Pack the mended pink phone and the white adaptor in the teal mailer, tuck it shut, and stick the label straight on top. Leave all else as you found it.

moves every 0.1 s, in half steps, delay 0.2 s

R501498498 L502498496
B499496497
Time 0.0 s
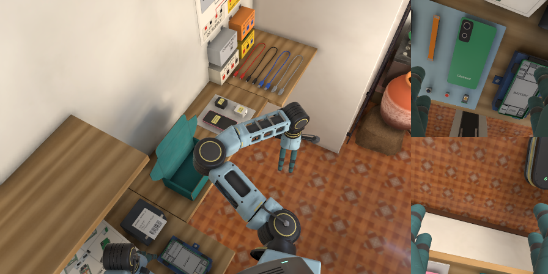C557 R550779410500600500474500403112t519434631i519566631m481566631r481434631e484718372 L427775304500600500526500597112t519566631i519434631m481434631r481566631e433730228

B496487491
B492474482
R507504504 L506498505 B489461473
B486452467
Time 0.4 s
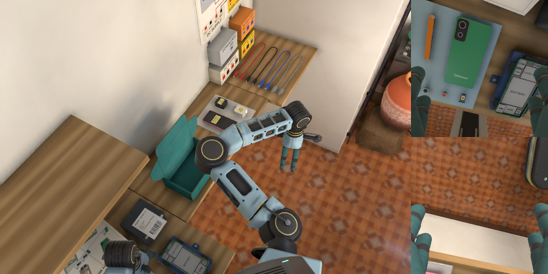C557 R556778413501600500472500404112t519434631i519566631m481566631r481434631e489719378 L430775310501600500528500596112t519566631i519434631m481434631r481566631e435730235

B484447463
L502500501 B483445462
B483448464
B485454468
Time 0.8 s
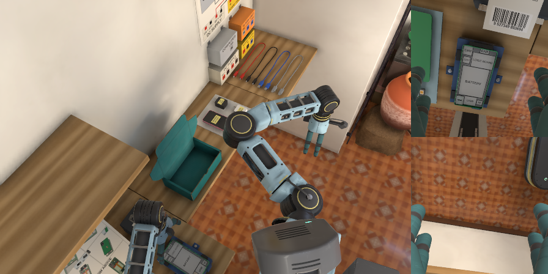C557 R584780429500600500462500407112t519434631i519566631m481566631r481434631e513719400 L449775340500600500538500593112t519566631i519434631m481434631r481566631e444730264

B489464474
B493475482
B497488492
B501492497
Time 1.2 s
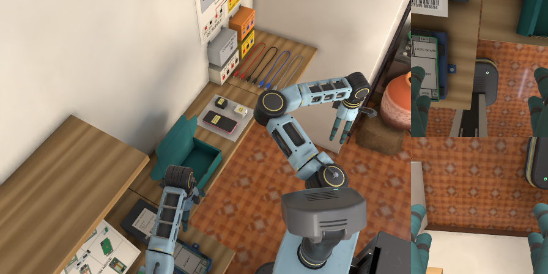C557 R606780439500600499455499411112t519434631i519566631m481566631r481434631e533718415 L464775360500600499545501589112t519566631i519434631m481434631r481566631e454730284

B504485497
B507472493
B509460489
B511451486
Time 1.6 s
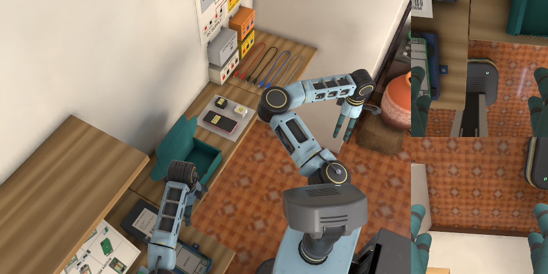C557 R608778442501600501454501411112t519434631i519566631m481566631r481434631e536719422 L465775365501600500546499589112t519566631i519434631m481434631r481566631e456730292

B511445486
B512444486
B512447486
B511452487
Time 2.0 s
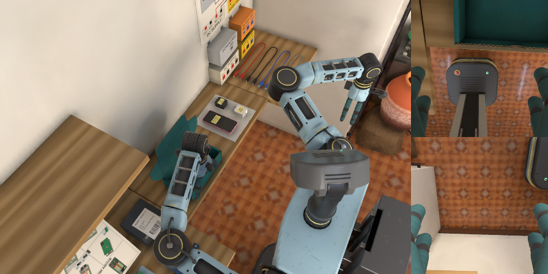C557 R621780463500600500451500413112t519434631i519566631m481566631r481434631e547719444 L475775392500600499549500587112t519566631i519434631m481434631r481566631e461730317

B508461490
B506471493
B503484496
hold
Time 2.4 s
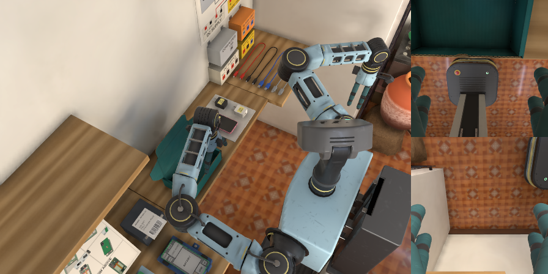C557 R630780478500600499448499415112t519434631i519566631m481566631r481434631e556718460 L482775412500600499552501585112t519566631i519434631m481434631r481566631e466730336

hold
hold
hold
hold
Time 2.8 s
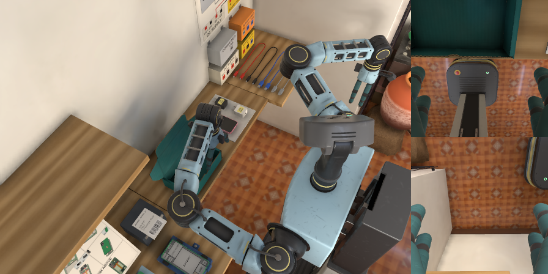C557 R630779478500600500448500415112t519434631i519566631m481566631r481434631e556718462 L482775412500600500552500585112t519566631i519434631m481434631r481566631e466730338

hold
hold
hold
hold
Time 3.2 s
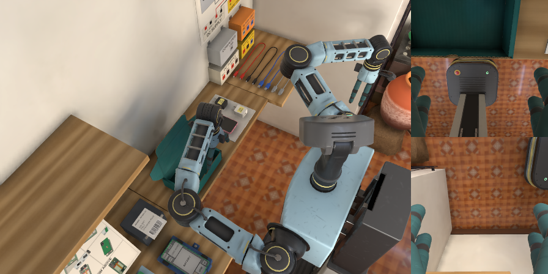C557 R631779479500600500448500415112t519434631i519566631m481566631r481434631e557719462 L483775413500600500552500585112t519566631i519434631m481434631r481566631e467730338

hold
hold
R501494498 L501494498
R500482496e498484499 L500482496e501484503
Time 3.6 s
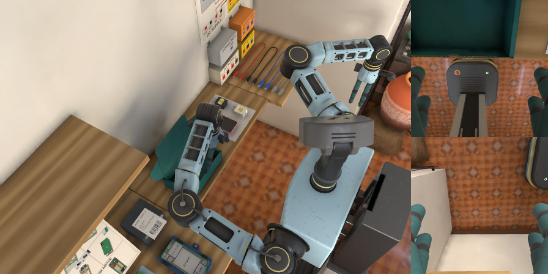C557 R631779479500600500448500415112t519434631i519566631m481566631r481434631e557719462 L483775413500600500552500585112t519566631i519434631m481434631r481566631e467730338

R500462496e498466499 L500464496e501466503
R502444496e498450499 L500444496e501448503
R501434498e498444499 L502434496e503440504
R501436498e500444500 L501436498e503440504
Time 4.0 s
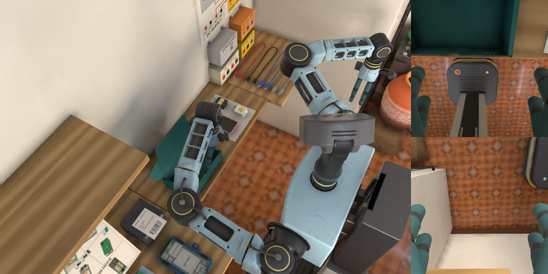C557 R631775479500600500448500415112t519434631i519566631m481566631r481434631e557714462 L483770412500600500552500585112t519566631i519434631m481434631r481566631e467726338

R501438498e498442499 L501438498e503442504
R501442498e500444500 L501442498e501444503
R501450498e500446500 L502450496e501448503
R500464496e499458502 L502464496e500460500
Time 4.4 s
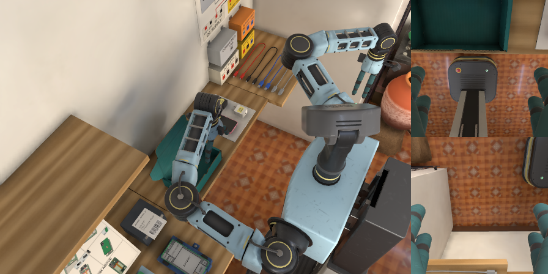C557 R631764479500600500448500415112t519434631i519566631m481566631r481434631e557705462 L483760413500600500552500585112t519566631i519434631m481434631r481566631e467716338

Re500472500
hold
R501498498
hold
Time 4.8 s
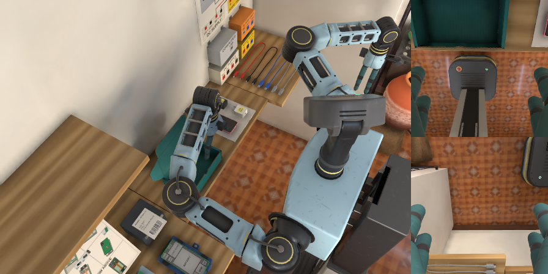C557 R631760478500600500448500415112t519434631i519566631m481566631r481434631e557699462 L483756412500600500552500585112t519566631i519434631m481434631r481566631e467711338

hold
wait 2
Rt500494497i500506497m500506497r500494497
Rt500484492i500516492m500516492r500484492
Rt500477486i500524486m500524486r500476486
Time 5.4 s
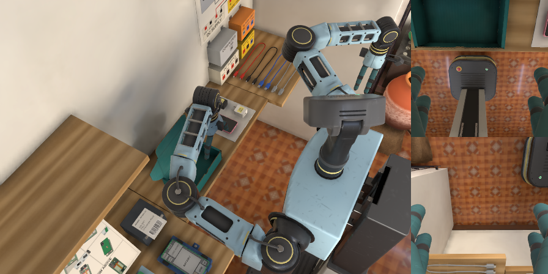C557 R631760479500600500448500415112t519434631i519566631m481566631r481434631e557699462 L483756413500600500552500585112t519566631i519434631m481434631r481566631e467712338

Rt500479485i500523484m500523484r500477484
Rt500487489
hold
hold
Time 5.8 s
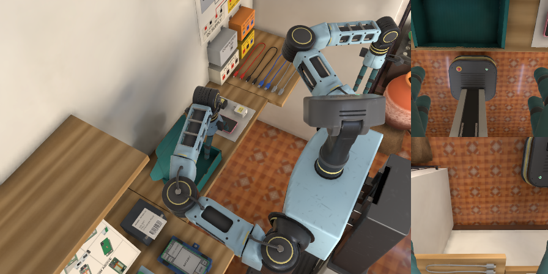C557 R631760479500600500448500415112t519409616i519590617m481590617r481410617e557699462 L483756413500600500552500585112t519566631i519434631m481434631r481566631e467712338

hold
hold
L505500498502498496500
L517502502508496488500e495502493
Re500502500 L534504508515492474500e487508485
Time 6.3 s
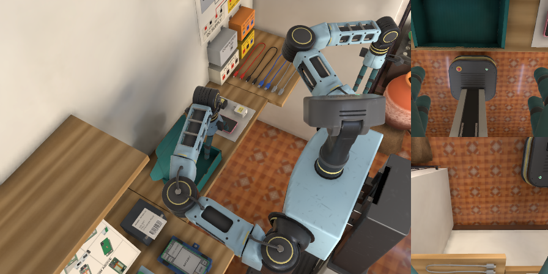C557 R631760479500600500448500415112t519409615i519594613m481594613r481406613e557699462 L483756413500600500552500585112t519566631i519434631m481434631r481566631e467712338

L555500516524486456500e485514477
L574492521530478439500e479524465
L589472528536468422500e474528454
L599448530537456405500e472534444
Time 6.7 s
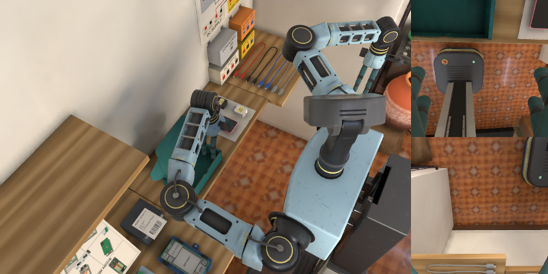C557 R631760479500600500448500415112t519409615i519594613m481594613r481406613e557699462 L491756415519598511545481588112t519566631i519434631m481434631r481566631e464713335

L596414531537444387500e470538430
L578378531534432370500e471544419
L541346529528420356500e473548409
L493328523518412344500e478552403
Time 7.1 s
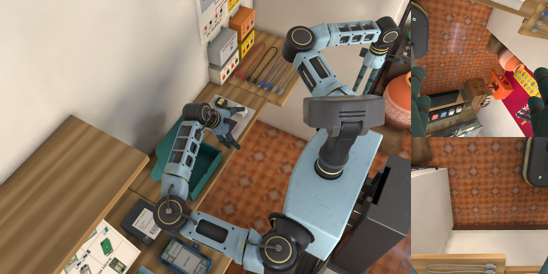C557 R631760479500600500448500415112t519409615i519594613m481594613r481406613e557699462 L507745422560569540500450587112t519566631i519434631m481434631r481566631e460718325

L435328515507404334500e485552395
L377348502497400327500e492548389
L325388486488398323500e500546386
L289436468483396325500
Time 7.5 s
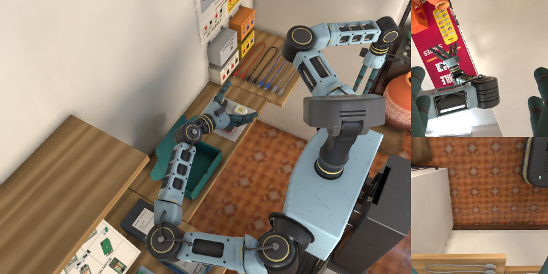C557 R631760479500600500448500415112t519409615i519594613m481594613r481406613e557699462 L502716426562507578424480562112t519566631i519434631m481434631r481566631e457725308

L271486449479398329500
L276536426476400339500e520540405
L300580405472402351500e523536416
L336618385467408366500e526530424
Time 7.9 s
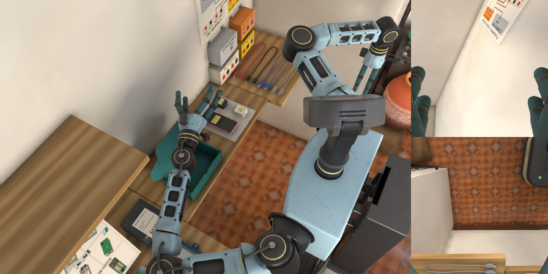C557 R631760479500600500448500415112t519409615i519594613m481594613r481406613e557699462 L466709421502483599424564512112t519566631i519434631m481434631r481566631e458731291

L378640372461414379500e524522427
L418648362459422393500e523514438
L453642364458432408500e522508446
L481626371459442424500e520504454
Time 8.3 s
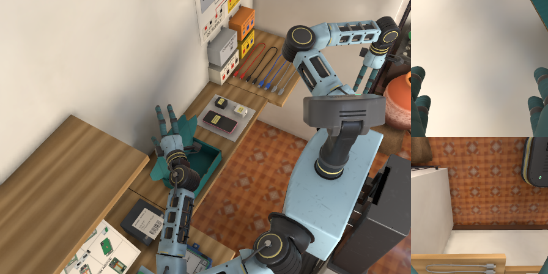C557 R631760479500600500448500415112t519409615i519594613m481594613r481406613e557699462 L442729402455518587488596473112t519566631i519434631m481434631r481566631e462734279

L498606386463452440500
L509582404469462454500
L510556429477472469500
L508532455485484481500
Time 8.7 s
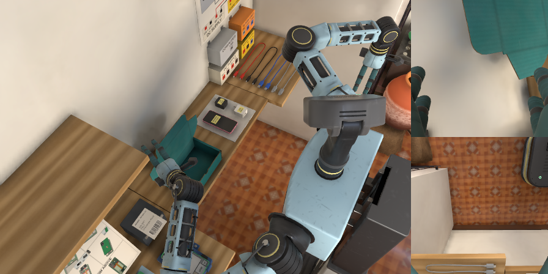C557 R631760479500600500448500415112t519409615i519594613m481594613r481406613e557699462 L439748382446553565532585458112t519566631i519434631m481434631r481566631e465735272

hold
hold
hold
L501500498
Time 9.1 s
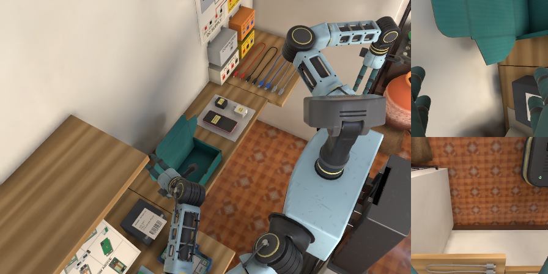C557 R631760479500600500448500415112t519409615i519594613m481594613r481406613e557699462 L440753377446561558542579455112t519566631i519434631m481434631r481566631e466734270

hold
hold
hold
L502498496
hold
hold
L502498496
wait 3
R504496497499502497500
R507488495498504495500
R511480492498508490500e487518498
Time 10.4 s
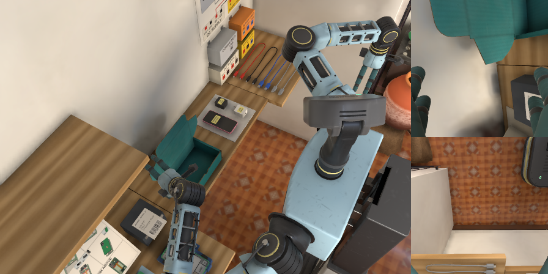C557 R631760479500600500448500415112t519409615i519594613m481594613r481406613e557699462 L441753377446562558542579455112t519566631i519434631m481434631r481566631e466734270

R514470489496510485500e481530498
R518460486495514478500e478538496
R520450485493518472500e476542495
R519438485494522466500e469554491
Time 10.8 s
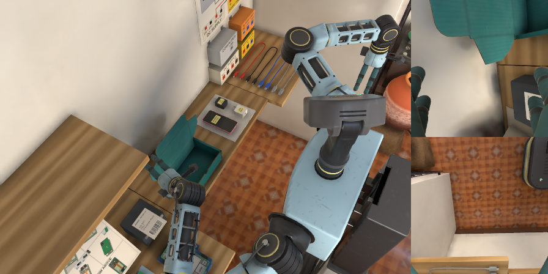C557 R632757478506600498444502417112t519409615i519594613m481594613r481406613e554703462 L441753377446562558542579455112t519566631i519434631m481434631r481566631e466734270

R517430484497526461500e469562490
R510422485498528454500e467574486
R498414486499530451500e465588481
R484410488502532445500e466596474
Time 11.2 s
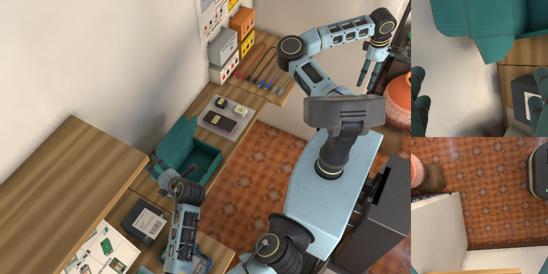C557 R636747475524597494435511424112t519409615i519594613m481594613r481406613e550712460 L441753377446562558542579455112t519566631i519434631m481434631r481566631e466734270

R469408491507532441500e471606468
R453412492511532436500e477614460
R436418494515530434500e486626451
R419432494520526432500e496634440
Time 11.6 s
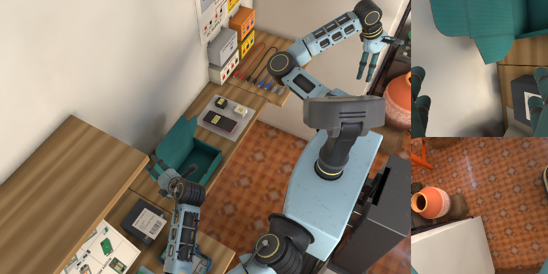C557 R633732474551585489430534437112t519409615i519594613m481594613r481406613e545728456 L440753377446562558542579455112t519566631i519434631m481434631r481566631e466734270

R401448494524522432500e508640428
R386468496530516430500e519642416
R363486516538500427500e532640402
R317506580554464422500e541632389
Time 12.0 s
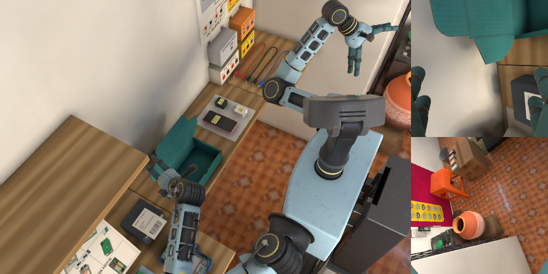C557 R621721473578562488441565452112t519409615i519595613m481594613r481406613e545750445 L440753377446562558542579455112t519566631i519434631m481434631r481566631e466734270

R238544655566414428500e545614384
R144612692566368447500e546594382
R063712657552338481500e547578381
R023822552523324516500e551566376
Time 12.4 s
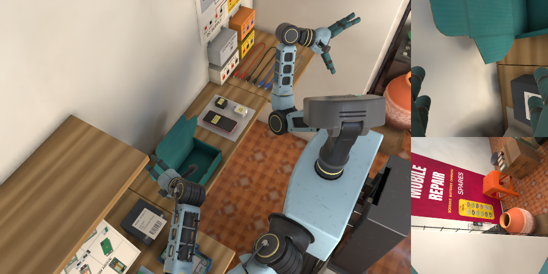C557 R590721488595522522485594470112t519409615i519595613m481594613r481405613e552769427 L441753376446562558542579455112t519566631i519434631m481434631r481566631e466734270

R038884431494318530500e569560385
R111808366488316497500e599554428
R204634363525318434500e629542500
R277472360585326379500e651524565
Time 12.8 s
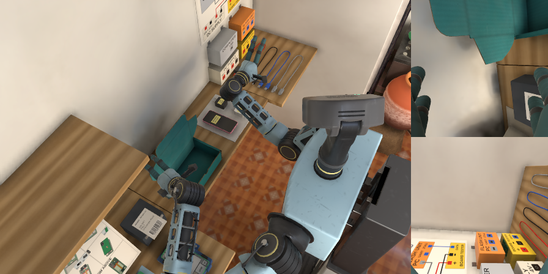C557 R515767499537513592507598484112t519409615i519595613m481595613r481405613e561779410 L440753377446562558542579455112t519566631i519434631m481434631r481566631e466734270

R323408316641336348500e663500604 L505498503
R370438261681352339500e662472624
R413508262709374339500e635446639
R429568316725394354500e571430641
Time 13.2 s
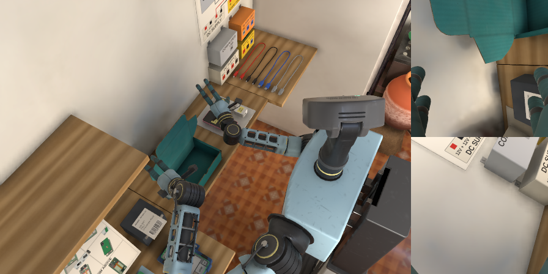C557 R475767475445480581552568552112t519409615i519595613m481595613r481405613e584781421 L441753376446562558542579455112t519566631i519434631m481434631r481566631e466734270

R427604371721408379500
R427602409707408407500e448432611
R445596426689404427500e427432596
R475586446675396443500e422428587
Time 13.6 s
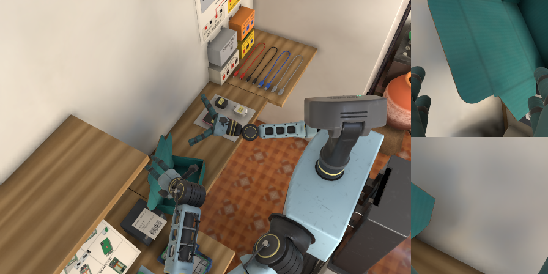C557 R461776443400492506510440579112t519409615i519595613m481595613r481405613e590773440 L441753376446562558542579455112t519566631i519434631m481434631r481566631e466734270

R509578473663390453500e425428572
R536568504651384460500
R557554534636380464500
R573544560619378465500
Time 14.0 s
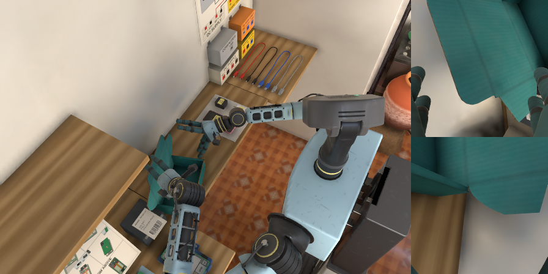C557 R456791433414539467463408487112t519409615i519595613m481595613r481408615e579762452 L440753376446562558542579455112t519566631i519434631m481434631r481566631e466734270

R581532580604378468500t499488490e449424542
R581514586589382472500t499486489e456426536
R573492582577386480500t500493494e462424533
R566478574570394485500t500498499e466428528
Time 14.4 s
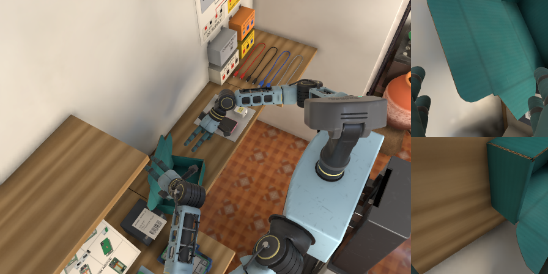C557 R468799441451578461483448416112t519409615i519595613m481595613r481406613e571750459 L440753376446562558542579455112t519566631i519434631m481434631r481566631e466734270

R555474569562400488500t500502502e472432522
R545476568554408489500e476436517
R536478567548416488500e476442513
R535478566541424489500e483448512
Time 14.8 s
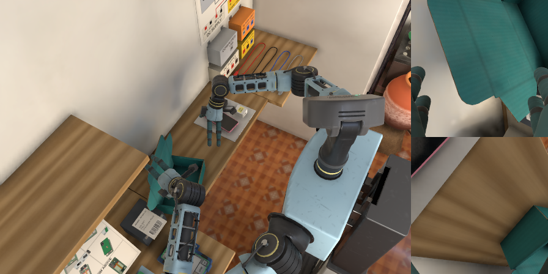C557 R478798453477594473534482408112t518405612i519595613m481595613r481406613e567739463 L441753376446562558542579455112t519566631i519434631m481434631r481566631e466734270

R533476560535434488500e487454509
R530476552528444487500e490462506
R526478546524454487500e491466505
R524482538519462489500e489472504
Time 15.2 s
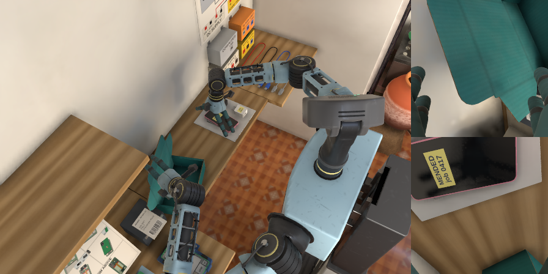C557 R484795464491599489569498427112t518405613i519595613m481595613r481406613e565731465 L440753377446562558542579455112t519566631i519434631m481434631r481566631e466734270

R518484531513472491500e492476503
R514488522510480494500
R509492513506488496500
R506494505504494497500
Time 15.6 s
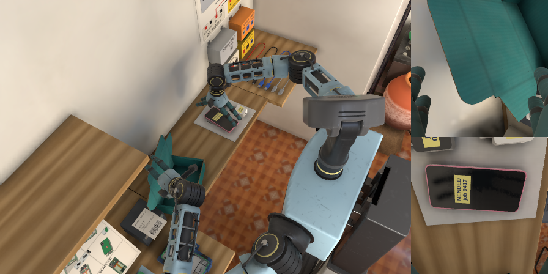C557 R487792470498600498582500443112t518405613i519595613m481595613r481406613e564727466 L440753377446562558542579455112t519566631i519434631m481434631r481566631e466734270

hold
hold
R501500498
hold
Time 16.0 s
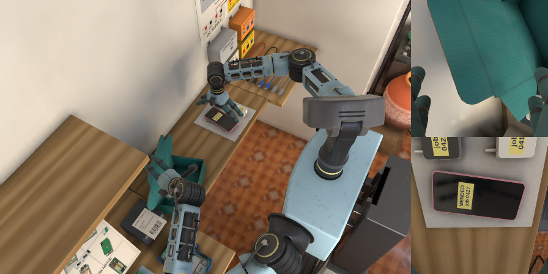C557 R488791472500600500585500447112t518405613i519595613m481595613r481406613e564727466 L441753377446562558542579455112t519566631i519434631m481434631r481566631e466734270

Lt500498500i500502500m500502500r500498500
L507502499499496497500t500488500i500512500m500512500r500488500
L514508503497494496500t500488500i500512500m500512500r500488500
L530518506491488491500t500489500i500511500m500511500r500489500
L546528511487482485500t500489500i500511500m500511500r500489500
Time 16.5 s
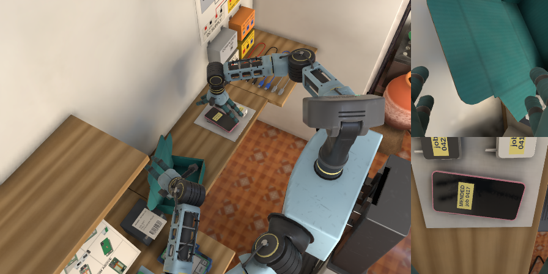C557 R488791472500600500584500446112t518405613i519595613m481595613r481406613e564727466 L441753377446562557543578455097t519556631i519443632m481443632r481557632e466734271

L559536515483476481500t500489500i500511500m500511500r500489500
L566542519482472478500t500489500i500511500m500511500r500489500
L563546522481470475500t500489500i500511500m500511500r500489500
L555550524481470471500t500489500i500511500m500511500r500489500
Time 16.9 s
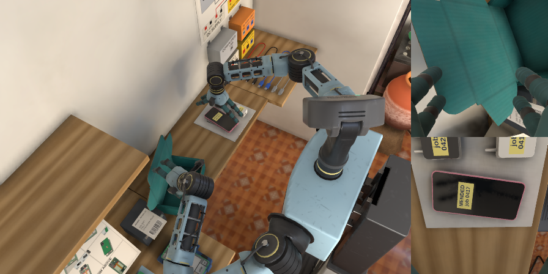C557 R488791472500600500584500446112t518405613i519595613m481595613r481406613e564727466 L449759379447571545555570455071t519543631i519455632m481455632r481545632e463739282

L547552527483468467500t500488500i500511500m500511500r500489500
L540556528484468465500t500488500i500511500m500511500r500489500
L535556528484468465500t500487500i500512500m500512500r500488500
L535558528484468465500t500494499i500513499m500513499r500487499
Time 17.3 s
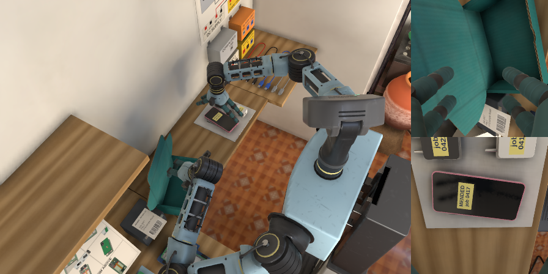C557 R488791472500600500584500446112t518405613i519595613m481595613r481406613e564727466 L457768383453584529574555460044t519528632i519468632m481468632r481532632e462745297

L533558529484468463500t500495499i500506499m500506499r500494499e512514571
L533560529484468463500i500506500m500506500r500494500e506498561
L530560526487470467500t500495499i500506498m500506498r500494498e501486549
L525558521489474472500t500500501i500501500m500501500r500499500e503492539
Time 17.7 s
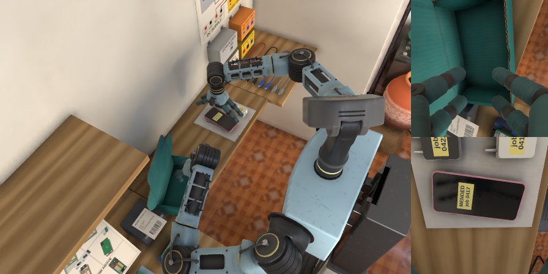C557 R488791472500600500584500446112t518405613i519595613m481595613r481406613e564727466 L462778387468594513589535471026t519520631i519478631m481478631r481522631e464748309

L518556513492482480500t500496499i500507498m500507498r500493498
L510554507t500501501i500500501m500500501r500500501
L505554503498496495500t500501500i500499501m500499501r500501501
L501554498
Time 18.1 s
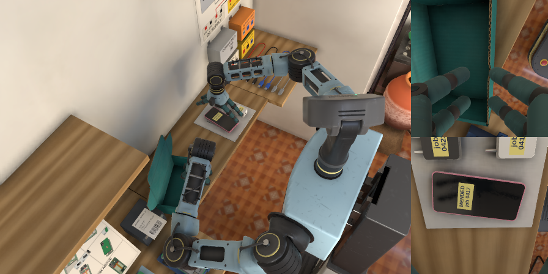C557 R488791472500600500584500446112t518405613i519595613m481595613r481406613e564727466 L466787391479598504596522480017t519517631i519484630m481484630r481516630e465747314

L501554498t500501500
L502552496
L502542496
L502532496
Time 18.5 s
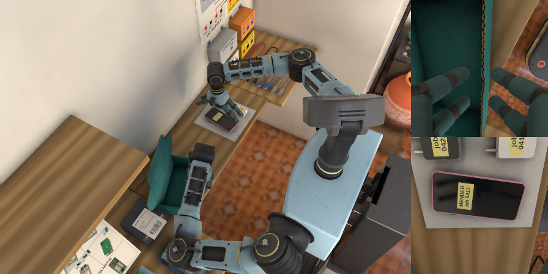C557 R488791472500600500584500446112t518405613i519595613m481595613r481406613e564727466 L466796391480598504596521481022t519519631i519481631m481481631r481519631e467751313

L501520498
hold
hold
hold
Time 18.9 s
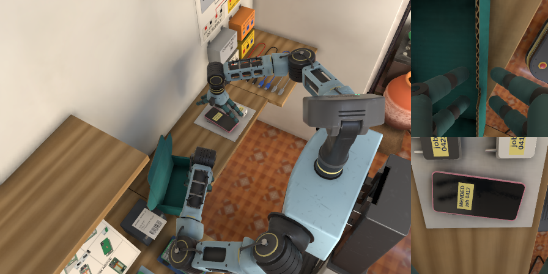C557 R488791472500600500584500446112t518405613i519595613m481595613r481406613e564727466 L466800391480598504596521481022t519519631i519481631m481481631r481519631e467752313

hold
Lt500495500i500505500m500505500r500495500
hold
Lt500495500i500505500m500505500r500495500
Lt500495500i500505500m500505500r500495500
Lt500495500i500505500m500505500r500495500
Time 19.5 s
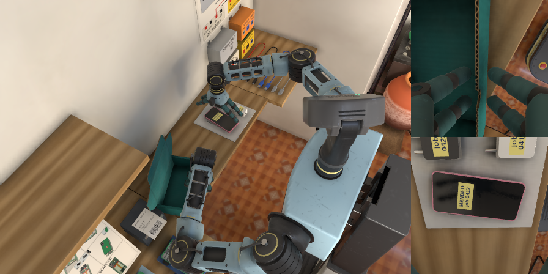C557 R488791472500600500584500446112t518405613i519595613m481595613r481406613e564727466 L466801391480598504596521481014t519515631i519485631m481485631r481515631e467752313

Lt500495500i500505500m500505500r500495500
Lt500495500i500505500m500505500r500495500
Lt500499500i500505500m500505500r500494500
Lt500499499i500502499m500502499r500497499
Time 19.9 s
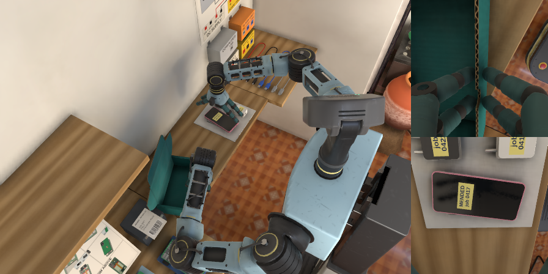C557 R488791472500600500584500446112t518405613i519595613m481595613r481406613e564727466 L466801391480598504596521481003t519509631i519490631m481490631r481510631e467752313

Lt500496498i500507497m500506497r500493497
Lt500494498i500508496m500508496r500492496
L504498502500504500500t500495498r500492496
L507498508500508500500
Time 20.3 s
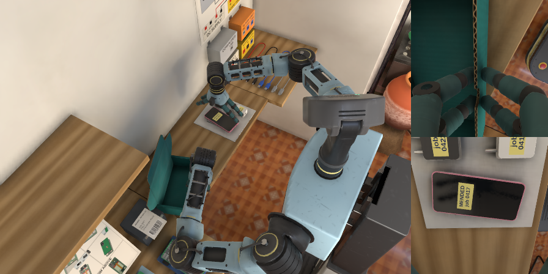C557 R488791472500600500584500446112t518405613i519595613m481595613r481406613e564727466 L466801391480598504596521481000t519508631i519492631m481492631r481508631e467752313

L514498516500516500500
L517498524500522500500
L522498528502526501500
L523498531502528501500
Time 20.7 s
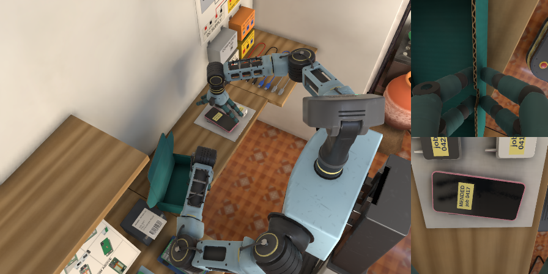C557 R488791472500600500584500446112t518405613i519595613m481595613r481406613e564727466 L468800393480598505594520474000t519507630i519492631m481492631r481508631e468752314

L524498532502528501500
L524496534500528500500
L524496534500528500500
L521496530500526500500
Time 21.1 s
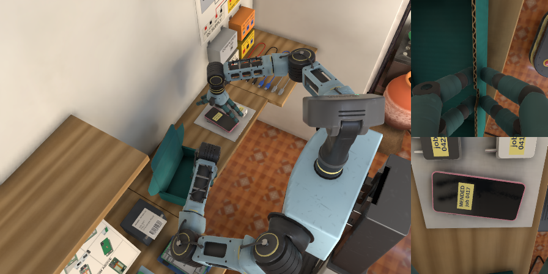C557 R488791472500600500584500446112t518405613i519595613m481595613r481406613e564727466 L471800399481598509589521460000t519507630i519492631m481492631r481508631e468752319

L518498522500520500500
L513498515502514501500
L508500506502508501500
hold
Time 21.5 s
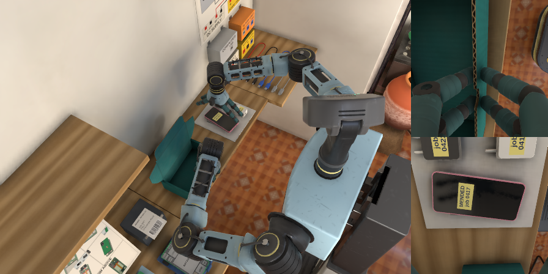C557 R488791472500600500584500446112t518405613i519595613m481595613r481406613e564727466 L474800403482598510584521449000t519507630i519492631m481492631r481508631e469751322

hold
L501498498
hold
Rt500503502i500497502m500497502r500503502 Lt500497499m500507497r500493497
R501502498t500503503i500495504m500495504r500504504 Lt500499500i500503499m500503499r500497499
R503508499500504500500t500501500i500499500m500499500r500501500 Lt500501500i500499500m500499500r500501500
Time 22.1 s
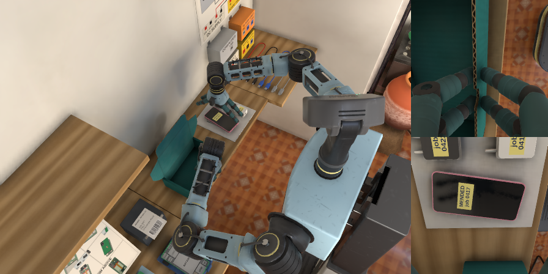C557 R488791472500600500584500446112t518406613i519594613m481594614r481406614e564727466 L475800404482598511583521448000t519507631i519492631m481492631r481508631e469751322

R503518504500508500500t500504503i500495504m500495504r500505504 Lt500502500i500497500m500497500r500503500
R504530506502512501500t501500500i500500499m500500499r500499499 Lt500504500i500496500m500496500r500504500
R505540509502516501500t501500500i500499500m500499500r500501500 Lt500513500i500487500m500487500r500513500
R505546509502518501500t500500499i500501499m500501499 Lt500518500i500482500m500482500r500517500
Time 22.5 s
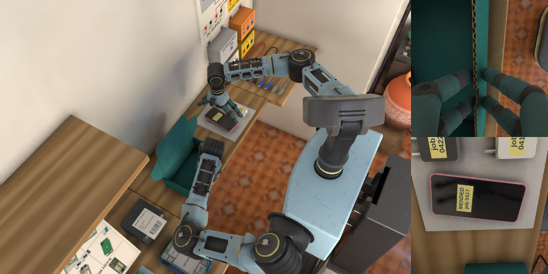C557 R488794472500600500583500444112t519410616i519590617m481590617r481410617e564728466 L475800404482598511583521448005t519510631i519489631m481490631r481511631e469751322

R503546508500516500500
R502542505500512500500t499499500
R503540504500508500500t500497498
R502538501
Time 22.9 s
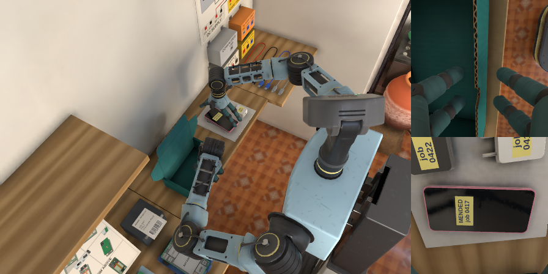C557 R489802474500600500577500436112t519411617i519590616m481590616r481410616e563731465 L475800404482598511583521448038t519527631i519473631m481473631r481526631e469751322

R503536499
R501534498
R501526498
R502520496
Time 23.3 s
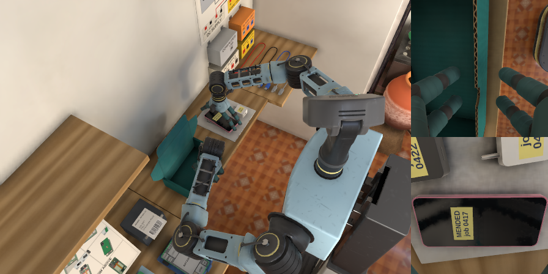C557 R489808475500600500576500435112t519409616i519590616m481590616r481410616e562733464 L475800404482598511583521448040t519528631i519472631m481472631r481528631e469751322

R502512496
hold
hold
hold
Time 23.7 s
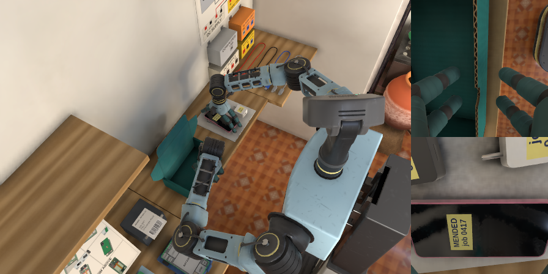C557 R489811475500600500576500435112t519409616i519590616m481590616r481410616e562735463 L475800404482598511583521448040t519528631i519472631m481472631r481528631e469751322

hold
hold
hold
R502496496
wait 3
Rt500503502i500497502m500497502r500503502
Rt500506503i500494503m500494503r500506503
Rt500506503i500494503m500494503r500506503
Rt500506503i500494503m500494503r500506503
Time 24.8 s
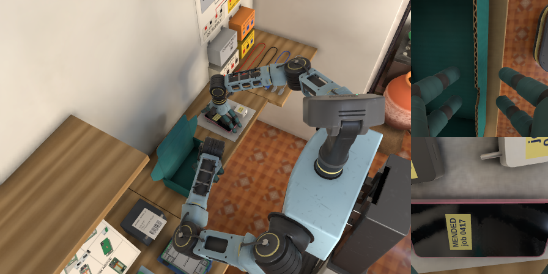C557 R489811474500600500576500435112t519413618i519587618m481587618r481413618e562735463 L475800404482598511583521448040t519528631i519472631m481472631r481528631e469751322

Rt500506504i500495504m500495504r500505504
Rt500503502i500494504m500494504r500506504
Rt500501501i500498501m500498501r500502501
Rt500507503i500489505m500489505r500511505
Rt500514507i500479509m500479509r500521509
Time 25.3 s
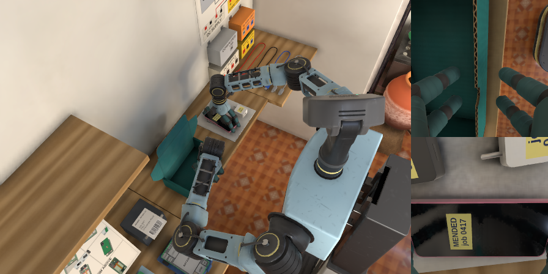C557 R489810474500600500576500435112t519419622i519581622m481581622r481419622e562734463 L475800404482598511583521448040t519528631i519472631m481472631r481528631e469751322

Rt500518507i500473510m500473510r500526510
Rt500517507
R502496496i500474510 L501490498e495490502
R502488496 L499478497
R505472494500504500500 L496452494
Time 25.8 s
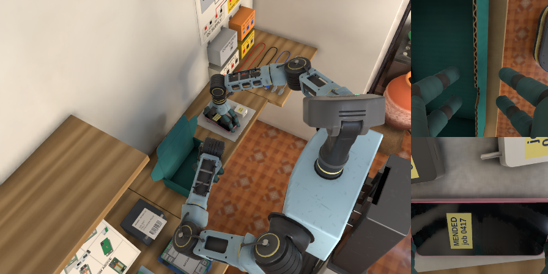C557 R489810474500600500576500435112t519421622i519579622m481579622r481421622e562734463 L475800404482598511583521448040t519528631i519472631m481472631r481528631e469751323

R514452489500508500500 L492430489502502501500
R529436476502518501500 L479412474507504508500
R547426463500528500500 L464408456512508517500
R546428447500536500500e552468521 L448410437519512525500
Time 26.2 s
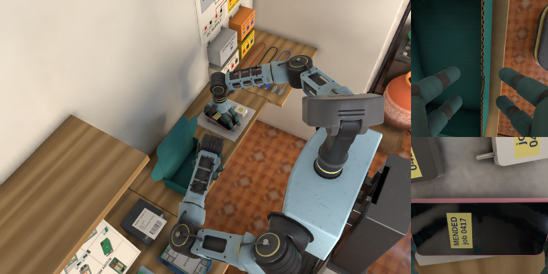C557 R491805473500600500574500432112t519421622i519579622m481579623r481421623e565732465 L473791403481597513582523448040t519528631i519472631m481472631r481528631e467747321

R534434430500542500500 L437412425523516531500
R509446413500546500500 L429418421524518534500
R483458398498548499500 L426420424525518535500
R465466389498550499500 L426424433527516535500e489460377
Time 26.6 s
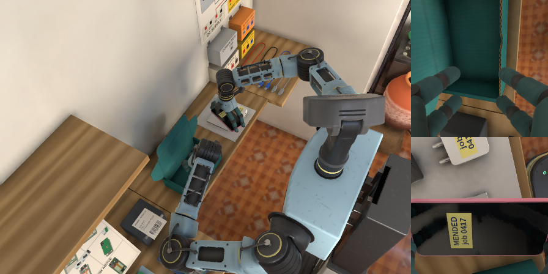C557 R496794464499600501557501418112t519421622i519579622m481579623r481421623e572728468 L464776393468591526573541445040t519528631i519472631m481472631r481528631e461742306

R456472390498550499500 L427426440530514535500
R451476396498548499500 L430428448530514535500
R450482407498548499500 L430428452530514535500
R446488418500548500500 L438436459527512531500
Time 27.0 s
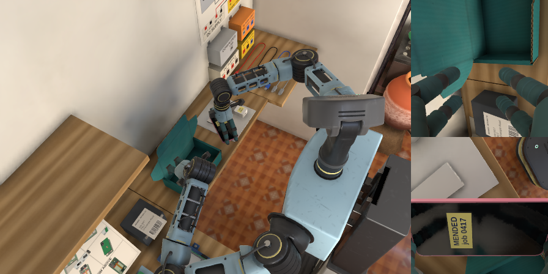C557 R490789447500600501532501405112t519421622i519579622m481579623r481421623e564728466 L451764383455578543558562448040t519528631i519471631m481472631r481528631e460736286

R448494428500548500500 L447446467524510525500
R446498433500548500500e433504463 L465464476516508517500
R447500436499548502500e434500461 L480478486
R447500439499548502500e436502458 L492490494505502504500
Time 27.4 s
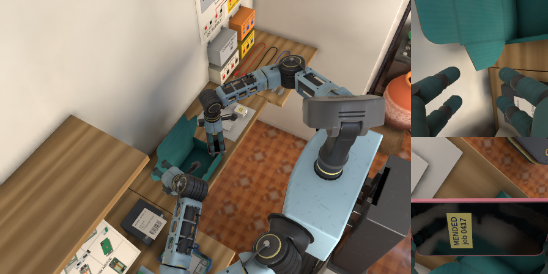C557 R481788434500600501506501400112t519421622i519579622m481579623r481421623e553730460 L442755378447564556545577454040t519528631i519471631m481472631r481528631e464732272

R447500439499548502500
R445500440499548502500
R445502440499548502500
R445506440500548500500
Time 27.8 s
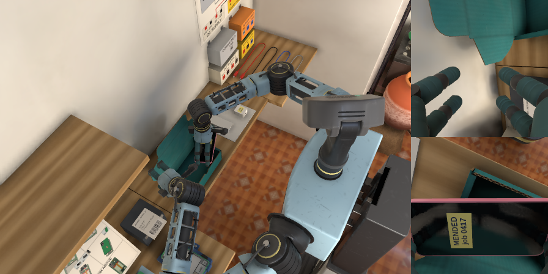C557 R472789424500600500479500402112t519421622i519579622m481579623r481421623e543730453 L440753377447562557543578455040t519528631i519471631m481472631r481528631e465731270

R446510442502546501500
R452510452501538503500
R463510462501528503500
R477506478499518502500
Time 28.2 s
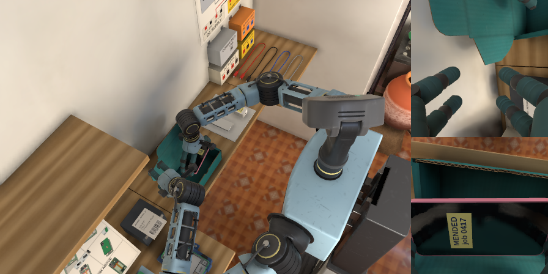C557 R463790415501600501454501411112t519421622i519579622m481579623r481421623e534732443 L440754377447562557543578455040t519528631i519471631m481472631r481528631e465731270

hold
hold
hold
hold
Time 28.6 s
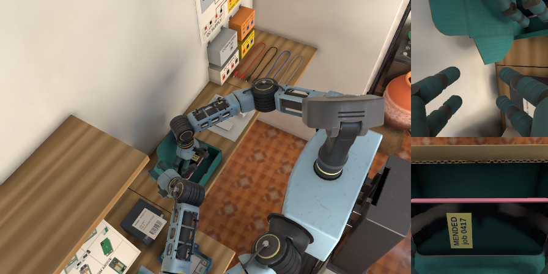C557 R460791412500600500447500415112t519421622i519579622m481579623r481421623e531732440 L440754377447562557543578455040t519528631i519471631m481472631r481528631e465731270

hold
hold
R504498502 L505498503
R505498504
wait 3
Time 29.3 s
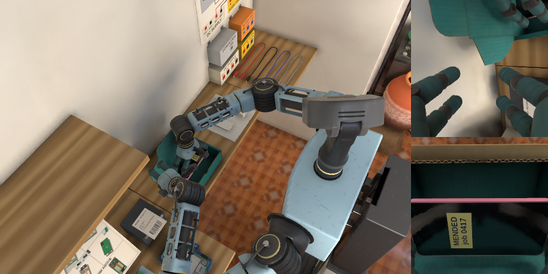C557 R460791413500600500447500415112t519421622i519579622m481579623r481421623e531732440 L441753377447562557543578455040t519528631i519471631m481472631r481528631e465731270

R502506501
R501516503
R501538503
R501556503
R502572501
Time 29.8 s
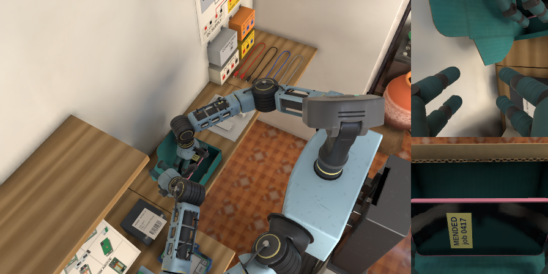C557 R460793413500600500447500415112t519421622i519579622m481579623r481421623e531733439 L441753377447562557543578455040t519528631i519471631m481472631r481528631e465731270

R502574501
R502568501
R503554499
R503540499
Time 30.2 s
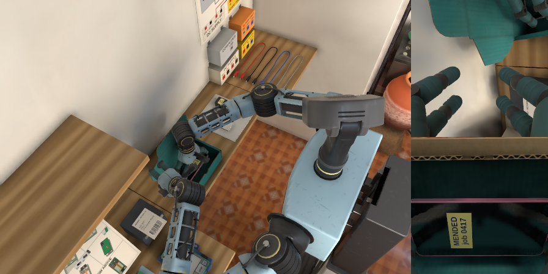C557 R459804413500600500447500415112t519421622i519579622m481579623r481421623e531738436 L441753377447562557543578455040t519528631i519471631m481472631r481528631e465731270

R504524502
hold
Rt500517507r500523509
hold
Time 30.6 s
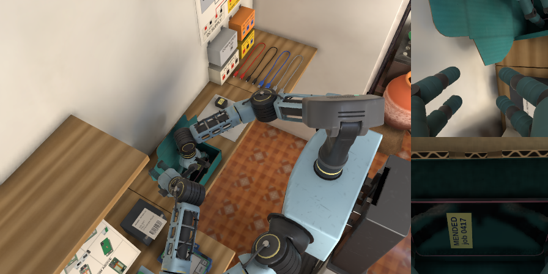C557 R459811413500600500448500415112t519421622i519579622m481579623r481421623e531741435 L441753377447562557543578455040t519528631i519471631m481472631r481528631e465731270

hold
R503500499t500508504i500487506m500488506r500511505
Rt500499500i500499500m500499500r500500499
Rt500498499i500502499m500502499r500498499
Rt500496498i500505498m500505498r500496498
Rt500495497i500506497m500506497r500495497
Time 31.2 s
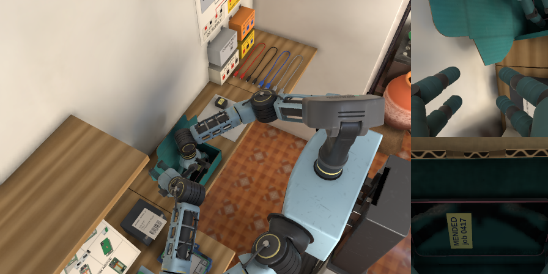C557 R459811413500600500447500415112t519420622i519580622m481580622r481420622e531741435 L441753377447562557543578455040t519528631i519471631m481472631r481528631e465731270

Rr500496498
R504498502t500497498m500503498r500496498
Rt500497498i500502499
hold
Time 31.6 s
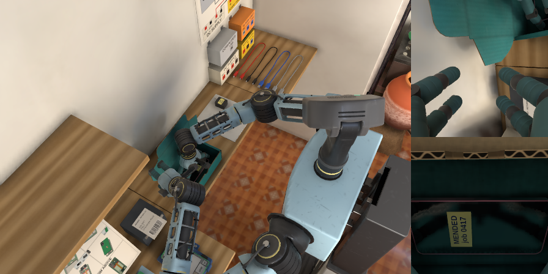C557 R459811413500600500447500415112t519416620i519585619m481585619r481416620e531741435 L441753377447562557543578455040t519528631i519471631m481472631r481528631e465731270

Ri500501499
R503494499t500498499e497492501
R503486499
R504468500
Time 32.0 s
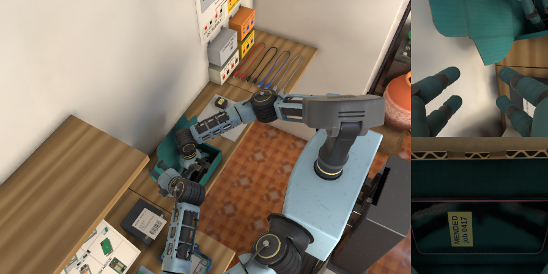C557 R459811413500600500447500415112t519414619i519587618m481587619r481413618e531741435 L441753377447562557543578455040t519528631i519471631m481472631r481528631e465731270

R507444499
R511418501
R514398503
R529398514
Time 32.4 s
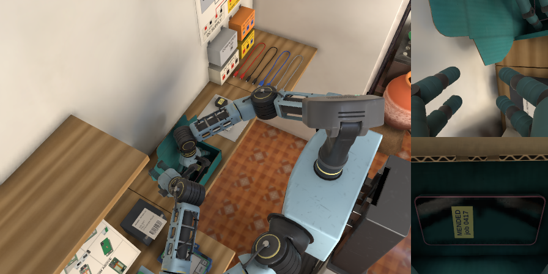C557 R460804413500600500447500415112t519413618i519586619m481587619r481413618e532737438 L441753377447562557543578455040t519528631i519471631m481472631r481528631e465731270

R548410534
R566430557e557470575
R583450576
R590468590
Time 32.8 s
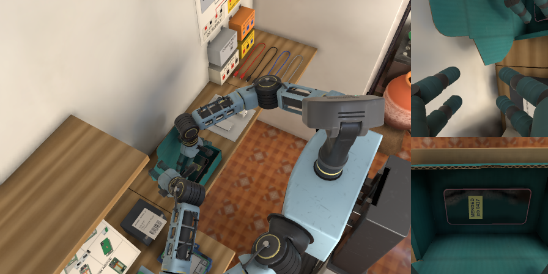C557 R466789417499600500448500415112t519413618i519586619m481587619r481413618e537732447 L441754377447562557543578455040t519528631i519471631m481472631r481528631e465731270

R590482599
R583492607
R579498612
R577502615
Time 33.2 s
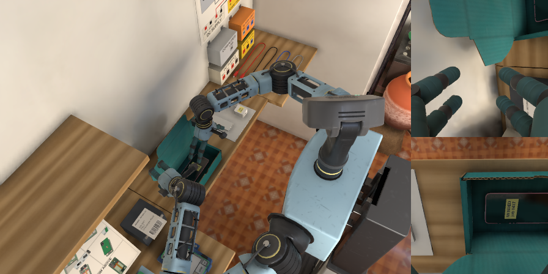C557 R479785432499600500448500415112t519413618i519586619m481587619r481413618e551730459 L441753377447562557543578455040t519528631i519471631m481472631r481528631e465731270

R575504616500500500500e588488538
R575506616e589486532
R575508616e585486526
R575510615e577486520
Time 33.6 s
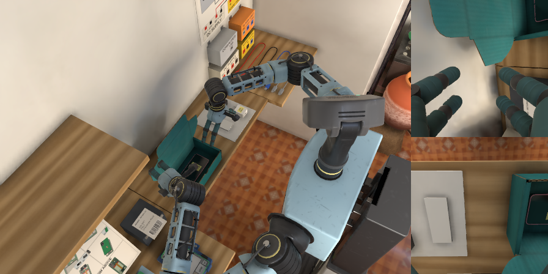C557 R491785451499600500448499415112t519413618i519586619m481587619r481413618e566729466 L441753377447562557543578455040t519528631i519471631m481472631r481528631e465731270

R574510614
R572510613
R569510609
R560508596
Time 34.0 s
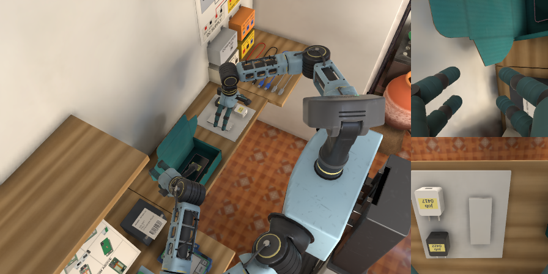C557 R502787470499600499448499415112t519413618i519586619m481587619r481413618e579726469 L441753377447562557543578455040t519528631i519471631m481472631r481528631e465731270

R546506574
R530504548
R517502524503502499500
hold
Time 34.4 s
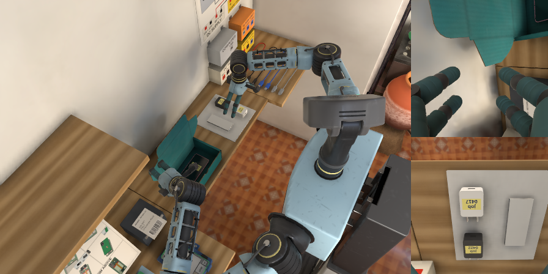C557 R510789483499600499448499415112t519413618i519586619m481587619r481413618e586726470 L441753377447562557543578455040t519528631i519471631m481472631r481528631e465731270

hold
hold
R501498498500500500500
R501500498t500506504i500493504m500494504r500506504
R499510497t500512508i500487508m500488508r500512508
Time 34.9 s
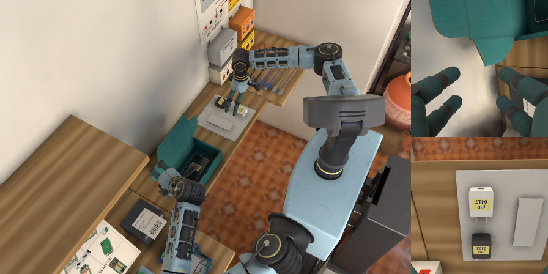C557 R511789485500600500447500415112t519413618i519586619m481587619r481413618e586726470 L441753377447562557543578455040t519528631i519471631m481472631r481528631e465731270

R499524497t500511507i500488508r500512507
R499544497t500508505i500488507m500491505r500509505
R499560497t500515506i500488506m500486506r500514506
R500566496t500514505i500488504m500486505r500512505
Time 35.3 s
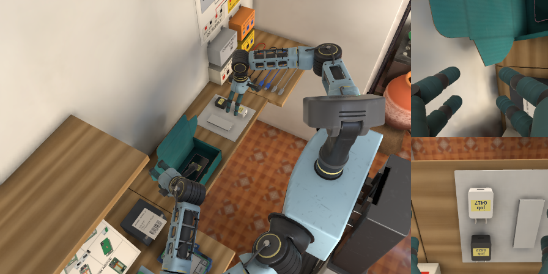C557 R511792485500600500447500415112t519425626i519574627m481576626r481425626e586727470 L441753377447562557543578455040t519528631i519471631m481472631r481528631e465731270

R500560496500498500500t500511503i500490503r500510504
R502552496t500513501i500487501m500489502r500511502
R499544497t500513500i500486501m500486501r500515501
R501534498t500512500i500488500m500487500r500513500
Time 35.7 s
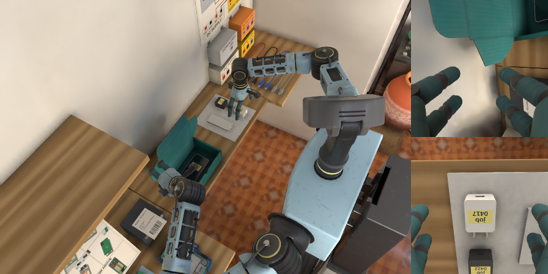C557 R511802484500600500448500415102t519442631i519560631m481562631r481438631e584730469 L441753377447562557543578455040t519528631i519471631m481472631r481528631e465731270

R501522498t500512500i500488500m500488500r500512500
Rt500512500i500489500m500488500r500512500
R501504498t500505500i500488500m500488500r500512500
Rt500505500i500495500m500495500r500505500
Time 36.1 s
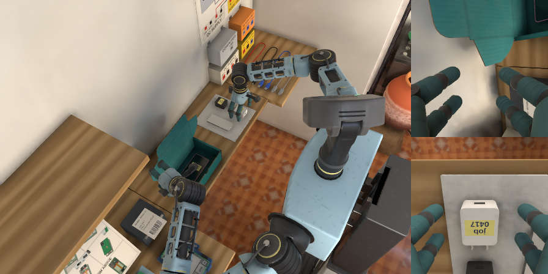C557 R511807484500600500448500415071t519458631i519545631m481546631r481454631e583732468 L441753377447562557543578455040t519528631i519471631m481472631r481528631e465731270

R501500498i500495500m500495500r500505500
Rt500503500i500496500m500496500r500504500
Rt500508499i500487499m500486499r500514499
Rt500503500i500496500m500496500r500505500
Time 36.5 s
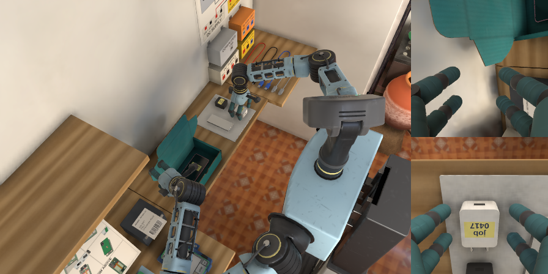C557 R511807484500600500448500415059t519463631i519538631m481539631r481461631e583732468 L441753377447562557543578455040t519528631i519471631m481472631r481528631e465731270

Rt500498500i500502500m500502500r500499500
R501498498
hold
Rr500498500
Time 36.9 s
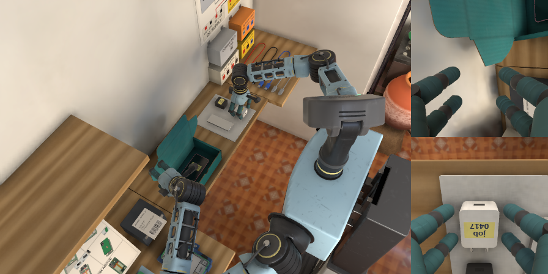C557 R511807484500600500448500415055t519464631i519535631m481536631r481465631e583732468 L441753377447562557543578455040t519528631i519471631m481472631r481528631e465731270

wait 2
R502498496t500505500i500495500m500495500r500505500
hold
Rt500505500i500495500m500495500r500505500
R501498498t500505500i500495500m500495500r500505500
Rt500505500i500495500m500495500r500505500
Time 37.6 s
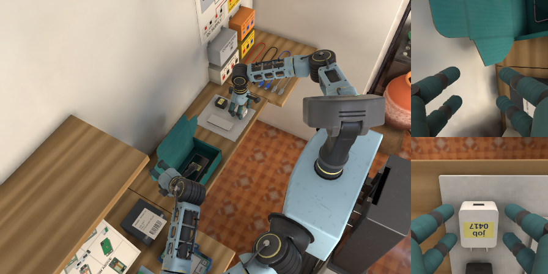C557 R511807484500600500448500415049t519467631i519533631m481533631r481467631e583732468 L441753377447562557543578455040t519528631i519471631m481472631r481528631e465731270

Rt500505500i500495500m500495500r500505500
Rt500505500i500495500m500495500r500505500
Rt500505500i500495500m500495500r500505500
Rt500499500i500499500m500498500r500501500
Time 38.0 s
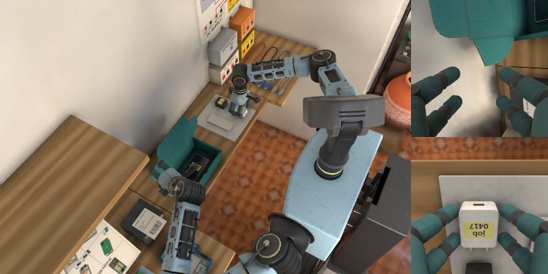C557 R511807484500600500448500415039t519473631i519528631m481528631r481472631e583732468 L441753377447562557543578455040t519528631i519471631m481472631r481528631e465731270

Rt500505499i500492498m500492498r500507498
Rt500510497i500484495m500485496r500515496
Rt500514496i500479493m500480494r500521494
R501494498r500520494
R501488498
R501472494
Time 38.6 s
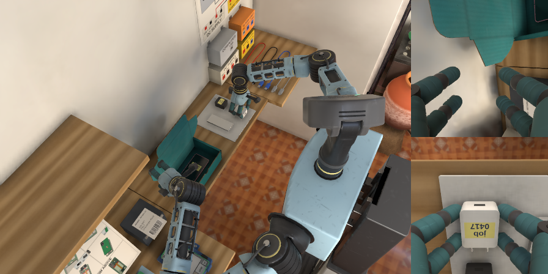C557 R510807484500600500448500415034t519475631i519526631m481526631r481475631e583732468 L441753377447562557543578455040t519528631i519471631m481472631r481528631e465731270

R499456484
R494440466
R490430442e502476505
R479428419
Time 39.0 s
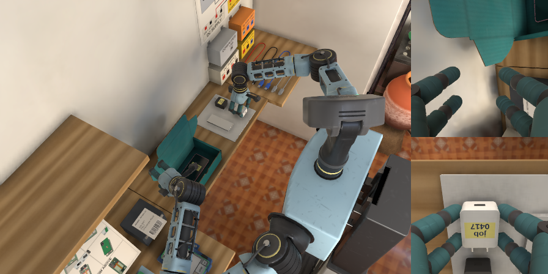C557 R510803483500600500448500415034t519475631i519526631m481526631r481475631e584730469 L441753377447562557543578455040t519528631i519471631m481472631r481528631e465731270

R465434403
R449444395
R433458392
R424466392
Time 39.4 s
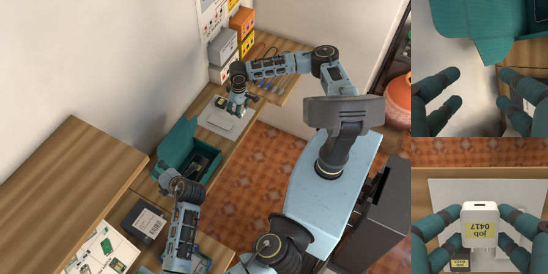C557 R506792470500600500448500415034t519475631i519526631m481526631r481475631e582728469 L441753377447562557543578455040t519528631i519471631m481472631r481528631e465731270

R417472391
R417476393e398504472
R415482392e397504465
R416488390e396500458
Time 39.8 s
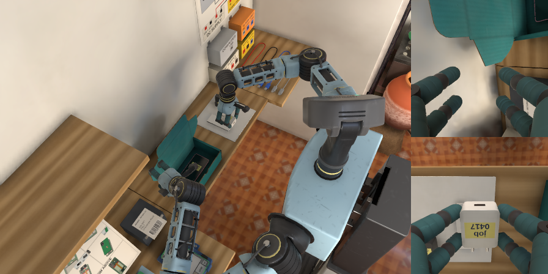C557 R494787453500600500448500415034t519475631i519526631m481526631r481475631e567729467 L441753377447562557543578455040t519528631i519471631m481472631r481528631e465731270

R416494390
R417498391
R417504391
R418510394
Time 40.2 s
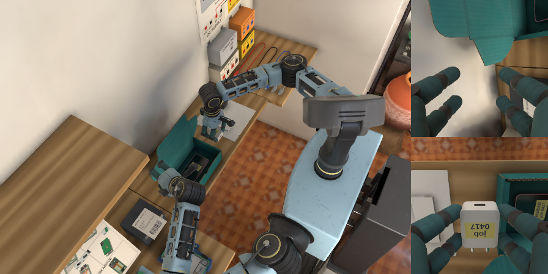C557 R480785436500600500448500415034t519475631i519526631m481526631r481475631e551729459 L441753377447562557543578455040t519528631i519471631m481472631r481528631e465731270

R420516399
R430520415
R445520435
R465516458
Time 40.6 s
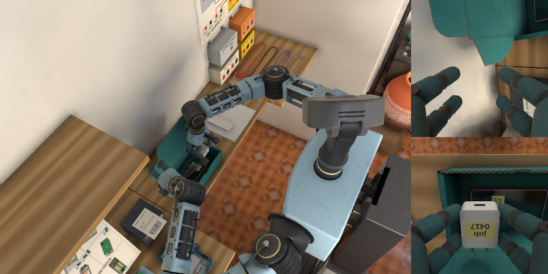C557 R467787419501600500448500415034t519475631i519526631m481526631r481475631e536731446 L441753377447562557543578455040t519528631i519471631m481472631r481528631e465731270

hold
hold
hold
hold
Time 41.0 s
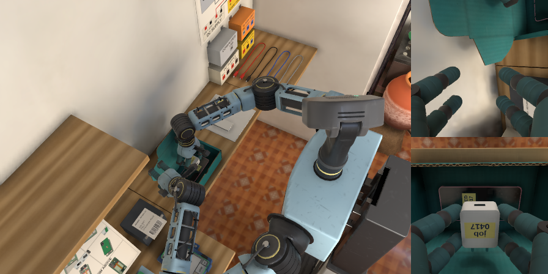C557 R460789412500600500448500415034t519475631i519526631m481526631r481475631e532732440 L441753377447562557543578455040t519528631i519471631m481472631r481528631e465731270

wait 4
R504500502
hold
hold
R504508502
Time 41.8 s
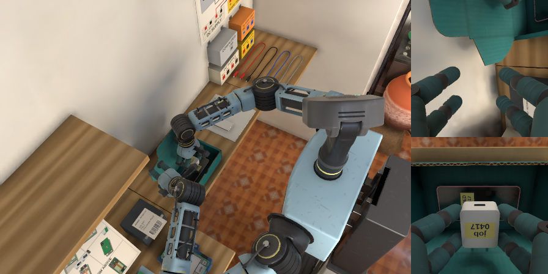C557 R460789412500600500448500415034t519475631i519526631m481526631r481475631e532732441 L441753377447562557543578455040t519528631i519471631m481472631r481528631e465731270

R503518504
R503538504
R502552505
R503560504
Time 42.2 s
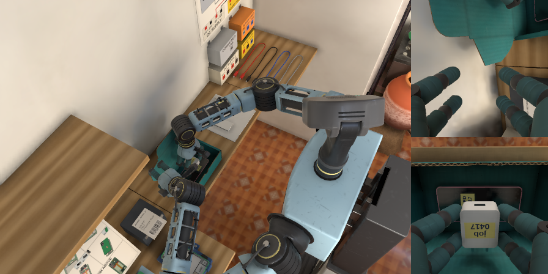C557 R460792412500600500448500415034t519475631i519526631m481526631r481475631e532733440 L441753377447562557543578455040t519528631i519471631m481472631r481528631e465731270

R503558504500500500500
R502548501
R503538499e496510489
R503526499
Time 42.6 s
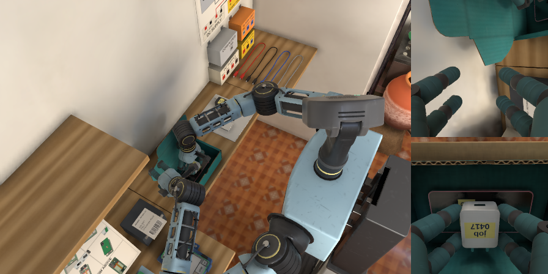C557 R460802413500600500448500415034t519475631i519526631m481526631r481475631e532737439 L441753377447562557543578455040t519528631i519471631m481472631r481528631e465731270

R504516502
R504508502
hold
hold
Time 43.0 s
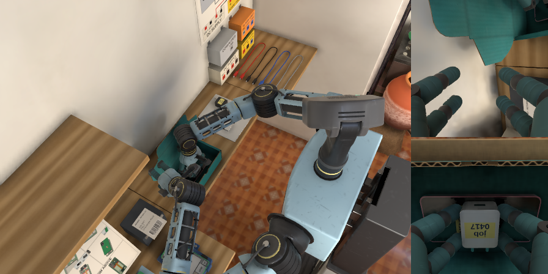C557 R460805413500600500448500415034t519475631i519526631m481526631r481475631e532738438 L441753377447562557543578455040t519528631i519471631m481472631r481528631e465731270

hold
Rt500509498i500485496m500485496r500515496 L504498502
Rt500503499i500495499m500495499r500505499
R502498501t500499500i500501500m500501500r500499500 L504498506
R502492501t500497500i500503500m500503500r500497500 L505498509
R503478499t500495500i500505500m500505500r500495500 L506498510
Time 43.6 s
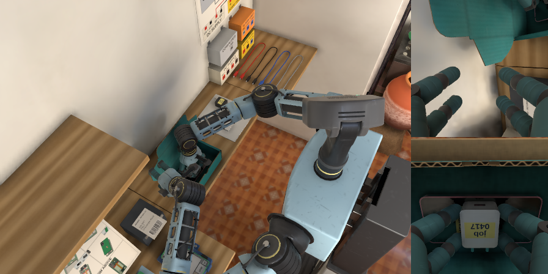C557 R460805413500600500448500415037t519474631i519527631m481527631r481474631e532738438 L441753377447562557543578455040t519528631i519471631m481472631r481528631e465731271

R505456498t500483500i500517500m500517500r500483500 L506498510
R512428499t500478500i500522500m500522500r500478500 L506498510
R521406503496504503500i500517500m500517500 L505498512
R533402514492508507500t500492500 L505498512
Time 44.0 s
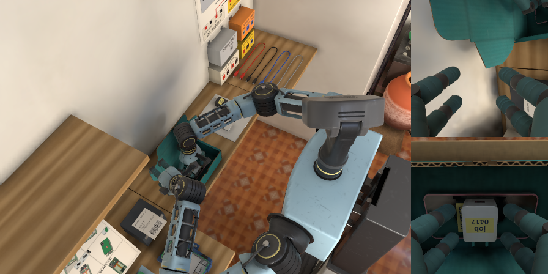C557 R461800413500600500448500415067t519458631i519541632m481541632r481460632e532736440 L441753379447562557543578455040t519528631i519471631m481472631r481528631e464732272

R544410528486514511500 L507498512
R555426542479518516500 L505498512
R561442554472524522500e600496587 L505500512
R562452559468526524500 L506500510
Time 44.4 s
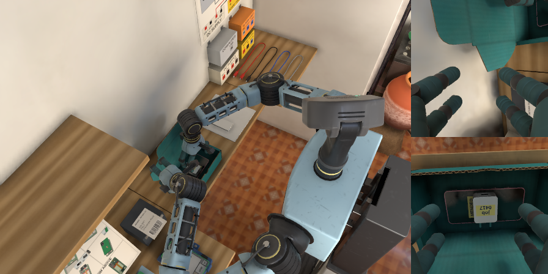C557 R466785416494600494443492418083t519450631i519550631m481549631r481450631e540732450 L442753381447562557543578455040t519528631i519471631m481472631r481528631e463733274

R563456562465528525500 L507500512
R553458566466528528500 L509498518499498502500
R541462571468528529500 L510496529499496502500
R524468578471526533500 L517496553501490503500
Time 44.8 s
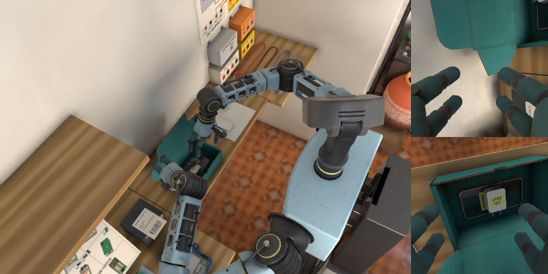C557 R475778425478595479434469431083t519450631i519550631m481550631r481450631e559733463 L442753383447562557543578455040t519528631i519471631m481472631r481528631e463733277

R511472583473526533500 L522496573502484501500
R502474588474526536500 L527496591502480501500e483518632
R497474588474526536500 L531496602499478502500
R491476587474524534500 L532494604499478502500
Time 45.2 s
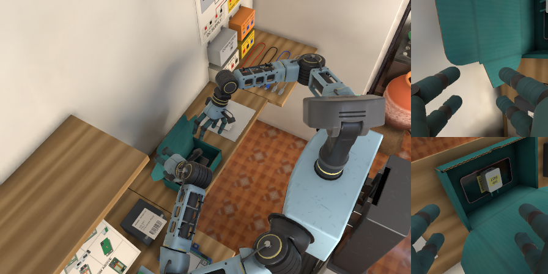C557 R477773438457585469433447448083t519450631i519550631m481550631r481450631e576733467 L445753393442562553546579459040t519528631i519471631m481472631r481528631e460737291

R482478582478522532500 L534494603499478502500
R461488575483518525500 L531494595501478503500
R443496563489514519500 L528496585501482503500
R436504545 L519496561501486503500
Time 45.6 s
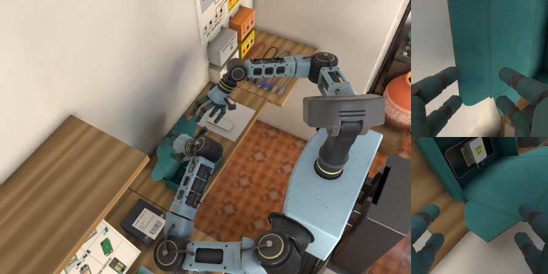C557 R474769452439571465438430464083t519450631i519550631m481550631r481450631e584735468 L449752410436562545550579464040t519528631i519471631m481472631r481528631e461738315

R442504527497504505500e444510491 L511496537502492501500
R463502513e461502494 L506498514
R481500502
hold
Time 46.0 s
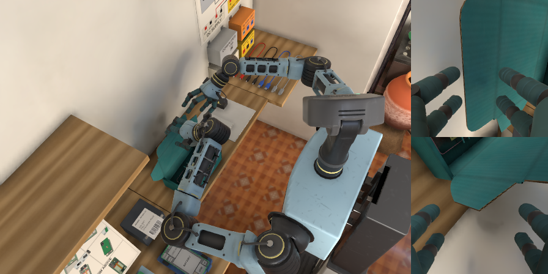C557 R464770458435567464441426469083t519450631i519550631m481550631r481450631e576737466 L451752418432561541552579467040t519528631i519471631m481472631r481528631e464737325

hold
hold
hold
hold
hold
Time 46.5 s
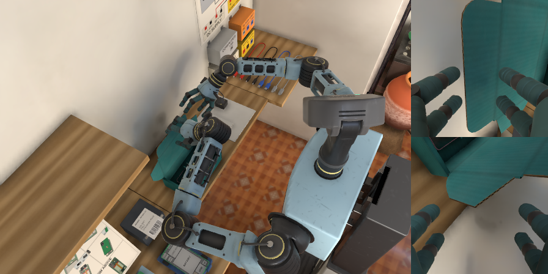C557 R464770459435567465441426468083t519450631i519550631m481550631r481450631e575737466 L452752418432561541552579468040t519528631i519471631m481472631r481528631e464737326

R499498493 L498498495
hold
hold
L500500496
hold
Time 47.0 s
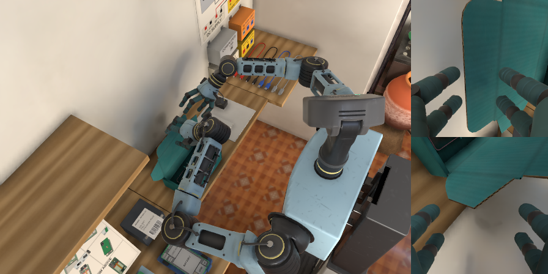C557 R463770458435567465441426468083t519450631i519550631m481550631r481450631e575737466 L451752418432561541552579468040t519528631i519471631m481472631r481528631e464737325

hold
L487502505
L476508513
L470518516501500498500e502498505
L473530514e502502501
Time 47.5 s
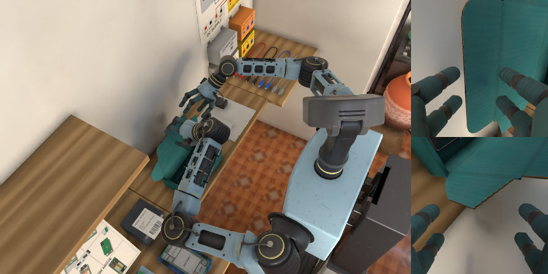C557 R463770458435567465441426468083t519450631i519550631m481550631r481450631e575737466 L450753419432561541552579468040t519528631i519471631m481472631r481528631e464737326

L483538507503500504500
L491538500508500511500
L502530496514500522500
L505518494520500532500
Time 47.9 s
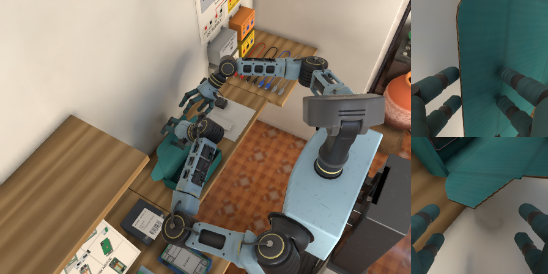C557 R463770458435567465441426468083t519450631i519550631m481550631r481450631e575736466 L446758421432560542551580469040t519528631i519471631m481472631r481528631e464738325

L508510493524500538500
L508508493526500542500
L511510492528500543500i500501500
L511512492527500544500r500501500e505522489
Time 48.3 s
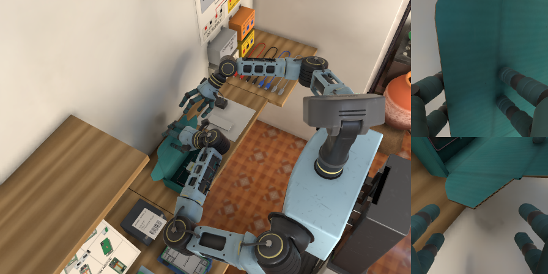C557 R463770458435567465441426468083t519450631i519550631m481550631r481450631e575736466 L447760421422541547535591479041t519528631i519471631m481471631r481528631e465742322

L511514492527500544500
L509516491527500544500i500503499m500503499
L508520493527500544500
L509522491527500544500t500501501i500504499m500504499
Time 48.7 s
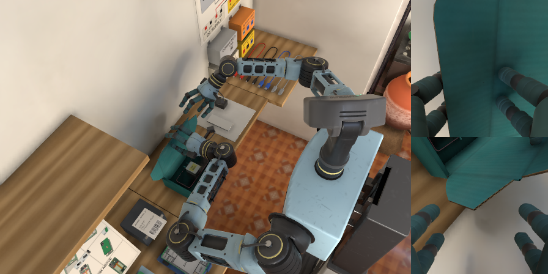C557 R463770458435567465441426468083t519450631i519550631m481550631r481450631e575737466 L449761420415514551512599493042t519527631i519470632m481469631r481527631e466746321

L509528491527500544500m500505499
L512536490526500542500t500502501i500505499e525528517
L513544491521500535500e526526519
L512550490516500526500t500502500i500506499m500506500
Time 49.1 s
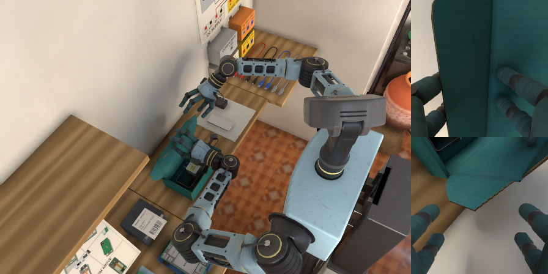C557 R463770458435567465441426468083t519450631i519550631m481550631r481450631e575737466 L450764419415486551488599508041t519527631i519470631m481470631r481528631e469751322

L508552493510500516500t500501500
L504554493505500509500m500505500
L500550496t500499500i500504500
L499546497m500506499
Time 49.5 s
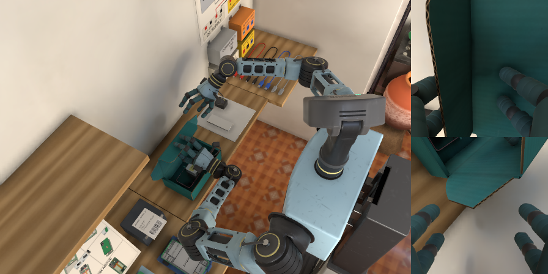C557 R463770458435567465441426468083t519450631i519550631m481550631r481450631e575737466 L452771418418472550477596515042t519529631i519470631m481470632r481528631e473755325

L498534499i500508499m500508499
Li500509499
Li500510499m500510498
hold
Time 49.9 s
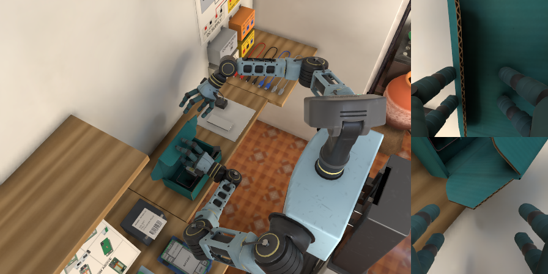C557 R463770458435567465441426468083t519450631i519550631m481550631r481450631e575737466 L452777418418472550476596515043t519528631i519469632m481469632r481528631e475757325

Li500508498m500509498
hold
Li500507498
hold
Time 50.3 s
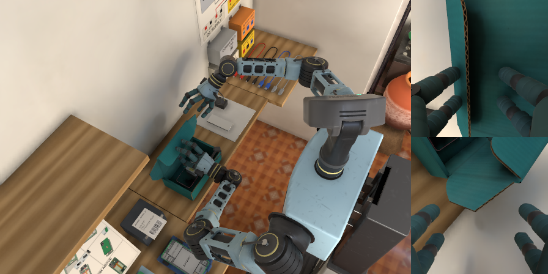C557 R463770458435567465441426468083t519450631i519550631m481550631r481450631e575737466 L452777418418472550476596515039t519528631i519473631m481473631r481528631e476757325

Li500505499m500505499
L497500496i500504499m500504499
L501494494499500497500t500512500i500490500m500491500r500512500
L510484489497500496500t500522500i500477500m500477500r500522500
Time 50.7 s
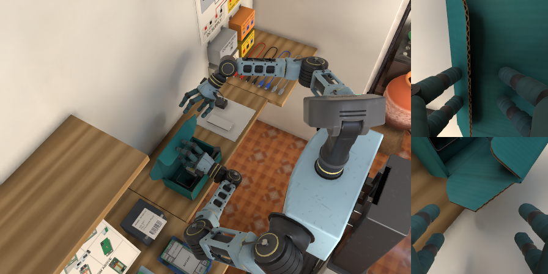C557 R463770458435567465441426468083t519450631i519550631m481550631r481450631e575737466 L452777418418472551476596515038t519528631i519474631m481474631r481528631e476757325

L522468482495500491500i500474499m500474499
L536454471491498487500i500478498m500478498e474482476
L550442462488500479500m500489498e471478468
L556440454482502473500i500499500m500499500e469476463
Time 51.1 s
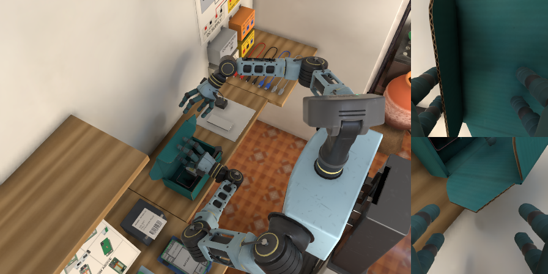C557 R463770458435567465441426468083t519450631i519550631m481550631r481450631e575737466 L455774416417477551480597512084t519549632i519449630m481449631r481548631e473756323

L542444445479508470500i500504501m500504501e464472442
L518452435477516469500e455462418
L494460426476526471500i500504501m500503501e450446389
L479466421477532473500e453432368
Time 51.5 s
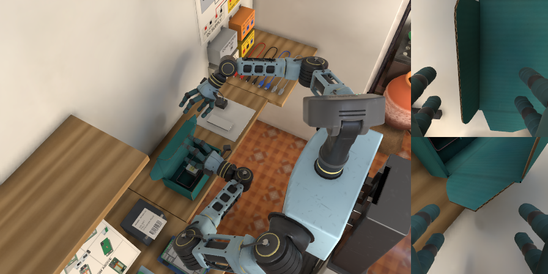C557 R463770458435567465441426468083t519450631i519550631m481550631r481450631e575737466 L462765408417496556496600501086t519550631i519448630m481448631r481550631e467752314

L471468422477534473500e463420357
L469470423477534473500e479414352
L466476432476536477500e495412355
L462488446476538481500e508414370
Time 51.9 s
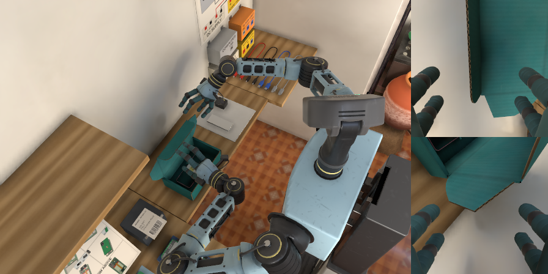C557 R463770458435567465441426468083t519450631i519550631m481550631r481450631e575737466 L458761396430516569511599488084t519550631i519450631m481450631r481550631e461740292

L456498458476540486500
L450508469475540488500
L448510475472540489500
L447512476472542489500
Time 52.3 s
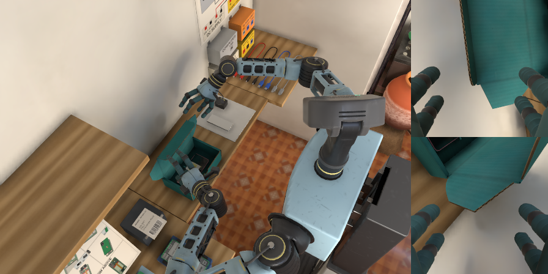C557 R463770458435567465441426468083t519450631i519550631m481550631r481450631e575737466 L452761389448533579515594471084t519550631i519450631m481450631r481550631e463727273

L449512477474542490500
L451510478475542488500
L455508483478538489500
L460506485480534490500
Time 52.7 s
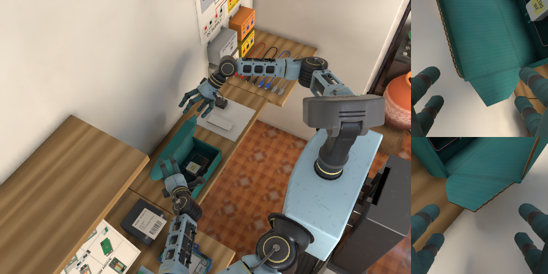C557 R463770458435567465441426468083t519450631i519550631m481550631r481450631e575737466 L444764386469548582512587453084t519550631i519450631m481450631r481550631e465718267

L462504486483526494500
L458504486482524496500
L452506485480526495500
L449510491479532492500
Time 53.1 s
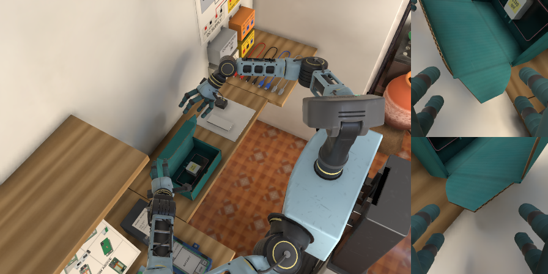C557 R463770458435567465441426468083t519450631i519550631m481550631r481450631e575737466 L438766383485558580507581442084t519550631i519450631m481450631r481550631e464704270

L440514509484530492500
L432516529490524493500
L432516543e470524579
L444514542e477518571
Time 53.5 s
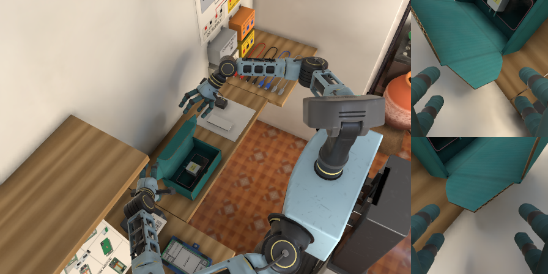C557 R463770458435567465441426468083t519450631i519550631m481550631r481450631e575737466 L428768384500566575500575434084t519550631i519450631m481450631r481550631e460710276

L466508528e486510547
L485504513499500502500
hold
hold
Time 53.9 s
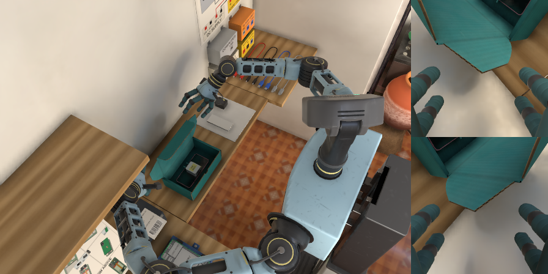C557 R463770458435567465441426468083t519450631i519550631m481550631r481450631e575737466 L420770389503567574499574433084t519550631i519450631m481450631r481550631e458712285

hold
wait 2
L503498499
L503498499
hold
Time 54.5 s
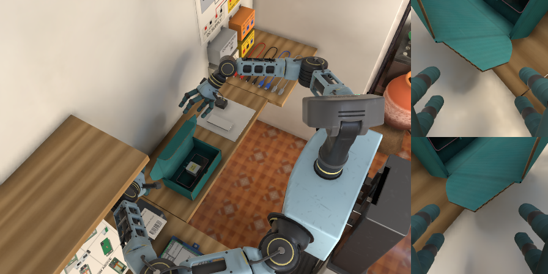C557 R463770458435567465441426468083t519450631i519550631m481550631r481450631e575737466 L420770389502567574499574433084t519550631i519450631m481450631r481550631e457712285

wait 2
L504498502e499528497
Re496506498 Le502550492
Le505570489
Le505570494
L500500496e509574495
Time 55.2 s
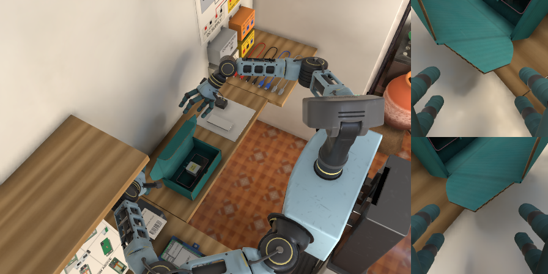C557 R463770458435567465441426468083t519450631i519550631m481550631r481450631e575737466 L421770390503567574498574433084t519550631i519450631m481450631r481550631e458718284

Le511576501
Le513576504
Le517578511
Le521580517
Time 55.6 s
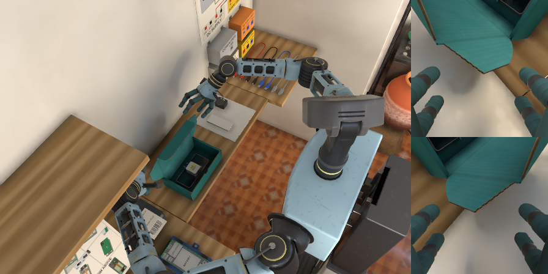C557 R463770458435567465441426468083t519450631i519550631m481550631r481450631e575737466 L421770390503567574498574433084t519550631i519450631m481450631r481550631e459729283

Le524582525
Le527584531
Le530584539
Le534584550
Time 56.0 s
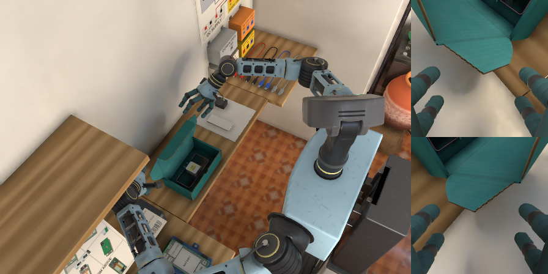C557 R463770458435567465441426468083t519450631i519550631m481550631r481450631e575737466 L421770390503567574498574433084t519550631i519450631m481450631r481550631e463742286

R496504489 L505504507e534572554
R486514478 L516512521e527554549
R477522464 L526520537
R471524455 L532522549
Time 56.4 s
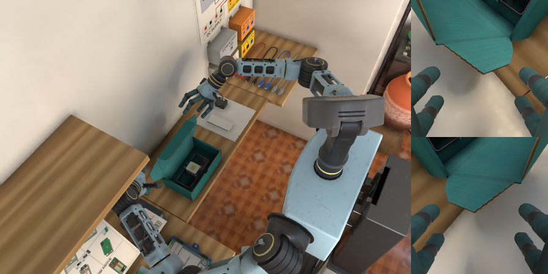C557 R462771457435567465441426468083t519450631i519550631m481550631r481450631e575737466 L421771391503567574499574433084t519550631i519450631m481450631r481550631e468754293

R471520455499502502500 L530518548
R476514457499504502500 L528512543502496501500
R484508468500516500500 L522506528502484501500
R494502479500530500500e505492504 L516502512500470500500
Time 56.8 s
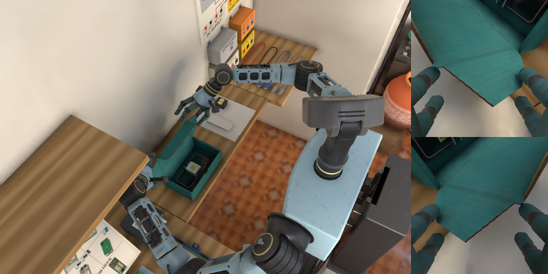C557 R458774450434567465441426469083t519450631i519550631m481550631r481450631e571740464 L426774398502567574499574433084t519550631i519450631m481450631r481550631e470757298

R501498489500542500500 L510498503500458500500
R507498495500548500500 L506498496500452500500
R508498497500550500500 L504498495502450501500
R508498497499550502500 L505498494502450501500
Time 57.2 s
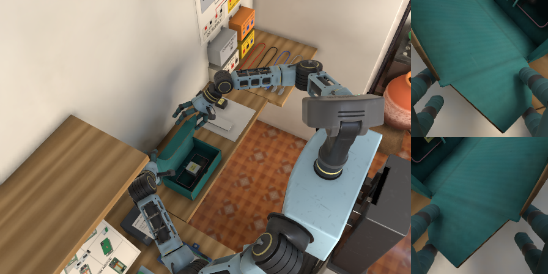C557 R457775448429567479435426481083t519450631i519550631m481550631r481450631e572738465 L427775400488567573512574434084t519550631i519450631m481450631r481550631e472760297

R509498495499550502500 L508498493500448500500
R510498494499550502500 L511498492500448500500r500499500
R512498484500546500500r500501500 L518498495500454500500
R513498473499538502500 L530498499502464501500
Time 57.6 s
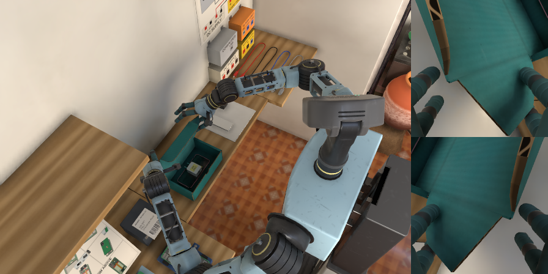C557 R458775449426567499433426499083t519450631i519550631m481550631r481449631e574739465 L427775399468567566530574439084t519550631i519450631m481450631r481552631e475763296

R511498459497528501500r500503501 L543498508502474501500r500497501
R508496448497520501500 L550498516503480499500r500495501
R499500444499514502500r500505501 L550500525501486498500
R491502445501510503500r500505501 L544500533502490501500r500495501
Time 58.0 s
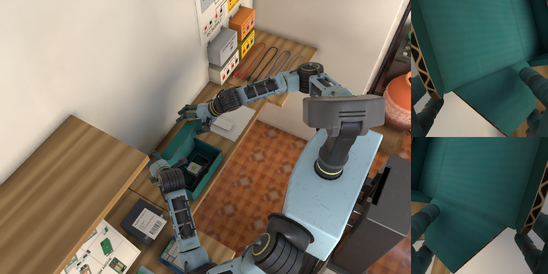C557 R460775444427567512434426511083t519450631i519550631m481550631r481447631e572742464 L432775399456567560539574446084t519550631i519450631m481450631r481552631e478766298

R493504450505506509500r500505501 L541504526506496510500
R506506456511502519500 L540506513513498520500
R520510463518502531500 L541510498519500529500
R532514467524500538500 L542514487525500536500
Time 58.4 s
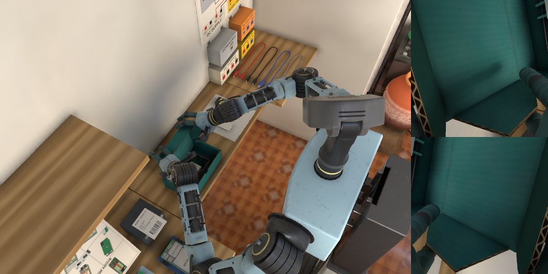C557 R459775437425564516437423512084t519450631i519551631m481550631r481450631e569746461 L438775403451564560538577449084t519550631i519450631m481450631r481550631e481769301

R537518469525500541500r500503500 L543520481525500539500
R541522471525500541500i500498500 L543524476525500541500
R542528469521498535500e549536482 L545528475521502535500
R542530469516498526500i500497500 L546530474516502526500
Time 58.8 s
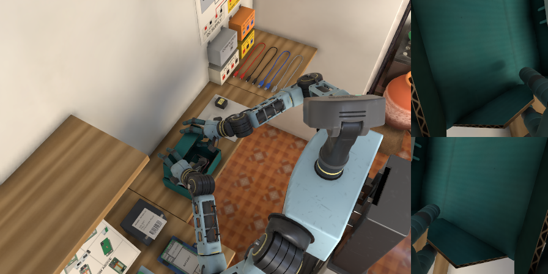C557 R464777432413544524455411501085t519450631i519552631m481550631r481451631e577752459 L444777401440544566522589460085t519550631i519449631m481450631r481548631e490774292

R541528471507500512500 L544530474507502512500r500501500
R536526475500500500500r500501500 L537528478500502500500
R527520482496500494500i500496500 L528520485i500503501
L515512492495500496500r500501500
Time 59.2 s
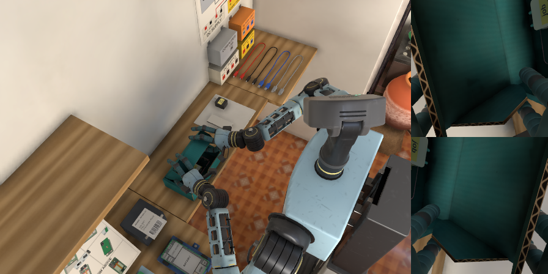C557 R470781428409533526465406496085t519450631i519551631m481550631r481452631e583756457 L451781397436533570512593466086t519550631i519448631m481450631r481548632e498777284

Rr500499500 Lr500501499
Ri500497501 L503502499i500504501r500501499
Lr500501499
Rr500499500
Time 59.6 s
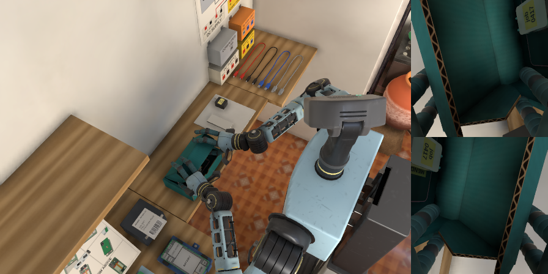C557 R472782427410535525463407497084t519450631i519550631m481550631r481452631e584756457 L453782396437536569514593464086t519550631i519449631m481450631r481550631e499777283

R501502498498500499500 Li500504500
R502502496492502494500r500498500 L502496496
R504504493486506489500 L504490495i500504500
R508504488476508481500 L509484491
R512504484473512473500i500496501 L513480482r500500501
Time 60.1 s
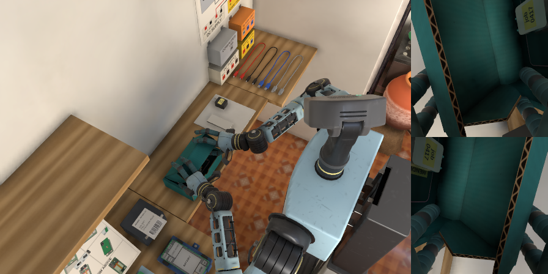C557 R472783427411537525461408499084t519450631i519550631m481550631r481451631e583756457 L453782396437536569514592464084t519550631i519450631m481450631r481551630e499777283

R517502484474514467500 L518482471i500500501r500499501
R520502481479516461500 L522486460i500498500
R520500481482516455500i500494501 L519492451
R520498481483516452500e438494494 L515496447
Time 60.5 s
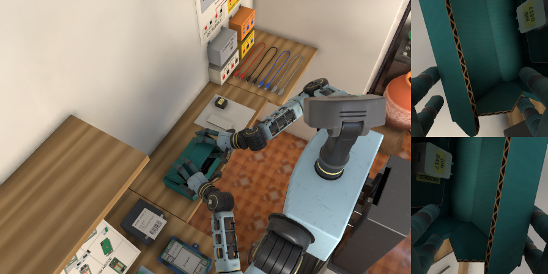C557 R474783425418553524449415514086t519450631i519552631m481550631r481449631e580756457 L455780393437536569514592464082t519550631i519452631m481450631r481551631e499776280

R518496482483516452500i500493501 L507500444
R516492481483516454500 L501502443
R515490483483516454500 L494500444
R512488484482514455500 L488500447
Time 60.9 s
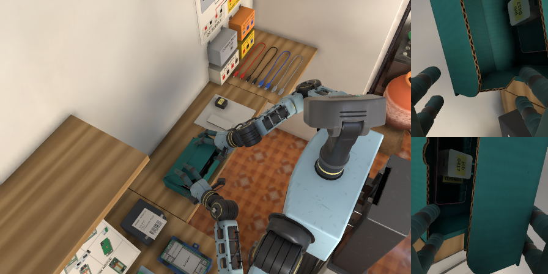C557 R478784422437573524432432527085t519450631i519551631m481550631r481449631e570755456 L457779384437536569514592464084t519550631i519450631m481450631r481550631e501772270

R511490487482514455500i500493501 L482502455497500496500e482462455
R508490488481512457500 L474506472494500490500
R506490492482512460500 L461510499485502481500
R504490493480510464500i500494500e453484486 L450514525477504473500
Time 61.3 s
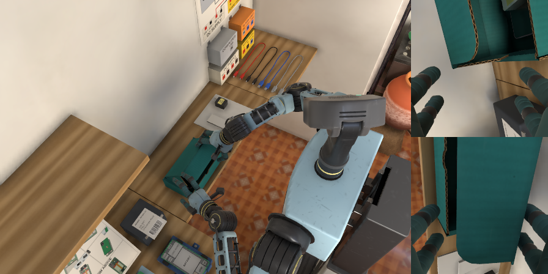C557 R480782420458589520421454540084t519450631i519550631m481550631r481449631e560754453 L455779376438537569515592464084t519550631i519450631m481450631r481550631e499767263

R503492495481508466500e457476492 L443516544472506466500
R503490495480506468500e461466499 L442516552469508463500
R503490495481506466500e462460501 L441516553468508460500
R503490495482506469500e464460500 L445514553469508463500
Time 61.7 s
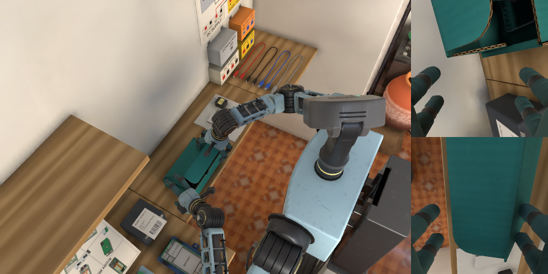C557 R481781419478597512416475548082t519450631i519548631m481550631r481449631e553751451 L447783380445553564527584453084t519550631i519450631m481450631r481550631e487765271

R503492495485506472500i500497501e470466501 L455510547474508467500
R502494496487504480500e478474500 L467506535481506475500
R504496497493502488500 L481502520489504486500
hold
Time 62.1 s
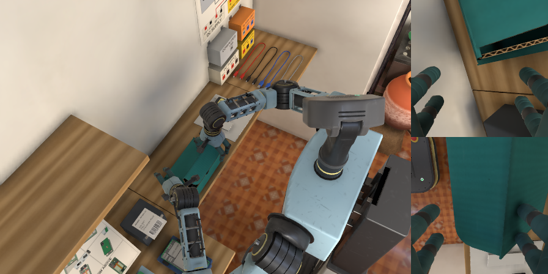C557 R481780418495600503415494552082t519450631i519548631m481550631r481449631e548745451 L438786388461573556540568439084t519550631i519450631m481450631r481550631e477763286

Ri500498500
hold
Ri500498500 L503500499500500500500
Rt500502500m500500499r500502500 Lt500499500i500502500m500502500r500498500
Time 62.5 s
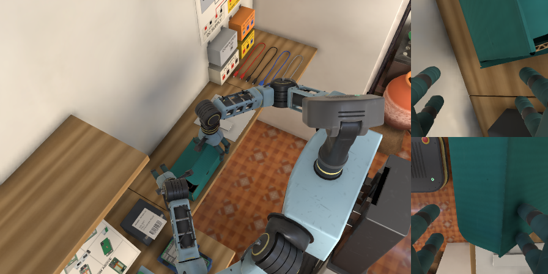C557 R481779417499600501415499553082t519450631i519549631m481551631r481449631e548744451 L436786389465576554542564436084t519550631i519450631m481450631r481550631e476763288

Rt500512500i500499500m500501500r500512500 Lt500489500i500512500m500512500r500489500
R500500500i500501500e498490504 L504500500r500489500
R499500502t500511500i500501500r500511500e497484505 Lt500489500i500512500m500511500r500489500
R498500504t500512500i500499500r500511500e496480507 L507500499t500489500i500512500m500511500r500489500
R496498505t500511500i500499500r500512500e496480507 L507500499t500488500i500512500m500512500r500489500
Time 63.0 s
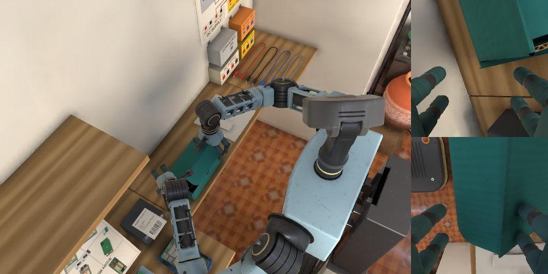C557 R481779417499600501415499553072t519461631i519549631m481552631r481459631e548743452 L437786389465577554542564436064t519541631i519460631m481459631r481541631e476763288

Rt500505500r500510500e495480506 L510500498t500488500i500512500m500512500r500488500
R496498503498498499500t500503500r500505500 Lt500498499i500503499m500503499r500497499
R496498503t500504499i500493501m500493501r500505499e495480506 L509500500t500490497i500515496m500514496r500485496
R496496503t500506499i500489501m500490501r500507498 L508504502t500498500i500502500m500503500r500496500
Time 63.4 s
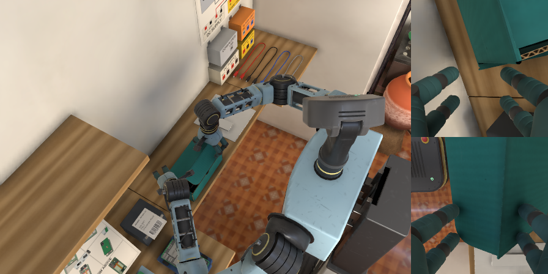C557 R481779418499600501415499553062t519471631i519549631m481552631r481471631e547740453 L437786389465577554542564436038t519527632i519473631m481472631r481529631e476763288

R496496503t500506498i500489500m500490500r500507498 L508510502t500489497i500515496m500515496r500485496
R496498503t500505499i500490500m500491500r500506499 L507516504t500500501i500500501m500500501r500500501
R498498504t500505499i500491499m500493499r500505499 L505520503t500502501i500496501m500497501r500503501
Rt500504500i500492500m500494500r500505500 L505522503i500493502
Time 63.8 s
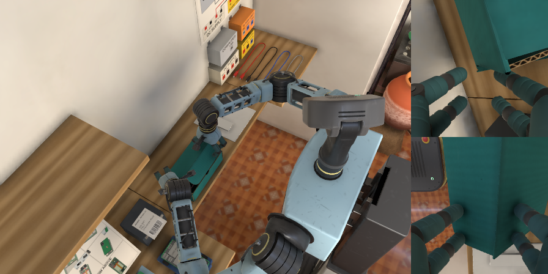C557 R480779419499600500415499552049t519477630i519543631m481544632r481477630e547738453 L438787390465577554542564436020t519519629i519483629m481482629r481518629e477763288

Rt500504500i500492500m500494500r500506499 L504522502r500503501
Rt500504500i500492500m500494500r500506499 L503520499
Rt500505499i500492499m500494499r500505499 L503516499
Ri500492499m500494499r500504499 L502514501
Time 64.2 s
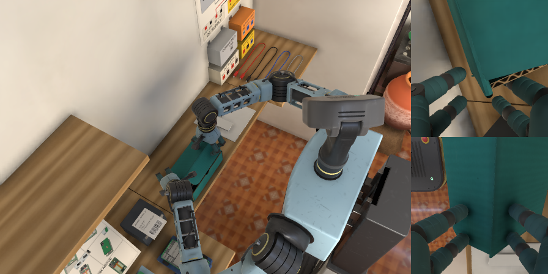C557 R479778419499600500415499552040t519481630i519538631m481539631r481481630e546738453 L439791390465576554542564436028t519522631i519478631m481477631r481523631e478764288

Rt500504499i500492499m500494499r500504499 Lt500505501
R500502500499500497500t500503500i500492499 Lt500507502
Rt500503500m500495500r500504500 L499508502t500508503
Rt500501501i500495500m500498500r500501501 Lt500510503
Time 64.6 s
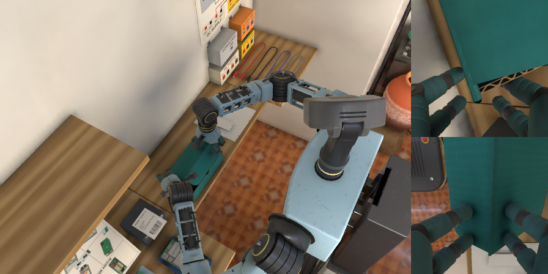C557 R479778419499600500415499552032t519486629i519534631m481535631r481486629e546738453 L439792390465576554542564436024t519518629i519477631m481477631r481523631e478765288

R500500500500500500500i500498500m500501500r500499501 Lt500511503
Rt500499500i500500501m500502500r500497501 Lt500512503
R502500501504500506500t500499500i500501500m500503500 Lt500513504
R502502501509500513500i500501500r500497501 Lt500514504
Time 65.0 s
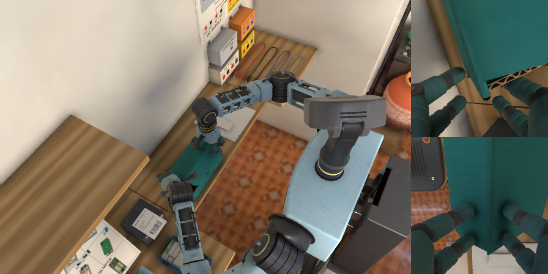C557 R479778419500600500415500552030t519487630i519533631m481534631r481486629e546738453 L439792390465576554542564436025t519518629i519477631m481477631r481523631e478765288

R502506501515500523500t500498501m500502500 Lt500515504
R498508504520502532500t500500501r500499501 Lt500515504
R496512505524502538500t500500501 Lt500516504
R493516505525500541500 Lt500517503
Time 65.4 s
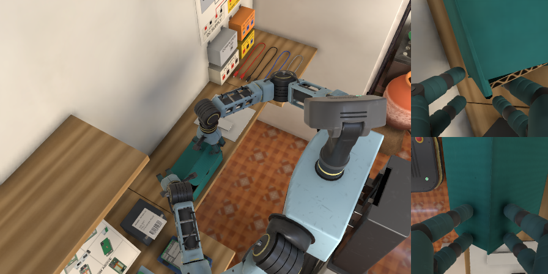C557 R479779419492600505415490552032t519485630i519534631m481536631r481484630e549738455 L439791390465576554542565436026t519519630i519477631m481477631r481523631e478764288

R492518507526500542500 Lt500517503
R492520507526500542500 Lt500518503
R496526503526500542500 Lt500519503
R500530500526500542500
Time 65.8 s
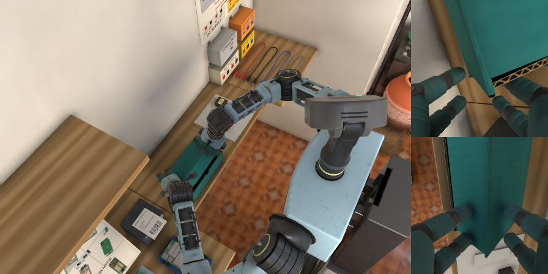C557 R478781420470594519420465549033t519485631i519534631m481537631r481483631e554741457 L439791390465576555542565437026t519519631i519477631m481477631r481523631e478764288

R507536495525500539500t500487500i500493500m500491500r500490500 Lt500520503
R513540491521500535500t500484500 Lt500521503
R517538488511500519500t500485499i500493500m500492500r500491500e520518501
R519528489497500496500t500491499i500494500m500494500r500495500e506506501 Lt500522502
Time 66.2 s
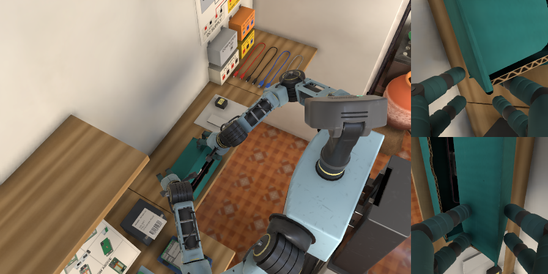C557 R478785420450581531431441543038t519478631i519533631m481533631r481479631e559745458 L439791390465576555542565437027t519520631i519477631m481477631r481523631e478764288

R516520490486500478500t500501500i500494500m500494500r500497500e496496500 L500512500
R513512491479500465500t500505501i500494500m500494500e487492498 L499510497t500522502
R513518491475500459500i500492499m500492500r500500501e486492497 L498500495t500522502
R512526493473500456500i500489499m500489499r500501500 L497488492t500522502
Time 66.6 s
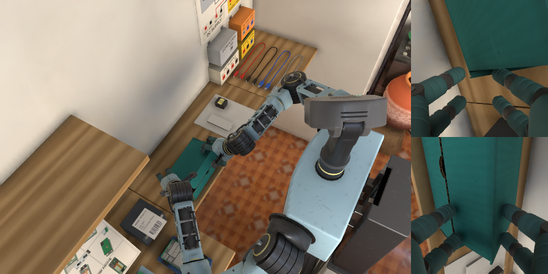C557 R480789419450581531431442543047t519469631i519532632m481532632r481472631e559745458 L439791390465576555542565437028t518521631i519477631m481477631r481523631e478764288

R510538494473498456500i500486498m500486499 L503476475501496503500
R506552496474498458500i500483498m500482498 L516472454504492506500
R504562497479498465500i500479498m500478498 L529476427510482512500t500505500
R497502501501500503500i500474498m500474498 L493510514499502497500t500486499
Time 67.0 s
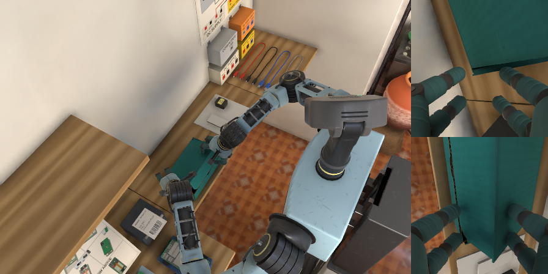C557 R482788418467592520422461549050t519473631i519539631m481540631r481472631e556743457 L439788388464576554543565437045t519538633i519477631m481477631r481523631e478764285

R499500502505500507500i500469498m500468498 Lt500483498
Ri500466496m500465497 Lt500487498
R500506504i500475495m500475496 Lt500494499
Ri500480495 Lt500497500
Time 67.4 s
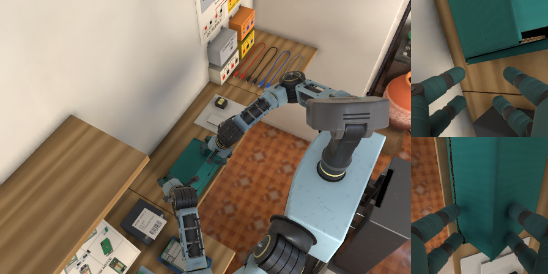C557 R481788418465591521423459549040t519473631i519529631m481529631r481473631e556743457 L439789388464576555543565438034t519527631i519477631m481477631r481523631e478764286

R508510497m500482496r500504500
R507510499t500504499i500484496m500484496
R504510500i500486496m500486496r500504500
R504508500t500504499i500487496m500487496r500505499
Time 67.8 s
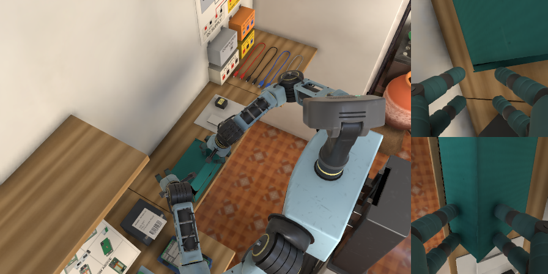C557 R480787418466591521423460549036t519470632i519523631m481522631r481470631e556743457 L439789388465576555543565437030t519523631i519477631m481477631r481523631e477764287

R504506500t500504499i500488496
R504504500m500489497r500506499
R502504501i500490497m500491497
R502502501t500504500i500491498m500492498r500506499
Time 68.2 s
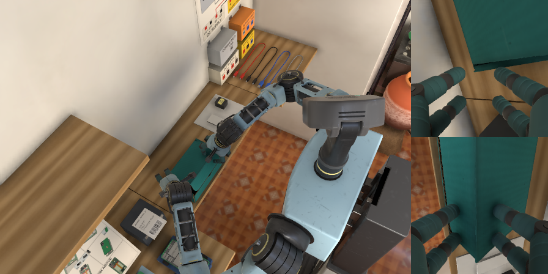C557 R480787418466592521422461549033t519472631i519522630m481521630r481471631e556743457 L439789389465576555543565437030t519523631i519477631m481477631r481523631e478764287

R502500501i500493498m500493499r500507499
Ri500494499m500495499
R502500501i500495499m500496499 L504500502497502501500
R502500501i500496499m500497499 L507502504497504501500
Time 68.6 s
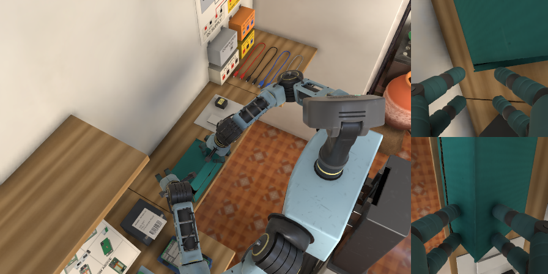C557 R480786418467592520422461549033t519473631i519521630m481521630r481472631e556743457 L439789389465576554543565437030t519523631i519477631m481477631r481523631e478764287

R500498500500502500500i500497499m500498499r500506499 L509506504497506501500
R500496500502502501500i500498499m500499499 L510510503497506501500
R500494500i500499500m500499500r500506499 L508516502
R500494500501502503500i500500499m500501501 L504520500
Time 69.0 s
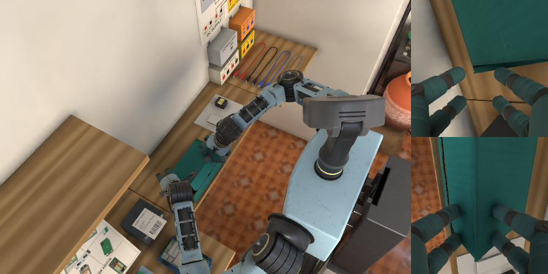C557 R480786418467592520422462549032t519473631i519522630m481522630r481473631e555743457 L439789389465577554541564436030t519523631i519477631m481477631r481523631e477764287

R500494500503502504500i500501500m500501501 L503518499
R497498501502502505500i500501500m500502500
R495500502505500504500i500502500m500502500r500503499 Lt500505501
R494502504504500506500t499500500i500503501m500502500r500502499 Lt500507502
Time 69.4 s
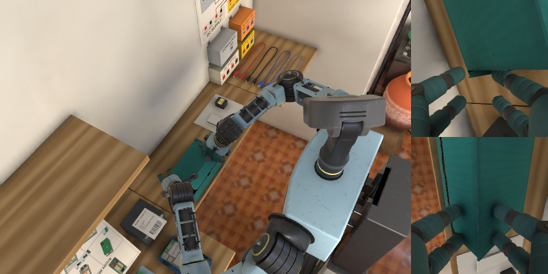C557 R480785418466592522423460550032t519475631i519523630m481524631r481475631e555742457 L440791389466577554540564435026t519519630i519477631m481477631r481523631e478764287

R496506503504500506500i500503501m500502500 L499508502
R499512502505500509500t500499500i500503501m500502500r500500499 Lt500509503
R500518500505500509500r500499500 Lt500511503
R500522500506500510500r500498501 Lt500512503
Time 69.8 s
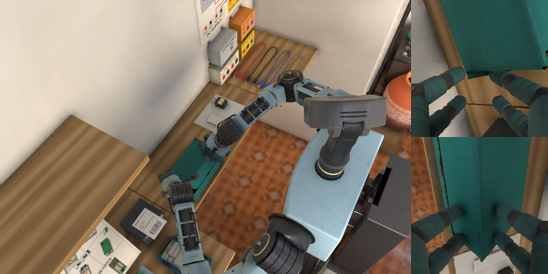C557 R480785418463590523424457549035t518475631i519526631m481526631r481477630e556743457 L440792389466577555541564435024t519518629i519477631m481477631r481523631e478764287

R500522500506500510500t500499500r500498501 Lt500513503
R502518501505500507500r500498501 Lt500514503
R502512501504500506500r500498501 Lt500515503
R500508500
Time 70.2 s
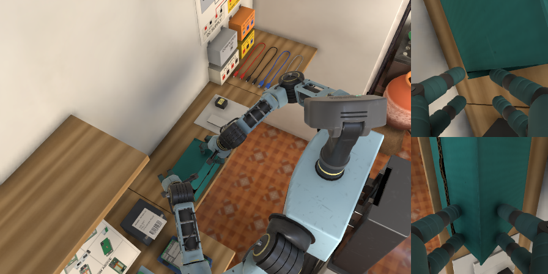C557 R480788418459587526427451547038t518473631i519527631m481527631r481474631e557744457 L440792389466577555541564435025t519518630i519477631m481477631r481523631e478764287

Rt501500500 Lt500516503
Lt500517504
Lt500518504
hold
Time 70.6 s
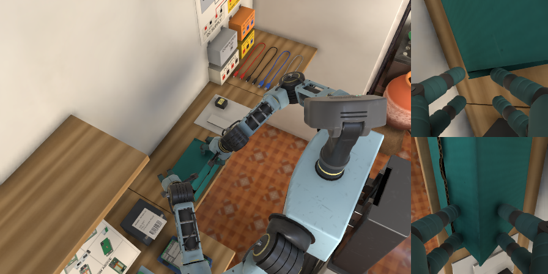C557 R480789418457586527428449547038t519472631i519527631m481527631r481473631e557745457 L440791389466577555541564435026t519519630i519477631m481477631r481523631e478764287

R500504500499500497500t500501500 Lt500519503
R506508496495498491500 Lt500519503
R512512495491496482500i500500499 Lt500520503
R512520493485496472500 L501512498
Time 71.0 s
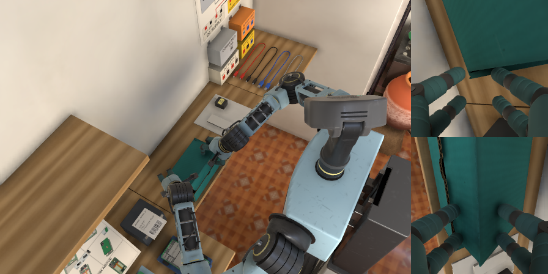C557 R480789418457586527427450547039t519472631i519527631m481527631r481473631e557745457 L440791390466576555541564435027t518520631i519477631m481477631r481523631e478764287

R513526491479498465500i500498499 L499506497t500521503
R510532494478498467500m500497500e487498494 L498494495497498501500
R507534495482500473500i500496500 L498482486499494502500t500521502
R504532497488500483500m500496500 L506474470502490505500
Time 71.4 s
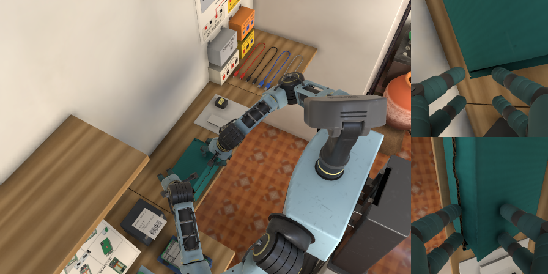C557 R482792417470593519420465549040t519473631i519529631m481530631r481473631e556745456 L440791390466576555541564435028t519521631i519477631m481477631r481523631e478764287

R504522497i500496500m500495500 L517472446507484508500
R504506497 L537472416514476513500t500499500
R502490501499500497500 L548480392520470519500t500486498
R497466505m500495500 L547492376523466522500t500485498
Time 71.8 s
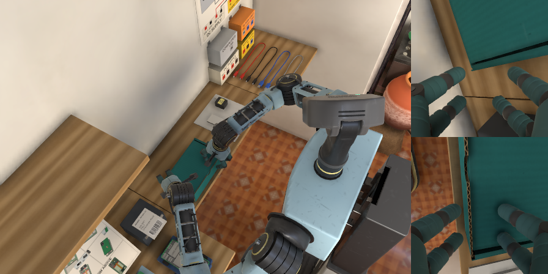C557 R482796417479597513418475551038t519473631i519528631m481529631r481473631e555745455 L441787384461575554543567439047t519540633i519477631m481477631r481523631e480763280

R487444523498500495500m500495499 L532502371524466525500t500490498
R471434546495500491500i500501500m500500499 L508514370524466527500
R462442559492500489500m500502500 L488526374524468529500t500498500
R469462550 L475534377524468529500
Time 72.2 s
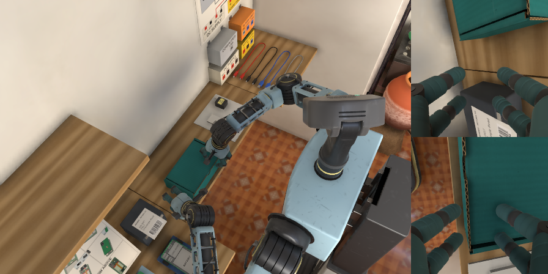C557 R481791418481597513417477551036t519473631i519525631m481525631r481473631e554742456 L446786365443562554545578456031t519524631i519477631m481477631r481523631e492758258

R482480529495500496500i500501500 L472534393521472526500
L471528426513480520500
L473520465507488512500
R502498501 L470514492
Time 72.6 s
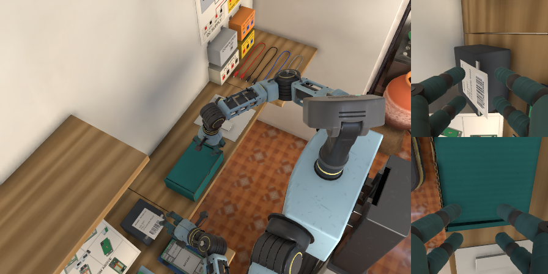C557 R477785426485599509416483552037t519473631i519526631m481527631r481473631e552739456 L442790346427546550538589474030t519523631i519477631m481477631r481523631e504751246

L469510509
L470510516
L473508518
L477506515
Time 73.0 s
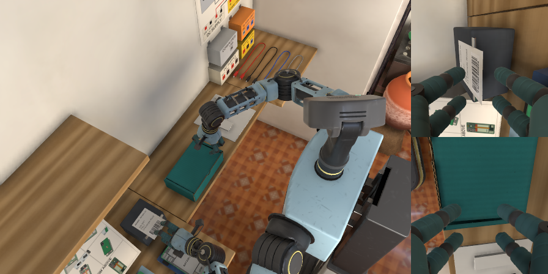C557 R476785426485599509416483552037t519473631i519527631m481527631r481473631e552739456 L437792344423542548536591477030t519523631i519477631m481477631r481523631e505754248

L483504512
L489502508
hold
hold
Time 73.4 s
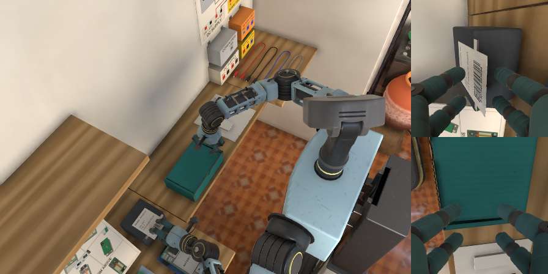C557 R476785426485599509416483552037t519473631i519527631m481527631r481473631e552739456 L433794347423542548535591477030t519523631i519477631m481477631r481523631e503757251

hold
L503498499
hold
R504500502
R505500504
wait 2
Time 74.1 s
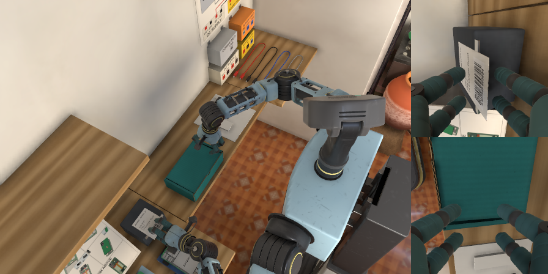C557 R476785426485599509416483552037t519473631i519527631m481527631r481473631e552739456 L433794347423542548536591477030t519523631i519477631m481477631r481523631e503757251

hold
Rt500502500i500498500m500497500r500503500 Lt500498500i500502500m500501500r500498500
Rt500512500i500489500m500488500r500513500 Lt500495500i500504500m500504500r500495500
Ri500489500m500488500 Lt500495500i500504500
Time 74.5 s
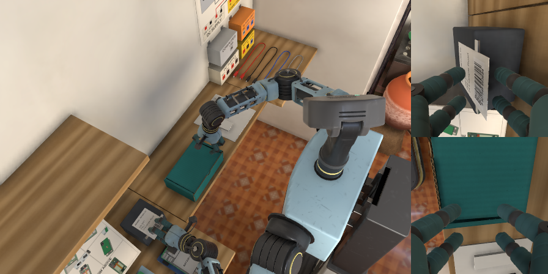C557 R477785426485599509416483552036t519474631i519526631m481526631r481473631e552739457 L433794347423542548536591477029t519523631i519477631m481477631r481523631e503757251

Rt500502500i500497500m500497499r500504499 Lt500495500i500504500m500504500r500496500
Rt500505498i500492498m500491497r500509497 Lt500495500i500504500m500504500r500496500
Rt500501500i500499500m500499500r500501500 Lt500495500i500504500m500504500r500496500
Rt500505499i500494498m500493498r500507498 Lt500495500i500504500m500504500r500496500
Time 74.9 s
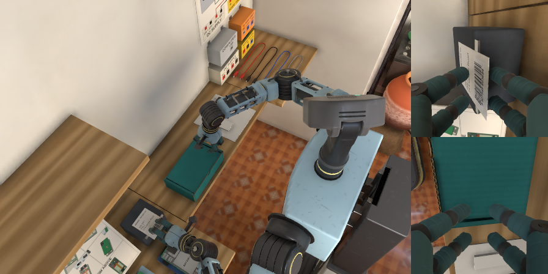C557 R477785426485599509416483552019t519482631i519518631m481516630r481484631e552739457 L433794347423542548536591477018t519516631i519482631m481482631r481518631e503757251

Rt500507498i500490497m500490497r500510497 Lt500495500i500504500m500504500r500496500
Rt500510496i500486494m500485494r500515494 Lt500495500i500504500m500504500r500496500
Rt500497502i500503502m500503502r500497502 Lt500495500i500504500m500504500r500496500
Rt500495502m500508503r500492503 Lt500495500i500504500m500504500r500496500
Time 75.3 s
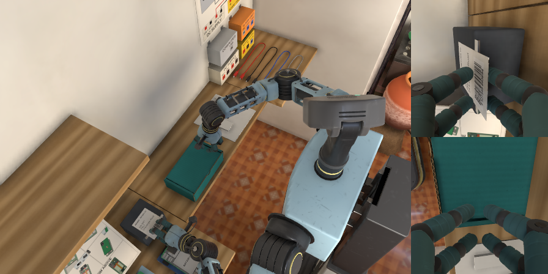C557 R477785426485599509416483552000t519491628i519507627m481507628r481494628e552739457 L433794347423542548536591477007t519510631i519487631m481486631r481513631e503757251

Rt500495503i500508504 Lt500496500i500504500m500504500r500496500
Lt500497500i500504500m500504500r500496500
R501498503 L503496499i500499500m500504500r500496500
R498498504499500497500 L504490500500498500500t500499500i500499500m500504500r500496500e491496500
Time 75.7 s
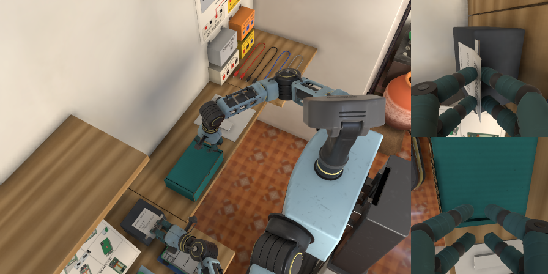C557 R477785426485599509416483552012t519486631i519514631m481514631r481487631e552739457 L433794347423542548536591477000t519505631i519490631m481490631r481508631e503757251

R494496508498500495500 L506478501t500496498i500505498m500503499r500497499
R491494514495500493500 L506466501t500492496i500512495m500509495r500491495
R489490519494500490500 L512452497500498500500t500489494i500517492m500515492r500486492
R486490524494500490500 L519442494r500486492
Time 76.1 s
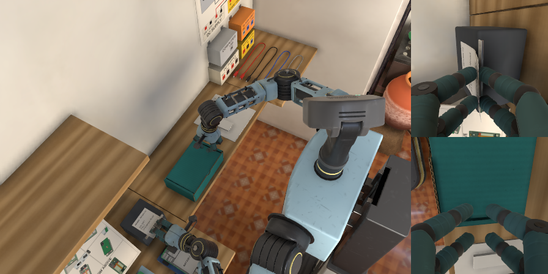C557 R476785427488599508416486552012t519486632i519514631m481514631r481486631e551739456 L433791347423542547536591477000t519504631i519491631m481492631r481506631e501756250

R484490523494500490500 L529440494
R482490523494500490500 L540446500
R484490523494500490500 L550458525
R483490525495500488500 L555472556
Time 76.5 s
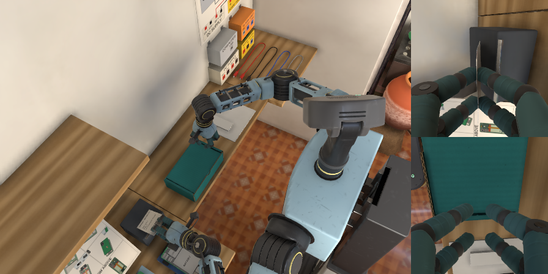C557 R473784431494600504415493552012t519486632i519514631m481514631r481486631e548738455 L437782347423543547536590478000t519503630i519492631m481493630r481505630e500751247

R486490524495500488500 L556484590t500491496
R484492523494500490500 L557492612e507610610
R489492519495500493500 L555494625e504604629
R491494514496500494500 L555494629
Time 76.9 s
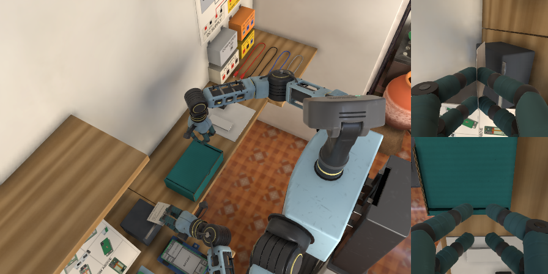C557 R470782435500600500415500552012t519486632i519514631m481514631r481486631e544735452 L445779358422543546536591478000t519503630i519492631m481493630r481505630e501763257

R496496507497500496500 L557496630
L558498628
L559502626
L559506625e518532627
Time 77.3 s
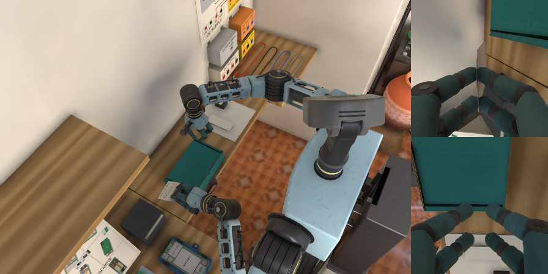C557 R469781437503600498415504552012t519486632i519514631m481514631r481486631e542734451 L453779378422542546536591478000t519503630i519492631m481493630r481505630e503777280

L559512620e518522618
L558514615
L551514596
L538512572
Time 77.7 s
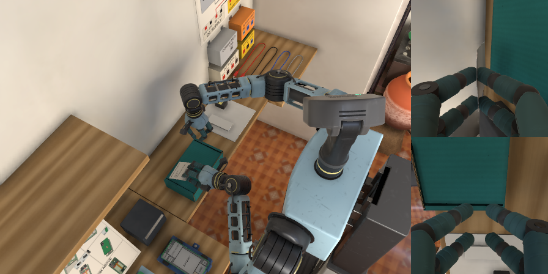C557 R469782437503600498415504552012t519486632i519514631m481514631r481486631e542734451 L462780398422542546536591478000t519503630i519492631m481493630r481505630e507782300

L526508544
hold
L505502504501502498500
hold
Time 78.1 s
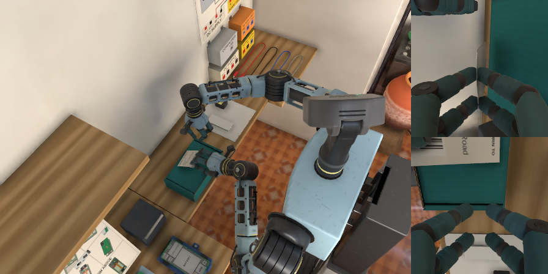C557 R469781437503600498415503552012t519486632i519514631m481514631r481486631e542734451 L467782408422542546536591478000t519503630i519492631m481493630r481505630e509782310

hold
L501500498
hold
hold
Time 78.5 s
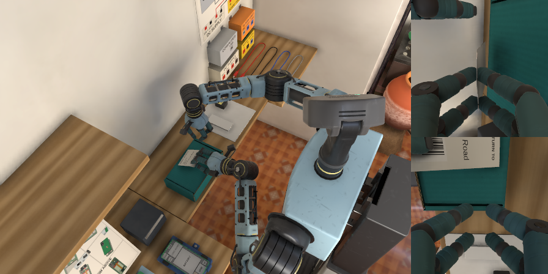C557 R469781437503600498415504552012t519486632i519514631m481514631r481486631e542734451 L467782408423543547536590478000t519503630i519492631m481493630r481505630e509782310

R502498496
hold
hold
Li500516492r500488494
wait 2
R495498488t500506500i500495500m500496501r500504501 L500506496t500492496i500515493m500512494r500490495
R487498476499500497500 L501512494500502500500t500494498i500512495m500509496r500492497
R473500456497498496500t499506499i500494500m500495500r500505500 L502522492499502497500t500495498i500510496m500508497r500494498
R463504440498498495500t499506500i500494500m500494500r500506500 L503528488496504494500t500496498i500509496m500506497r500496498
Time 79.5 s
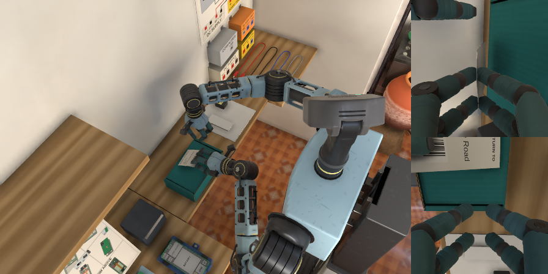C557 R469781436503600498415504552007t519489632i519512631m481513631r481487631e541734450 L467782408423543547536590478000t519503630i519492631m481493630r481505630e509782309

R454510424496498494500t500504500i500495500m500494500r500506500 L505532489493502488500t500497498i500508497m500505498r500496498
R453516419496500494500t500501499i500498499m500498499r500502499 L507532490490502484500i500507497r500497498
R455528423496500494500t500505498i500492497m500494497r500506497 L509530491487500480500t500497499i500506498m500504499r500497499
R462540432m500494497r500507497 L508524493489500481500m500503499r500497499
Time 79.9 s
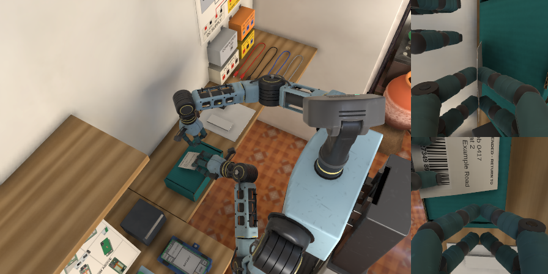C557 R462782427507600496415507552000t518494632i519508632m481507632r481493632e533734441 L468787407425547547539588475000t519504631i519492631m481493630r481506630e510782307

R473548451r500506498 L507516495491500487500t500497499i500505498
R484550470500500500500 L505508498495500491500
R494544486 Lr500497499
R499538493t500504498i500494497
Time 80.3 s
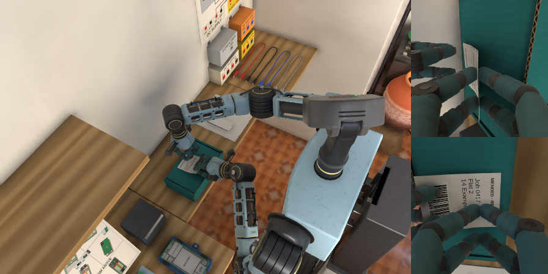C557 R456789416509599495415511552000t518495631i519507632m481507631r481494631e527734431 L469791406430556544547583470000t519504631i519491631m481493630r481506631e511782308

R502528496
R503522499t500503498m500495498r500505498
Ri500495498
R503520499
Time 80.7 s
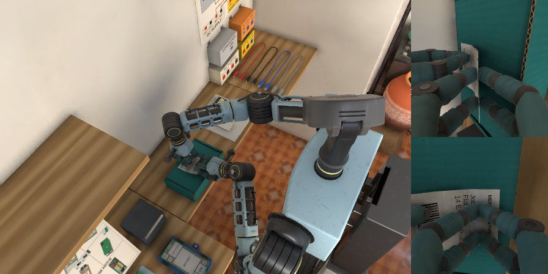C557 R455794415509600495415510552000t518494631i519506631m481506630r481494631e526736429 L469791406431557544549582470000t519504631i519491631m481493630r481506631e511782309

Ri500496499m500497499r500505497
Rt500503498i500497499
Rt500504498i500496499
Rr500506498
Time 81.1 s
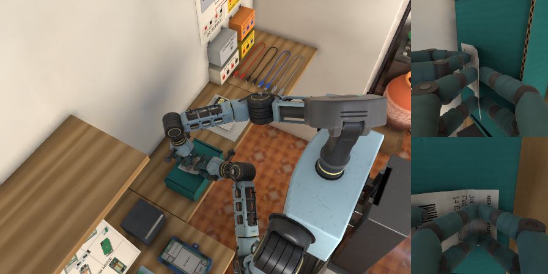C557 R455794415508600495415510552000t518494631i519505630m481505630r481493631e526736429 L469791406431557544548582470000t519505631i519491631m481493630r481506631e511782309

Rt500505499
hold
Ri500496500 L498500499
hold
Rt500505499i500495500m500496500r500507498
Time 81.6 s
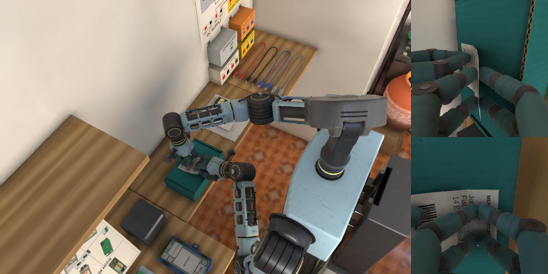C557 R455794415508600495415510552000t518494631i519505629m481505629r481493631e526736429 L469791406431557544548582470000t519505631i519491631m481493630r481506631e511782309

Ri500495499
hold
hold
Rm500497499 Lt500498499i500504498m500502499r500498499
Lt500499500i500501500m500501500r500499500
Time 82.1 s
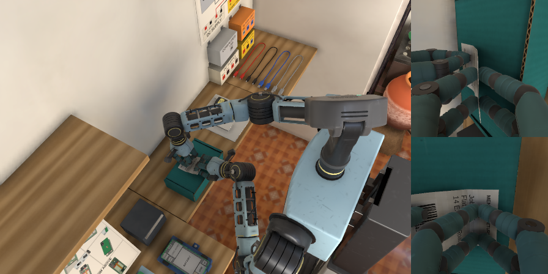C557 R455794415508600495415510552000t518494632i519505630m481504630r481493632e526736429 L469791406431557544548582470000t519505631i519491631m481493630r481506631e511782309

Lt500501500i500499500m500499500r500501500
Lt500503500i500497500m500497500r500504500
Lt500505500i500495500m500495500r500506500
Lt500511500i500494500m500493500r500510500
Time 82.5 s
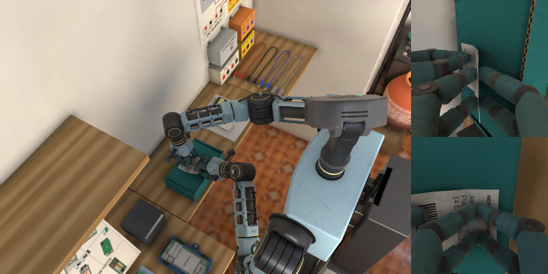C557 R455794415508600495415510552000t518494632i519505630m481504630r481493632e526736429 L469791406431557544548582470000t519505631i519491631m481492631r481507631e511782309

Lt500511499i500496500m500495500r500510500
Lt500509499r500508500
Lr500506500
L504500497t500502499i500502499m500501500r500502500
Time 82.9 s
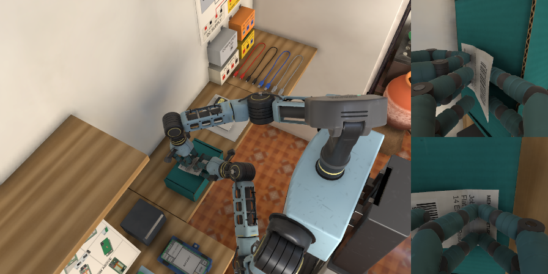C557 R455794415508600495415510552000t518494632i519505630m481504630r481493632e526736429 L469791406431557544548582470015t519517631i519485631m481486631r481516631e511782309

L506500496t500497499i500505498m500505499r500496499
L509500495t500496500r500495499
L510500494m500503499
L510498494r500497499
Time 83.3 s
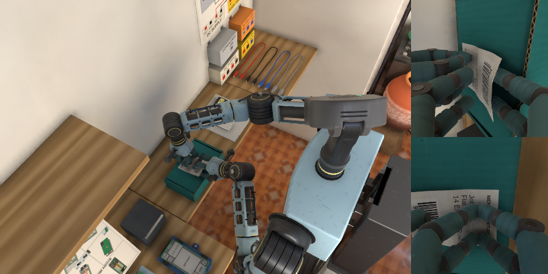C557 R455794415508600495415510552000t518494632i519505630m481504630r481493632e526736429 L469791406431557544548582470013t519517630i519488630m481488630r481517630e511782309

L511498492t500498500i500502500m500501500r500497499
L512498493i500502500m500502500r500497499
L512498493m500501500
L512496490t500502501i500494502m500495502r500502501e497500496
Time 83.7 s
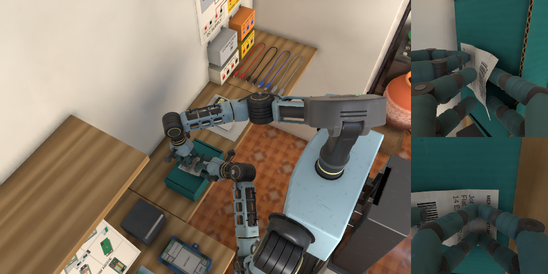C557 R455794415509599495415510551000t518494632i519505630m481504630r481493632e526736429 L470792406431557544548582470007t518514631i519490629m481490630r481514630e511782308

Re500498500 L511496492
L508498493m500495501
Rt500505498 L504500497
L504500495i500499500
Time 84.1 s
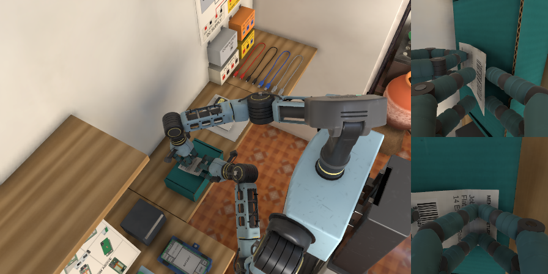C557 R455794415508600495415510552000t518494632i519505630m481505630r481493632e526735429 L472791404431557544548582470012t518515631i519486631m481487631r481514631e511783307

L504500495
L506500496
L506500496
L506500496
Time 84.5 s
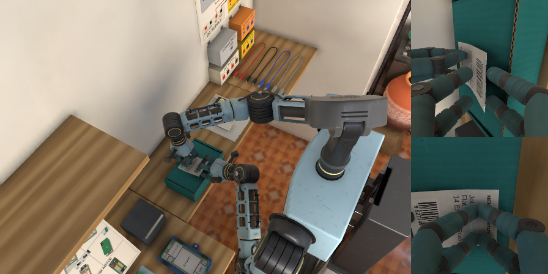C557 R455794415508600495415510552000t518494632i519505630m481505630r481493632e526735429 L473791404431557544548582470014t518515631i519485631m481485631r481515631e511783307

L505500494
L505500494
L507500495
L510500494
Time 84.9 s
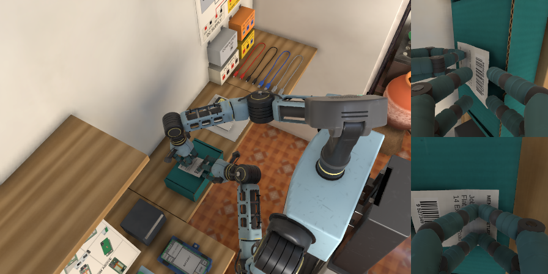C557 R455794415508600495415510552000t518494632i519505630m481505630r481493632e526735429 L474791403431557544548582470014t518515631i519485631m481485631r481515631e512783306

R503516499 L512496490
R503502499 L512492484
R506486496 L510488476
R522482486503500504500 L505486467500498500500
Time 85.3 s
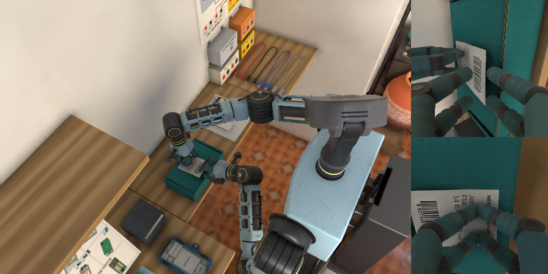C557 R455794415508600495415510552000t518494632i519505630m481505630r481493632e526735429 L475791402431557544549582470014t518515631i519485631m481485631r481515631e513783305

R541482475505500509500 L500482455500496500500
R546496474505500509500 L475480441
R538510481 L449478431498498499500
R521520488 L425480426e458486435
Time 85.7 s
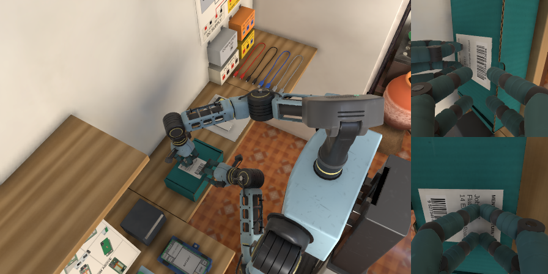C557 R458792413506600497415507552000t518495631i519507631m481506631r481493632e530737436 L475788396431557543549582470014t518515631i519485631m481485631r481515631e513783300

R507522495 L412478426497502496500
R502518496 L406476432497504496500
R503510499 L405474440497506496500
R503498499t500504498r500506497 L406474447497508496500
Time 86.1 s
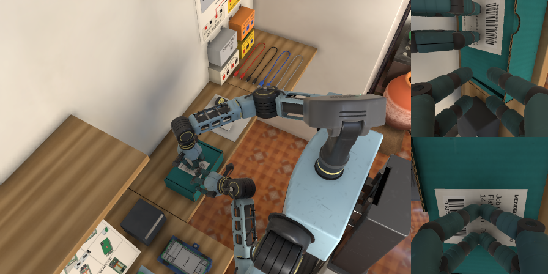C557 R462794411504600497415505552000t518495631i519506631m481505631r481493632e532739437 L464785385432559543550581469014t518515631i519485631m481485631r481515631e506781289

R506486496500500500500t500505498 L407474453497508496500
R526482484505500504500 L431480464496508498500
R547484472506500510500m500495498 L459484475
R552498472
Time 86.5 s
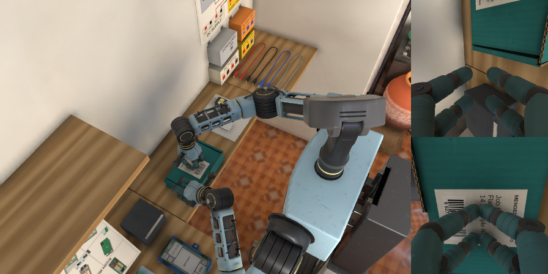C557 R462793411504600497415505552000t518495631i519507631m481506631r481493631e533739438 L449781376435561545551579466014t518515631i519485631m481485631r481515631e499776282

R539512479
R520522490
R508524497
R503516499t500504498
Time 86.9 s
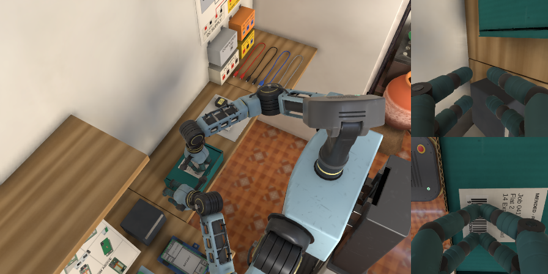C557 R469793407500600500415500552000t518495631i519507631m481506631r481493631e537742442 L445780374436562546550579464014t518515631i519485631m481485631r481515631e498775281

R503510499
R503498499
R503488499
R503484499
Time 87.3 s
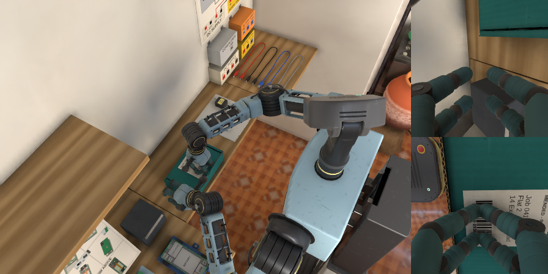C557 R469794407500600500415500552000t518495631i519507631m481506631r481493631e537742442 L445780374436561546550579464014t518515631i519485631m481485631r481515631e498775281

hold
hold
hold
L502500501
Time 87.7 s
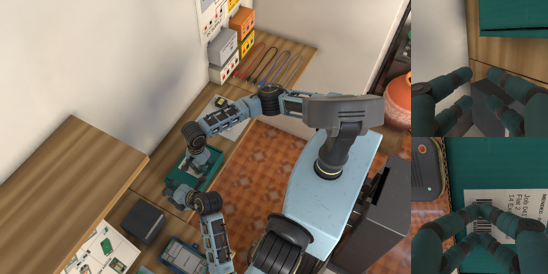C557 R469793407500600500414500552000t518495631i519507631m481506631r481493631e537742442 L445780374436562546550579464014t518515631i519485631m481485631r481515631e498775281

hold
hold
hold
R502500501m500496498 L504498500
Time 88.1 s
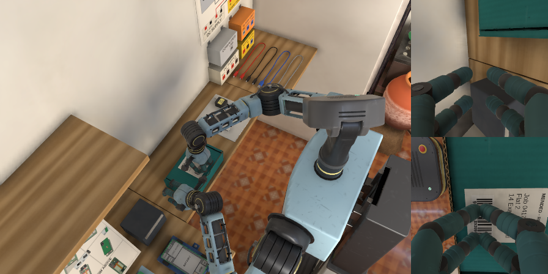C557 R469792407500600500415500552000t518495631i519507631m481506631r481493631e537741442 L445780374436562546550579464014t518515631i519485631m481485631r481515631e498775281

hold
Rt500503498i500494497
hold
Ri500495498r500505498
hold
Rm500496498
R505494503t500499500i500500499m500501499r500501499 Lt500511500i500489500m500489500r500511500
R506486505501500503500t500482503i500517503m500518503r500483502 L498496499t500523500i500477500m500477500r500523500
R514472513503500504500t500467502i500536502m500536502r500464501 L495492497501500498500t500530500i500469500m500469500r500531500
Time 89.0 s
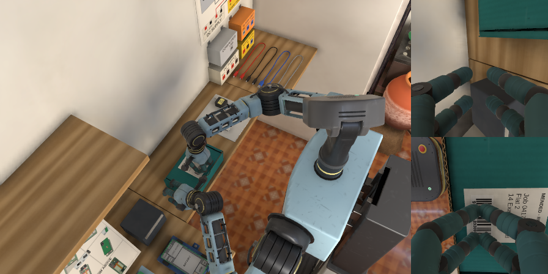C557 R469792407500600500414500552000t518494631i519507631m481507630r481493631e537742442 L445780374436562546550579464019t518518632i519483631m481483631r481517631e498776281

R520454523504500506500t500466500i500540499m500539500r500461499 L490484493499502497500t500522499
R531440537505500509500t500473498i500528498r500472498 L486480491497502496500
R542432556507500512500t500486498 L485476490497502496500
R552434572509500513500i500505499e560472565 L482476491497502496500
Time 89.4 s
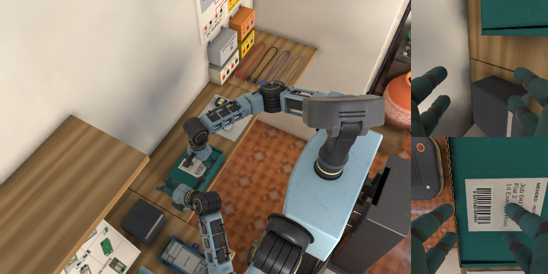C557 R471786410497600502415497552070t518457632i519544632m481543632r481457632e540740446 L444778374437563546551578464077t518547631i519454631m481454632r481546632e496775281

R559436584511500514500 L482474491497502496500
R566444592511500514500 L482476491497502496500
R570454599510500516500t500501500i500499500m500499500r500501500 L481476489497502496500
R573462602510502516500r500501500 L483478489497502496500
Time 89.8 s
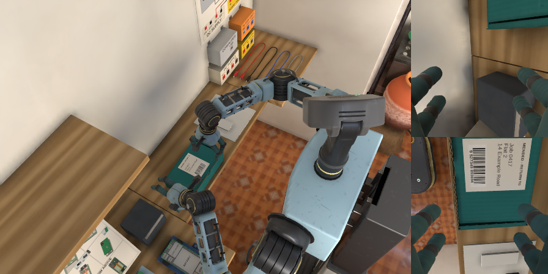C557 R479776423488599507415487551081t518451631i519549631m481549631r481451631e551736457 L441774372439565546552576462080t518548631i519452631m481452631r481548631e493773281

R574468603511502514500 L486480491497502496500
R574470603509500513500 L489486495
R572474599509500513500
R564478587508500511500
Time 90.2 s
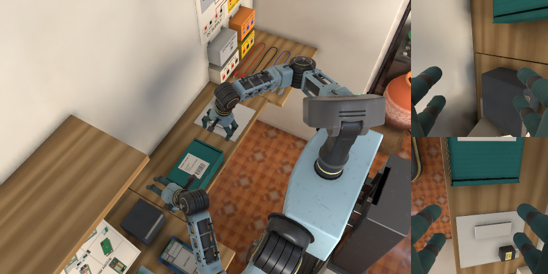C557 R490770439479597512417476551080t518452631i519548631m481548631r481452631e569733466 L438772371441567545553575460080t518548631i519452631m481452631r481548631e491772282

R550482567507500508500
R533488543506500505500 L501498498
R516494521
hold
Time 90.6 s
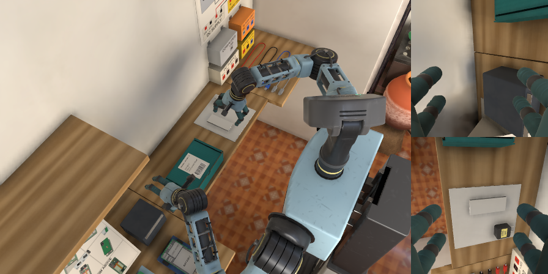C557 R499767452474595516419470549080t518452631i519548631m481548631r481452631e584729469 L438771371441567545553575460080t518548631i519452631m481452631r481548631e490772282

R502498501
hold
R503498499
hold
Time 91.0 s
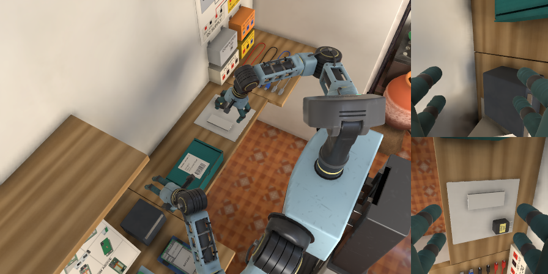C557 R500767453473595517419469549080t518452631i519548631m481548631r481452631e585729469 L437771371441567545553575460080t518548631i519452631m481452631r481548631e490772282

hold
L502498496
hold
hold
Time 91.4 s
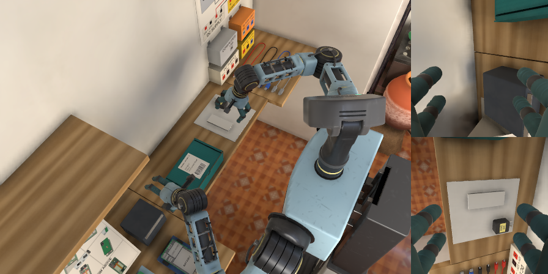C557 R500767453474595517419469549080t518452631i519548631m481548631r481452631e585729469 L438771371441567545553575460080t518548631i519452631m481452631r481548631e490772282

hold
hold
hold
hold
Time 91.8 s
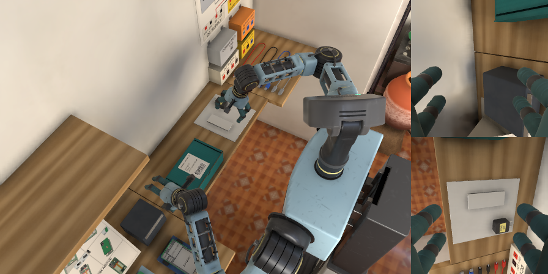C557 R500767453474595517419469549080t518452631i519548631m481548631r481452631e585729469 L438771371441567545553575460080t518548631i519452631m481452631r481548631e490772282

done
